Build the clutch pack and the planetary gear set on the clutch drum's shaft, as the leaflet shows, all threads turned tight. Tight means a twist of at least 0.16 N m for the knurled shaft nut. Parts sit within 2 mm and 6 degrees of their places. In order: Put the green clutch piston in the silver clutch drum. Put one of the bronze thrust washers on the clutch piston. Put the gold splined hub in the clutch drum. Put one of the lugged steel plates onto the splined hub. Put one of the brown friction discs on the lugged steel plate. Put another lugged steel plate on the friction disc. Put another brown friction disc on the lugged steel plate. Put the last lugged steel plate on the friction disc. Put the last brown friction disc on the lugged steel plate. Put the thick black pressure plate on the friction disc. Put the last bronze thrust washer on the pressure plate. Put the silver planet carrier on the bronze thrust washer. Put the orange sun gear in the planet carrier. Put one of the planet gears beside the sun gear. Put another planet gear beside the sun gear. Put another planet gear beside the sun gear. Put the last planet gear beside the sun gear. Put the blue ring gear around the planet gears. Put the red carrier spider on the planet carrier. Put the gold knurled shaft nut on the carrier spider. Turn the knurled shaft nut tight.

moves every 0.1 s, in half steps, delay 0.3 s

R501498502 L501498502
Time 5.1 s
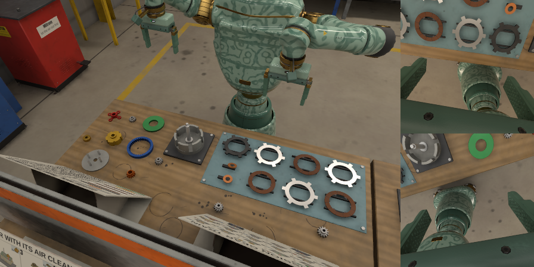C547 R464630476500600501410500544110e441589543 L568645420499600500410499544110e635609438

hold
R504502499499500498500
R509504497498502494500 L500500500
R515506494495504491500e496506501
R521506492493504488500e495506504
R528508490494506483500e494508502
R536508487492508478500e492512501
R543508484490512474500e489516504
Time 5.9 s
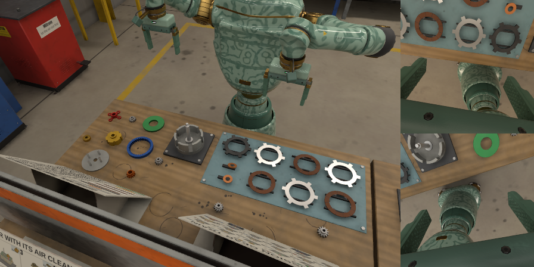C547 R467631475506600498411506546110e440590543 L568645420499600500410500544110e635609438

R551504483490514467500e489518504
R559500480490518461500e489518504
R567494479491522454500e486522507
R571484478493528447500e484526508
R573472477495532442500e484528508
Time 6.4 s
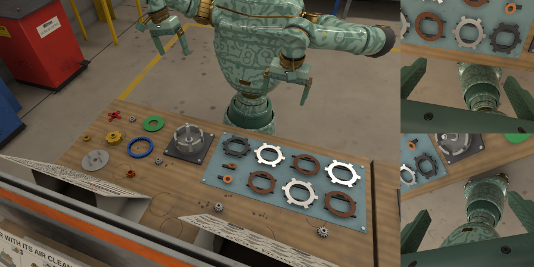C547 R480633470530595488422532554110e438594544 L568645420499600500410500544110e635609438

R572460475502536435500e485528510
R569448474506540430500e485530510
R560436471511544421500e483534513
R546424470519548414500e483534517
R528416466526550409500e485532516
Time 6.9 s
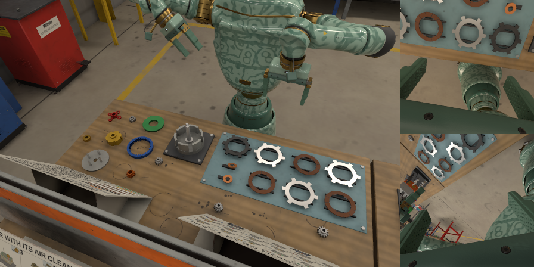C547 R498625463568567471468562572110e434601545 L568645420499600500410499544110e635609438

R507410461535550404500
R481412456541552399500
R457426452546552395500
R433442452551550391500
R412462452557550389500
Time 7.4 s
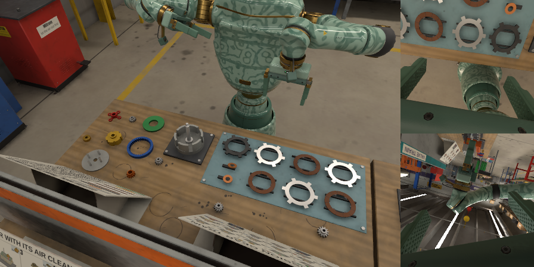C547 R504606454583519448542539582110e431607549 L568645420499600500410500544110e635609438

R396488455559548389500
R387520461563550387500
R380552470564550386500
R384578486562552392500
R393604504562552396500e495532525
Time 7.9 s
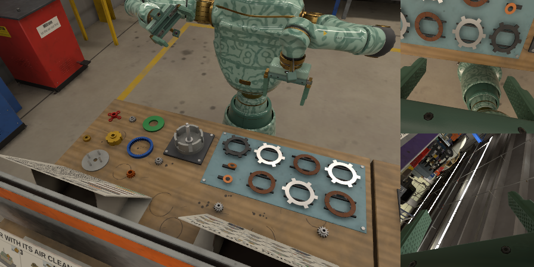C547 R480598441544486411561432541110e428617556 L568645420499600500410499544110e635609438

R406624522564554402500e495532525
R417638541563556406500e497524527
R432638557562558413500e498518524
R442628568559560416500e500516517
R455614574557560423500e499514513
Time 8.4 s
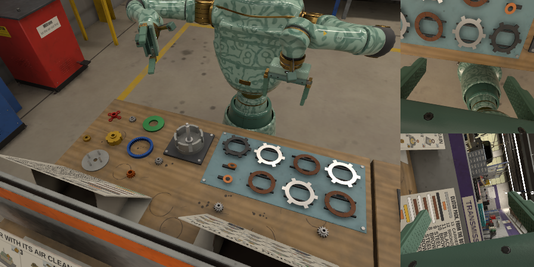C547 R453626443497523403479405478110e426624563 L568645420499600500410499544110e635609438

R469602582554558433500e500510511
R482588590552556440500e500512506
R492576593551552449500e499512509
R498564592550548456500e501510502
R504550590546544464500e500508506
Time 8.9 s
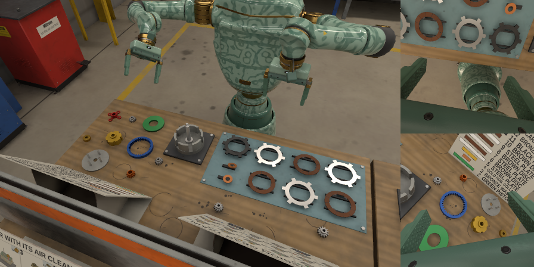C547 R443655464484573433414457473110e426628567 L568645420499600500410499544110e635609438

R506538585543538471500e500506506
R507528581538532477500e501506504
R508520572536528482500e500508504
R507514564531524486500e501504502
R505508554526520490500e501502502
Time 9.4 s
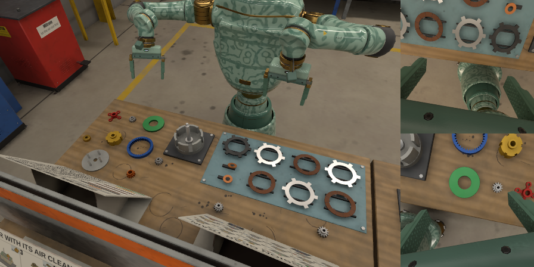C547 R444667487492595471400492499110e426630570 L568645420499600500410499544110e635609438

R503506548522516492500e501506502
R502502540519512493500e501506502
R501500532515510494500e501504497
R502500523512508498500
R501502515508504499500
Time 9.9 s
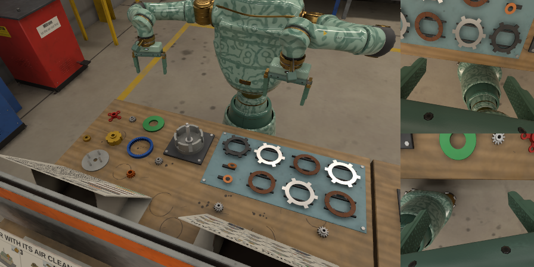C547 R445669500498600492401499514110e427631571 L568645420499600500410499544110e635609438

R501500508504502499500
hold
hold
hold
hold
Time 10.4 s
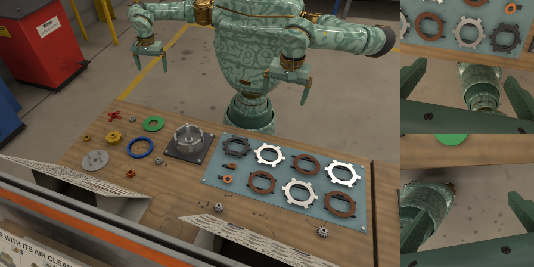C547 R445669504500600500402500519110e427632572 L568645420499600500410500544110e635609438

B503499500
B509497500
B514494500
B517492500
B520492500
B523491500
B524490500
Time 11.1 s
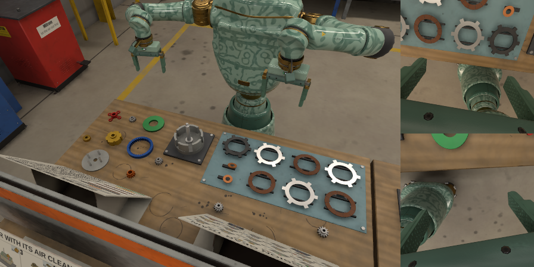C547 R442669501500600500402500519110e422632568 L564645417499600500410499544110e631609435

B523491500
B520492500
B517493500
B514495500
B509497500
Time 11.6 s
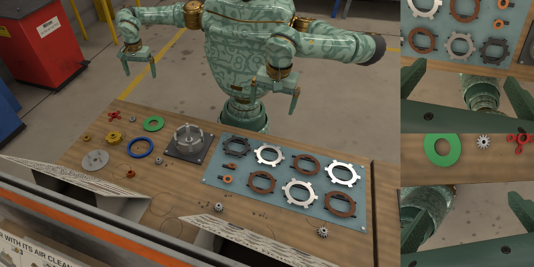C547 R432670492500600500402500519110e413632560 L554645408500600500410500544110e621609426

hold
hold
hold
hold
hold
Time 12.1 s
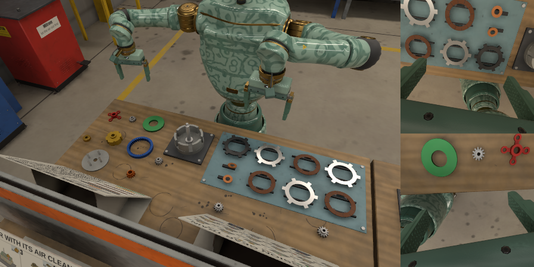C547 R428669489500600500402500519110e410632557 L551645405500600500410500544110e618609423

hold
hold
R507512495 L512510504
R512528487500498500500 L525522505500498500500
R519548476500496500500 L546540509
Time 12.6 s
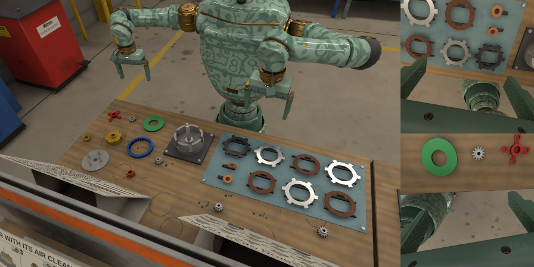C547 R428669489500600500402500519110e410632557 L551645405499600500410500544110e618609423

R526564467500496500500 L562554513500496500500
R531576463500494500500 L572562516500496500500
R532582460500494500500 L576564516502496499500
R532584460498494501500 L576566516501494497500
R532582460498494501500 L576564516
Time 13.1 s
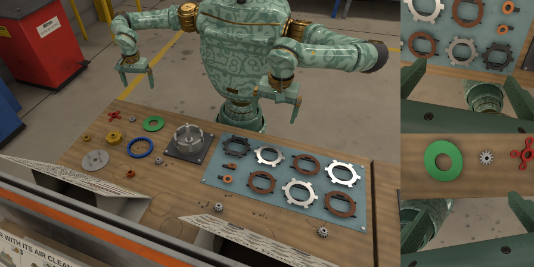C547 R432679484500600500401500517110e410636552 L560653407499600500410500543110e628614425

R526580467 L572560516500496500500
R519576476498496501500 L565556514500496500500
R510558488498498501500 L549542512
R505536496 L531524508501498497500
R500516500 L514510503
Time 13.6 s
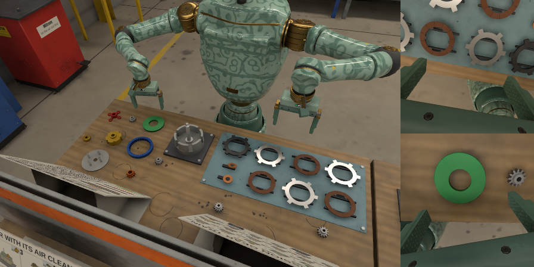C547 R441703474500600501401500512110e412650540 L581672411500600500408500539110e649627437

hold
R500500500
hold
hold
hold
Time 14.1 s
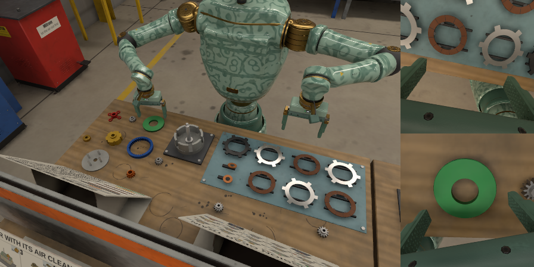C547 R442710472500600500401500511110e413652539 L587677412501600500407500537110e652628440

R500510496
R498522490502500499500
R498530490
R501532491502500499500
R502526495
R499520498
R500510500
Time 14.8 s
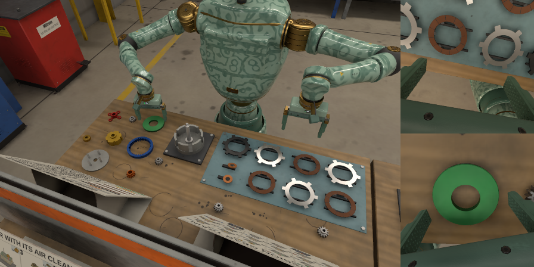C547 R442715471500600501401500511110e415655537 L586677412501600500407500537110e652628440

R500504500498500501460
R500500500500500500460
R500498500500500500460
R499498498500500500490
R500498500500500500490
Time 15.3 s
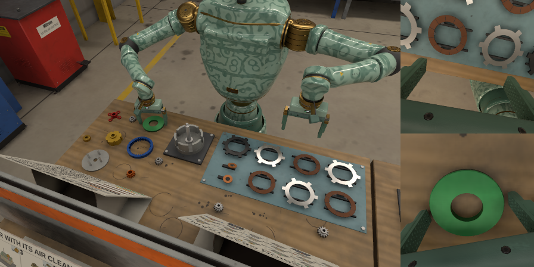C547 R442719470500600501401500511100e415657537 L586677412501600500407500537110e652628440

R500498500500500500490
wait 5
R501496502
hold
hold
hold
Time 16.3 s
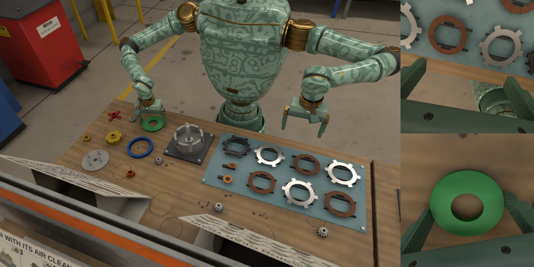C547 R441719470500600501401500511100e415657536 L586677412501600500407500537110e652628440

R500480500
R502458499
R511430494
R522412485
R544414469
R562422454
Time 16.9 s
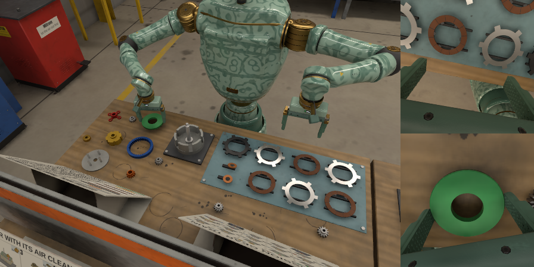C547 R442710469500600501401500511100e414653535 L586677412501600500407501537110e652628440

R572432446
R575434442
R577438444e534468413
R580444440497500499500
R582460440
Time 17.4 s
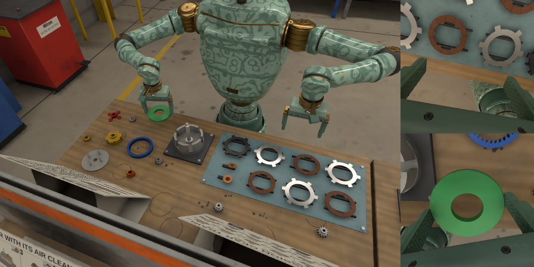C547 R457691457500600502401500511100e417643517 L586677412501600500407501537110e652628440

R583476437
R580498440
R570522446e558524442
R545554466e541548468
R518574485e521560494
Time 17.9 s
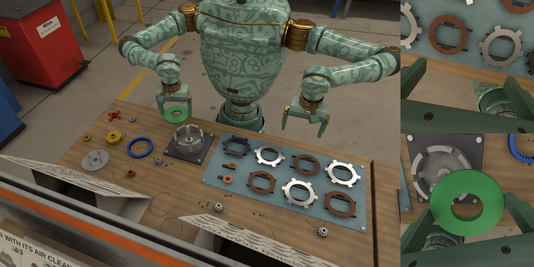C547 R478683441500600501401500511100e431637495 L587677412501600500407501537110e652628440

R503566497
R499546503
R499524503
hold
hold
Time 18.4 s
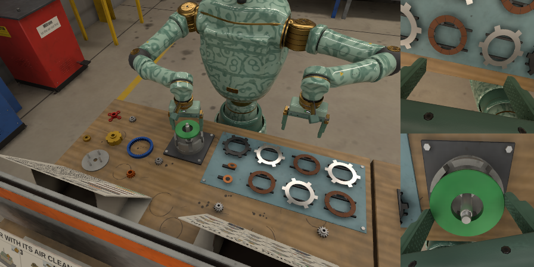C547 R484696436500600501401500511100e437647491 L586677412501600500407500537110e652628440

hold
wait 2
R503506501
R502512499
R502514499
R503514501
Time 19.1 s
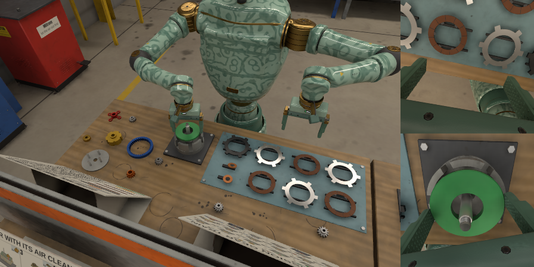C547 R484699436500600500401500511100e438650491 L587677412501600500407500537110e652628440

R501512502
R500508500
R500504500
R501502502500500500510
R501500502
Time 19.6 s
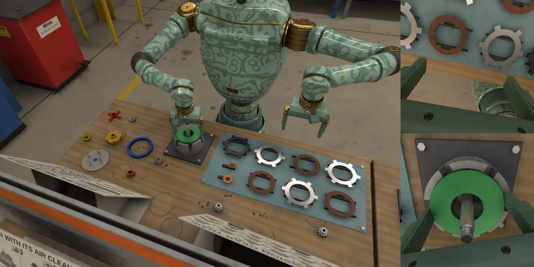C547 R485703436500600500401500511100e438652492 L586677412501600500407500537110e652628440

hold
hold
hold
hold
hold
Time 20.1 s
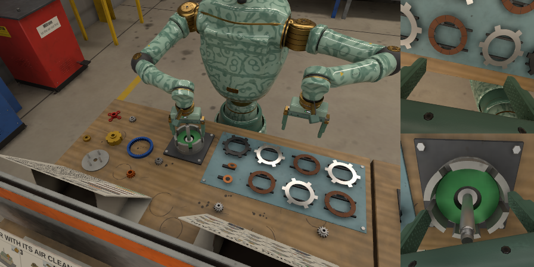C547 R485703436500600500401500511110e438652492 L587677412501600500407500537110e652628440

R501482502 L481508501496500501460
R501460502 L460518500491500503460
R498432501 L432532500487500505460
R490416502 L412542499484500508488
R463420505 L399548499480500510500
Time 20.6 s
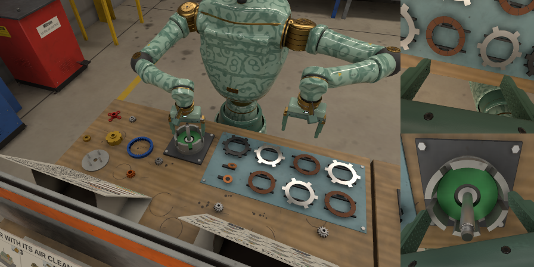C547 R485699436500600500401500511110e438650491 L583679412500600497407501537070e650628438

R435440509e465466526 L393548499478500508500
R411470512e459492539 L391548500478500508500
R399498514502498499460 L393548499480500510500
R397512515500498500460 L395548499480500510500
R397516515501500502460 L397550498478500510500
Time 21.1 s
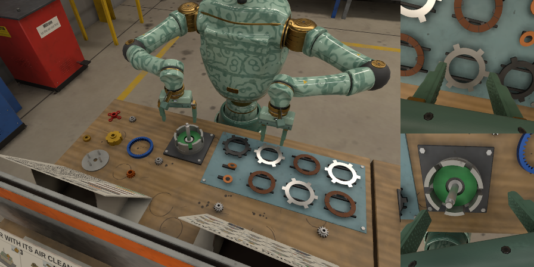C547 R472683438500600500401500511110e430639496 L557691411494598481407501537058e632634425

R394520514501500502469 L402552496480502510500
R397522515 L416554493483502506500
R397524515498500501500e480526544 L445548490489500504500
R397524515 L473536491
R399524514 L493520494
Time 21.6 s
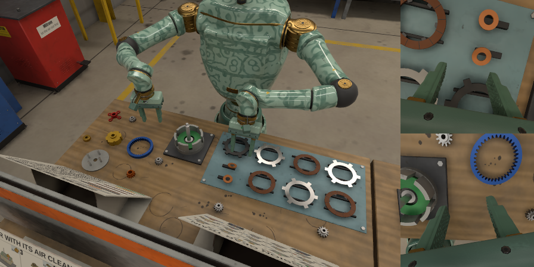C547 R445688441501600501400500510050e421643509 L532705409488593465407501537058e609644419

R396522513
R396524513499500503500
R399524514
R409532513
R422538510
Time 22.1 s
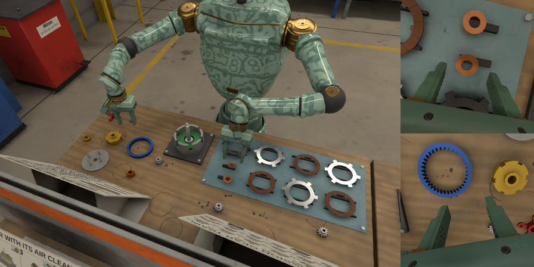C547 R417694445501600500400501510050e418648517 L528710408487592463407501537058e606648419

R453540505 L500500500
R479532501
R497518499
R502506499
hold
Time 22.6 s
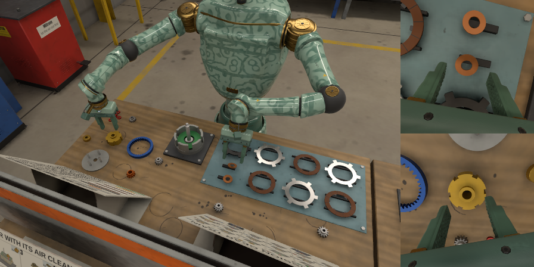C547 R401703447501600500400501510050e419650517 L528710408487592463407501537058e606648419

hold
L500510494497500503500
L498520488
L498526488
L499520492498502501500
L501512497
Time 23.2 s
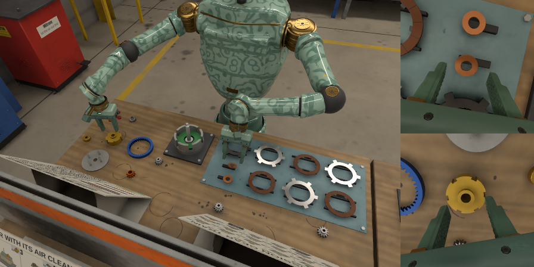C547 R401704447500600500400500510050e419652517 L528711407486591462407500536058e606649420

L502504499498500501460
L500500500500500500460
L499498498500500500460
hold
L500498500500498500460
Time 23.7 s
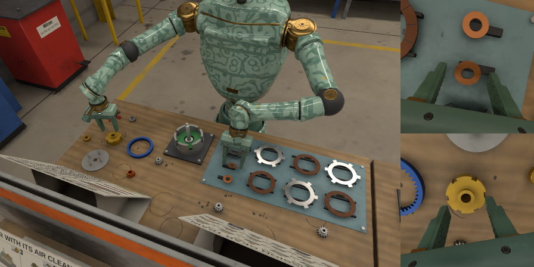C547 R401704447500600500400500510050e419652517 L528715405485591461407500537058e606651420

L500498500500500500490
L500498500500500500490
L500498500500500500490
hold
hold
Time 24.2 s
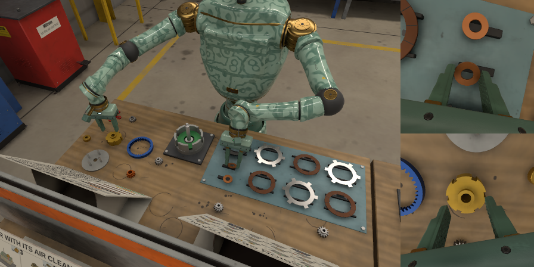C547 R401704447500600500400500510050e419652517 L527715405485591461407500537035e606651420

L501500502
L501496504
L499482509
L494464517
L473446531507500497500
L450436544515500494500
L431434551521500492500
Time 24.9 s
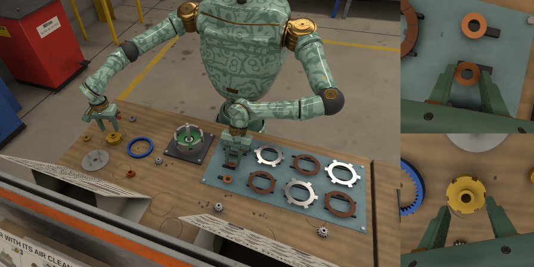C547 R401704447500600500400500510050e419652517 L527712406485591461407500537035e606650420

L423436552521500492500
L419436551521500492500
R501498502 L419434551521500492500
L420438553521500492500
L418442554521500492500
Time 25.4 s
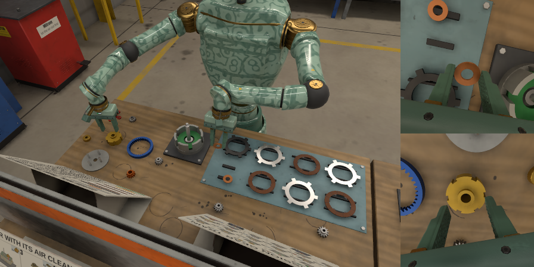C547 R401704447500600500400500510050e419652517 L510695419491597477407500537035e585638418

L418460556521500492500
L421480553521500492500
L444500538516500496500
L470510522508500499500
L491510510
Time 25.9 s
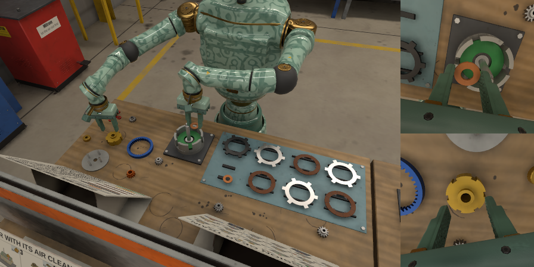C547 R401704447500600500400500510050e419652517 L488683433500600496407501537035e560629426

L497504503
L500500500500500500500
hold
R500500500 L502500499
R502512499 L504508499
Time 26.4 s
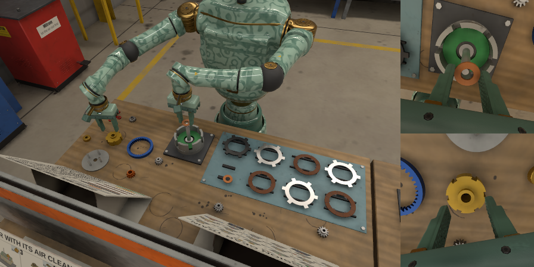C547 R401704447500600500400500510050e419652517 L484685436500600500407500537035e555630429

R503524501 L505520496
R503532501 L505534496
R503534501 L502544499
R503528501500498500500 L501546502
R501520502 L501546502
R501510502 L501546502
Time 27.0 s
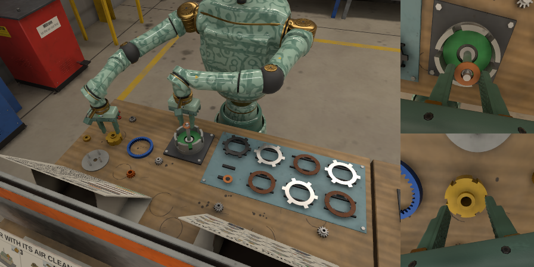C547 R401710447500600500400500510050e420654517 L485690435500600500407500537035e556635428

R502502499498500501460 L503546501
R502498499500500500460 L503536501
R500498500500500500461 L501528502
L501516502
R500498500 L500504500500500500511
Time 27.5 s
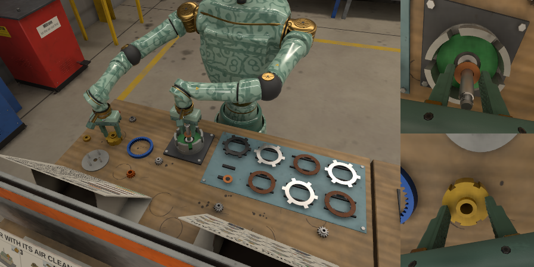C547 R401714447500600500400500509027e421656517 L485703435500600500407500537035e556642429

hold
hold
hold
hold
hold
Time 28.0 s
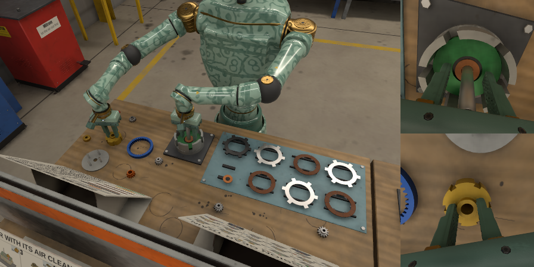C547 R401714447500600500400500509027e421656517 L485705435500600500407500537046e556643430

hold
R500480500 L501480502
R504458500 L501458502
R517430500500502500500 L500430500
R535416498 L502412499
R564424493500502500500 L504402500
R592446489500504500500 L513412500
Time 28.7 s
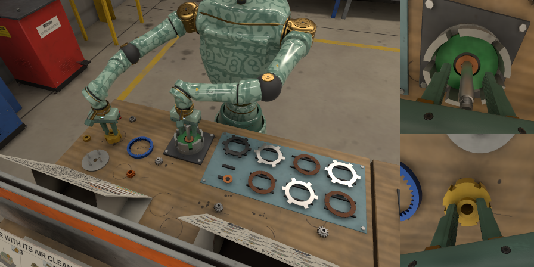C547 R402706447500600500400500509027e419653517 L484698435500600500407500537046e556638429

R607460488502506499500 L536446493500506500500e534472481
R608464487501506497500 L563480487500512500500e559498470
R610464487501504497500 L587508482502516499500
R610462487499504498500 L600518482502518499540
R611464489500504500500 L606526482502518499540
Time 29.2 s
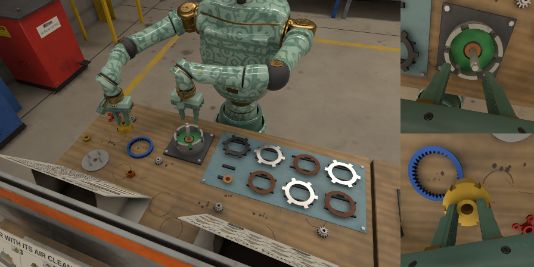C547 R424692444500600500401500513027e418647516 L492680434500600499409500541046e563628424

R609464489502504499500 L606530482501518497540
R608464487501506497500e525476452 L606532480501520497526
R608464487499506498500 L604534481499520498500
R610466487500504500500 L604534481499518498500e603534500
R608468487500504500500 L604534483501518497500e603534509
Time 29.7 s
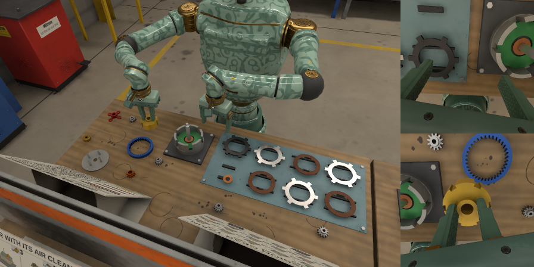C547 R449684441499600500401499517027e421641508 L516686429500600500416500554107e584632418

R605478489499504498500 L606534482501518497500e602530517
R595488490499504498500 L604532483500518500500
R568502494 L603532483500518500500
R537508497500502500500 L600534482499518498500
R515508499 L592540483501516497500
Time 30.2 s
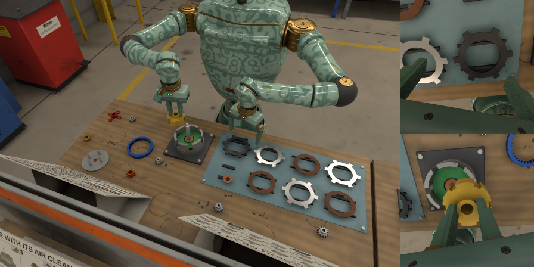C547 R477677437500600500402500521027e431634494 L543695424500600500426500568110e612640419

L578544486501514497500
L550544492
L521534499
L504520500
hold
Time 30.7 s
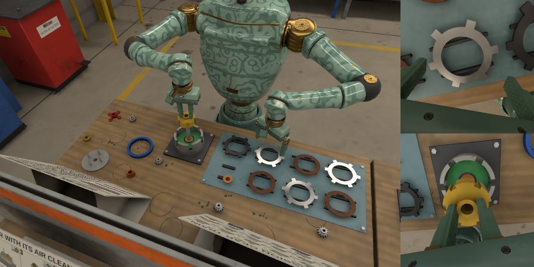C547 R485679436500600500403500523027e436634489 L566706420500600500437500578110e637645430

R501496502
hold
hold
hold
L501498502
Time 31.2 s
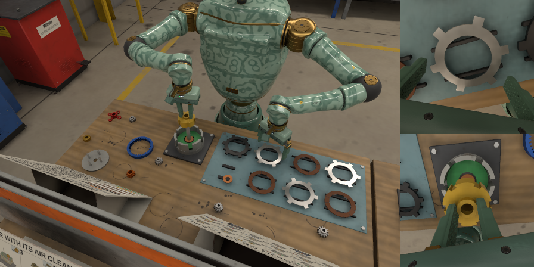C547 R485679436500600500403500523027e436634489 L567709420500600500437500577110e638646430

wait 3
R500510500 L493512494499502503500
R499524498 L489524487497504503500
R499540498 L489530489499502503500
R500550500e503544503 L495524498
R501552502 L500514500
R499552503 L501504502500500500460
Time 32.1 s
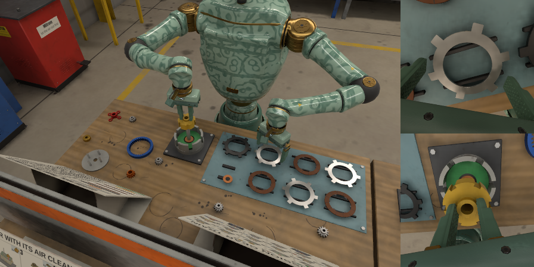C547 R484684436500600500403500523027e436637489 L565713418499600499438500579110e636649430

R499554503 L500500500500500500460
R498552501 L497498499500500500460
R498544501 L497498499498500501490
R498534501 L500498500500500500490
R498520501 L501498502500500500490
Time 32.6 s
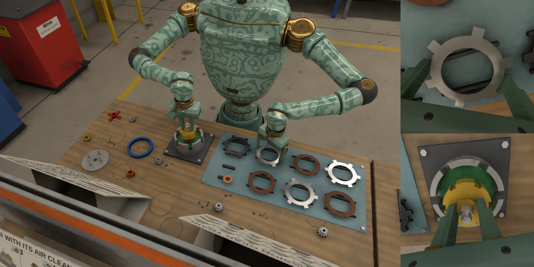C547 R485697436500600500403500523027e437646491 L565715418499600500438500578100e636650430

R498506501500500500513
hold
hold
hold
hold
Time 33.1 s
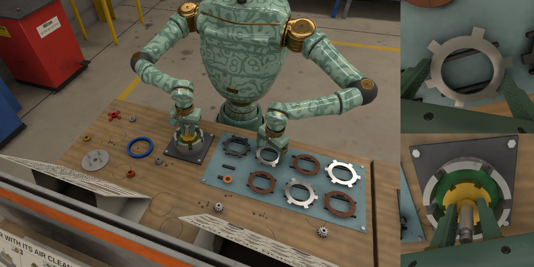C547 R484703436500600500403500523040e438652492 L565715417499600499438500578100e636650430

hold
R501480502 L496482501
R501458502 L488462502
R501430502e497456491 L461448510
R500412504e494442489 L433446516
R490410512e485438499 L413448519
R476428526500502500500e474448516 L406454522
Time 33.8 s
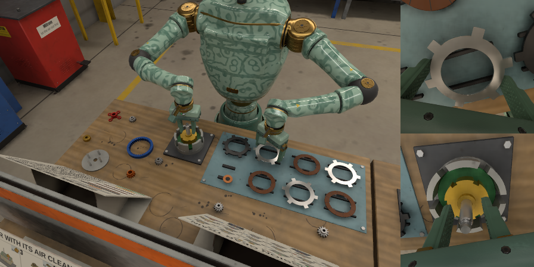C547 R484698436500600500403500523040e437649491 L563710418499600499438500578100e635648429

R453456545500504500500e456468542 L402454524
R433480566500506500500e441486565 L400454524
R422492576502506499500e434496582 L401456526500500500500
R420494577502506499500e441496588 L403456525
R420494579503506501500e446496595 L402454524
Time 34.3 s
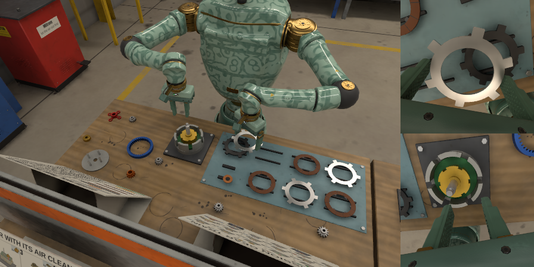C547 R475680445500600499403500525040e427636499 L537696424499600499438500579100e609643419

R422496578503506501500 L404456523
R420496577500506500500 L402460524
R418494577500506500500 L400464524
R419494579502506499500 L399474527500500500500e399486527
R422494578503506501500 L401488526
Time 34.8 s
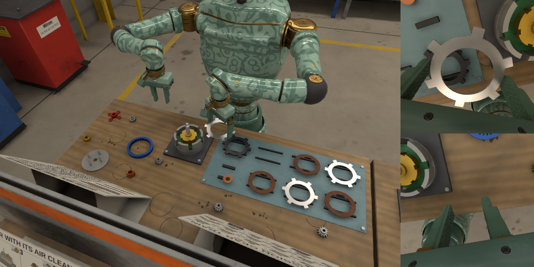C547 R454678465500600499405500530040e414635524 L511685430500600500438500578100e582634418

R423496575503506501500 L410512521
R428496570 L427536516
R447496552500504500500 L459562511
R468496533 L486574503
R485498516 L500564500
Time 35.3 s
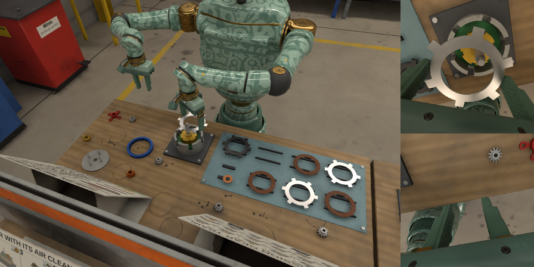C547 R434677484500600500406500535040e410633552 L487685436501600500438500578100e558634427

L502546499
L502522499
hold
R502498499
hold
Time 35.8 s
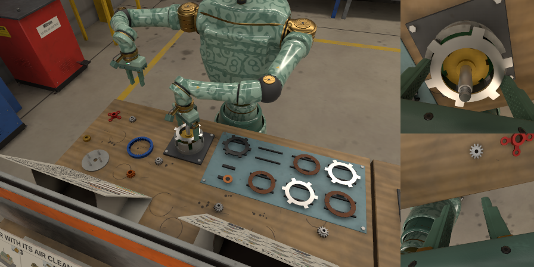C547 R429677489500600499407500536040e410632558 L485699436500600500438500578100e556643429

hold
hold
L502506499
L501512497501502502500
hold
L502502499498500501510
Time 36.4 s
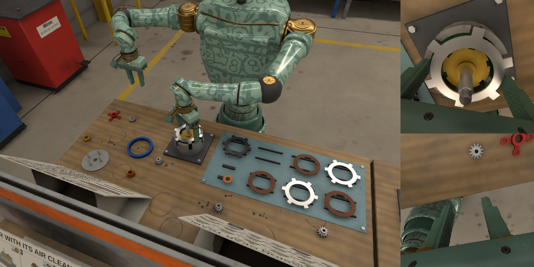C547 R429677489500600500407500536040e410632558 L485699436500600500438500578100e556643429

hold
L500500500
hold
hold
hold
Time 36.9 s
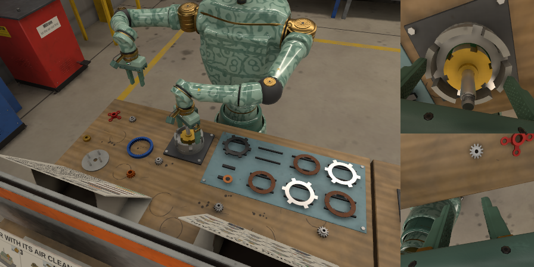C547 R429676489500600500407500536040e410632558 L485701436499600500438500579110e557644429

L500482500
L500460500
L504432499
L509414495
L531422480502496499500
L556446462502492499500e553472472
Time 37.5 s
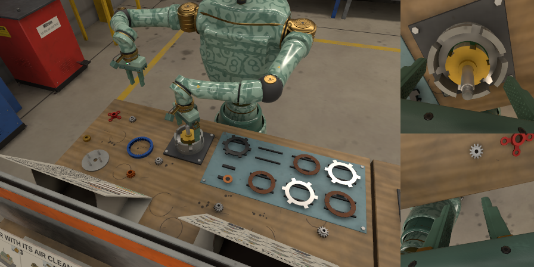C547 R429677489500600500407500536040e410632558 L485693435499600499438500579110e557639428

L577478448500490500500
L585502443500490500500
L589518441501490497500
L588526439501490497500
L589530441501490497500
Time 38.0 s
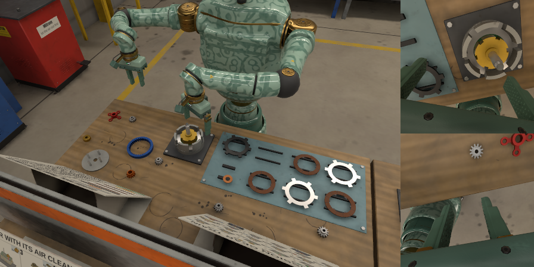C547 R429677489500600500407500536040e410632558 L500682426499600499434500575110e572633421

L589530441499490498500
L585530443499492498500e580528496
L585532443500490500500
L588534444500490500500
L590532443499490498500
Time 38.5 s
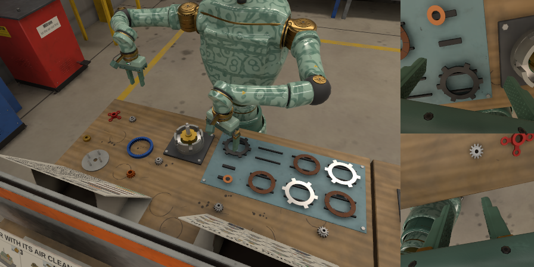C547 R429676489500600499407500536040e410632558 L522689410499600500428500569110e594638417

L588530444499490498500
L585532443499490498500
L576538451499492498500
L566546459499492498500
L542544474
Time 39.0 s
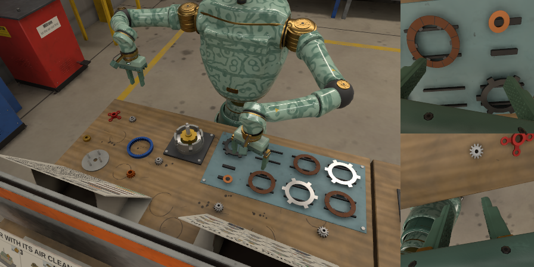C547 R429676489500600499407500536040e410632558 L545698395500600500422500562110e613643420

L517534489500498500500
L504518499
hold
L500498500
hold
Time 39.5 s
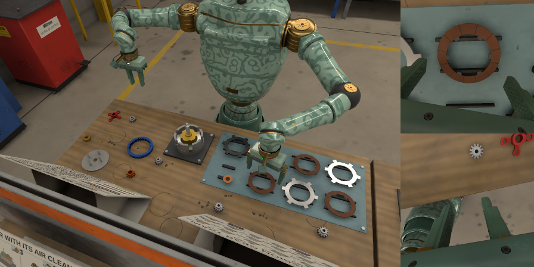C547 R429677489500600500407500536040e410632558 L554708388500600500419500559110e618648422

L500500500
L496508495
L494516489
L493522488499502503500
L494524489
L498522494
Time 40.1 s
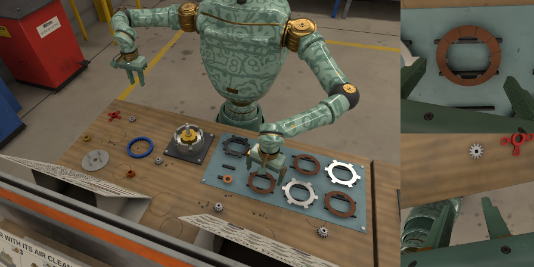C547 R429676489500600500407500536040e410632558 L554709387500600500419500559110e617649422

L499518498
hold
L501502502500500500460
L498498501500500500460
L498498501500500500460
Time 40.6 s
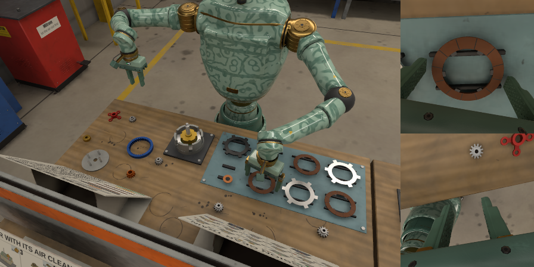C547 R429677489500600500407500536040e410632558 L553714385499600500420500560110e615651422

L500498500500500500490
L500498500500500500490
L500498500500500500490
hold
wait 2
L497482503
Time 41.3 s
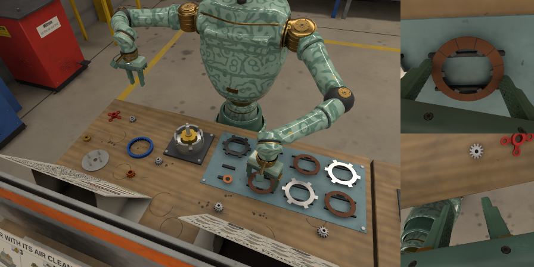C547 R429677489500600500407500536040e410632558 L552714385499600500420499560095e615652422

L490462508
L467448525
L443446542
L425448556
L420454560
L420456562
L418456560
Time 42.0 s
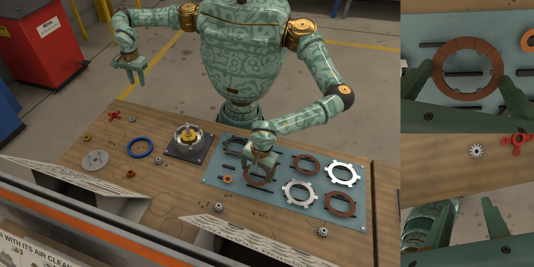C547 R429676489500600500407500536040e410632558 L544704392499600499420500560095e609646419

L416456561
L417456563
L419456562500502500500
L419456562
L417458563e418474514
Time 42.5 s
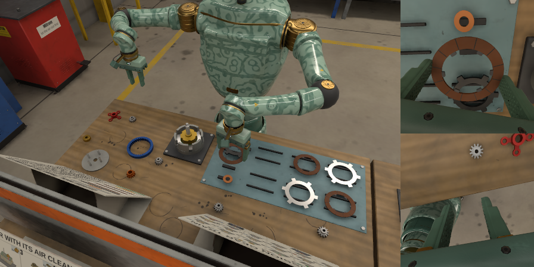C547 R429677489500600500407500536040e410632558 L522692408500600500420500560095e592638417

L417462563e418478520
L416474566e416482527
L416486566e418488533
L425512558
L438536546
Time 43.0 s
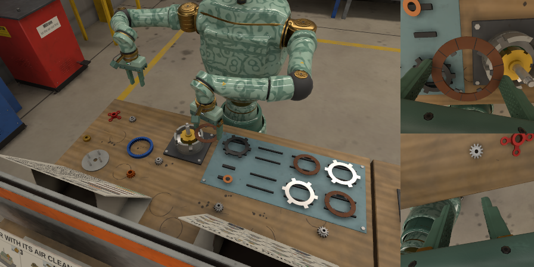C547 R429677489500600500407500536040e410632558 L503683423500600500420500560095e574632420

L466562528
L487576511
L501568502
L502546499
L502522499
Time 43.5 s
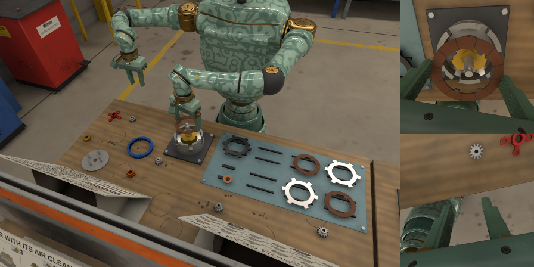C547 R429677489500600500407500536040e410632558 L485690436501600500420501560095e556638429

hold
hold
hold
hold
L502506499
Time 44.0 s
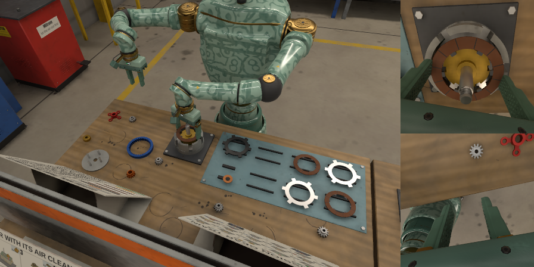C547 R429677489500600500407500536040e410632558 L485699436500600500420500560095e556642429

L501510497
L501508497
hold
hold
hold
L501498502498502501500
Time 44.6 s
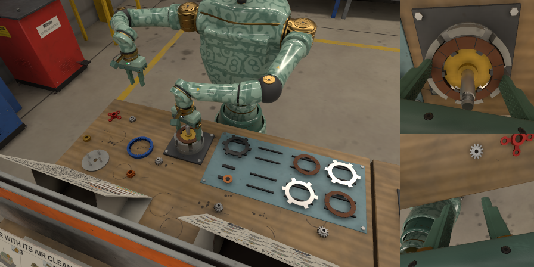C547 R429677489500600500407500536040e410632558 L485701435500600500420500560095e556643429

hold
hold
hold
L500500500501500502515
hold
L501498502500500500500
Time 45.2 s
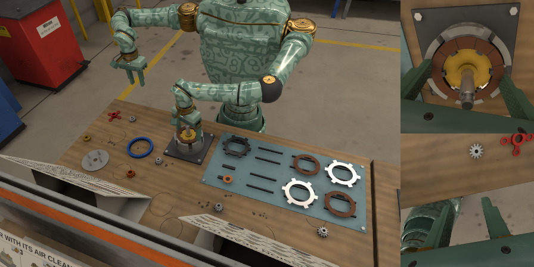C547 R429677489500600500407500536040e410632558 L485701436500600499421500561095e557643429

hold
hold
hold
L500480500
L502456499
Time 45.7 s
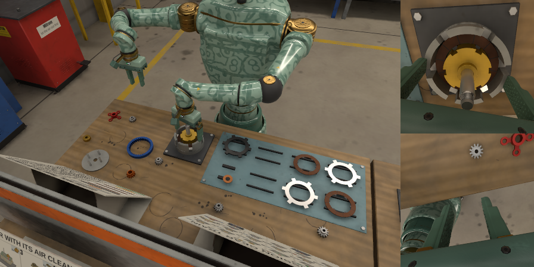C547 R429677489500600500407500536040e410632558 L485701436499600499421500561110e557643429

L506426498
L514408493
L542422476502502499500
L570454459502506499500e568480466
L591484445502506499500e590500462
L598504442501506497500e594512467
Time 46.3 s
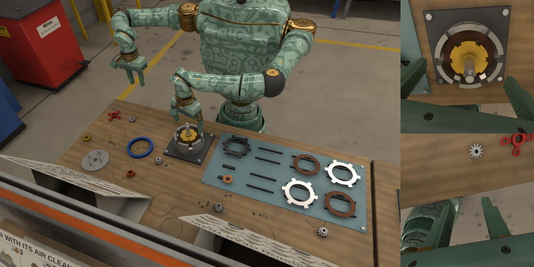C547 R429677489500600500407500536040e410632558 L486687435499600499421500561110e558634427

L600514442501506497500
L602520441499506498500
L602522443499506498500
L601524443501506497500
L601524443501506497500
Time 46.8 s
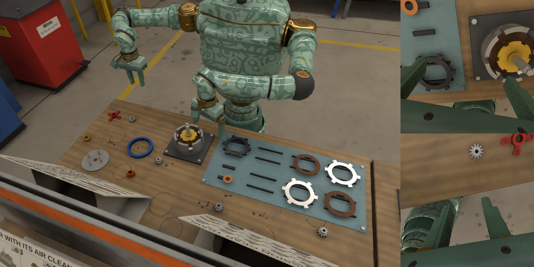C547 R429677489500600499407500536040e410632558 L511683420499600500424499566110e586634418

L599524444501508497500e588526508
L600522442500508500500
L600524442500506500500
L599524444499506498500
L597522445499506498500
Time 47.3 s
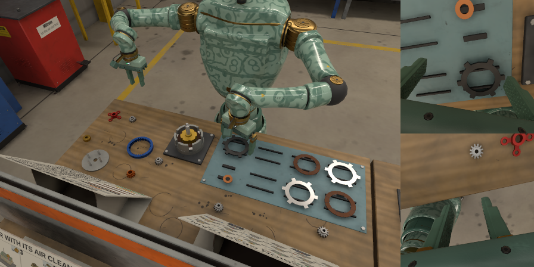C547 R429677489500600499407500536040e410632558 L537689405500600500429500570110e610640419

L599522444499506498500
L599522444499506498500
L599522444499506498500
L597524445500506500500
L590530449500506500500
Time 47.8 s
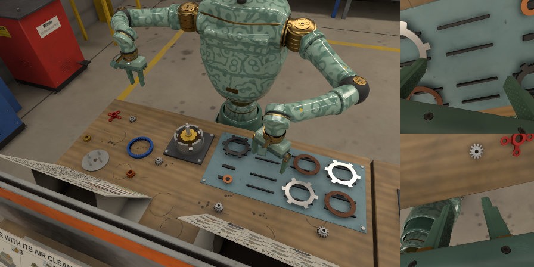C547 R429677489500600499407500536040e410632558 L562695390500600500433500574110e627643424

L581536455499504498500
L550538473
L522534490
L504522499
hold
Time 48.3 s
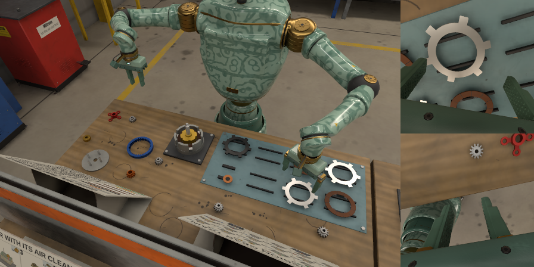C547 R429676489500600500407500536040e410632558 L585703376500600500437500578110e635646429

hold
hold
L496508495500502500500
L490518491499502503500
L488526490
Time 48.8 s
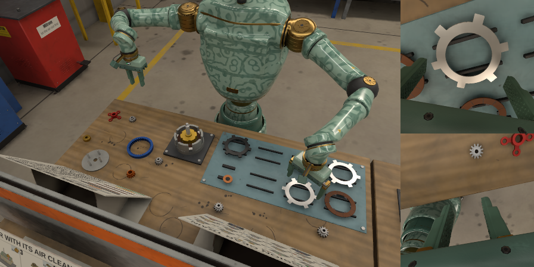C547 R429676489500600500407500536040e410632558 L586707376500600500437500578110e635647429

L488526492499502503500
L494522496
L497518499
L500510500
L500502500498500501460
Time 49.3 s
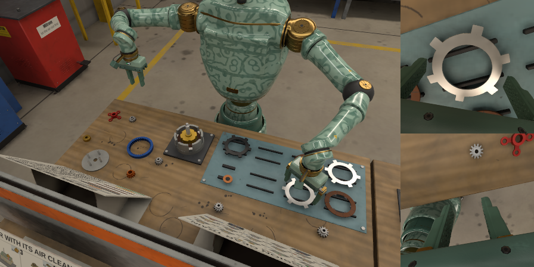C547 R429677489500600500407500536040e410632558 L584713373499600499438500579110e632650428

L500498500500500500460
L498498501500500500460
L497498499500500500490
L500498500500500500490
L500498500500500500490
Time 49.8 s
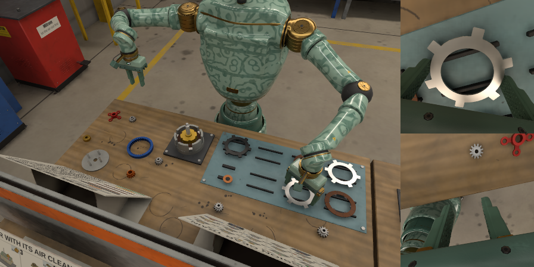C547 R429676489500600500407500536040e410632558 L584714373499600499438500579100e631651428

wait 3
L497482503
L490464508
L466454523
L440454539
L420460549
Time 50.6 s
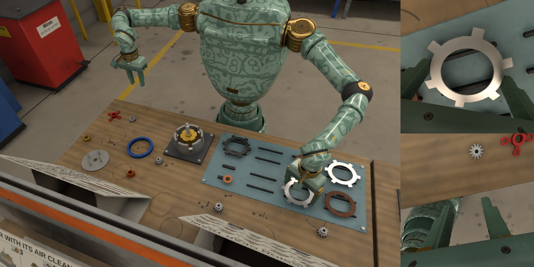C547 R429677489500600500407500536040e410632558 L583711374499600499438500579100e631649428

L413466554
L410470557
L410470557
L410470557
L412468556500500500500
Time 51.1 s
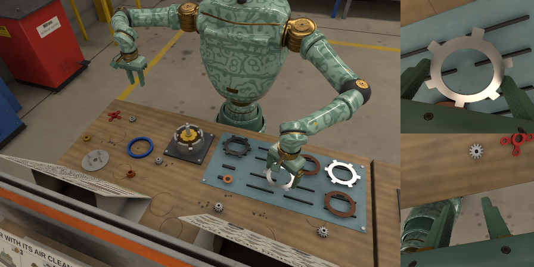C547 R429677489500600500407500536040e410632558 L565702385499600499438500578100e627647425

L410468557
L412470556
L412470556
L412468556
L412468556
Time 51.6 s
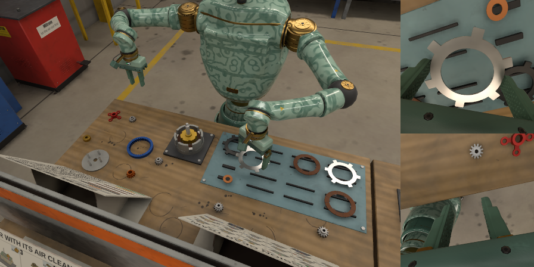C547 R429677489500600500407500536040e410632558 L540694401499600499438500578100e610643419

L414470555
L412470556
L412470556e412482509
L411472559e409484514
L413476558e410482521
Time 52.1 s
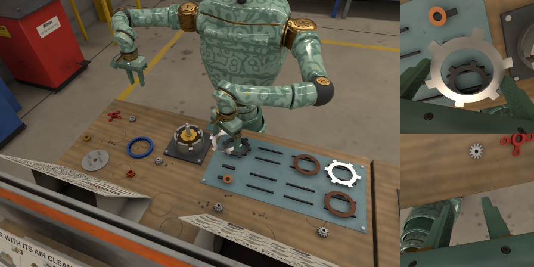C547 R429677489500600500407500536040e410632558 L517686416500600500438500578100e588636418

L411482559500500500500e408484528
L413492558
L424516549
L441540537
L470564522
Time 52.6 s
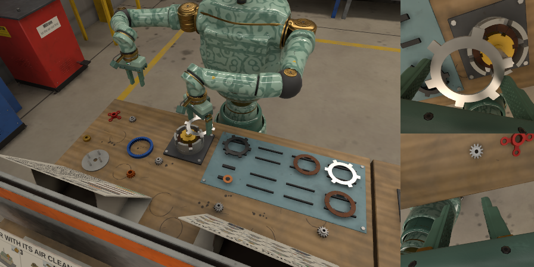C547 R429677489500600500407500536040e410632558 L495681429501600500438501578100e569633422

L490576508
L501564502
L504542499
L504520499
L502506499
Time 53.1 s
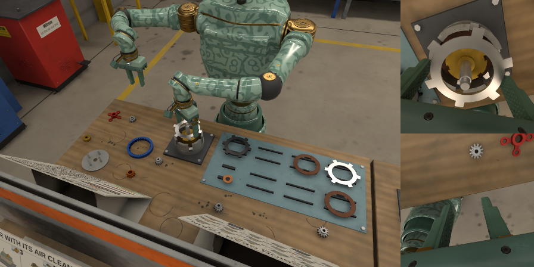C547 R429677489500600500407500536040e410633558 L484696436500600500438500578100e556642429

hold
hold
L502506499500502500500
L501512497501502502500
hold
L502502499500500500510
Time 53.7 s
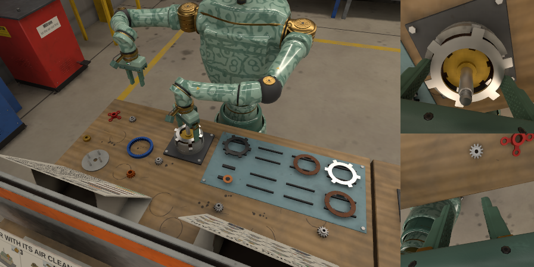C547 R429677489500600500407500536040e410633558 L485699436500600500438500578100e556644429

hold
hold
hold
hold
hold
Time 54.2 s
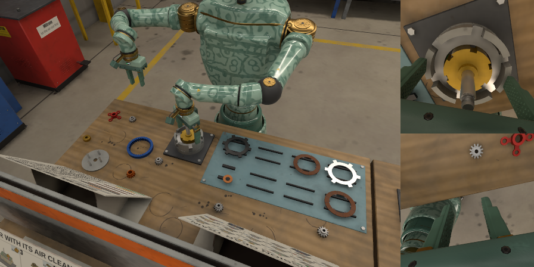C547 R429676489500600500407500536040e410633558 L485701435500600500439500579110e557645429

L500482500
L500460500
L502430499
L510414498
L537422491500502500500
L566444482500504500500
L590472477502506499500e584490462
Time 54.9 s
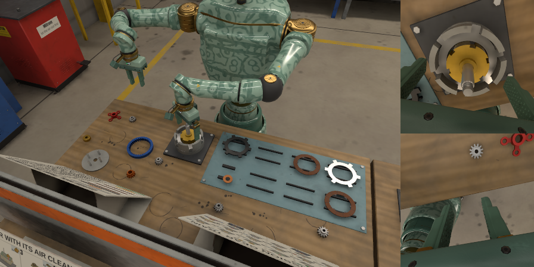C547 R429677489500600500407500536040e410633558 L485691435499600500439500579110e557636428

L602496475502506499500e594508465
L605512474502506499500e602516471
L605516474499506498500e603516479
L607520473501506497500
L607522473501506497500
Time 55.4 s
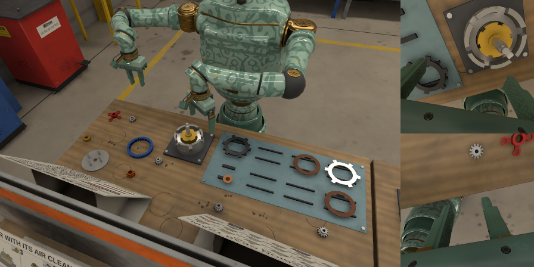C547 R429677489500600500407500536040e410633558 L502681431499600500442499581110e574633420

L605522474501508497500
L607522473
L605522474501506497500
L608522475501506497500
L606522476499506498500e600520533
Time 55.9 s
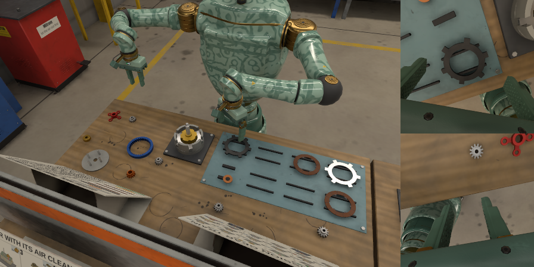C547 R429677489500600499407500536040e410633558 L530686424499600500447499585110e602637417

L605522474499506498500
L605522474501506497500
L605522474501506497500
L606522476499506498500
L604520476500506500500
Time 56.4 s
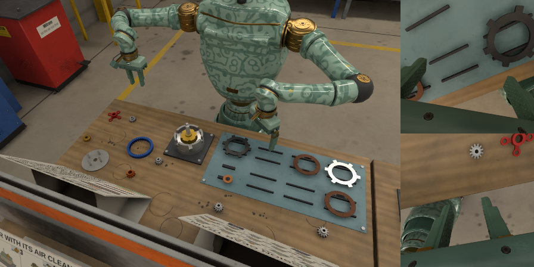C547 R429676489500600499407500536040e410632558 L557691417499600500451500587110e629641425

L604520476500506500500
L604520474499506498500
L596528477499506498500
L580536481
L551538488500502500500
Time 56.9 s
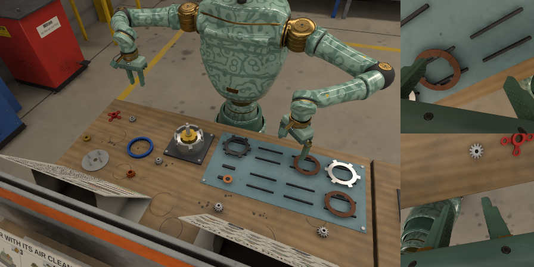C547 R429676489500600499407500536040e410632558 L584697410499600500457500590110e650640439

L522532496
L504518500
L500506500
hold
hold
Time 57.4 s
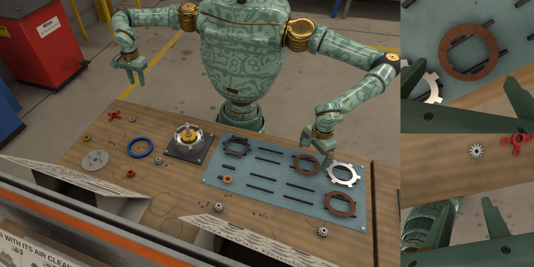C547 R429677489500600500407500536040e410632558 L601706406500600500460500591110e658638447

L493510498
L488520496
L488528496498502501500
L490528495
L493524498
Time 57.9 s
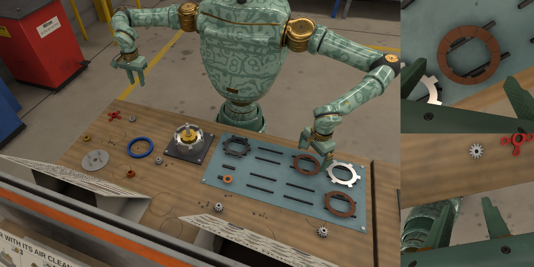C547 R429676489500600500407500536040e410632558 L600709405500600500459500591110e657639446

L498518501
L500510500
L500504500500500500460
L498500501500500500460
L497498499500500500460
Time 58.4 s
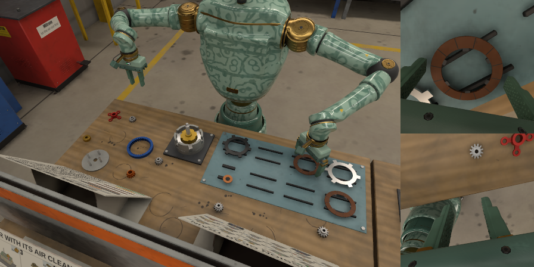C547 R429676489500600500407500536040e410632558 L598715404500600499460500592110e656641445

L500498500500500500490
L500498500500500500490
L500498500500500500490
hold
hold
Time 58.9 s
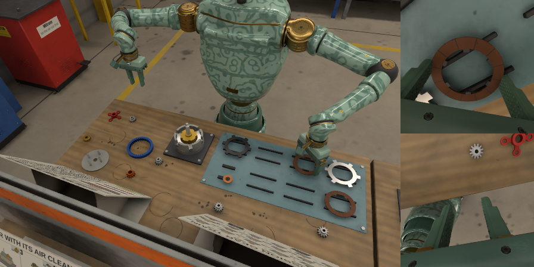C547 R429676489500600500407500536040e410632558 L598715404499600500460500592095e655642444

hold
L497482503
L487466505
L459456511
L430456519
L409462525500500500500
L399466527
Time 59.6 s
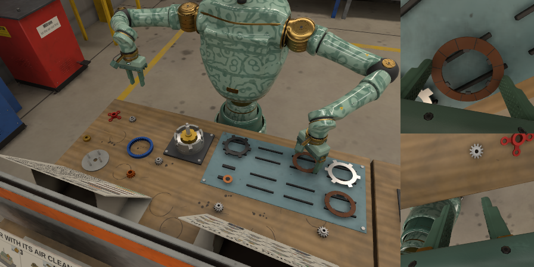C547 R429676489500600500407500536040e410632558 L596710405499600500460500592095e655641444

L398470529
L398470529e427504446
L400472529
L398470529
L400470529
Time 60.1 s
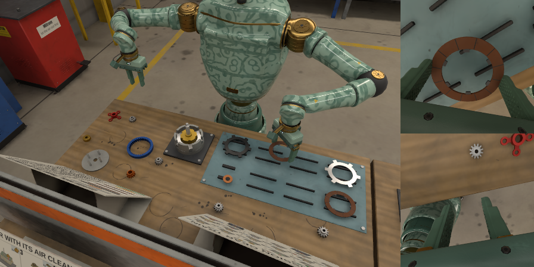C547 R429677489500600500407500536040e410632558 L569700412500600499460500592095e639644431

L400470529
L398470529
L400470529500502500500
L398470529
L402470528
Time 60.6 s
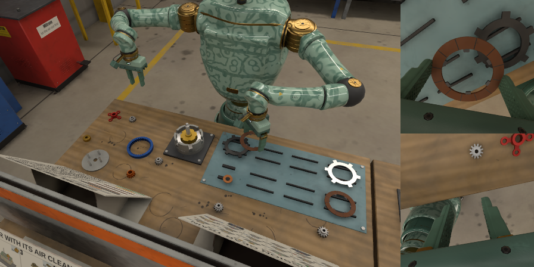C547 R429677489500600500407500536040e410633558 L543693420500600500460500592095e614642420

L402470528
L402470528e402486506
L400472529
L399476531
L398484529
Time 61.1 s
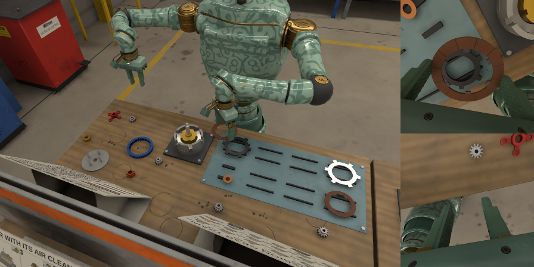C547 R429677489500600500407500536040e410632558 L516685427501600500461500592095e587636418

L402492528499502503500
L414516526
L433540521
L462564512
L486576503e492560512
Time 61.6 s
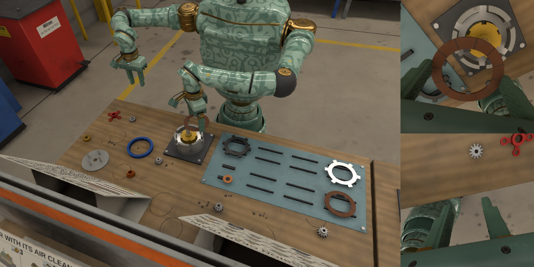C547 R429677489500600500407500536040e410632558 L490683435501600500462500592095e561633426

L500566500e503554507
L504544499
L502520499
R501500502
hold
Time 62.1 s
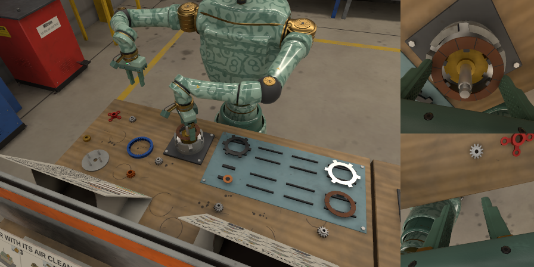C547 R429676489500600500407500536040e410632558 L485698436500600500462500592095e556645430

hold
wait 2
L502504499
L501508497
hold
hold
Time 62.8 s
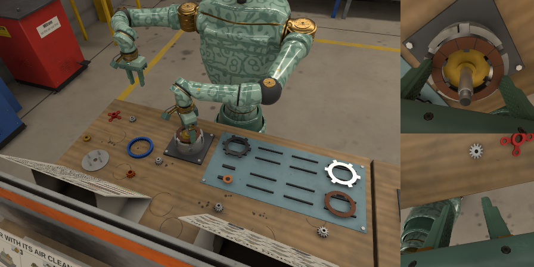C547 R429677489500600500407500536040e410632558 L485700436500600500462500592095e557646430

hold
L500498500499498503500
hold
hold
hold
L501500502500500500515
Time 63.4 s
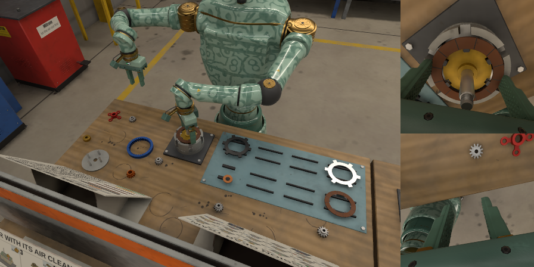C547 R429677489500600500407500536040e410632558 L485700435499600499461500592095e557646430

hold
hold
hold
hold
hold
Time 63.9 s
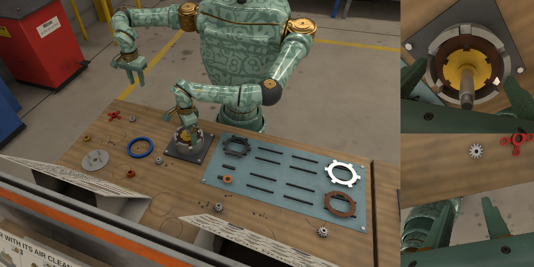C547 R429677489500600500407500536040e410632558 L485701436499600500461500592110e557646430

L502478499
L502456499
L504428500
L514412497
L543424488500498500500
L573450479500496500500
L597480473502494499500
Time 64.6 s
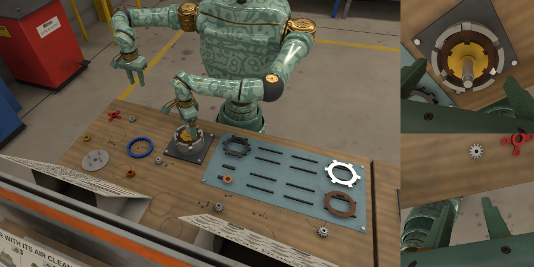C547 R429677489500600500407500536040e410632558 L486687435499600499461500592110e558638427

L606500469502494499500e600504465
L610512470501494497500e605514472
L610516470501494497500
L608516470501494497500
L611516472501494497500
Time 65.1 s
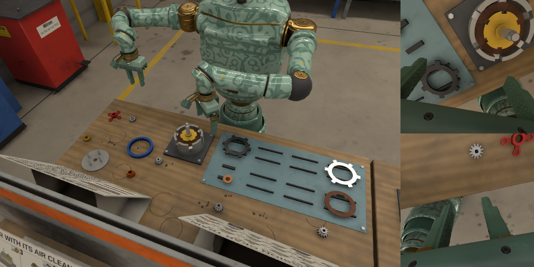C547 R429677489500600500407500536040e410633558 L510682429498600499457500590110e582635418

L613518471501494497500
L612518469501494497500
L608516470501494497500e606516522
L610518470501494497500
L610518470501494497500
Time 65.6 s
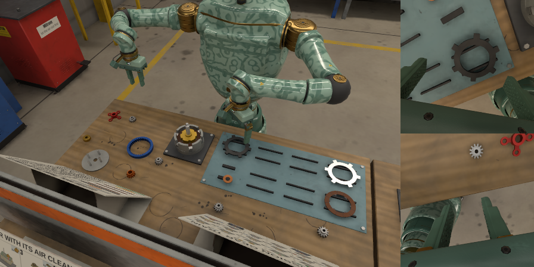C547 R429677489500600499407500536040e410633558 L535686422499600499453500588110e605636417

L611518472499492498500
L609516472499494498500
L611516472501494497500
L608516470502494499500
L608516470500494500500
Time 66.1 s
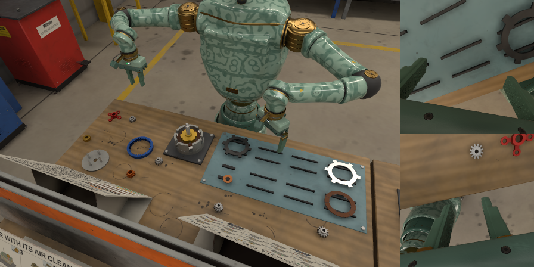C547 R429677489500600500407500536040e410632558 L567691413499600499447500585110e637639429

L611516472499494498500
L609516472499494498500
L608516470499494498500
L608516470499494498500
L609514472499494498500
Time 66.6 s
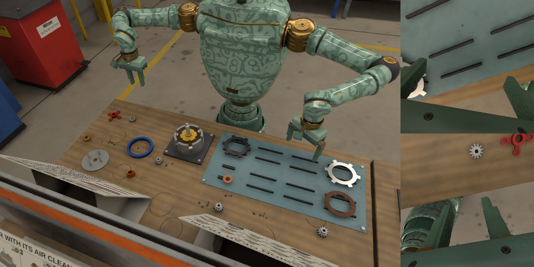C547 R429677489500600499407500536040e410632558 L592695406499600500443500582110e653637441

L607516473499494498500
L597524475500494500500
L583532478500494500500
L556536485
L524532495
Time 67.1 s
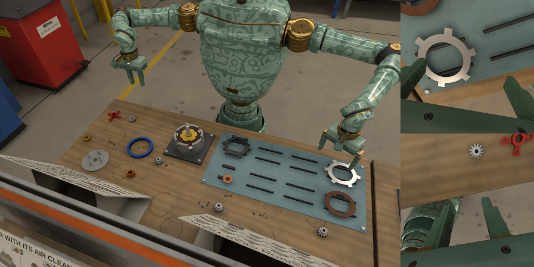C547 R429676489500600499407500536040e410632558 L622700397500600500439500579110e664632455

L504520500499500498500
hold
hold
hold
L494508496
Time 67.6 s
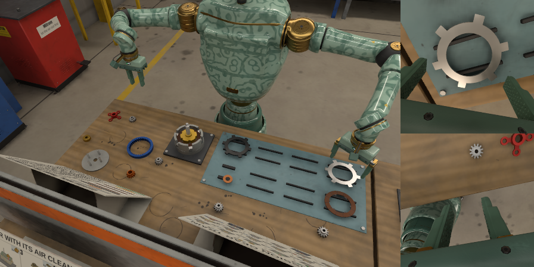C547 R429677489500600500407500536040e410632558 L630707395500600500437500578110e664632455

L490520491499500503500
L488528490
L491528493498500501500
L492524496
L497518499
L500510500
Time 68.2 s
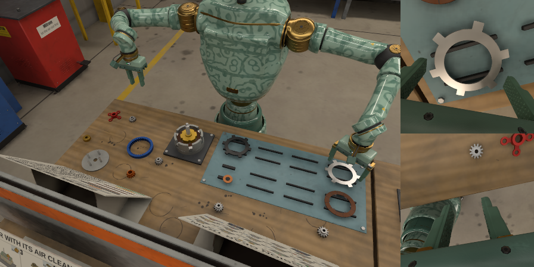C547 R429677489500600500407500536040e410632558 L628711393499600500437500578110e662635453

L500504500500500500460
L500500500500500500460
L499498498498500501460
L499498498498500501490
L500498500500500500490
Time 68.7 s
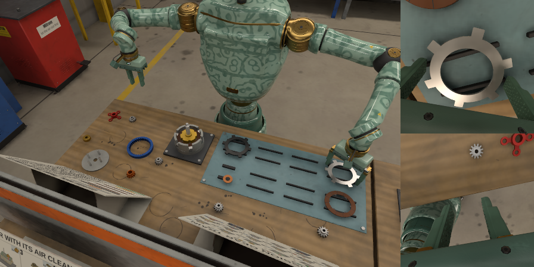C547 R429676489500600500407500536040e410632558 L627715393499600499437500578100e662636452

L500498500500500500490
hold
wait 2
L495480504
L485464506
L456458514
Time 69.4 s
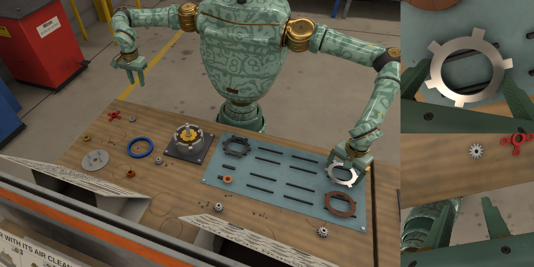C547 R429677489500600500407500536040e410632558 L627715393499600499437500578100e662635452

L424460524
L403466527
L394472531
L392476532
L394476531e459512453
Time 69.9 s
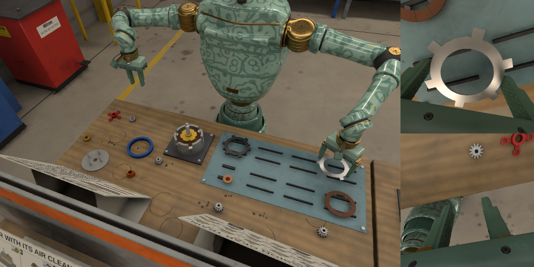C547 R429677489500600500407500536040e410632558 L613705397499600498437501578100e661635450

L392476532
L394476531
L395476533
L395476533
L392476532
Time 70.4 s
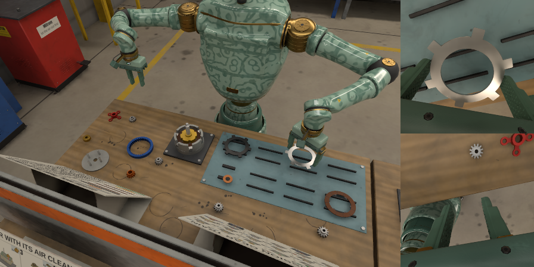C547 R429677489500600500407500536040e410632558 L585699405499600499437501578100e650639438

L392476532
L393476533
L395474533
L397474532
L395474533
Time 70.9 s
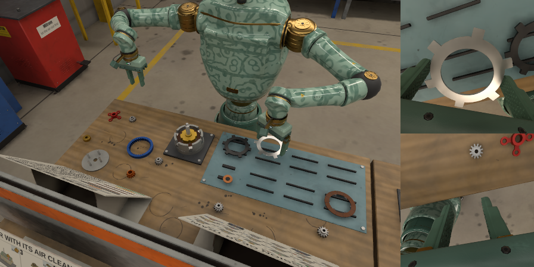C547 R429677489500600500407500536040e410632558 L560694413500600499437501578100e633641427

L393476533
L393476533
L395476533
L397474532
L395476533
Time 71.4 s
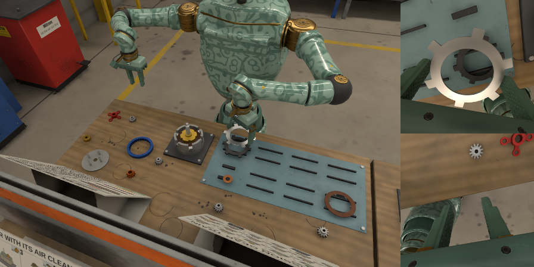C547 R429677489500600500407500536040e410632558 L532688421500600499437500578100e606637418

L395478533
L395484533501500502500e395494526
L397492532e395502535
L409512530
L424534524
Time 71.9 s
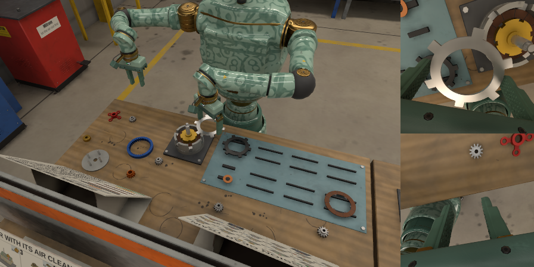C547 R429677489500600500407500536040e410632558 L504682430500600500437501578100e578631419

L454562515
L482576504
L500568500500500500500
L502546499
L502522499
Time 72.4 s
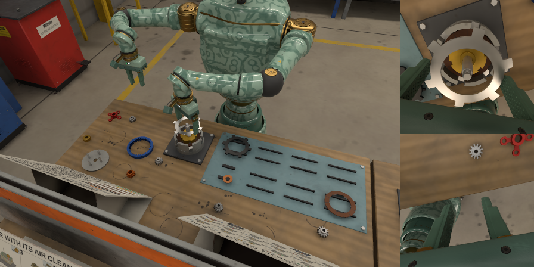C547 R429677489500600500407500536040e410632558 L484693436500600500437500578100e556638429

L502508499
hold
hold
hold
hold
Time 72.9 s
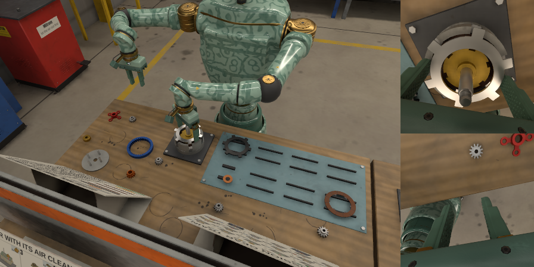C547 R429677489500600500407500536040e410632558 L485699436500600500437500578100e556643429

L502506499499500503500
L502510499
L503508501
L501502502500500500510
hold
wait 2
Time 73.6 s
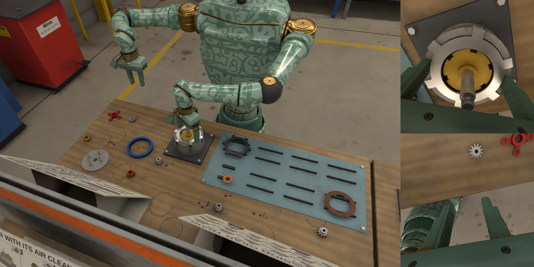C547 R429677489500600500407500536040e410632558 L485701435499600500437500578100e557644429

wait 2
L500480500
L502458499
L504428499
L511410496
L537422480500498500500
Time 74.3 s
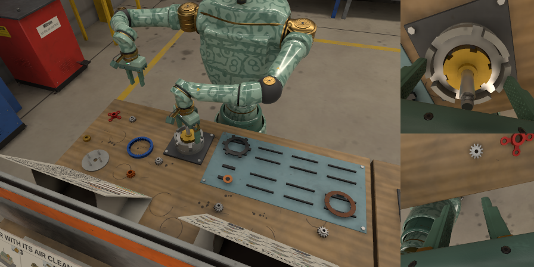C547 R429677489500600500407500536040e410632558 L485700435499600500437500578110e557643429

L566450465502496499500
L587478453502496499500e582494463
L596500447502494499500
L600512448502494499500
L600514448499494498500
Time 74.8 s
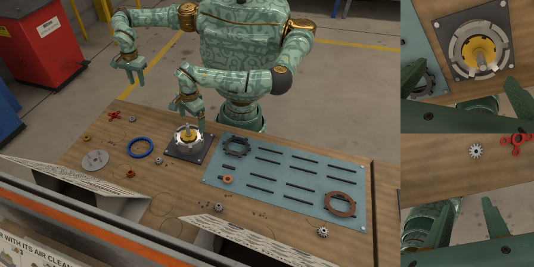C547 R429677489500600500407500536040e410632558 L494681430499600500436500577110e569631422

L602516447499494498500
L600518448501494497500
L602518447501494497500e596520501
L600518448499494498500
L602518447499494498500
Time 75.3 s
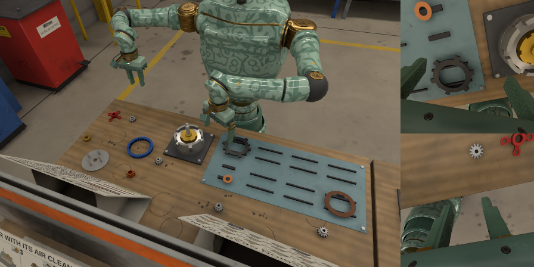C547 R429677489500600499407500536040e410633558 L520684417499600500432499574110e595634417

L600516448501494497500
L598516449502494499500
L600516448500494500500
L600516448499494498500
L598516449499494498500
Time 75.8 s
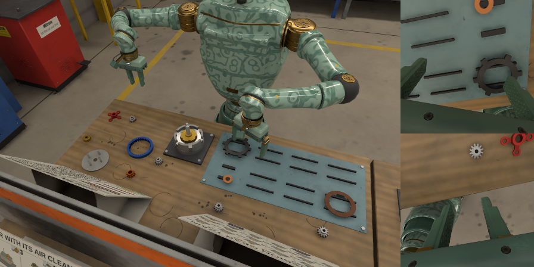C547 R429677489500600499407500536040e410632558 L543688404499600500429500570110e614637419

L600518448499494498500
L598516449
L599516450499494498500
L601516450499494498500
L598516449500494500500
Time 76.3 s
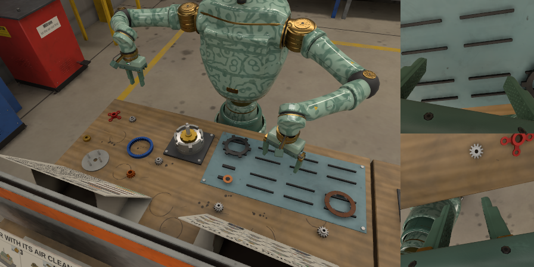C547 R429677489500600500407500536040e410632558 L572693389499600500425500566110e635640427

L596516449500494500500
L598514449499494498500
L597516451499494498500
L591524453497494499500
L577532461497494499500
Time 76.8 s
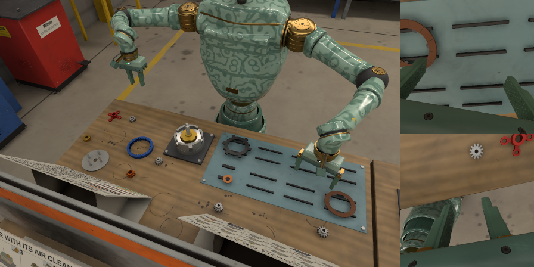C547 R429677489500600499407500536040e410632558 L598698375499600501422499562110e642640432

L549536476
L520532490
L504520499
hold
L498500501500500500500
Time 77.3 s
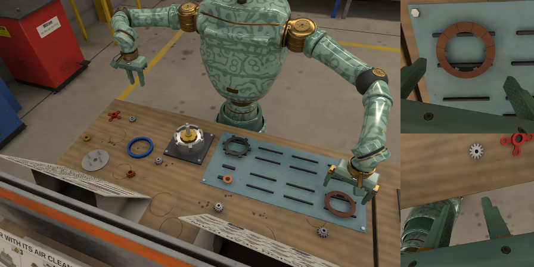C547 R429677489500600500407500536040e410632558 L617705365500600500419500559110e642643432

hold
hold
L496508495
L491518488499502503500
L489526487
L492526490
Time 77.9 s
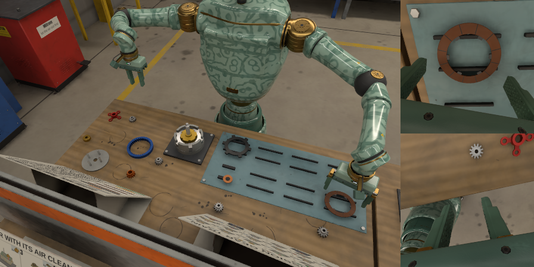C547 R429677489500600500407500536040e410632558 L617707365500600500419500559110e641644432

L496524495
L499518498
L500510500
L500502500498500501460
L500498500500500500460
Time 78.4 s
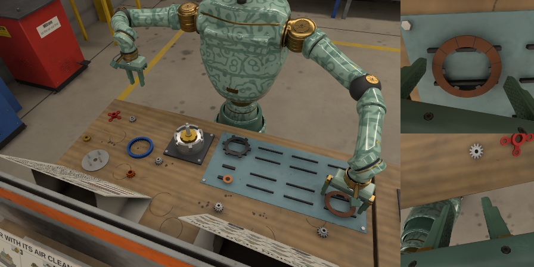C547 R429677489500600500407500536040e410632558 L615714362499600500420499560110e637647430

L500498500500500500460
L500498500500500500490
L500498500500500500490
L500498500500500500490
hold
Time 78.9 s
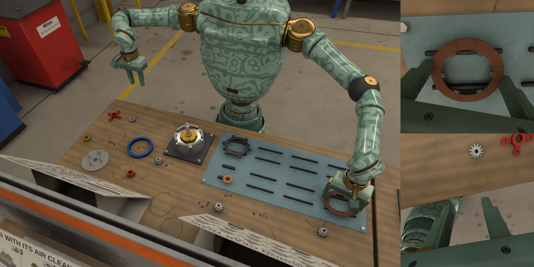C547 R429677489500600500407500536040e410632558 L615714362499600499420499560095e637648430

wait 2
L497480503
L488462509
L460456524
L429460539
L412466550
L404472553
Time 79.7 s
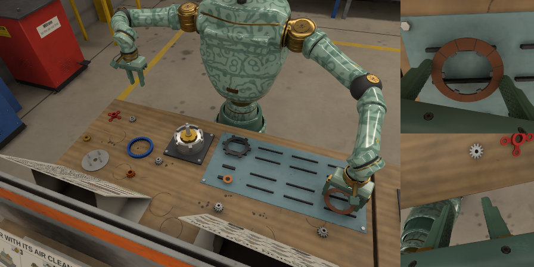C547 R429676489500600500407500536040e410632558 L611708364499600499420500560095e639645431

L401476556
L399476557
L401476556
L402476553500500500500
L401476554
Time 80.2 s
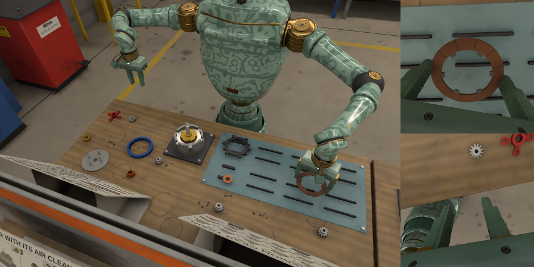C547 R429677489500600500407500536040e410632558 L586701378499600499420500560095e637643430

L401476556e452484473
L403476555e448486475
L401474556
L401476556
L403476555
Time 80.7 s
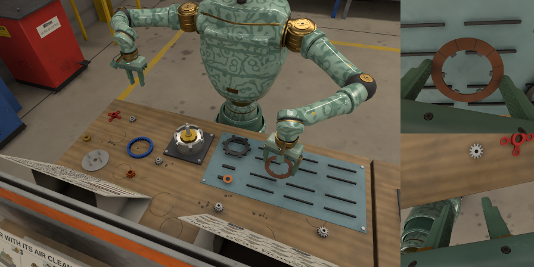C547 R429677489500600500407500536040e410632558 L561695392500600499420500560095e626641423

L402474558
L404474557
L403476555
L403476555
L403474555
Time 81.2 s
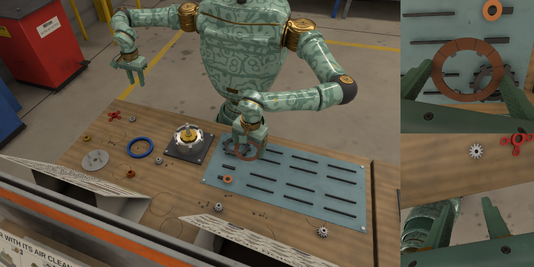C547 R429677489500600500407500536040e410632558 L535689407500600499420500560095e607637418

L405476554
L405476554
L406478556e407488520
L406484556
L406494556
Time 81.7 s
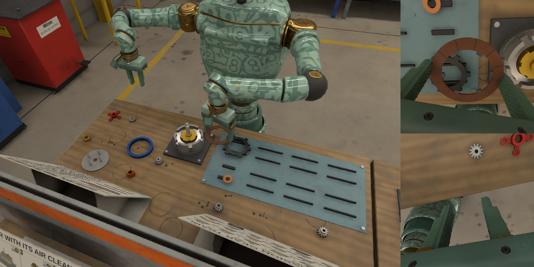C547 R429677489500600500407500536040e410632558 L510683421500600500420500560095e581631418

L416512548
L430534541
L460562524
L485578510501502502500
L501568502
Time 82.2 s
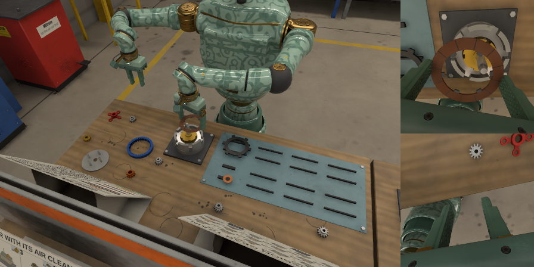C547 R429677489500600500407500536040e410632558 L488683434501600500420501560095e561630425

L504548499
L502524499498500501500
hold
hold
hold
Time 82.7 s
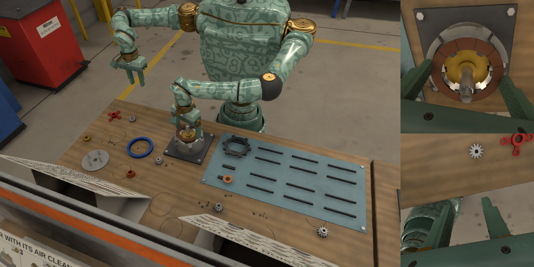C547 R429677489500600500407500536040e410632558 L485699436500600500420500560095e556641429

hold
hold
L502498499
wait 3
L501504502
L500508500501500502500
L500506500
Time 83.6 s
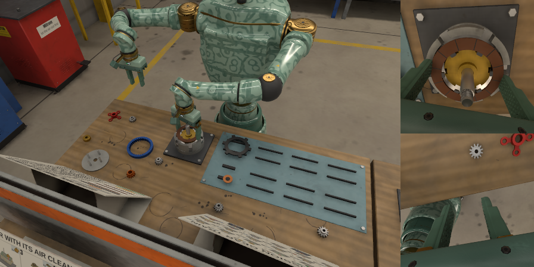C547 R429677489500600500407500536040e410632558 L485699435500600500420500560095e556641429

hold
hold
L501500502500500500515
hold
hold
hold
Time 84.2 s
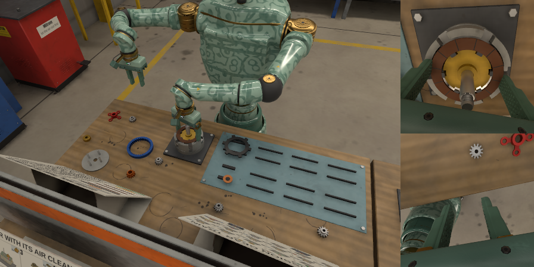C547 R429677489500600500407500536040e410632558 L485700435499600500420499560095e557642429

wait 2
L502480499
L502456499
L504428500
L515410499
L545424496500506500500e542458476
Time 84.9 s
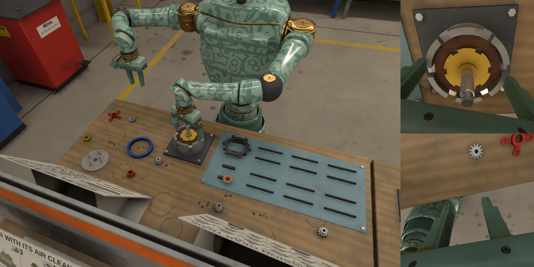C547 R429677489500600500407500536040e410632558 L485696435499600500420499560110e557639428

L576450493502512499500
L597484492501514497500
L605512491501514497500
L606534493501514497500
L604548493501514497500e597540481
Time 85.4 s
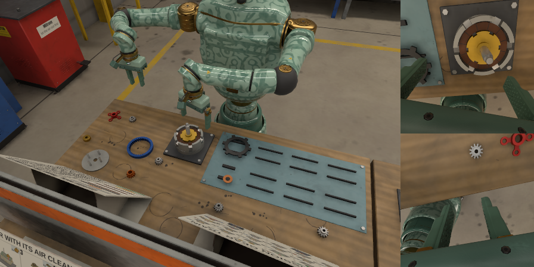C547 R429677489500600500407500536040e410632558 L499681434499600500425499566110e570630422

L600556493499514498500e596548490
L595560492499514498500e593548497
L588564495501512497500e588550506
L573566496501510497500
L546554498
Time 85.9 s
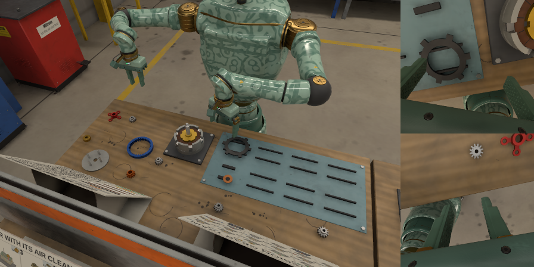C547 R429677489500600499407500536040e410632558 L525693432499600499434500575110e596640417

L522540501
L504522500
hold
hold
hold
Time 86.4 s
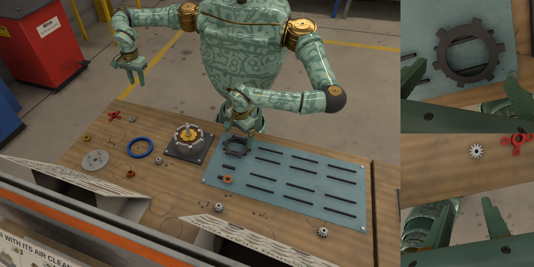C547 R429677489500600500407500536040e410632558 L536705431500600500437500578110e606648419

L499510496
L495522493500502500500
L493530494
L493530494
L497526497
L500520500
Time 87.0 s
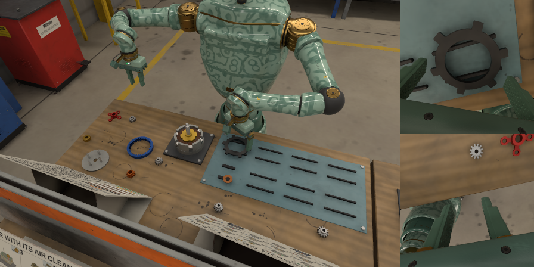C547 R429677489500600500407500536040e410632558 L535710430500600500438500578110e606651420

hold
L501502502501500502460
L500500500501500502460
L500500500500500500460
L500500500500500500490
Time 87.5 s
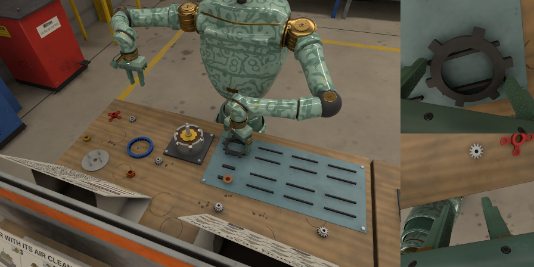C547 R429677489500600500407500536040e410632558 L534714430500600500438500578100e605654421

L500500500500500500490
L500500500500500500490
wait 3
L498482501
L492464501
L474442503
L452428507
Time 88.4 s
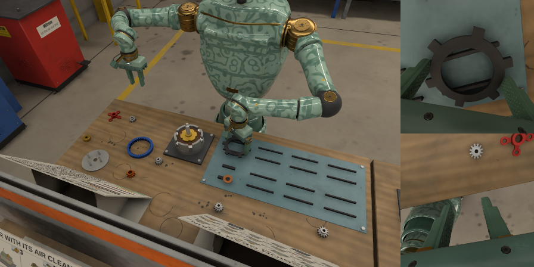C547 R429677489500600500407500536040e410632558 L534713429500600500438500578101e605653421

L437422508
L429424509
L424426509
L422428510
L419436513e421462512
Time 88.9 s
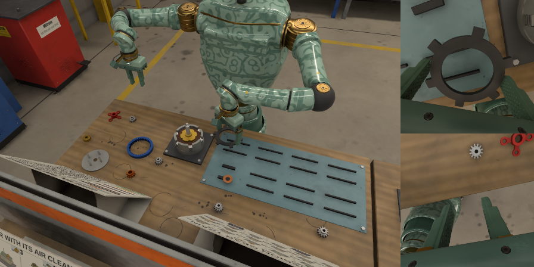C547 R429677489500600500407500536040e410632558 L521696431500600500438500578101e592641418

L413444513e413470519
L407464513
L405486514
L419516513
L438544510
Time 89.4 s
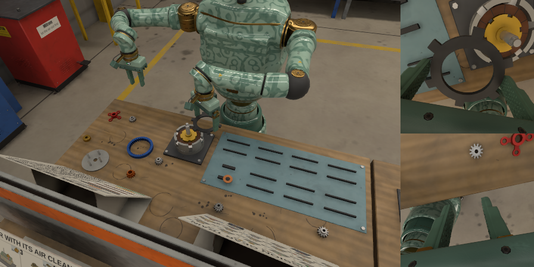C547 R429677489500600500407500536040e410632558 L501682434501600500438500578101e574632420

L467566504
L490574502
L503562501
L504540500
L502520499
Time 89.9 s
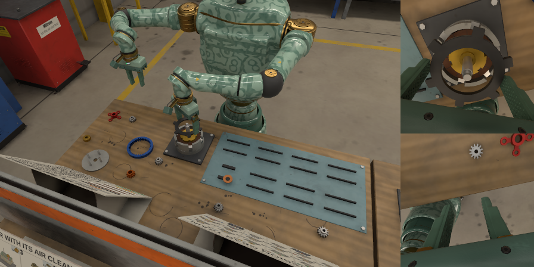C547 R429677489500600500407500536040e410632558 L485691436500600500438500578101e556636428

hold
hold
hold
L503502501
L502508499
L500510500
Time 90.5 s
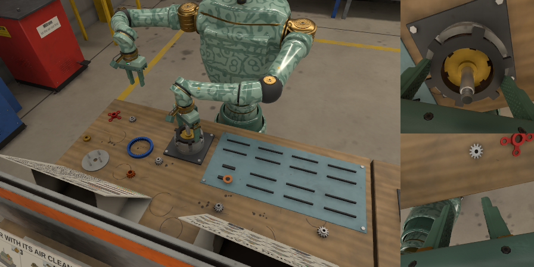C547 R429677489500600500407500536040e410632558 L485699436500600500438500578101e557643429

L501506502
L501502502
L502500499498500501510
hold
hold
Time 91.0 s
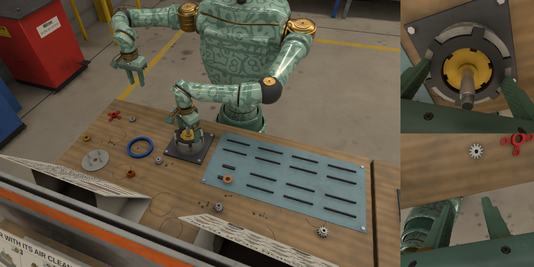C547 R429677489500600500407500536040e410632558 L485701436500600500438500578101e557644429

L501500502
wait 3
L500486500
L500472500
L500450500
L501434502
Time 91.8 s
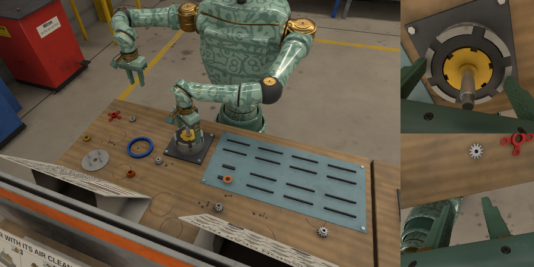C547 R429677489500600500407500536040e410632558 L485700436500600499438500578110e557644429

L501428502
L500432500e497462499
L500448500
L500468500
L500484500
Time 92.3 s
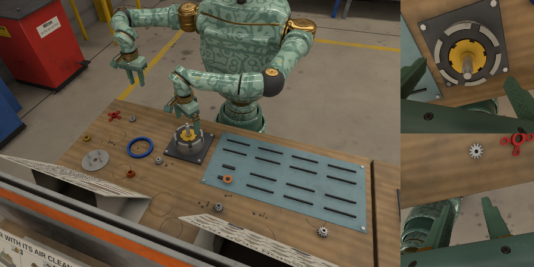C547 R429677489500600500407500536040e410632558 L485684436499600499438500578110e557634428

hold
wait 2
B501500500
B504500500
B509500500
B514500500
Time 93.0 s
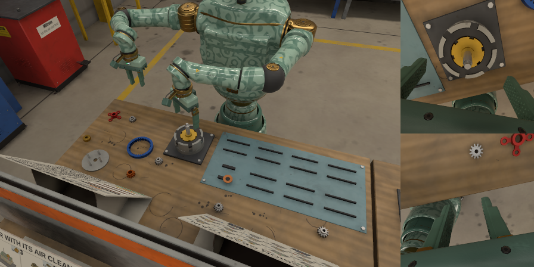C547 R429677489500600500407500536040e410632558 L485680436500600499438500578110e556631428

B517501501
B520501501
B522501501
B524501501
B524501500
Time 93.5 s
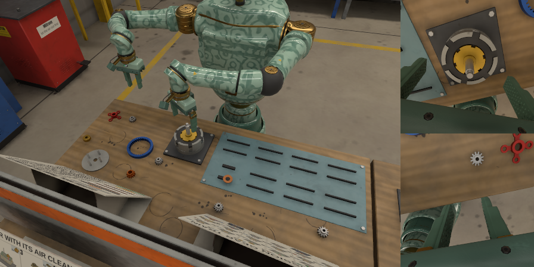C547 R427677483500600500407500536040e407632551 L482680430500600499438500578110e553631421

B523500500
B521500501
B518501501
B515501500
B511500500
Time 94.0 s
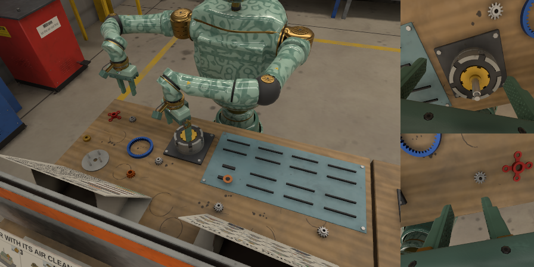C547 R422677471500600500407500536040e402632540 L478680418500600499438500578110e549631410

B506500500
hold
hold
hold
hold
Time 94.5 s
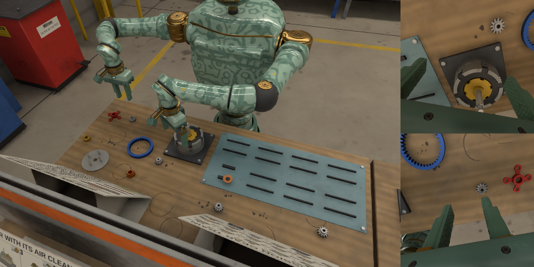C547 R419677466500600500407500536040e400632535 L475680413500600499438500578110e547631406

E499500
E490500
E479499
E475499
hold
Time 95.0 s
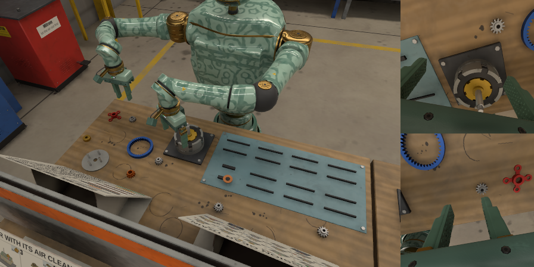C547 R419677466500600500407500536040e400632535 L475680413500600499438500578110e547631406

hold
hold
hold
hold
hold
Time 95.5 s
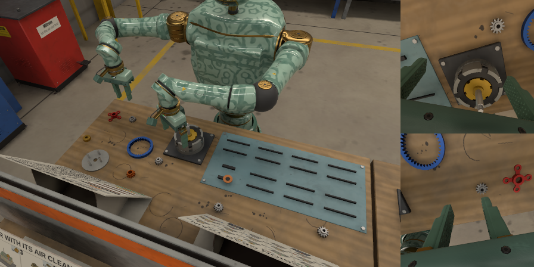C547 R419677466500600500407500536040e400632535 L475680413500600499438500578110e547631406

hold
L514506493500504500460
L531514485500508500460
L554524474500514500460
L572530465500518500483
L582536458502522499500
L587538456502524499500
L587540456502524499500e583542483
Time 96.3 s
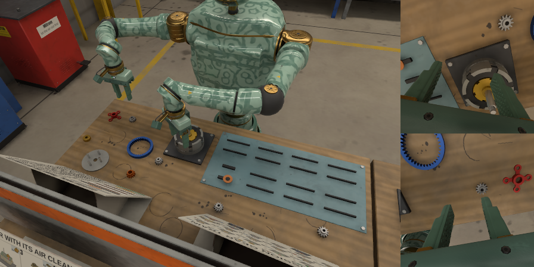C547 R419677466500600499407500536040e400632535 L483684409499600499444501583058e557635401

L587538458499522498500e583542489
L588540458499522498500
L586540457501522497500
L577546461501520497500
L563552470502518499500
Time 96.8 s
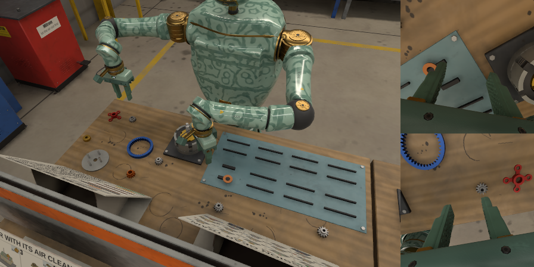C547 R419677466500600500407500536040e400633535 L506694398499600499462500593058e580646396

L537546485500510500500
L517534494
L504516498
L500504500
hold
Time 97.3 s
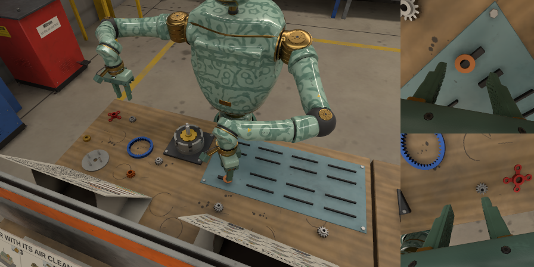C547 R420676466500600500407500536040e400633535 L521706390500600500476500597058e593653398

hold
L501510502
L504520503
L504526503500502500500
L503526501
L501522502
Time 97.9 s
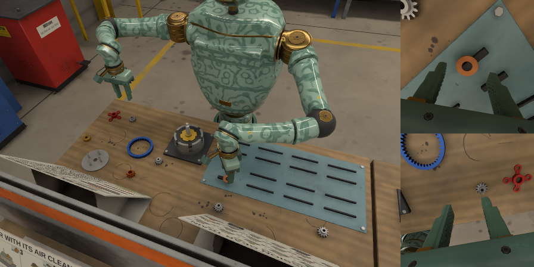C547 R419677466500600500407500536040e400633535 L522708389500600500476500597058e593654399

L503516501
hold
L500502500500500500460
L498498501500500500460
L498498501500500500460
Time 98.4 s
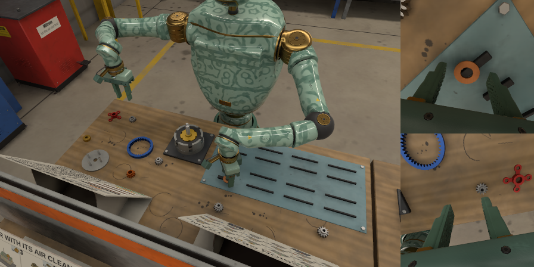C547 R419677466500600500407500536040e400633535 L522715390500600500477500597058e594658400

hold
L500500500
hold
hold
R491506486500500500540 L499482503
R479514470500500500540 L493464508
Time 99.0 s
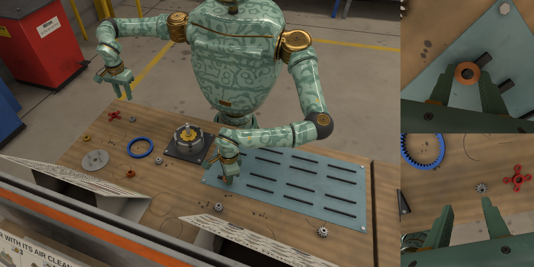C547 R419677466500600500407500536040e400633535 L522715390500600500477500597034e593658400

R462524449500500500540 L479448526
R450532433500500500511 L462440545
R443536423 L449440560e449468491
R442538421 L442444570
R443538419 L442446572
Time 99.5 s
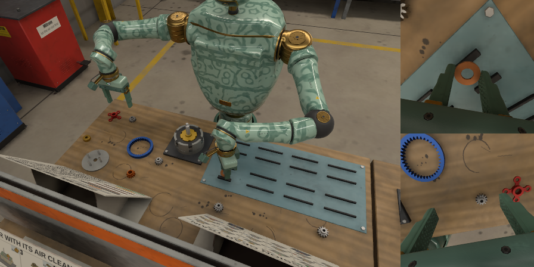C547 R412681456501600500407501536090e400636527 L518705395500600500477500597034e590652398

R441540418 L442446572500500500500
R441540418 L442446572
R441542419 L442446572
R448544428 L442450572e427462515
R456550437497502504500 L441454575501500502500e425466520
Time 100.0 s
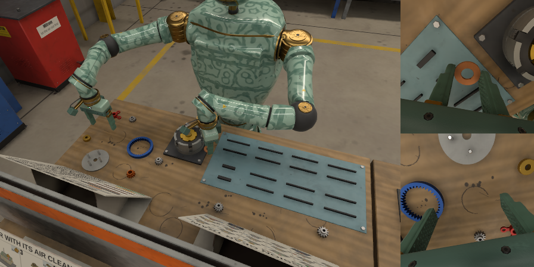C547 R397692435501600501407501536090e403642506 L502691413501600499477501597034e572642397

R473546462 L443470572e428474526
R488536484 L448486567e433484528
R496518495 L462500549e453500522
L480510527
L494510510
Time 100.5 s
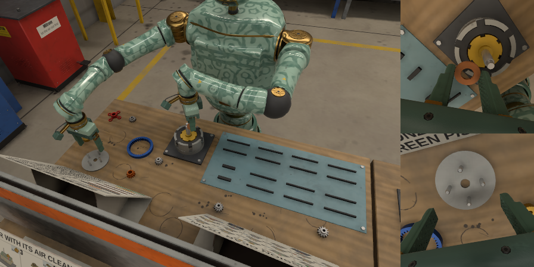C547 R388704422501600501407500536090e410647491 L487682432501600500476500597034e552633403

hold
hold
hold
R500514496 L503508501
R500530491502500499500 L504522500
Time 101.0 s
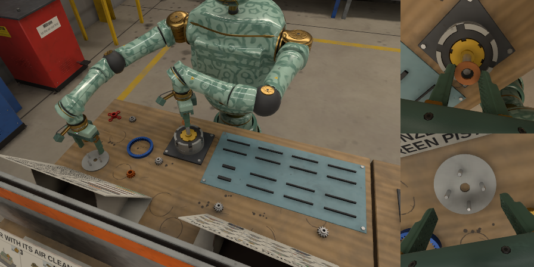C547 R387705422500600500407500536090e410648490 L485684435500600500476500597034e549635405

R499542489 L504536500
R499542489503498501500 L503544501
R500534496 L501548502
R499524498 L501546502
R500512500 L501538502
R500504500498500501460 L503530501
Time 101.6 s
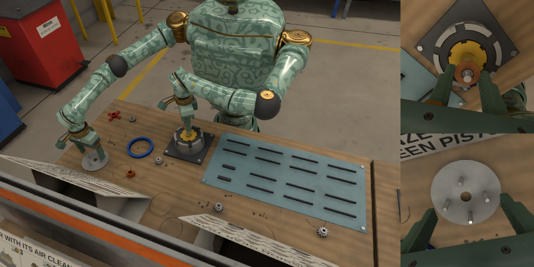C547 R387714419500600502407500536090e414651485 L485692436500600500476500597034e550641405

R500498500500500500460 L503516501
R500498500500500500460 L500504500500500500512
R500498500500500500490
R500498500500500500490
R501498502500500500490
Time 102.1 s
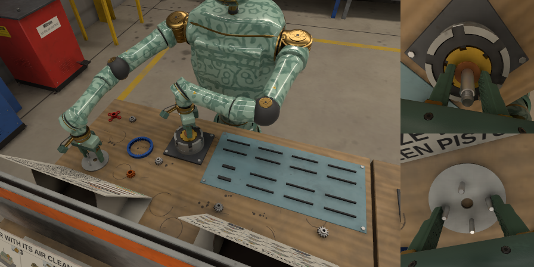C547 R387716419500600502407499536067e415652484 L485700435500600500476500597034e550646406

hold
hold
R500498500
hold
hold
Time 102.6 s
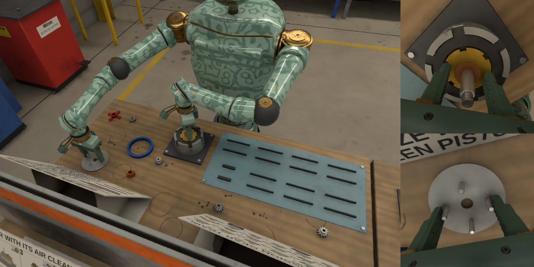C547 R387716419500600502406499535067e415652485 L485700435500600500476500597046e550646406

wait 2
R501480502 L501480502e499492498
R503458501 L501456502e498476496
R515432504 L500428500
R532418507 L504412498
R562428513 L522420490500494500500
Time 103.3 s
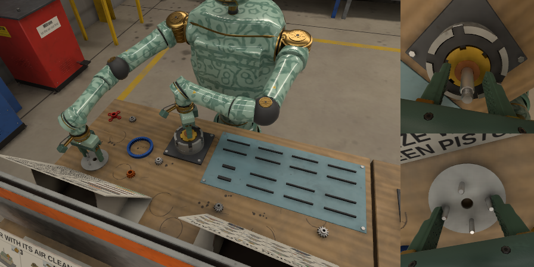C547 R387713419500600502407499536067e414651485 L485695435500600500476500597046e550644405

R588450518499500498500 L545444478500488500500
R604466523 L572470465500482500500e571476468
R607468524 L592488456500478500500e593490467
R607470524 L601498452502476499500e607494469
R608468521 L604498453501474497500e610494476
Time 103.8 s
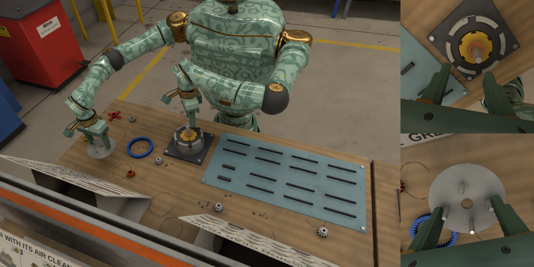C547 R404697422499600500407499536067e408646494 L494679431500600500469500595046e558630400

R606470522 L604500453501474497500
R609470523 L603498451499474498500
R609470523 L605498450499474498500
R609468523 L603498451499476498500
R607468524 L605500450501476497500e615506522
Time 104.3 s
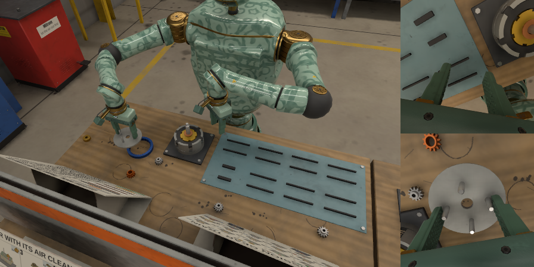C547 R431690428499600500407499536067e406642496 L520678418499600500448500586046e588629395

R609470523 L605500450501474497500
R606472522 L603500451499474498500
R606476522 L604500452499474498500
R603482521 L605498452501474497500
R596490520 L605498452501476497500
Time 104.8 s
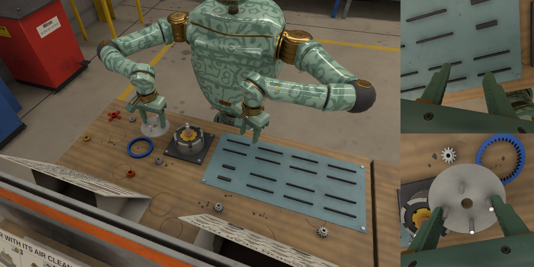C547 R459682434499600500407499536067e410634487 L546678406499600500430500572046e618629401

R567502515499500498500 L601498452499476498500
R537510509 L592500456499478498500
R515508504 L569500469499484498500
L544500481499490498500
R501498502 L522498490499494498500
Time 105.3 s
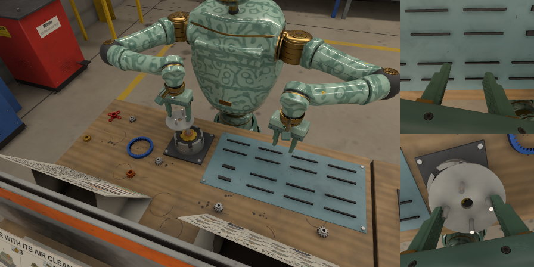C547 R479681438500600500407500536067e417630476 L572677393499600500416499555046e640630416

L507498497
hold
L501500502
hold
hold
R510500497e510508489
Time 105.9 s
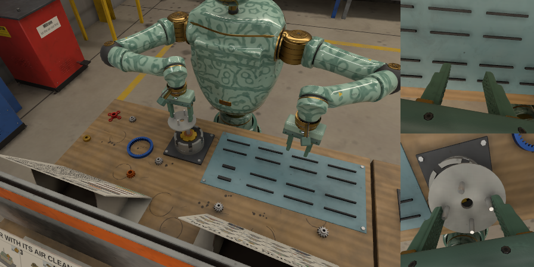C547 R480682438500600500407500536067e418631476 L578677390500600500414500551046e644630419

R521502492501500502500
R524508491
R523514491
R512528497
R503538501
R498544501502500499500
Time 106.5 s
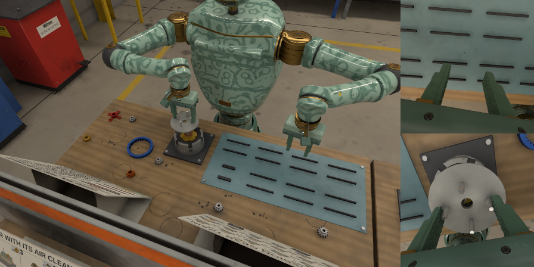C547 R484683436499600501407499536067e421632471 L578677390500600500414500551046e644630419

R500544500
R501536502
R499526503498500501500
R499512503
R501504502500500500513
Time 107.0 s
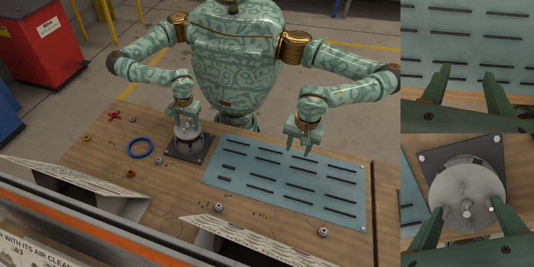C547 R484694436500600502407499536067e422640472 L578677390500600500414500551046e644630419

R500500500
hold
hold
hold
hold
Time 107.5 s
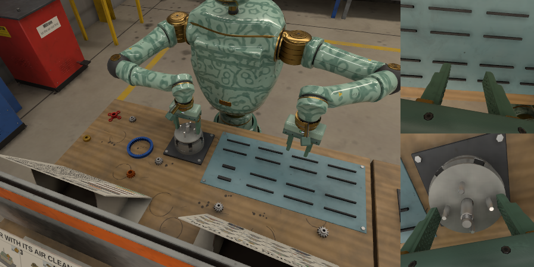C547 R484697436500600501407499536080e422642472 L578677390500600500414500551046e644630419

R501482502e500494500
R501462502
R500440500
R494428496
R477444484500498500500
R455474471500496500464
R431498458500494500500e480518523
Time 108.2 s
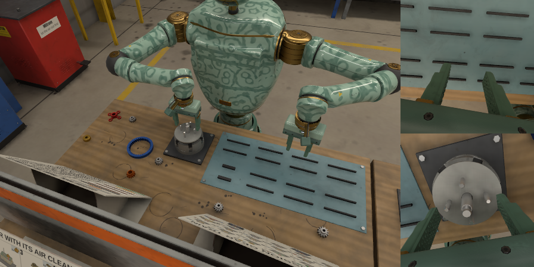C547 R484690436499600501407499536080e422637471 L578677390500600500414500551046e644630419

R418510449500494500500e482530522
R414518446498494501500
R413522444498494501500
R417526447498494501500
R415532448498494501500
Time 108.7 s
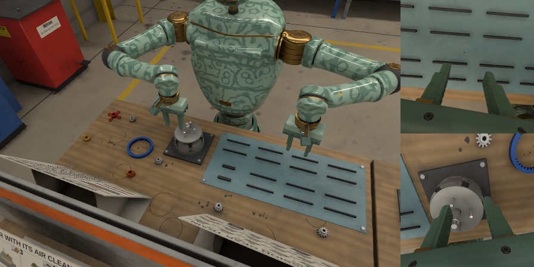C547 R469684426500600501405500532044e417636476 L578677390500600500414500551046e644630419

R415538448498494501500
R417542447498494501500
R419542448
R420542449496496502500
R427548455496494502500
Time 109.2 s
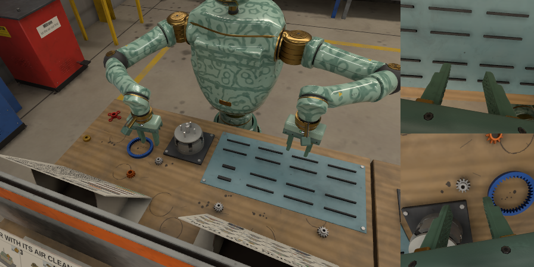C547 R446692412501600501403500526044e418644477 L578677390500600500414500551046e644630419

R442554463
R466546476
R486536489
R496518497
hold
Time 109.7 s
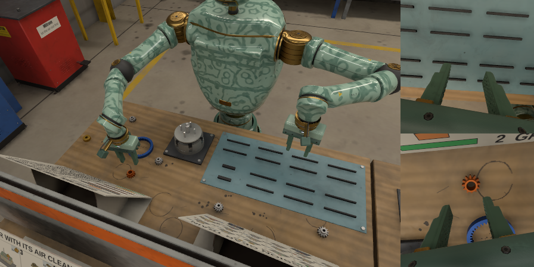C547 R428705400501600501403501523044e424650472 L578677390500600500414500551046e644630419

R500500500498498501500
hold
hold
R503510501
R503522501
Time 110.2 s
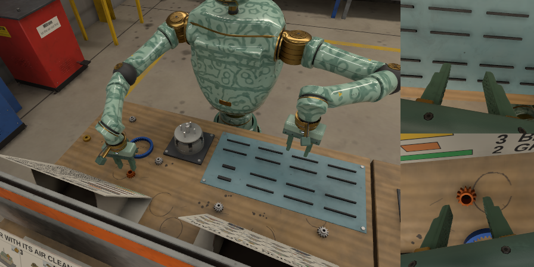C547 R428708400500600500402500522044e424651472 L578677390500600500414500551046e644630419

R503530501501500502500
R504530503
R504524503
R501518502
hold
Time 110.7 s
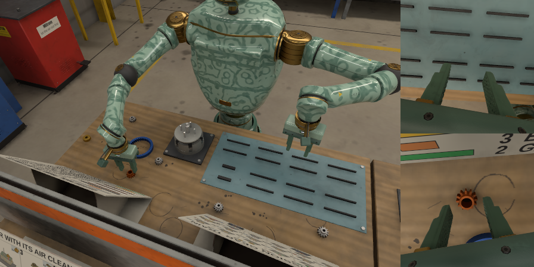C547 R428713400500600500402500522044e426654472 L578677390500600500414500551046e644630419

R500502500500500500460
R500498500500500500460
R499498498500500500470
hold
hold
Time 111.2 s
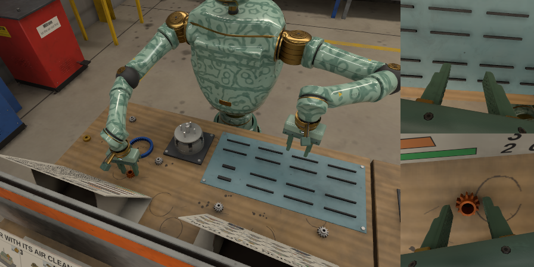C547 R428717400500600500402500522030e426655472 L578677390500600500414500551046e644630419

hold
R501482502
R502462504
R511434508500498500500
R523418516500496500500
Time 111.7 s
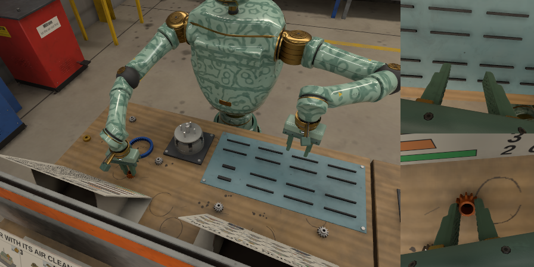C547 R428716400500600500402500522022e426655472 L578677390500600500414500551046e644630419

R545424529500488500500
R565440544502482499500
R579450553502478499500
R584454555502478499500
R585456557504478498500
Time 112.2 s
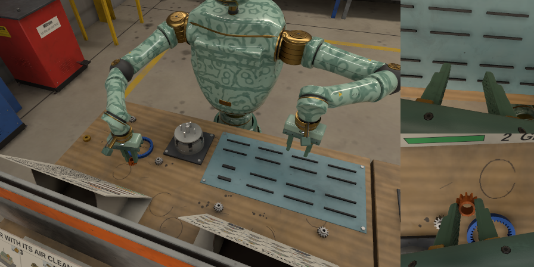C547 R437698405499600499401499514022e420648476 L578677390500600500414500551046e644630419

R585456557504478498500e496478500
R585456557502478499500
R585460557502480499500
R588466558502478499500
R588474558502476499500
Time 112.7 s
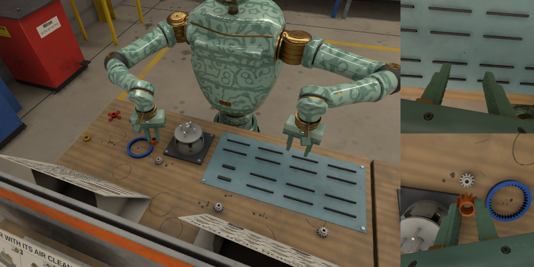C547 R458686419499600499400499494022e417642478 L578677390500600500414500551046e644630419

R585484557504478498500
R578492551504480498500e521494474
R555502536502486499500
R533508522499492498500
R514506511
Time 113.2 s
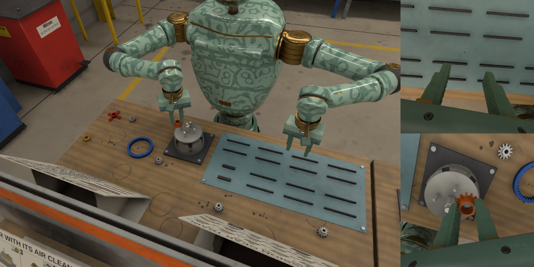C547 R480680433499600500403499475022e420636473 L578677390500600500414500551046e644630419

R504502505
hold
hold
hold
hold
R502514499500498500500
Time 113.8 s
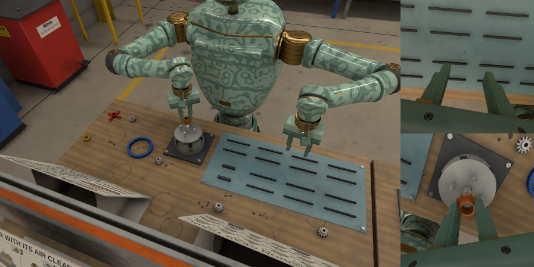C547 R484682436500600500404500472022e421637471 L578677390500600500414500551046e644630419

R502530499
R500544500
R498550501
R499548503
R500538500
R500520500e504524505
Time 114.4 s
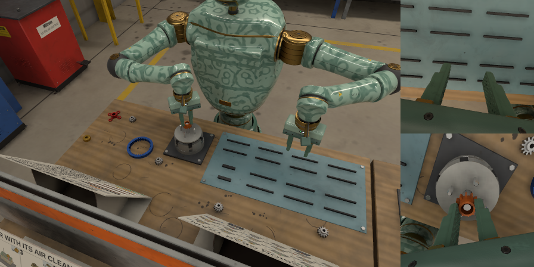C547 R484690436500600500404500471022e422644472 L578677390500600500414500551046e644630419

R501506502500500500510
R501500502500500500507
hold
hold
hold
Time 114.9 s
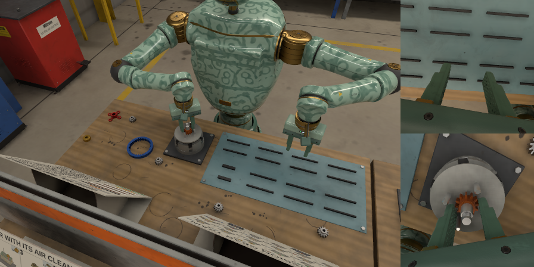C547 R484696436500600500404500471029e422649473 L578677390500600500414500551046e644630419

R498498501
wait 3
R501480502
R500458500
R496436497
R488432493500502500500
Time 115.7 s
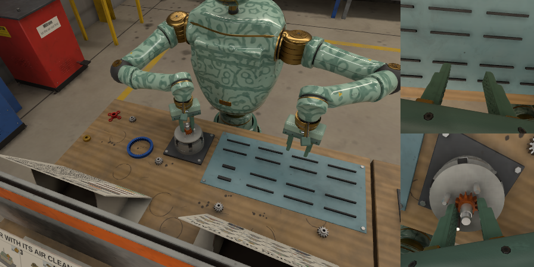C547 R484696436500600500404500471029e422649473 L578677390500600500414500551046e644630419

R464456475500510500500
R437492457500516500500e483502519
R420516443500522500500e484524521
R414530441500522500511e489530519
R420548445500520500500e494540516
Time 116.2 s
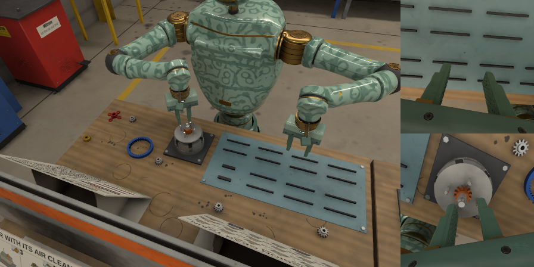C547 R479683432500600500403500476029e419638474 L578677390500600500414500551046e644630419

R425566450498518501500e502552513
R441582460498516501500
R455588471499512503500
R476570483499506503500
R490548494
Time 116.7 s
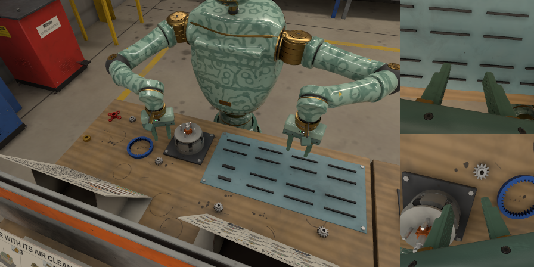C547 R458695418501600500400501494040e418649478 L578677390500600500414500551046e644630419

R499524498
hold
hold
R501500502
hold
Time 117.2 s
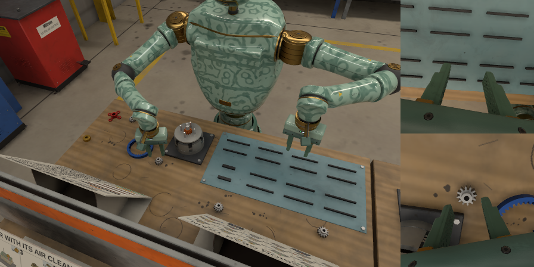C547 R454708415500600501400500498040e420656479 L578677390500600500414500551046e644630419

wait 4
R501512502
R501524502
R501530502
R500530500
R501526502
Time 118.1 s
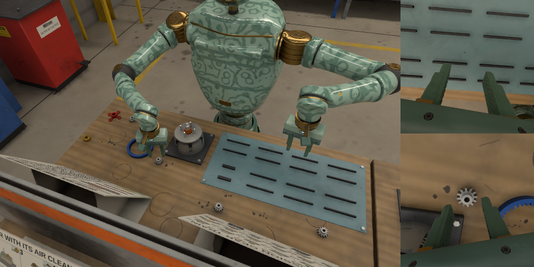C547 R454711415500600500400500498040e421658479 L578677390500600500414500551046e644630419

R501518502
R498508501
R498502501499500498460
R500500500
hold
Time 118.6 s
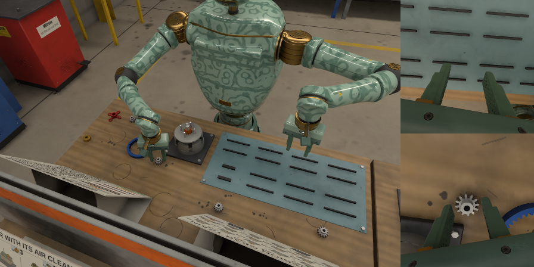C547 R454717415500600500400500498040e422661480 L578677390500600500414500551046e644630419

R502498499
hold
hold
hold
hold
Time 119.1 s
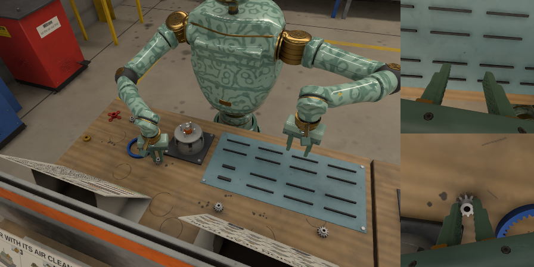C547 R454717415501600500400501498017e422661480 L578677390500600500414500551046e644630419

hold
R500482500 L483506493500500500493
R501462502 L462512485
R504434505 L436522473
R510414511 L415530466
R521406521e486446494 L404534462
R535408532e488446493 L400534459
R547414542 L400532459
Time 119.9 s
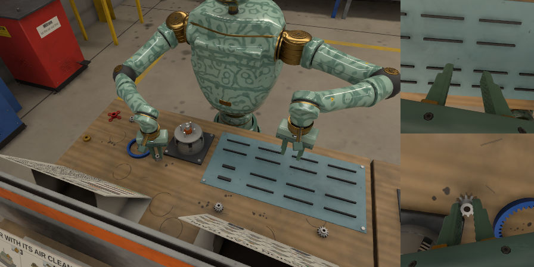C547 R455707415501600499400501498017e419654479 L568681386500600500414500551039e633631409

R555422549 L400534457
R563440556 L400534457
R573460565 L400534459
R580478570 L398534458
R579490568e516482479 L400536459
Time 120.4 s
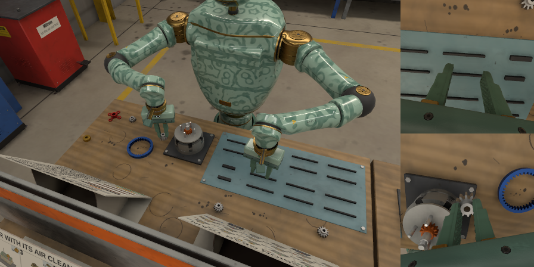C547 R465685424500600499400500498017e416639478 L542690375501600501414500551039e607636397

R569506560e522498476 L408540462
R555520549 L423546468
R532528529 L452544479
R512528512 L480536490
R504518505 L494520496
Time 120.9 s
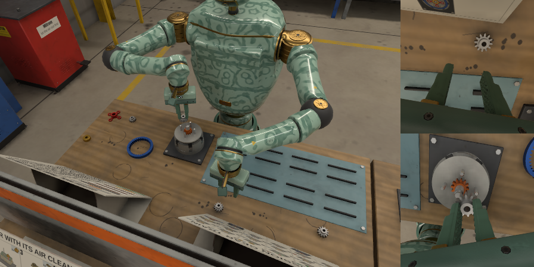C547 R483681440500600499400500498017e419634474 L519699365501600501414500551039e583642396

L500506500498502501500
hold
hold
R502510499501498502500 L501510502
R502522499 L501522502
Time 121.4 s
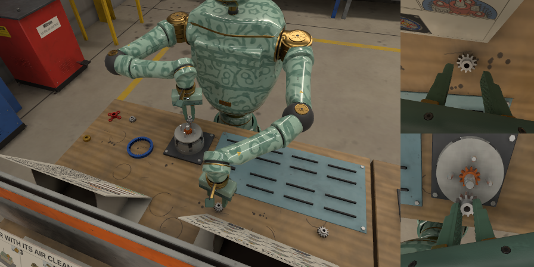C547 R487687443501600500400501498017e420638473 L512706361500600500414500551039e574646397

R502530499 L501528502
R500530500 L501528502
R499528503 L501524502498500501500
R499522503e502528508 L501518502
R501512502e501520506
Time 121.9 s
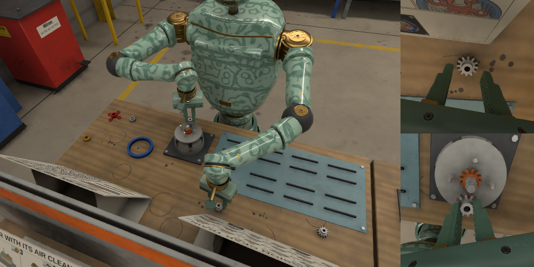C547 R487691443500600500400500497017e421641472 L512710362500600500414500551039e574648398

R500504500500500500510e501508502 L501502502500500500461
R500500500500500500509 L500500500
L499498498
hold
hold
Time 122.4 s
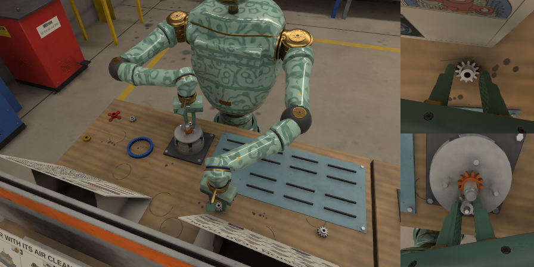C547 R487696443500600500400500497028e421646474 L512714362500600500414500551020e574650398

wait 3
R501480502 L500480500
R501458502 L499458503
R495436504 L494432514
R486432507 L488418530500502500500
R455458513500498500500 L474426557500506500500
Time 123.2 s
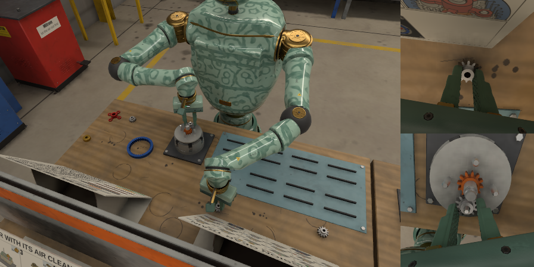C547 R487694443500600500400500497026e421645473 L512713361500600500414500551017e574649398

R424494521e448508567 L464446582502508499500
R402516527500498500500e440530588 L456458594502510499500
R394524529500498500514e444530600 L455460597502510499500
R391526528501496502500e453528605 L456462599502510499500
R392528530 L458462598502508499500
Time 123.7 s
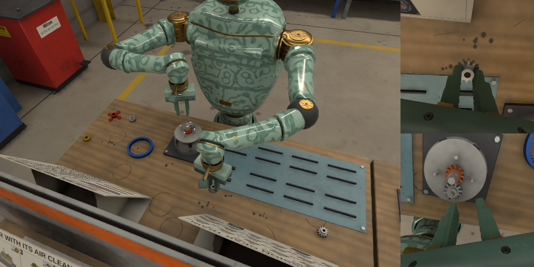C547 R475684446500600500400500496026e411638485 L506695375500600499416500555017e575639396

R395530535499496503500 L456462599502508499500
R396532541 L456462599501510502500
R402530554501498502500 L457464600501510502500
R409530564501498502500 L457466600502510499500
R411530569499496503500 L456470599502510499500
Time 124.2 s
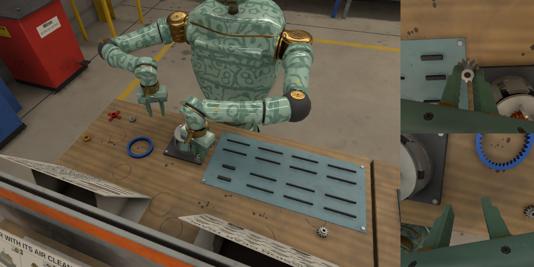C547 R447691454501600500400501493040e402643514 L495685400500600499421501562017e566631398

R414532570 L460480592500508500500
R421536567500498500500 L471500569501506502500
R433542559500498500500 L483518544
R457542536501498502500 L493530519
R481536516 L498532505500502500500
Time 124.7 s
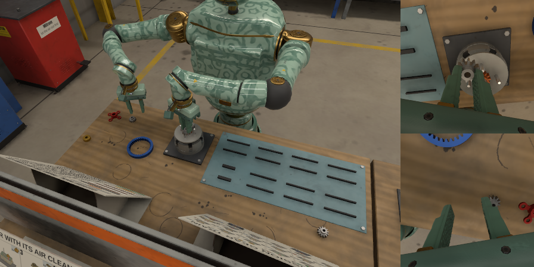C547 R423700471500600500400500490040e402638543 L484679425500600499427501568017e552625403

R495520504 L500520500
hold
hold
hold
hold
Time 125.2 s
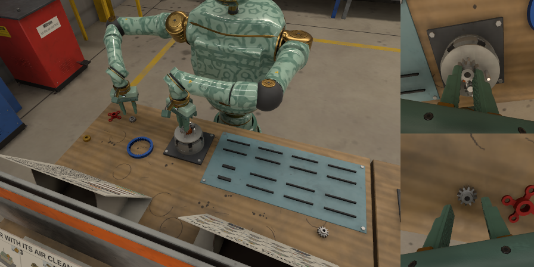C547 R416709478500600500401500489040e403637548 L482685429500600500428500569017e550629404

R502500499
R502498499
R502498499
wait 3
R500510500 L501510502e500516500
R501522502 L501522502
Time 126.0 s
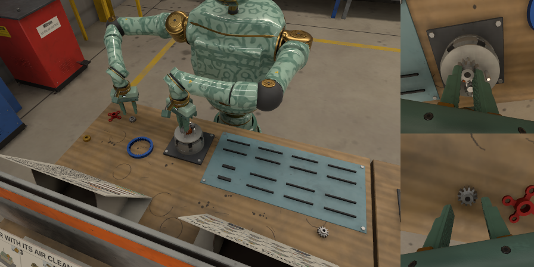C547 R416708478500600500401500489040e403637547 L482685429500600500428500569017e550629404

R499530503 L501530502
R498528501 L501530502
R501524502 L501528502
R501518502498498501500 L501522502
L503514501
R500502500500500500460 L501504502500500500510
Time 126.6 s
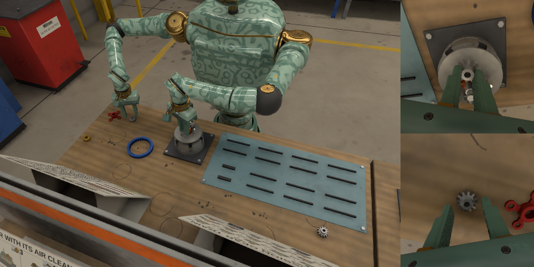C547 R416714478500600500401500489040e403639546 L482691429500600500428500569017e550634404

L501500502500500500509
hold
hold
R502498499
hold
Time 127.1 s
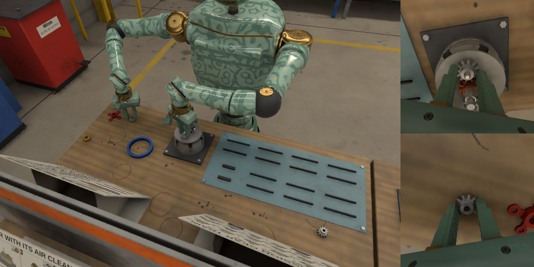C547 R416717478500600500401500489017e403639546 L482694429500600500428500569026e550636404

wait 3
R501482502 L500478500
R502460499 L502456499500500500514
R510436493500498500500 L506436495
R521422483500494500500 L516432488
R542428462500484500500 L542454467500502500500
R562448444500476500500 L566488448500504500500e571504468
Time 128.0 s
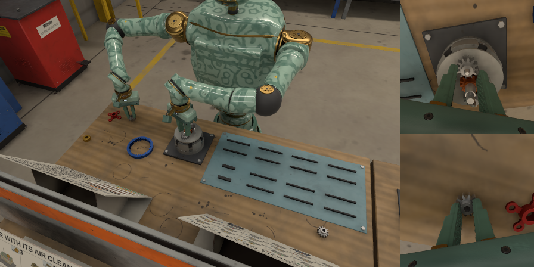C547 R416711478500600500401500489017e403638547 L483688429500600500428500569040e550630404

R576460432500472500500 L583510432502506499500e590522466
R579464433502472499500 L588516429502506499500e595524472
R582464439500472500500 L592516427499506498500e601520478
R584464444500472500500 L592518429499506498500e600522486
R588466449500472500500 L590518428501506497500e596522492
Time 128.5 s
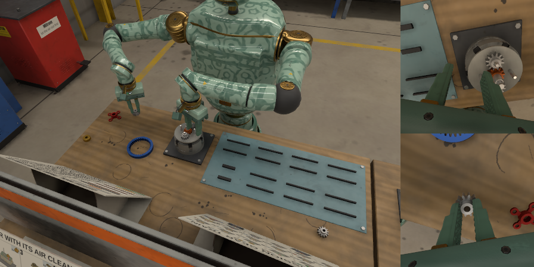C547 R428697467500600500404500474017e401642535 L495681419499600500430500571040e564629398

R590466452500472500500 L590516428501506497500e593522500
R592466456500474500500 L590516428499506498500
R593466458500474500500 L591516430500506500500
R593472458499472498500 L591516430500506500500
R588478458499472498500 L591516430499506498500
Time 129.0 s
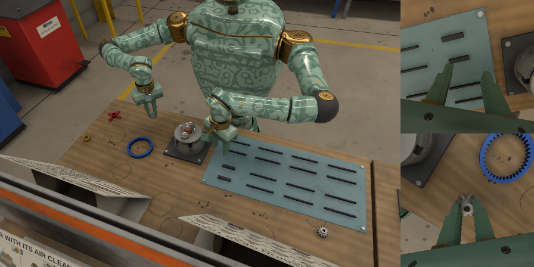C547 R452687450500600500415500447017e405643500 L521686398500600501434500575040e595635395

R577492465499476498500 L591516430499506498500
R559508474500482500500 L591516430499504498500
R533522486 L590516428499504498500
R511526495 L587516432500506500500
R500518500 L589514431500506500500
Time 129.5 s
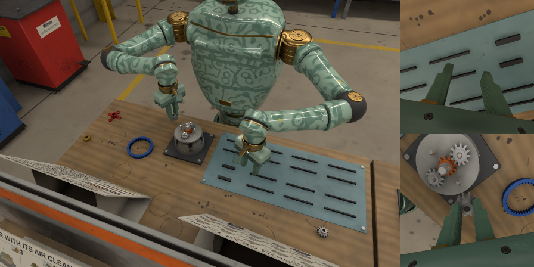C547 R475682440500600500429500429017e416640478 L544691379500600501439499579040e615639400

R501506502 L589514431497506499500
R501500502 L591516430497506499500
L591516430500506500500
L591516430500506500500
L586518430499506498500
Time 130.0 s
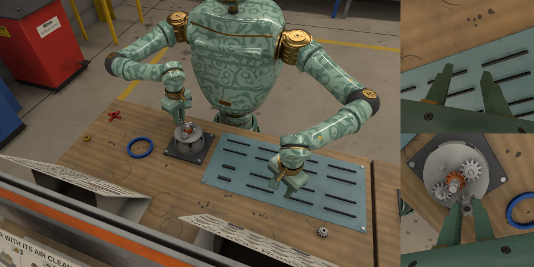C547 R477687439500600500431500428017e417643477 L565694362500600501442499582040e623641404

L582524434499506498500
L571530444
L547536464497502499500
L519534484
L503520496
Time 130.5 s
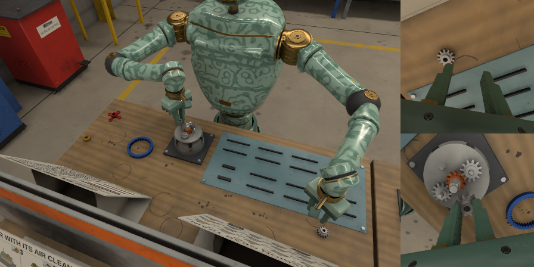C547 R477687439500600500431500428017e417643477 L590700341500600501447499585040e623644405

L498508501
hold
hold
hold
hold
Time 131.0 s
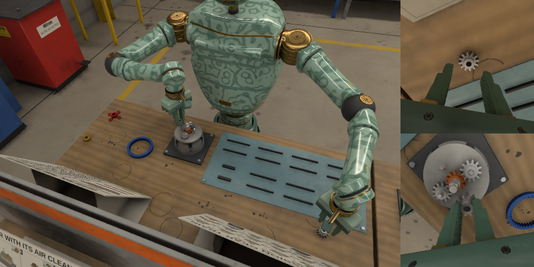C547 R477687439500600500431500428017e417643477 L595706338500600500448500585040e622646405

L498498501
hold
L498498501
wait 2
R499510503500498500500e502520504 L499510503
R500522504e503530505 L496522502500502500500
R501530502e503528505 L498528501
R500530500 L500528500
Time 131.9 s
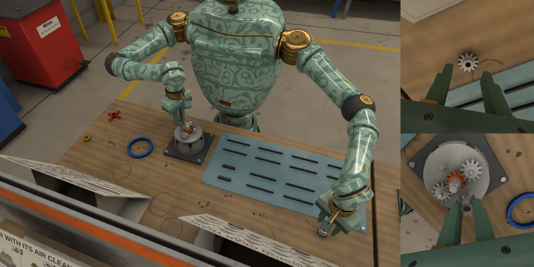C547 R477687439500600500431500427017e418645478 L594707338500600500448500585040e621646405

R501528502 L501522502
R501524502 L499516503
R498514501 L501508502
R500504500500500500510 L501504502500500500460
R501500502500500500509 L500500500
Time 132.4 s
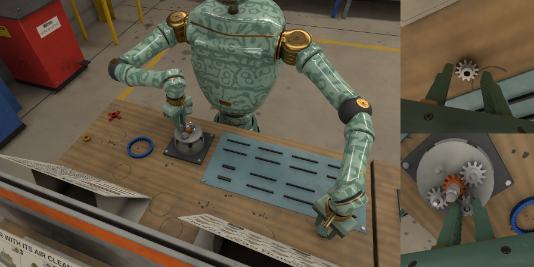C547 R477695439500600500432500427017e418651479 L594713338500600500449500586040e620649405

hold
L497498499
R500498500
hold
L501498502
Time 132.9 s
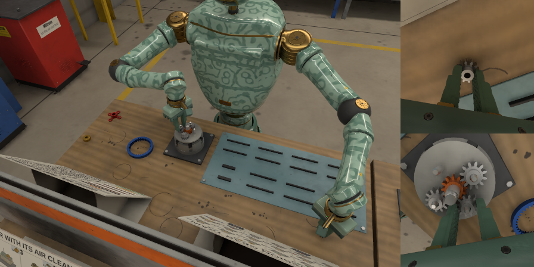C547 R477696439500600500432500427026e418652479 L594714338500600500449500586017e620649404

hold
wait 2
R501480502 L500480500
R499458503 L499458503
R494434505 L489434510498502501500
R483426510500502500500e484444503 L475424523498504501500
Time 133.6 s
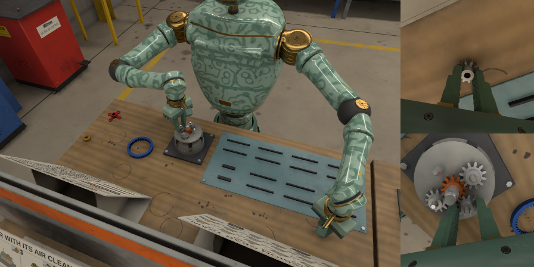C547 R477695439500600500432500427026e418650479 L594713338500600500449500586017e620649404

R455444522500510500500 L450438544500506500500
R424470536500518500500 L431460564502510499500
R404488546500522500500 L418474575503512501500
R399492548500524500500 L417480577503512501500
R396492548500524500500e459498608 L417482577503512501500
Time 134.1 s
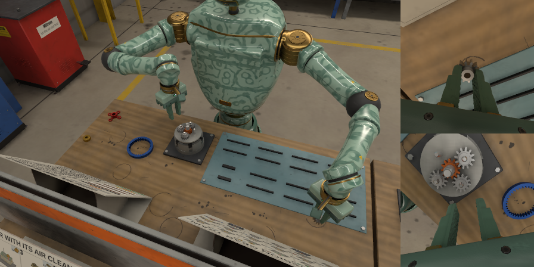C547 R468680443500600500427500432026e411639486 L584698346500600499453501588017e626643406

R396494548500522500500 L417482577501512502500
R395494548503522501500 L415480576501512502500
R395494550503524501500 L415480576503512501500
R400494546501522502500 L417482577502512499500
R407494542501520502500 L417482577500512500500
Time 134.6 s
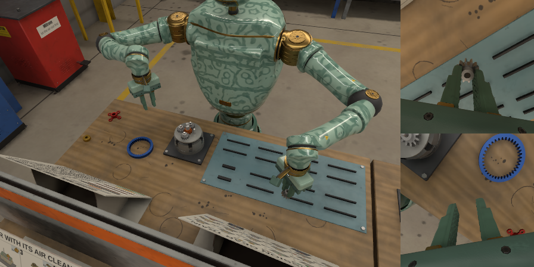C547 R441678455501600500414500449026e401637514 L563693366500600499462501593017e624642405

R431494533501516502500 L419482576501512502500
R455496522500510500500 L416480576503512501500
R478500510 L416480576503512501500
R493500503501502502500 L418482575500512500500
L419482576500512500500
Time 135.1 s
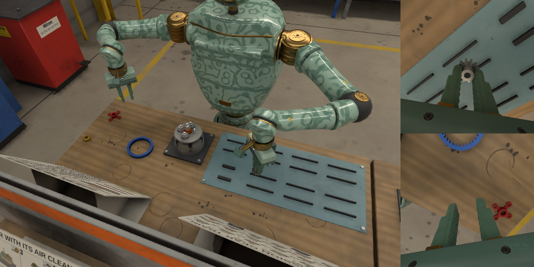C547 R421677465501600500407501463026e400634533 L542688387500600500473500596017e612640399

L419480577501510502500
L417480577501510502500
L419482577501512502500
L421480576501512502500
L421480576501512502500e401486510
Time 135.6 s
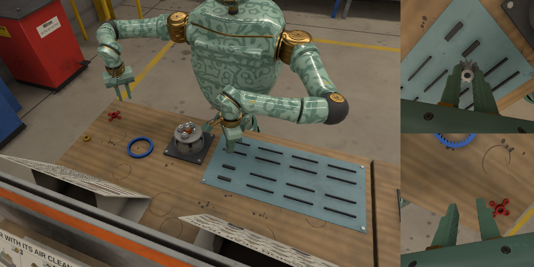C547 R420677465500600500407500464026e400634534 L520684406500600500482500598017e591635395

L419480577501512502500e400488517
L421484576501512502500e402488523
L435498562501510502500e421496525
L450512548501506502500e440510522
L473524526501504502500e467522514
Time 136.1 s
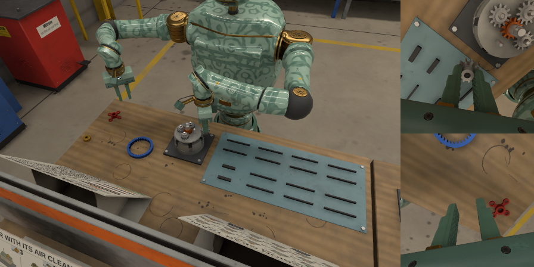C547 R420677465500600500407500464026e400634534 L501680424500600500492500600017e570631397

L492532511e489528505
L500520500
hold
hold
hold
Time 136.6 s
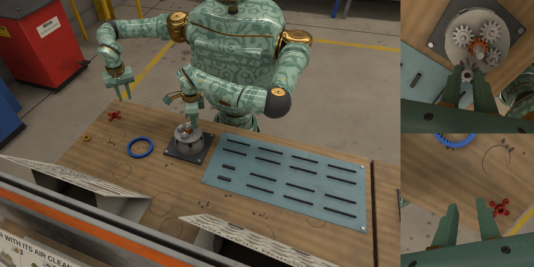C547 R420677465500600500407500464026e400634534 L492685433500600500497500600017e556635401

hold
hold
L503500501
hold
L502500499
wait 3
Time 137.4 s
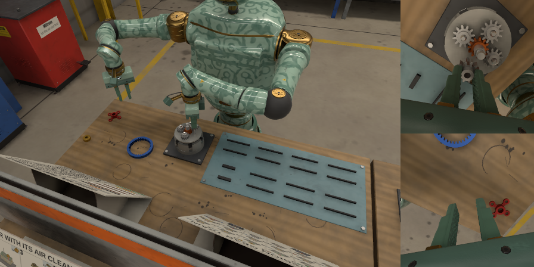C547 R420677465500600500407500464026e400634534 L492685433500600500497500600017e557635401

L501510502
L502522504
L501528502
L501528502
L501526502
L501524502
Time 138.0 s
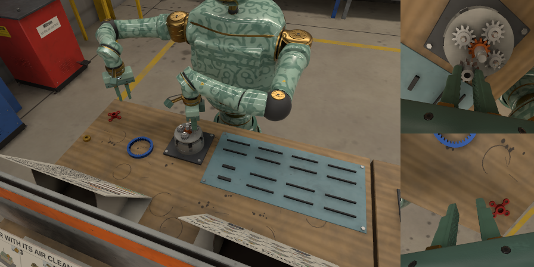C547 R420677465500600500407500464026e400634534 L492688433500600500497500600017e557637401

L501514502
L503504501500500500510
L503500501500500500509
L500500500
hold
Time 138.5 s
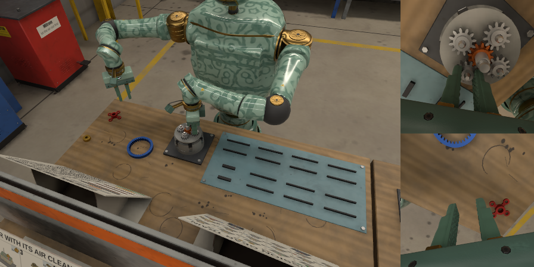C547 R420677465500600500407500464026e400634534 L492694433500600500497500600027e557641402

hold
hold
R505508491500500500528 L501480502
R509520478 L502458499
R516538459 L505438497e502456495
R521550446 L516430492e512452492
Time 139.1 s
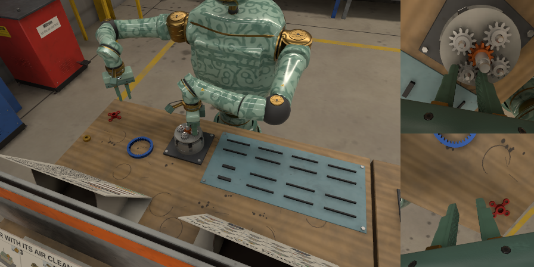C547 R420678465500600500407500464033e400634533 L492693433500600500497500600026e557640401

R524558435 L542444477e542462482
R527560432 L571472464e573482476
R528562429 L591490454e594496475
R527562432 L599496452e606502480
R522566443 L601498452e614504488
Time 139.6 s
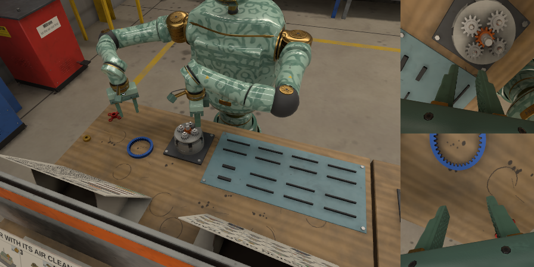C547 R425690452500600501407501463054e400640522 L498680430500600500497500600026e561631399

R517564456497502499500 L603498451e614506496
R510550475 L601498452e614506505
R504534489 L601498452e609506514
R499516498 L601498452
R501504502498500501500 L601500452
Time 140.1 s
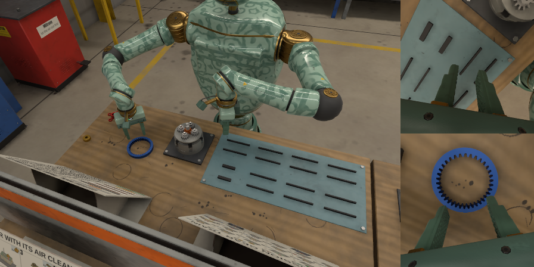C547 R431708437501600501407501464054e406653505 L526678416499600500497500600026e595632395

L603498451
L605498450
L601500452
L600498450
L599498452
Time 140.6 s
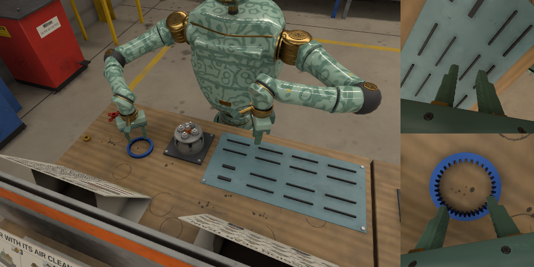C547 R431710437500600500407500464054e406654505 L550678404499600500497500600026e619633402

L590498457
L569500467
L543500479
L522500490
L508498498499500498500
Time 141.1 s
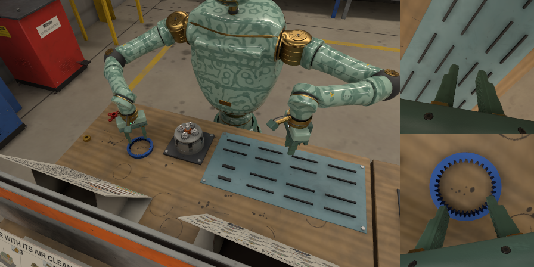C547 R431710437500600500407500464054e406654505 L576677391499600500497500600026e642633418

hold
hold
L500500500
L500500500
R501506497
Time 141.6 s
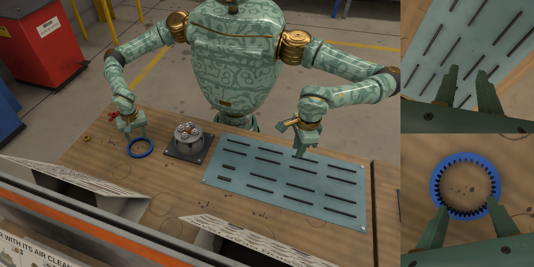C547 R431710437500600500407500464054e406654505 L578677390500600500497500600026e644633419

R505518491
R506528488503498501500
R507534488
R504532489
R503526496
R500516500
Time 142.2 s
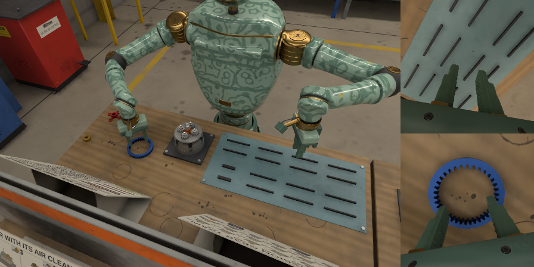C547 R431714435500600501407500463054e407656503 L578677390500600500497500600026e644633419

hold
R500500500500500500515
R502498499
hold
hold
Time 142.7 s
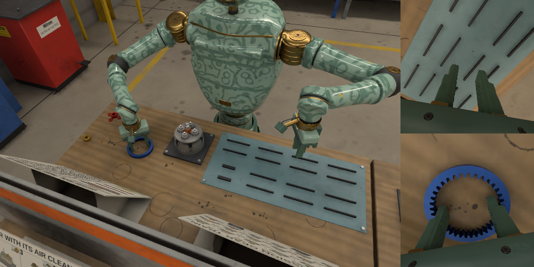C547 R432719434500600501407500463066e409659502 L578677390500600500497500600026e644633419

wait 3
R500482500
R502460499
R509430500
R521412501
R541406502500502500500e495458480
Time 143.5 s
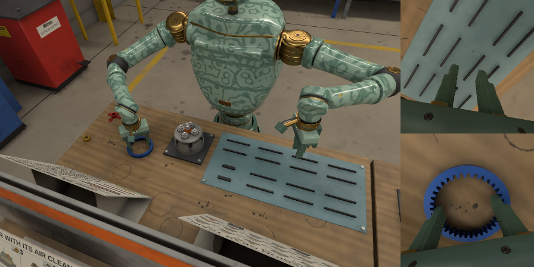C547 R432717434500600502407501463065e409658502 L578677390500600500497500600026e644633419

R562414504
R578420505
R582426505500502500500
R589438506
R598452506499502498500
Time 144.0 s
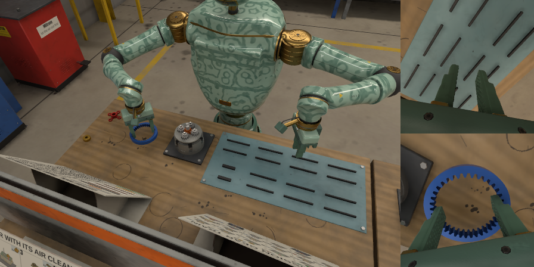C547 R444694434500600501407500464065e407646496 L578677390500600500497500600026e644632419

R605470505
R607482506
R605490505499502498500e543488437
R594496506e546494443
R564502505e534500459
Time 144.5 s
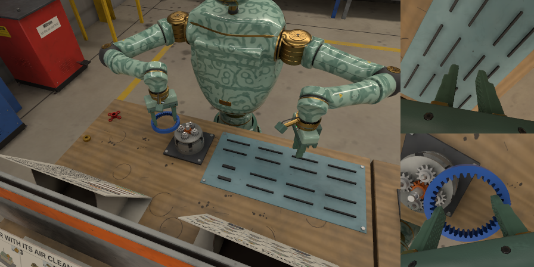C547 R467683435500600500406500466065e412637484 L578677390500600500497500600026e644632419

R537508502
R514506502
hold
R501498502
hold
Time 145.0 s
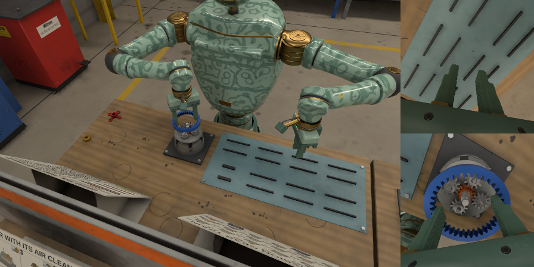C547 R484684436500600500406500467065e421636472 L578678390500600500497500600026e644633419

hold
hold
R501512502501502502500
R501528502
R500540500503500501500
R498540501503500501500
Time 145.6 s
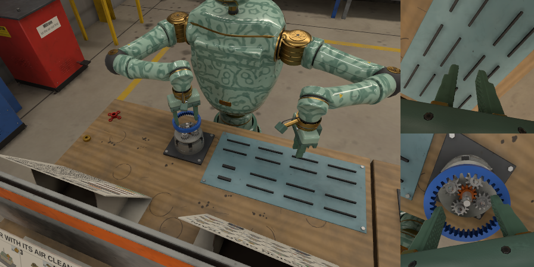C547 R484686436500600500406500467065e421637471 L578677390500600500497500600026e644633419

R499532503
R501520502
R501510502
hold
hold
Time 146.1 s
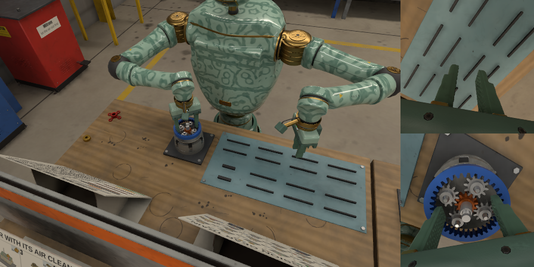C547 R484695436499600502405500468065e422644472 L578677390500600500497500600026e644633419

R501496502500500500493
hold
hold
hold
hold
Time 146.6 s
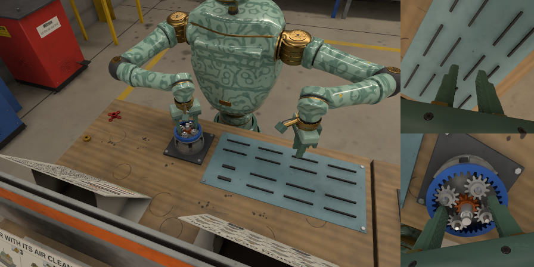C547 R484695436499600502405500468058e422644472 L578677390500600500497500600026e644633419

hold
R500480500e499492498
R500458500e498474496
R495438504e495452498
R485432510500502500500e486446509
R458458524500506500500e465468534
R431492537500508500500e448496563
R410514548500510500500e438512588
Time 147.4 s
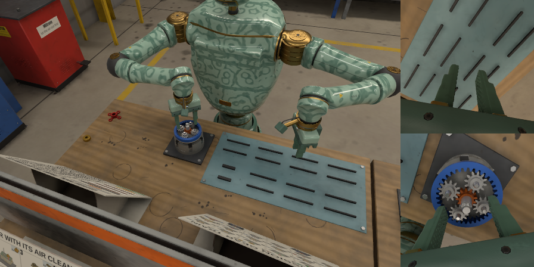C547 R484686437499600501405500468058e421636472 L578677390500600500497500600026e644632419

R403518551500512500494e440516602
R402522556500512500500e446518610
R401524557500512500500e454518617
R402524554501512502500
R399524553501512502500
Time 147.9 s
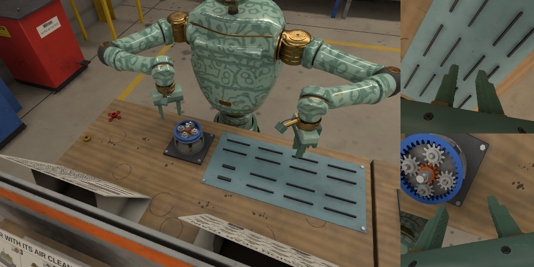C547 R463685447500600501403500476052e406638496 L578677390500600500497500600026e644633419

R400524555501512502500
R398526556501514502500
R402524554498512501500
R402524554498512501500
R402522554501512502500
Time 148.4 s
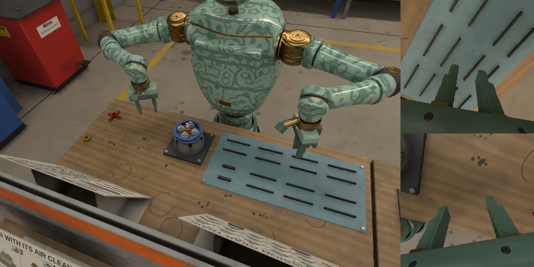C547 R440691460500600501401500485052e400639520 L578677390500600500497500600026e644633419

R402522554501512502500
R402524554500512500500
R403524553498512501500
R410530548498512501500
R422536542499510503500
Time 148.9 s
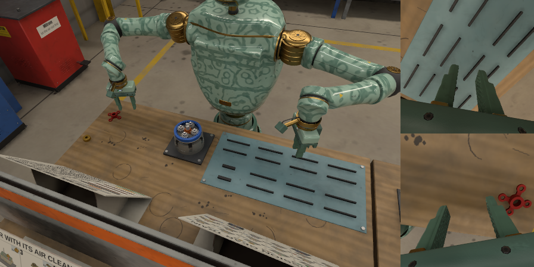C547 R414698474500600501400500497052e402635545 L578677390500600500497500600026e644633419

R450540526
R479536512
R496522502500500500500
hold
hold
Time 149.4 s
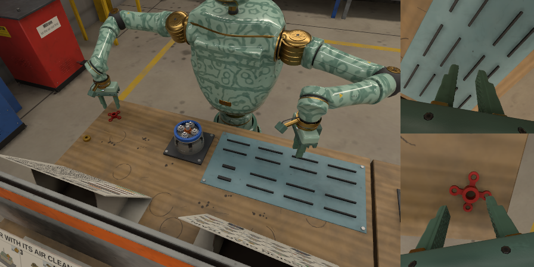C547 R392708486500600500400500506052e405632554 L578677390500600500497500600026e644633419

hold
hold
R498510501
R498522501
R501530502
R501530502
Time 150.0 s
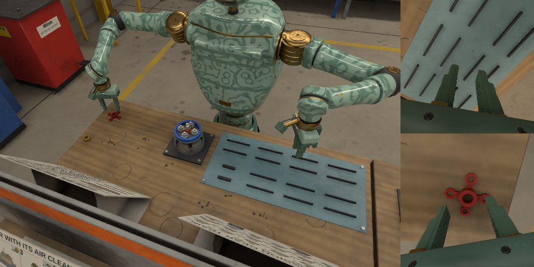C547 R392710486500600500400500506052e405632554 L578677390500600500497500600026e644633419

R501526502
R500518500
R500510500
R501502502500502500460
R500498500500502500460
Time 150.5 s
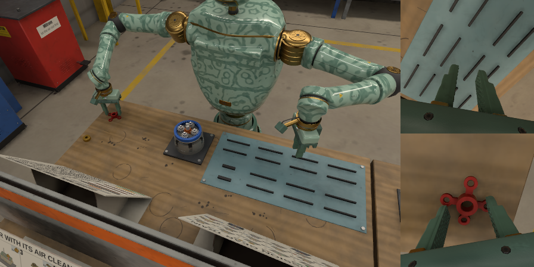C547 R392717486500600500400500506052e404634552 L578677390500600500497500600026e644633419

R499498498500500500465
hold
hold
hold
R501480502
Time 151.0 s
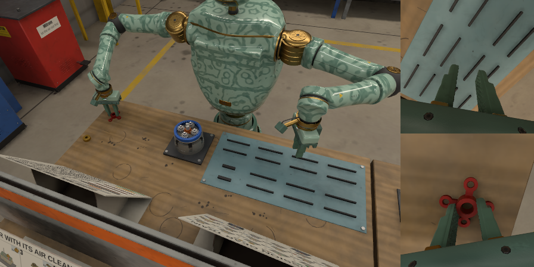C547 R392718486500600500400500506027e404635552 L578677390500600500497500600026e644633419

R503460501
R513436496
R529422486
R555432471
R579454457500498500500
R592468451
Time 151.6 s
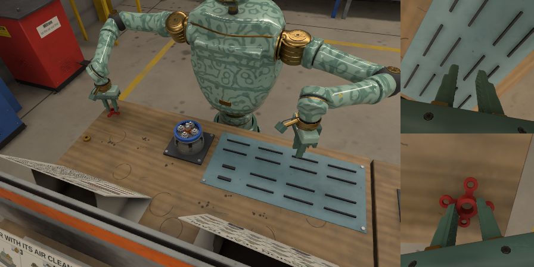C547 R394706485500600500400500506027e405632554 L578677390500600500497500600026e644633419

R594472451502496499500
R596472450e483522437
R594474451499498498500e486516429
R594472451499498498500
R594472451
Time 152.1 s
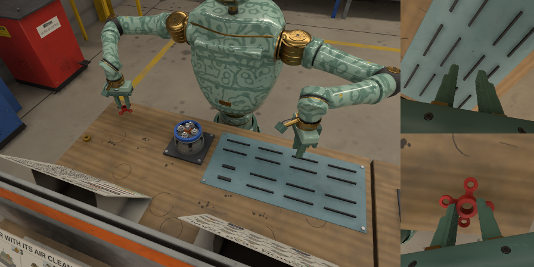C547 R417696472499600500400499504027e402636543 L578677390500600500497500600026e644633419

R596472450499498498500
R594474451499496498500
R592474451
R592472451
R595472452502498499500
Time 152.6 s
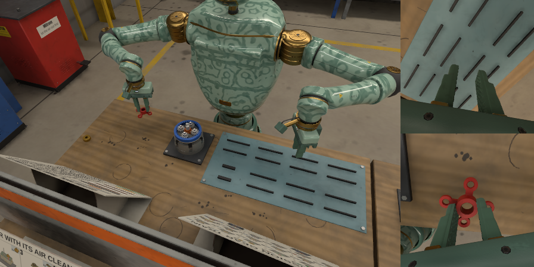C547 R442689459500600500400500502027e400639519 L578677390500600500497500600026e644633419

R594474451
R594478451499498498500
R594482451
R589488455499496498500e557494411
R581494457
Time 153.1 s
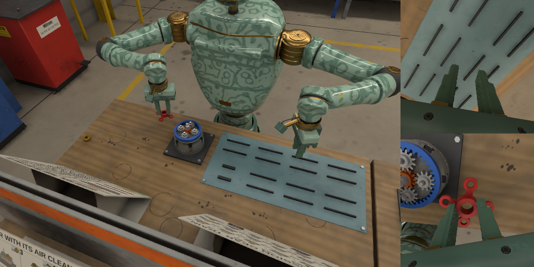C547 R466683446499600501400499500027e409635489 L578677390500600500497500600026e644632419

R559504470
R532510484
R511508495
hold
hold
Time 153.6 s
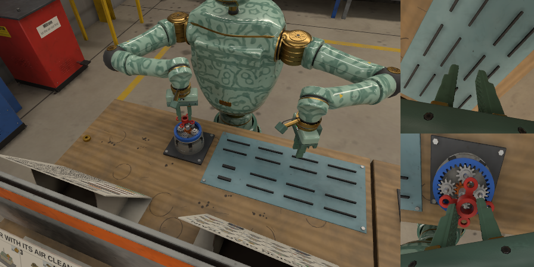C547 R484683436499600501400499498027e421634471 L578677390500600500497500600026e644633419

hold
R500508500498500501500
R500518500
R501528502498498501500
R501534502
R501530502
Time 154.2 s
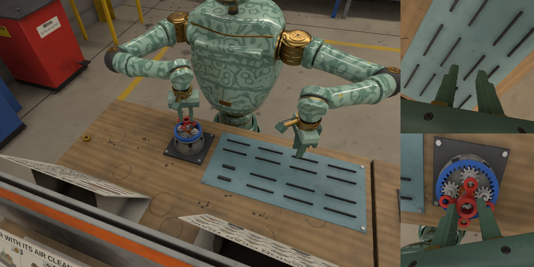C547 R484684436500600500400500498027e421635471 L578677390500600500497500600026e644633419

R500522500
R500510500
R500504500500500500510
hold
hold
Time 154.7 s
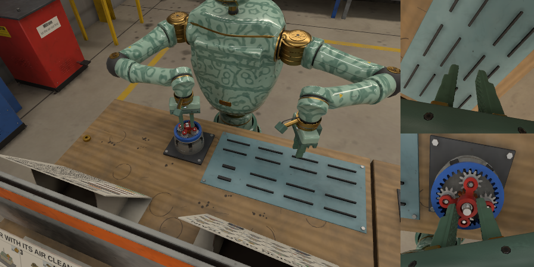C547 R484692436499600499400499498027e422641472 L578677390500600500497500600026e644633419

hold
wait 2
R501480502
R499460503e497476499
R487450504
R469454506
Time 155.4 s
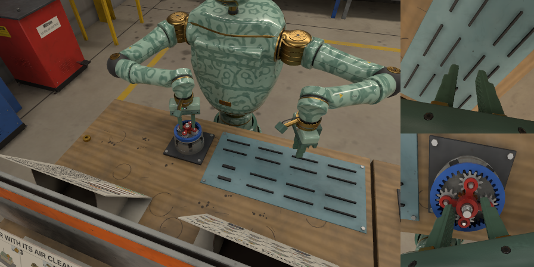C547 R484691436499600499400499498037e422640472 L578677390500600500497500600026e644633419

R438476510500502500500
R412502511500502500519
R395518513e449526578
R393520513e455530582
R393520513e463524580
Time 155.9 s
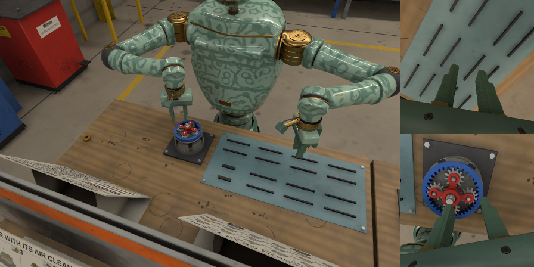C547 R472683438500600499400500499039e414635480 L578677390500600500497500600026e644633419

R391520513e468520577
R392522514501502502500
R392520514
R391520513
R393520513
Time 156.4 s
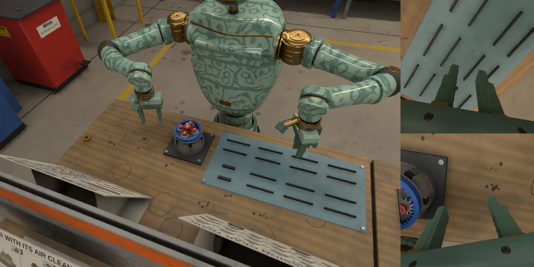C547 R444689441500600500400500499056e404642501 L578677390500600500497500600026e644633419

R393520513
R392520512
R392520512
R392520512
R392520514498502501500
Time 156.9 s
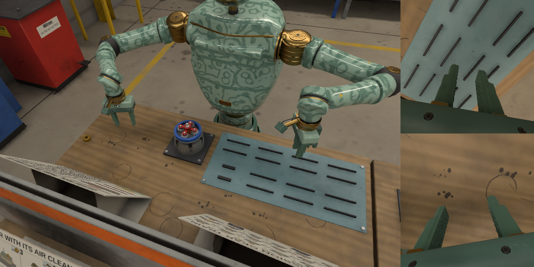C547 R415694444500600500400500499056e401644516 L578677390500600500497500600026e644633419

R393520513
R392520512501502502500
R394522511
R404528508
R418536508
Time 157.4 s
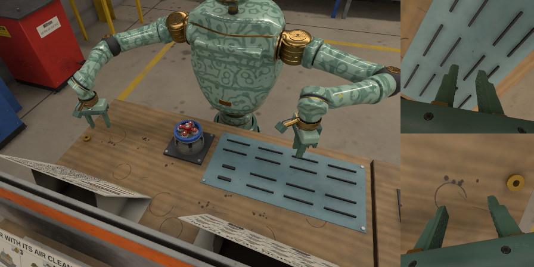C547 R386700448501600500400501500056e401645519 L578677390500600500497500600026e644633419

R447538505
R478532500
R495520498
hold
hold
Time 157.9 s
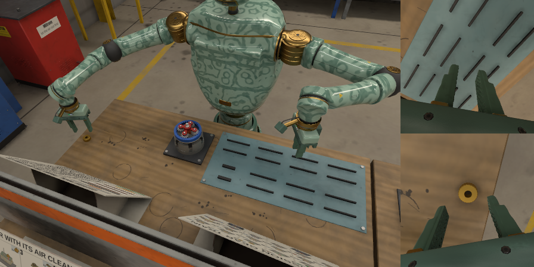C547 R369709450501600501400501500056e403649514 L578677390500600500497500600026e644633419

hold
hold
hold
R502512499
R502526499
R502536499
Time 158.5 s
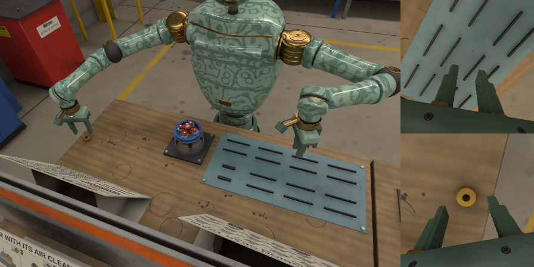C547 R369710450500600500400500500056e403649513 L578677390500600500497500600026e644633419

R502536499497502499500
R502530499
R501522502500500500500
R500510500
R500502500500500500470
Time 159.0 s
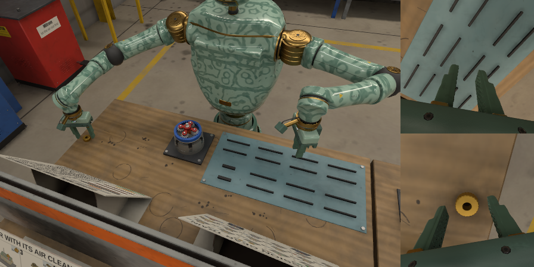C547 R369718450501600500400501501056e404653512 L578677390500600500497500600026e644633419

hold
R500498500
hold
hold
R502500499
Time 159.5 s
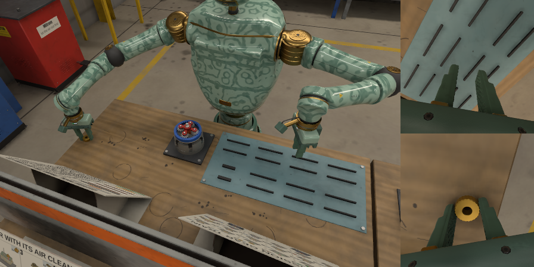C547 R369720449501600500400501501033e404653512 L578677390500600500497500600026e644633419

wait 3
R500482500
R503460501
R512434501500496500500
R529424500500492500500
R557436495500480500500
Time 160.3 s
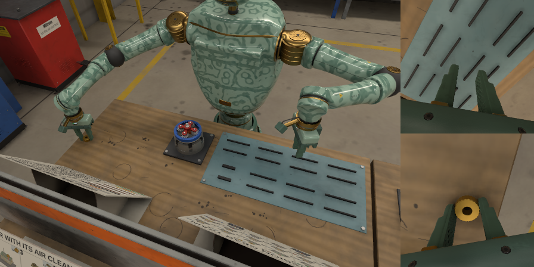C547 R369717449500600500400500501033e404652513 L578677390500600500497500600026e644633419

R584456491500470500500
R599470490502464499500
R608474488502462499500
R608476490502462499500
R608476490502464499500
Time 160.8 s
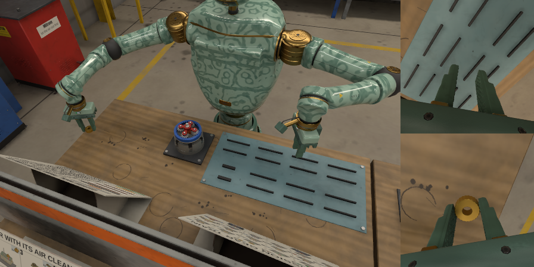C547 R383703448499600499401499485033e402647518 L578677390500600500497500600026e644633419

R608476488501464497500
R609478487501462497500
R609478487500462500500
R610476489500462500500
R610476489502462499500
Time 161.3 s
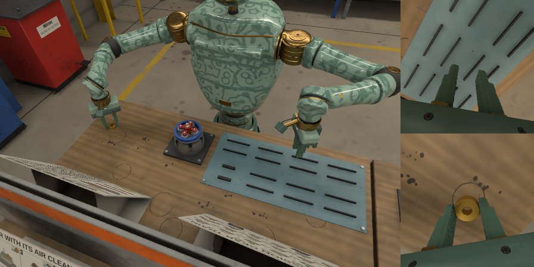C547 R408697445499600500410499456033e402646517 L578677390500600500497500600026e644633419

R608476488502464499500
R608476488500464500500
R608476488499462498500
R608476488501462497500
R608476488502464499500
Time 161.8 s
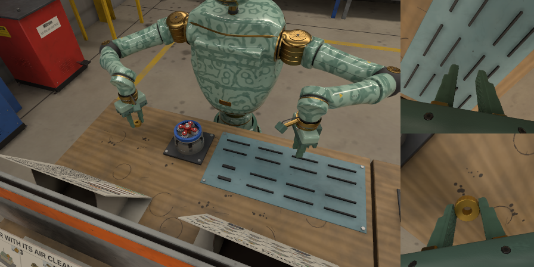C547 R439690441499600500433499426033e405645502 L578677390500600500497500600026e644633419

R606478489500464500500e542492420
R606480489500464500500e547496422
R600486492499466498500e551498427
R591492492499468498500e551500436
R564502494499478498500
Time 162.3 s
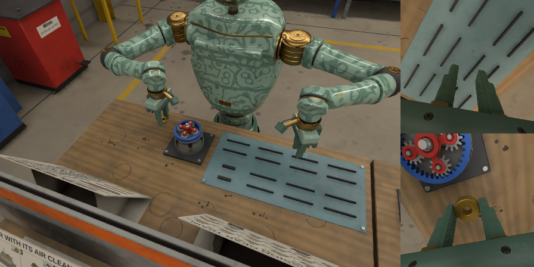C547 R464685438499600500458500409033e412643486 L578677390500600500497500600026e644633419

R536508496500488500500
R513508500
hold
hold
hold
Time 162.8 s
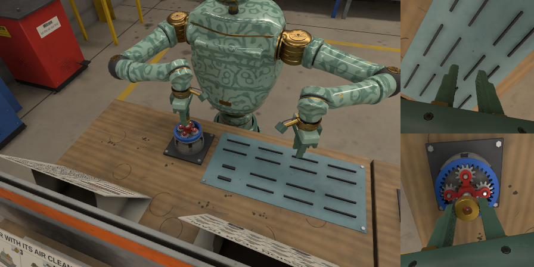C547 R484684436499600500481500402033e423643471 L578677390500600500497500600026e644632419

R500500500
R500506500
R500510500
R500510500
R500508500
R500506500
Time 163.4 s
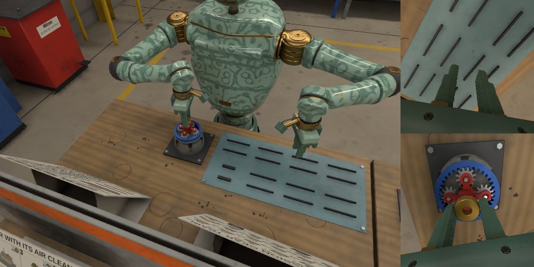C547 R484686436500600500481500402033e423644471 L578677390500600500497500600026e644632419

R500506500
R500508500
R500506500
R500498500
hold
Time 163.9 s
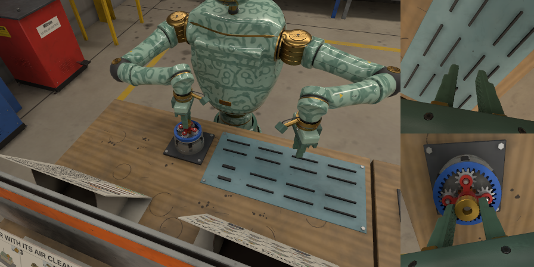C547 R484688436500600500481500402033e423646472 L578677390500600500497500600026e644632419

hold
hold
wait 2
R500498500500518500500
R500498500500540500500
R500498500499566498500
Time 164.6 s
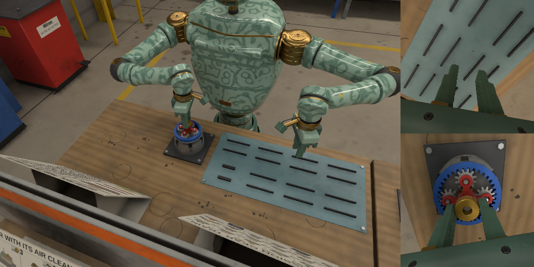C547 R484688436500600500481500402033e423646472 L578677390500600500497500600026e644632419

R500498500499586498500e494474501
R500498500500596500500
R500498500502598499500
R500498500501600497500e496466500
R500498500499600498500
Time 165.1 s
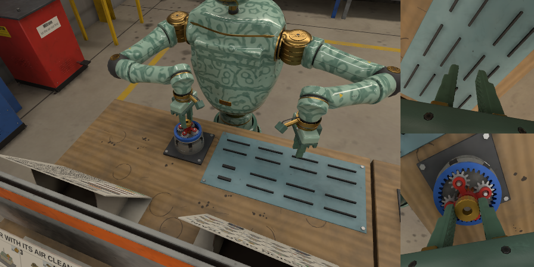C547 R484688436500600500434500425033e422640472 L578677390500600500497500600026e644633419

R500498500499598498500
R500498500501600497500e500470500
R500498500501600497500
R500498500501600497500
R500498500499600498500
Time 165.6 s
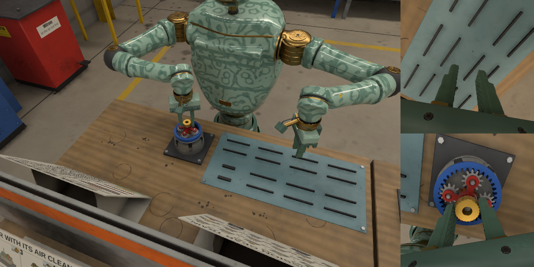C547 R484688436499600499400499506033e421630471 L578677390500600500497500600026e644633419

R500498500499600498500e503470501
R500498500499598498500
R502498499499594498500
R503498501499576498500e518430500
R503498501499554498500e534392501
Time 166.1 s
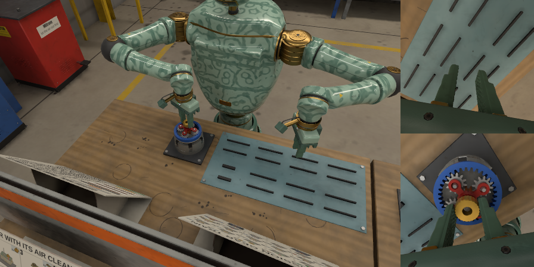C547 R484688436499600500437499578033e422623471 L578677390500600500497500600026e644633419

R503498501500528500500e532416502
hold
hold
hold
R500498500500500500513
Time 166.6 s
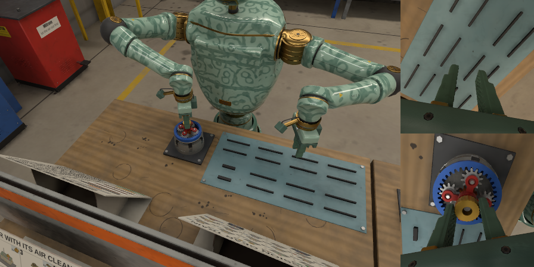C547 R484688436499600500493500600033e428605471 L578678390500600500497500600026e644633419

hold
hold
R501498502
R501498502500496500500
R501498502500476500500
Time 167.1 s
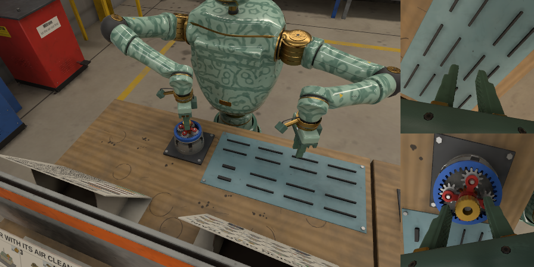C547 R484688436499600500493500600046e428605471 L578677390500600500497500600026e644633419

R500500500498450501500
R500500500498422501500
R500500500500402500500
R499500503501394502500
R498500501499394503500
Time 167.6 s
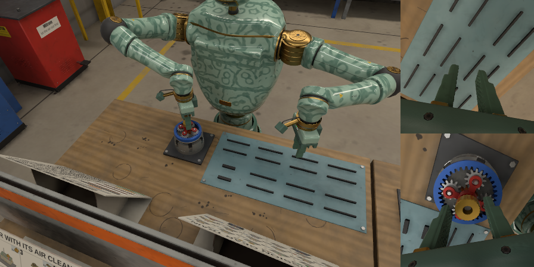C547 R484688436500600500460500592046e426608471 L578677390500600500497500600026e644633419

R500500500498392501500
R500500500500392500500
R501500502501394502500e489538501
R501498502499392503500
R500498500498392501500
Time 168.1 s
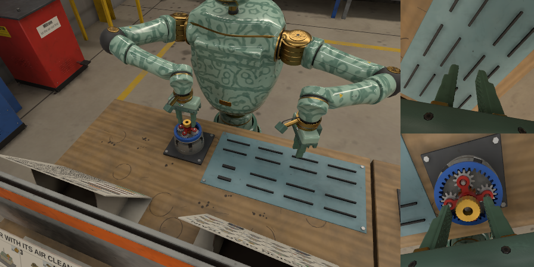C547 R484688436500600500402500518046e423617471 L578677390500600500497500600026e644633419

R500500500500392500500
R498500501501394502500e497540499
R498500501499394503500
R501500502498394501500
R501500502498394501500
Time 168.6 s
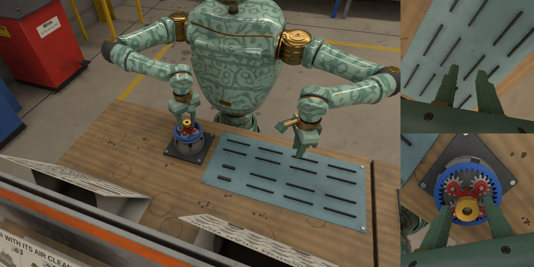C547 R484688436500600500431501428046e421627471 L578677390500600500497500600026e644632419

R500500500499394503500
R500500500499394503500e504540498
R501500502500392500500
R499500503500392500500
R498498501499392503500
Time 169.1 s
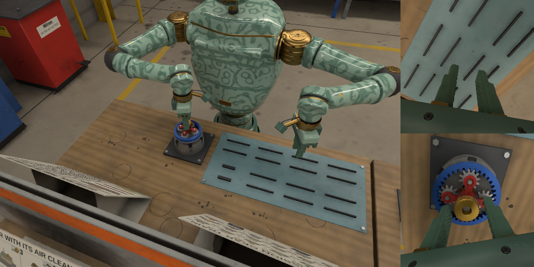C547 R484688436500600500522500402046e421637471 L578677390500600500497500600026e644633419

R501498502499394503500e509538500
R501500502500392500500
R500502500500392500500
R500500500498392501500
R500498500498392501500e513538500
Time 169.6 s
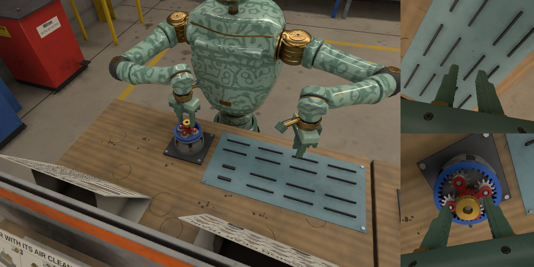C547 R484688436500600500589500455046e423644472 L578677390500600500497500600026e644633419

R501500502499394503500e509526500
R500500500499396503500e504510500
R500500500501412502500
R501500502500434500500e500500500
R501500502500464500500
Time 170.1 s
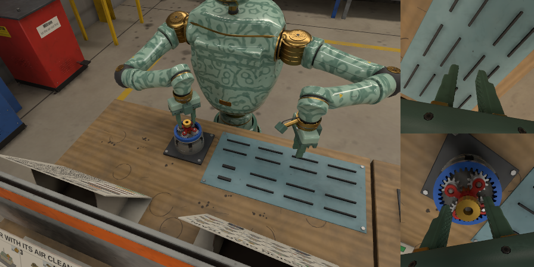C547 R484688436499600500582501558046e425653472 L578677390500600500497500600026e644632419

R498498501500488500500
hold
R500498500500500500481
hold
hold
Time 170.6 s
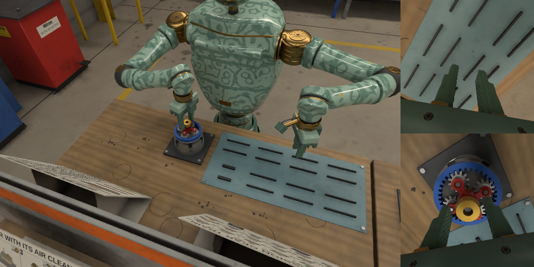C547 R484688436500600500560500580046e425653472 L578677390500600500497500600026e644633419

hold
R500500500498504501500
R500500500498522501500
R500500500500544500500
R500500500500572500500
R500500500500594500500
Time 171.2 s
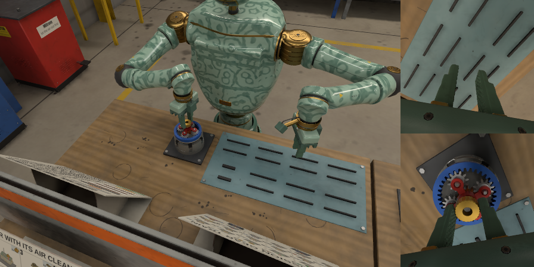C547 R484688436500600501560500580033e425653472 L578677390500600500497500600026e644633419

R500500500500608500500e489466501
R499500498500610500500
R499498498500608500500
R499498498499608498500
R499498498499610498500e495466498
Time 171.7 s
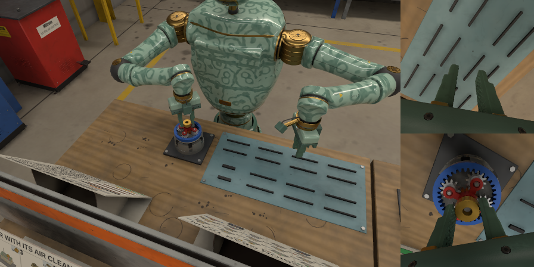C547 R484688436500600500597500523033e423646472 L578677390500600500497500600026e644632419

R499498498500608500500
R499498498500608500500
R499498498499608498500
R499498498499610498500
R500498500500608500500e500468500
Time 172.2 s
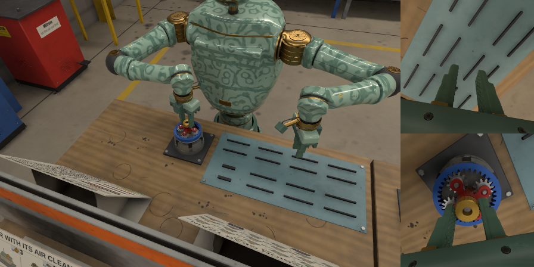C547 R485688436500600500565500424033e421634471 L578677390500600500497500600026e644633419

R500498500500610500500
R500498500500610500500
R500498500499610498500
R500498500501608497500
R500498500501608497500
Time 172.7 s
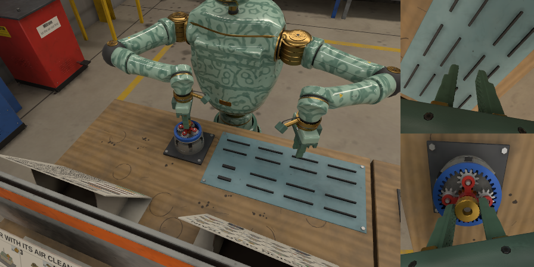C547 R484688436500600500470500405033e422625471 L578677390500600500497500600026e644633419

R500498500502610499500
R501498502502608499500e507466501
R501498502499608498500
R501498502499610498500
R501498502501610497500
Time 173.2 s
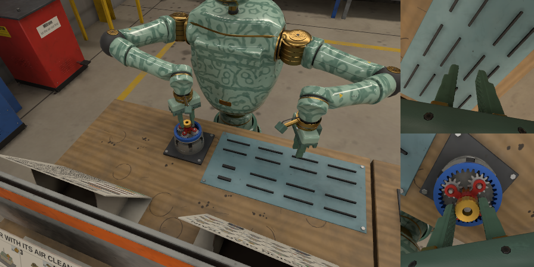C547 R484688436500600500404500473033e424615471 L578677390500600500497500600026e644632419

R503498501501610497500
R503498501501608497500
R503498501499606498500
R503498501499604498500
R503498501499586498500
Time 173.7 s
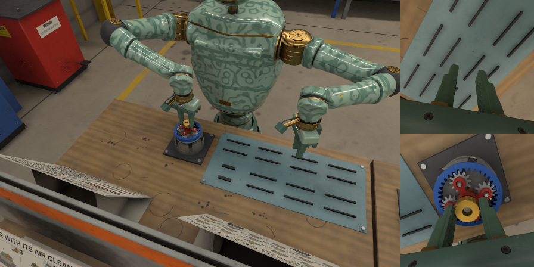C547 R484688436499600500426500567033e428605471 L578677390500600500497500600026e644632419

R503498501499560498500e512482501
R503498501500530500500
hold
hold
hold
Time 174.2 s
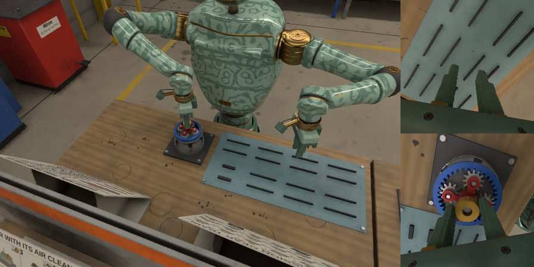C547 R484688436499600500489500599033e431598471 L578677390500600500497500600026e644632419

R504498500499500498513
hold
R501500502500498500500
R498500501
R498500501500486500500
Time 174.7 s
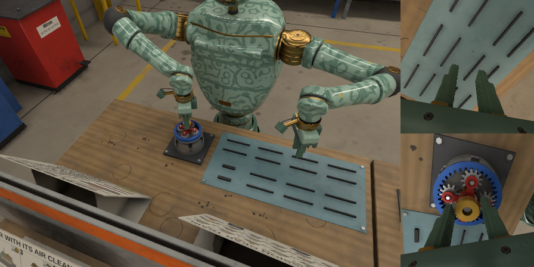C547 R484688436499600500494500600047e432598471 L578677390500600500497500600026e644633419

R500498500500464500500
R501498502500436500500
R500498500500412500500
R500500500499398503500
R500500500499394503500
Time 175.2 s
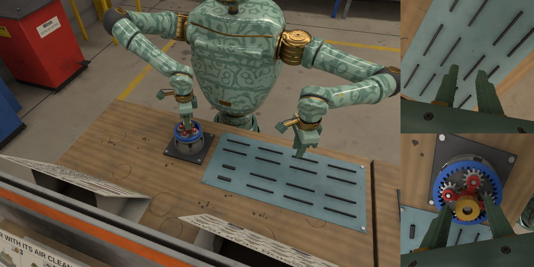C547 R484688436500600500476500597046e430600471 L578677390500600500497500600026e644633419

R499500503500392500500
R498500501500392500500
R498500501498394501500e485542501
R500500500499394503500
R501500502499392503500
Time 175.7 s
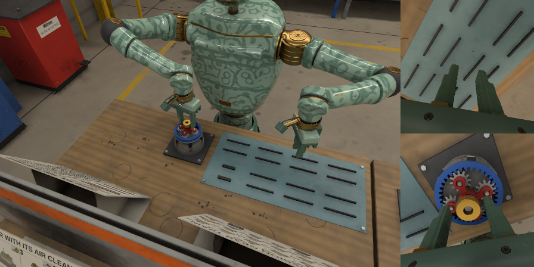C547 R484688436500600500411500546046e426608471 L578677390500600500497500600026e644633419

R501500502501392502500
R500500500500392500500
R500500500500392500500e493544499
R499500503499394503500
R499500503499394503500
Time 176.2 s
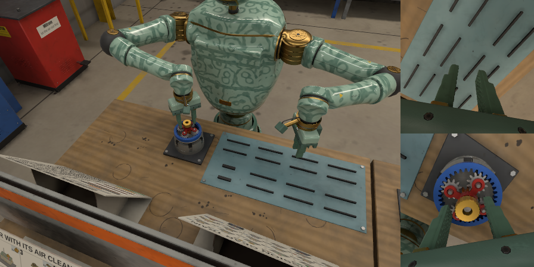C547 R484688436500600500418500443046e422620471 L578677390500600500497500600026e644632419

R500498500498394501500
R500500500500394500500
R498500501499394503500
R501500502499392503500
R501498502498392501500e503542501
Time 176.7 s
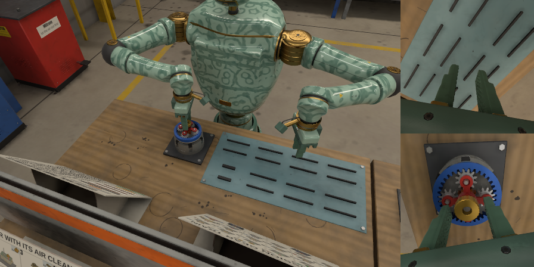C547 R484688436500600500493500400046e421628471 L578677390500600500497500600026e644633419

R501500502500392500500
R498500501500392500500
R500500500499394503500
R500500500499392503500
R501500502498392501500e510544502
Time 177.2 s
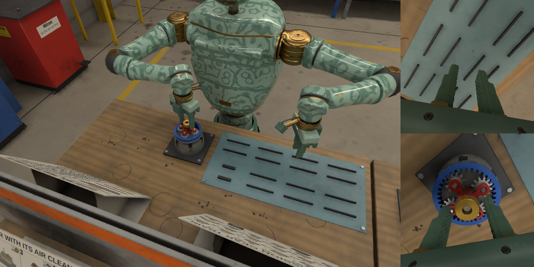C547 R484688436500600501585500447046e422640472 L578677390500600500497500600026e644633419

R501500502500392500500
R499500503500392500500
R498500501501404502500
R500500500499422503500
R500500500498450501500
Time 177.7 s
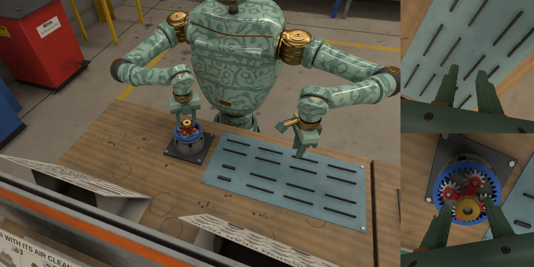C547 R484688436500600500591500541046e424649472 L578677390500600500497500600026e644632419

R501500502500478500500
hold
R500498500500500500500
R500498500500500500480e503508501
Re503508501
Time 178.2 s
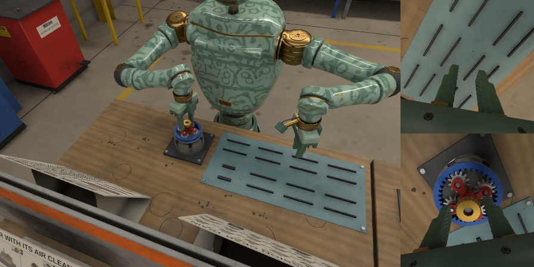C547 R484688436499600500560500580046e425652472 L578677390500600500497500600026e644632419

hold
hold
R500500500498512501500
R500500500498530501500
R500500500500558500504
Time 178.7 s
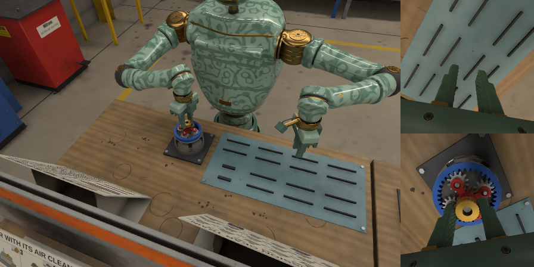C547 R484688436500600501560499580033e425653472 L578677390500600500497500600026e644632419

R500500500500586500500
R500500500500602500500
R499500498500608500500e490466498
R499500498500610500500
R499500498499608498500
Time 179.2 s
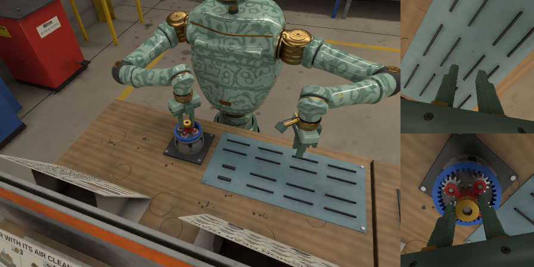C547 R484688436500600500591500542033e424649472 L578677390500600500497500600026e644632419

R500498500499608498500
R500498500500608500500e494466501
R500498500502608499500
R500498500501610497500
R500498500499610498500
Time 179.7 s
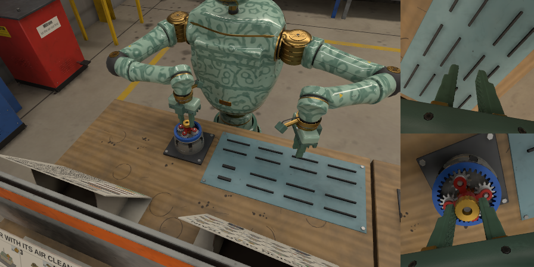C547 R484688436500600500579500438033e422637471 L578677390500600500497500600026e644632419

R500498500500610500500
R500498500500608500500
R500498500500608500500e502468499
R500498500500610500500
R500498500501608497500
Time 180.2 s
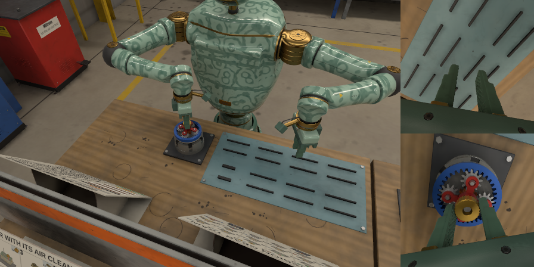C547 R484689436500600500490500400033e421627471 L578677390500600500497500600026e644632419

R500498500501608497500
R500498500500608500500
R500498500500610500500
R500498500500610500500
R500498500499610498500
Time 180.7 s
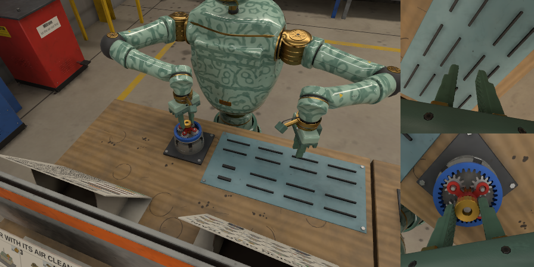C547 R484689436500600500416500446033e422620471 L578677390500600500497500600026e644632419

R503498501499608498500e513470498
R503498501501606497500
R503498501501610497500
R503498501499608498500
R503498501499610498500
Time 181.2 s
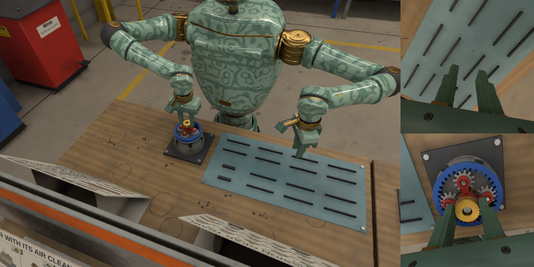C547 R484689436499600500409499542033e425610471 L578678390500600500497500600026e644633419

R503498501499596498500
R503498501499574498500
R503498501499544498500
hold
R503498501499504498500
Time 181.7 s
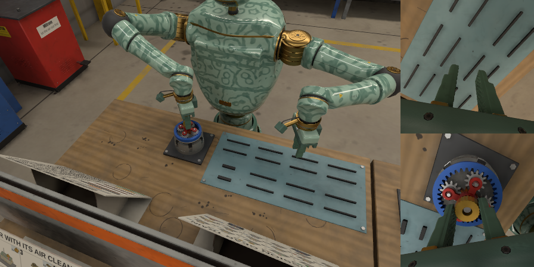C547 R484689436499600500485500599033e431599471 L578677390500600500497500600026e644633419

hold
hold
R503498501500498500513
hold
hold
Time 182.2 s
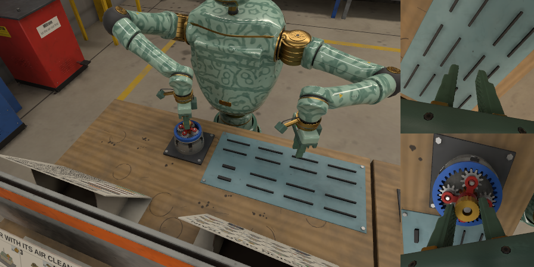C547 R484689436499600500494500600033e432598471 L578677390500600500497500600026e644633419

hold
R500500500500488500500
R500500500500464500500
R500500500500436500500
R498498501498412501500
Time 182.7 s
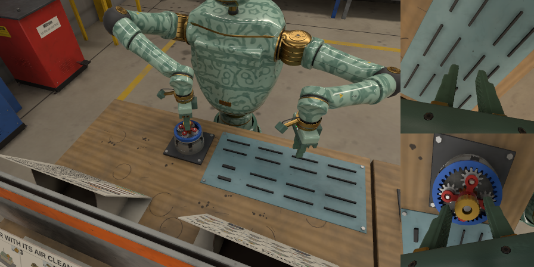C547 R484689436499600500490500599046e432598471 L578677390500600500497500600026e644633419

R498498501498398501500
R501500502500392500500
R501500502501392502500
R500500500499394503500e484542499
R500500500498392501500
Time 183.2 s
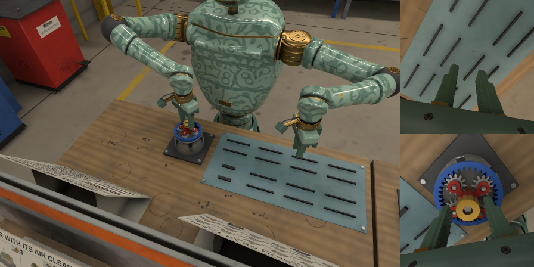C547 R484689436500600500422500563046e427607471 L578677390500600500497500600026e644633419

R498500501500392500500
R499500503501392502500
R500500500499392503500
R501500502498394501500
R501500502500394500500
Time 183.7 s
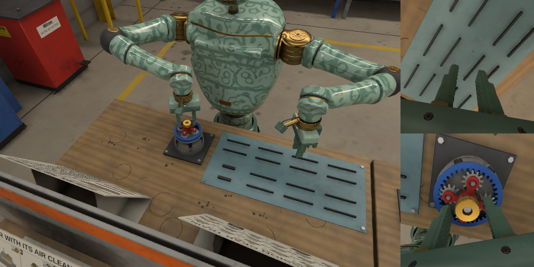C547 R484689436500600500405500469046e423617471 L578677390500600500497500600026e644632419

R500500500499392503500e496540497
R500498500499392503500
R499500503499392503500
R499500503500392500500
R500500500500394500500
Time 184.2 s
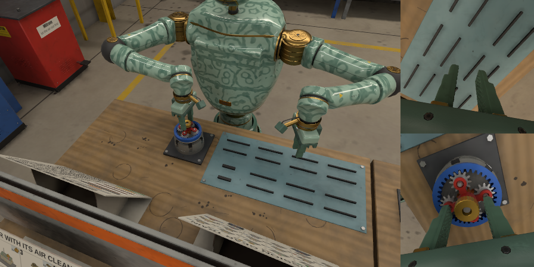C547 R484689436500600500473500404046e421627471 L578678390500600500497500600026e644633419

R500500500499394503500
R500500500499392503500e503538501
R501498502498394501500
R499498503500394500500
R499500503501392502500
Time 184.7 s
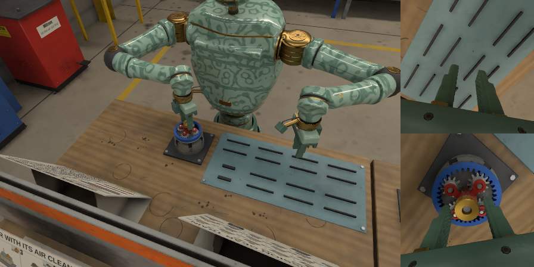C547 R484689436500600501566501425046e421636471 L578677390500600500497500600026e644633419

R500500500498392501500e507544501
R500500500498392501500
R501500502498394501500
R500500500499392503500
R500500500501404502500
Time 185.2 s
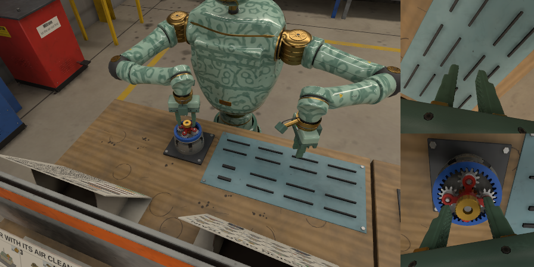C547 R484689436500600500599500513046e423646472 L578678390500600500497500600026e644633419

R500500500500422500500e510530502
R501500502500450500500
R501500502500478500500
hold
R500498500500500500500
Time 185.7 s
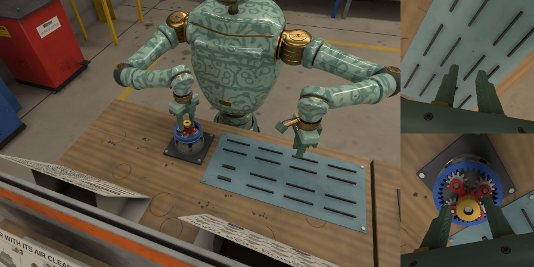C547 R484689436500600500564500577046e425652472 L578677390500600500497500600026e644632419

R499498503500500500481
hold
hold
hold
R500500500498512501500
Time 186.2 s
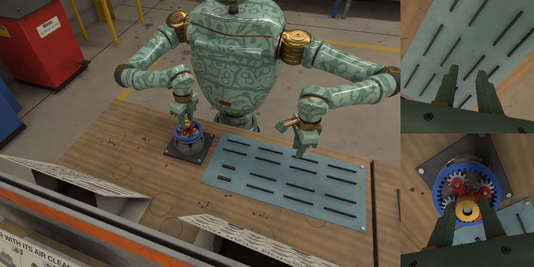C547 R484689436500600500560500580033e425653472 L578677390500600500497500600026e644632419

R500500500500530500500
R500500500500558500500
R500500500500584500500e492474497
R500500500500602500500
R499500498500608500500
R499500498500610500500e493464499
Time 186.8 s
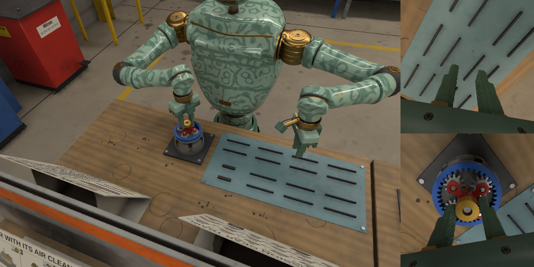C547 R484689436500600500586500550033e424649472 L578677390500600500497500600026e644633419

R499500498500608500500
R499500498500610500500
R499500498499608498500
R499500498499608498500
R499500498501610497500e499468498
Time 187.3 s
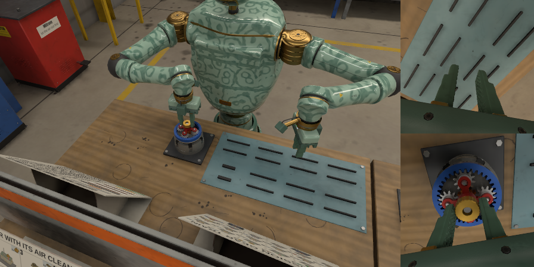C547 R485689436500600500589501454033e422639471 L578677390500600500497500600026e644632419

R499500498502608499500
R499500498500608500500
R500500500500610500500
R500500500500610500500e504468498
R500498500500610500500
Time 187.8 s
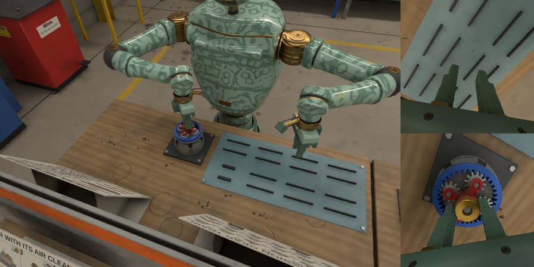C547 R485689436500600500510500401033e421630471 L578677390500600500497500600026e644633419

R500498500499608498500
R500498500499608498500
R500498500502610499500
R500498500502610499500
R501498502499610498500
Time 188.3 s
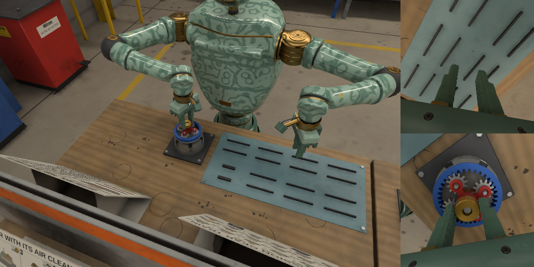C547 R484689436500600499422500438033e422620471 L578677390500600500497500600026e644633419

R501498502499610498500e511472499
R501498502501610497500
R503498501501608497500
R503498501499608498500
R503498501499610498500
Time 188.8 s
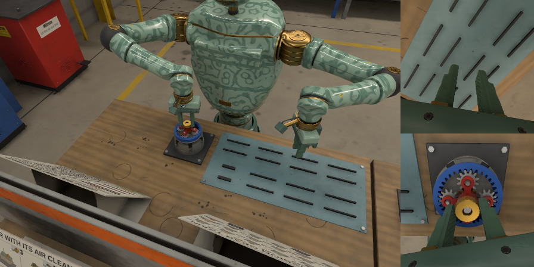C547 R484689436499600500406499533033e425611471 L578677390500600500497500600026e644633419

R503500501499610498500
R503500501499596498500
R503498501499572498500
R503498501499544498500
R504498500499518498500
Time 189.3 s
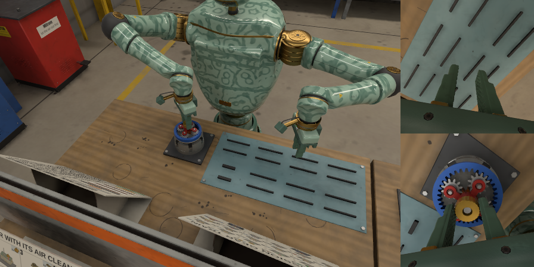C547 R484689436499600500474500596033e430601471 L578677390500600500497500600026e644633419

hold
hold
hold
R501498502500500500500
hold
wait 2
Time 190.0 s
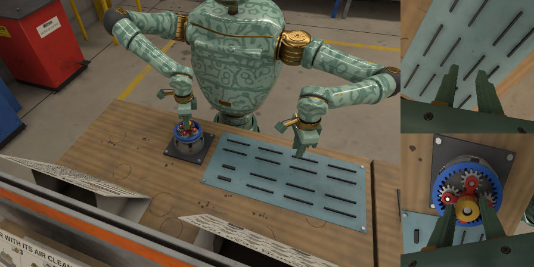C547 R484689436499600500494500600033e432598471 L578677390500600500497500600026e644633419

R501498502500500500500
hold
hold
hold
R501498502500500500513
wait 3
R500500500500494500500
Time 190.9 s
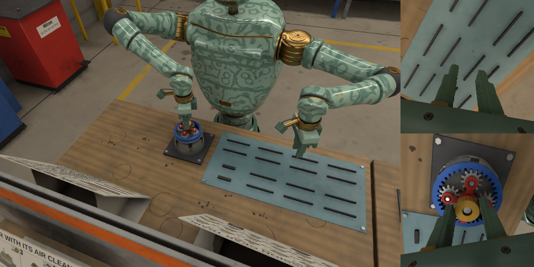C547 R484689436499600500494500600046e432598471 L578677390500600500497500600026e644633419

R502500499500472500500
R502500499500446500500
R500500500500420500500
R500498500500402500500
R501498502498394501500
R501500502498394501500
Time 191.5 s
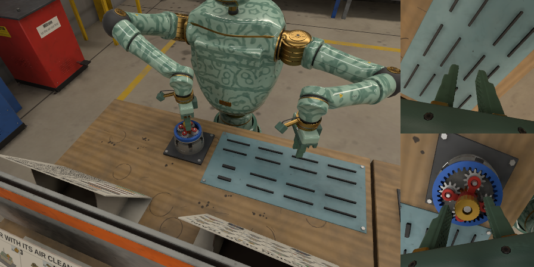C547 R484689436499600500467500595046e429602471 L578677390500600500497500600026e644633419

R500500500500394500500
R500500500501392502500
R498500501499392503500
R501500502498392501500
R501500502500394500500
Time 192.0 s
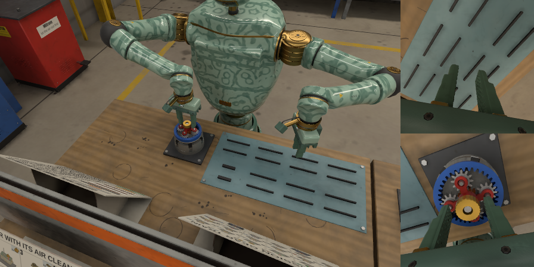C547 R484689436500600500407500536046e425610471 L578677390500600500497500600026e644633419

R500500500501394502500e489540501
R500500500499392503500
R501500502498394501500
R501500502500392500500
R498498501501392502500
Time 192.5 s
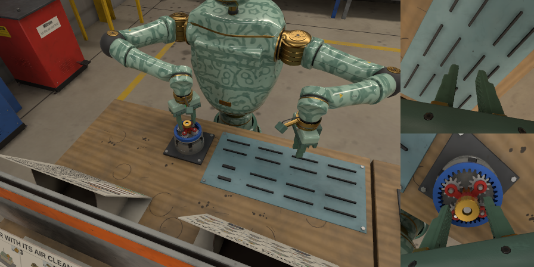C547 R484689436500600500425500434046e422622471 L578677390500600500497500600026e644632419

R498498501499392503500
R501500502498394501500e496542502
R501500502498394501500
R498500501498394501500
R500500500499394503500
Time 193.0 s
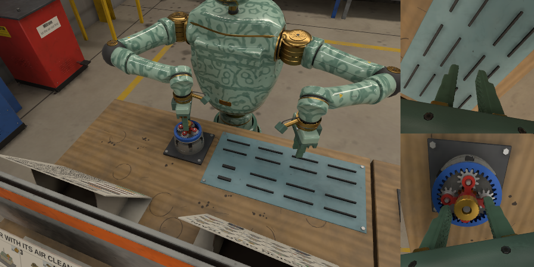C547 R484689436500600500514500401046e421631471 L578677390500600500497500600026e644633419

R501500502501394502500
R501500502501394502500e504540500
R498500501498394501500
R500500500498392501500
R500500500500392500500
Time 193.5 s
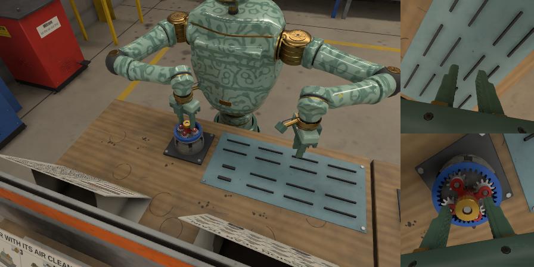C547 R484689436500600501590501456046e422640471 L578677390500600500497500600026e644633419

R501500502501392502500e512540501
R501500502499398503500
R501500502498414501500
R498500501500436500500
R498498501500466500500
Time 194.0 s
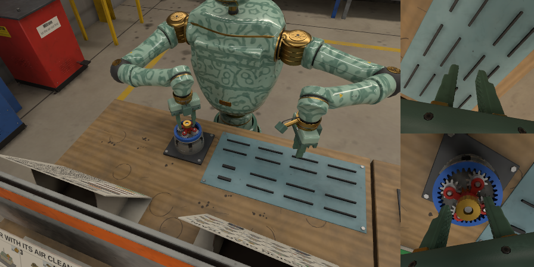C547 R484689436500600501586500551046e424650472 L578677390500600500497500600026e644633419

hold
hold
R500500500500500500480
hold
hold
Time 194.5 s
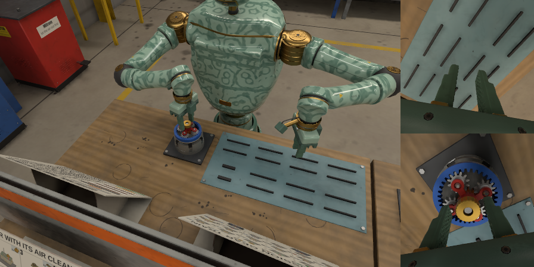C547 R484689436500600500560500580046e425653472 L578677390500600500497500600026e644633419

hold
R500500500498506501500
R500500500498522501504
R500500500500544500500
R500500500500572500500e494478496
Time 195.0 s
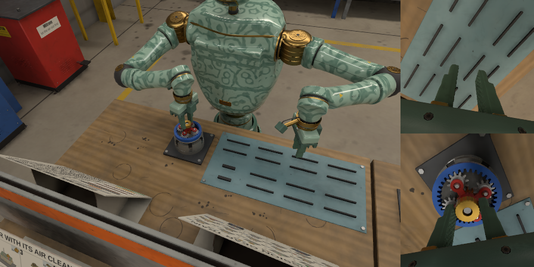C547 R484689436500600500560500580033e425653472 L578677390500600500497500600026e644633419

R499500498500592500500
R499500498500604500500
R499500498500604500500
R499500498500606500500e493466499
R499498498500604500500
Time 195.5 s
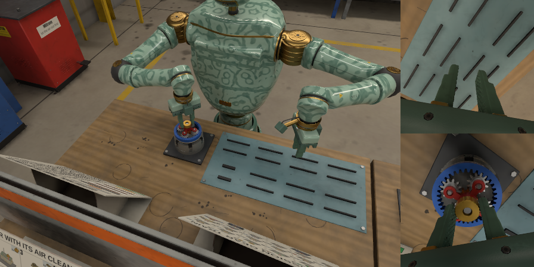C547 R484689436500600500597500524033e423646472 L578677390500600500497500600026e644633419

R499498498499604498500
R499498498499604498500
R500498500500606500500
R501498502502606499500e499470498
R501498502501606497500
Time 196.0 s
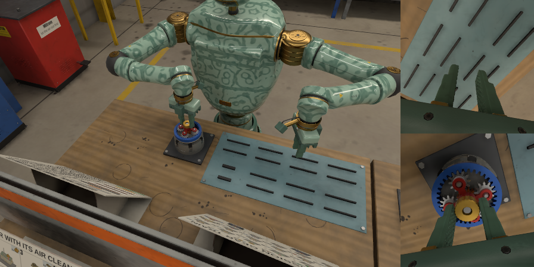C547 R484689436500600500582500442033e422639471 L578677390500600500497500600026e644633419

R501498502499604498500
R500498500500604500500
R502498499500604500500
R502498499499606498500
R502498499499606498500
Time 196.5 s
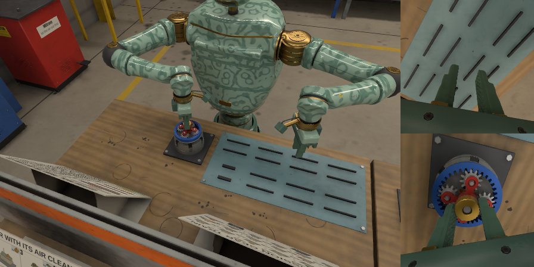C547 R484689436500600500490500401033e421628471 L578677390500600500497500600026e644633419

R502498499501602497500
R502498499501604497500e508474498
R502498499499606498500
R502498499499604498500
R502498499499604498500
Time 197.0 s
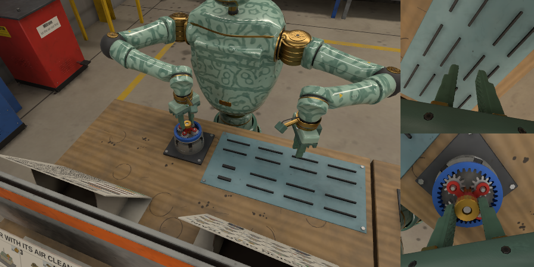C547 R484689436500600500412500452033e423619471 L578677390500600500497500600026e644633419

R502498499501604497500
R502498499501606497500
R502498499499600498500
R502498499499588498500
R502498499499578498500
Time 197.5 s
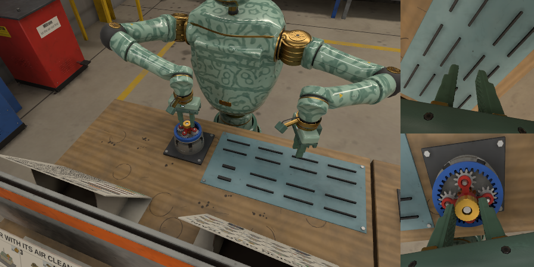C547 R484689436500600500410500544033e426609471 L578677390500600500497500600026e644633419

R502498499499564498500
R502498499499552498500
R502498499499548498500
R502498499499546498500
R502498499500546500500e505486502
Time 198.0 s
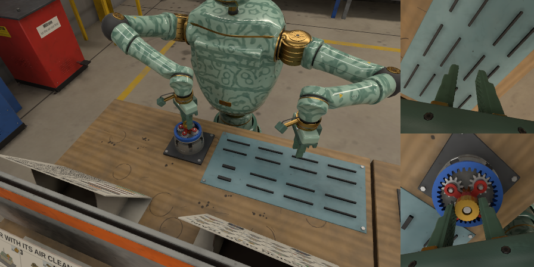C547 R484689436499600500457500590033e430602471 L578677390500600500497500600026e644633419

R500498500500542500500
R500498500499526498500
hold
R500498500500502500500
hold
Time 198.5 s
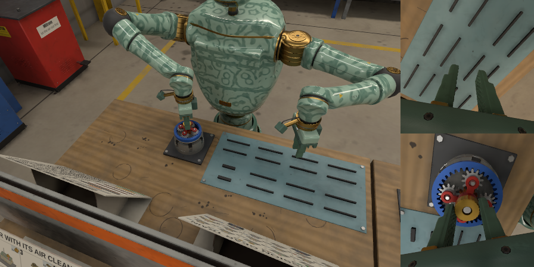C547 R484689436500600500493500600033e432599471 L578677390500600500497500600026e644633419

hold
R502498499500512500500
R502498499500522500500e515480499
R502498499500518500500
hold
hold
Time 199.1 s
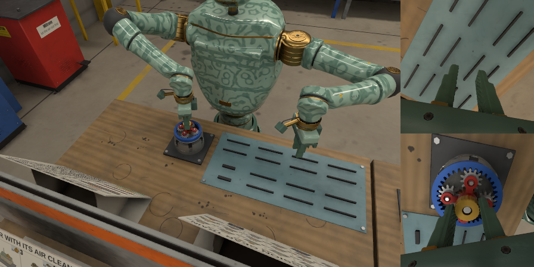C547 R484689436500600500501500600033e433597471 L578677390500600500497500600026e644633419

hold
R503498501500512500500e525468501
R503498501500522500500e546446503
R503498501498518501500
hold
R500498500
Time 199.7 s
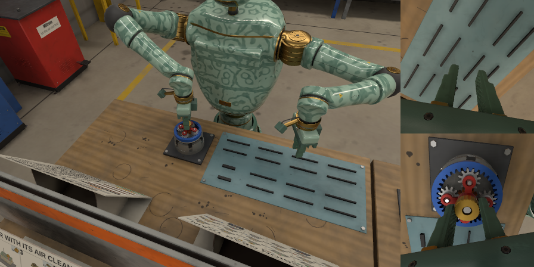C547 R484689436500600501508499600033e438591471 L578677390500600500497500600026e644633419

hold
R500498500499504498500e505494502
R501498502499512498500e523478502
R501498502500522500500e541464502
hold
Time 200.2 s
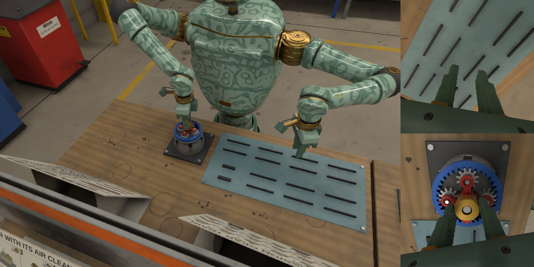C547 R484689436499600500514500599033e440589471 L578677390500600500497500600026e644633419

R501498502500508500500
hold
hold
R501498502500512500500e525482501
R501500502500522500500e546468503
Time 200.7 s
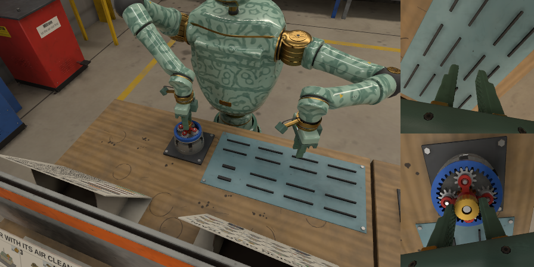C547 R484689436500600500524500597033e445585472 L578678390500600500497500600026e644633419

R499500503501520502500
hold
R499498503500502500500
hold
R499498503500502500500
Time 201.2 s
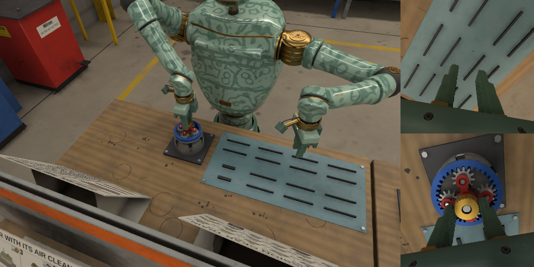C547 R485689436499600500534500594034e451581472 L579678390500600500497500600026e644633419

R499500503500512500500e519488502
R499500503500522500500e535480503
hold
R499498503500508500500
hold
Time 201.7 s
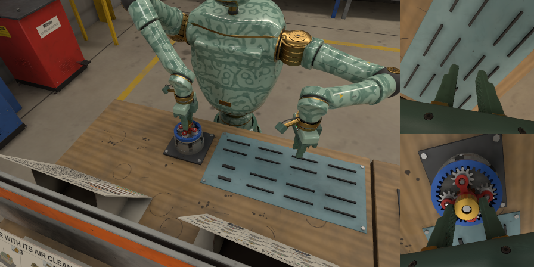C547 R484689436500600500539500592034e454579472 L578677390500600500497500600026e644633419

hold
R499498503501500502517
hold
hold
hold
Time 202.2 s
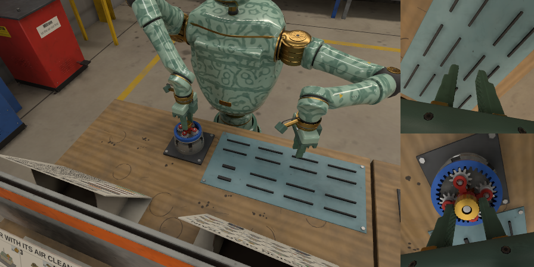C547 R484689436500600500544500590033e456578472 L578677390500600500497500600026e644633419

R500496500
R501480502
R499458503
R489436510
R474428519
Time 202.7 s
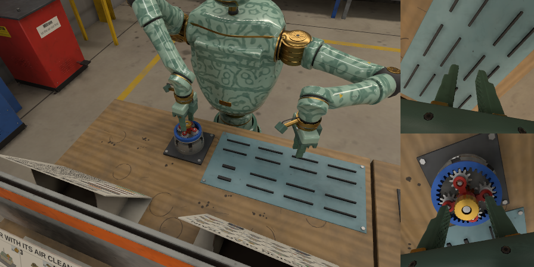C547 R484688436499600500544500590051e455577473 L578678390500600500497500600026e644633419

R446448539
R420476556
R407494565e417502577
R406500567e402520582
R409502568e390544590
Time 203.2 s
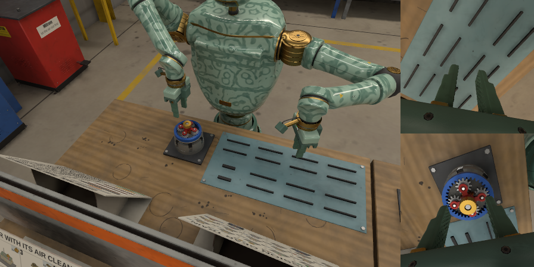C547 R476674441499600500544500590051e448571485 L578677390500600500497500600026e644633419

R412500562e389562597
R431500546501498502500e416560580
R456500528e451542550
R478500515
hold
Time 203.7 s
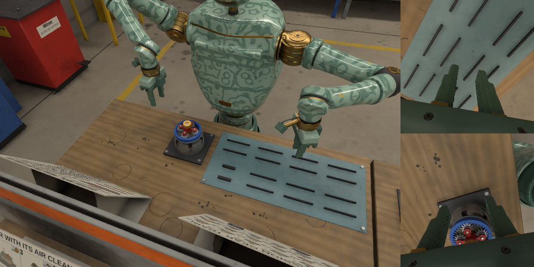C547 R453674458501600500544500590051e422579508 L578677390500600500497500600026e644633419

hold
hold
hold
hold
hold
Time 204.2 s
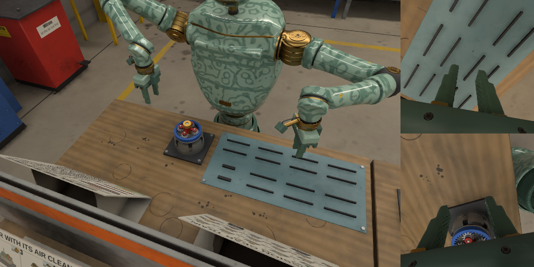C547 R449674460500600500543500590051e416585515 L578677390500600500497500600026e644633419

hold
hold
hold
hold
hold
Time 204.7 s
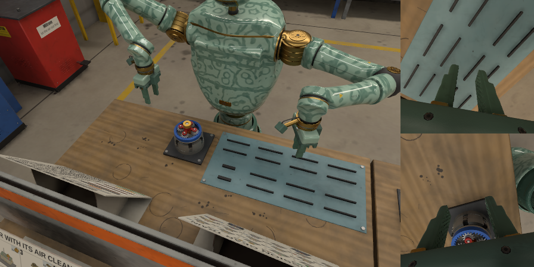C547 R449674460500600500543500590051e416584515 L578677390500600500497500600026e644633419

hold
hold
hold
hold
hold
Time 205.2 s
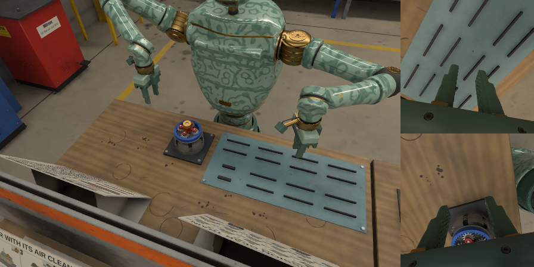C547 R449674460499600500543500590051e416584515 L578677390500600500497500600026e644633419

done
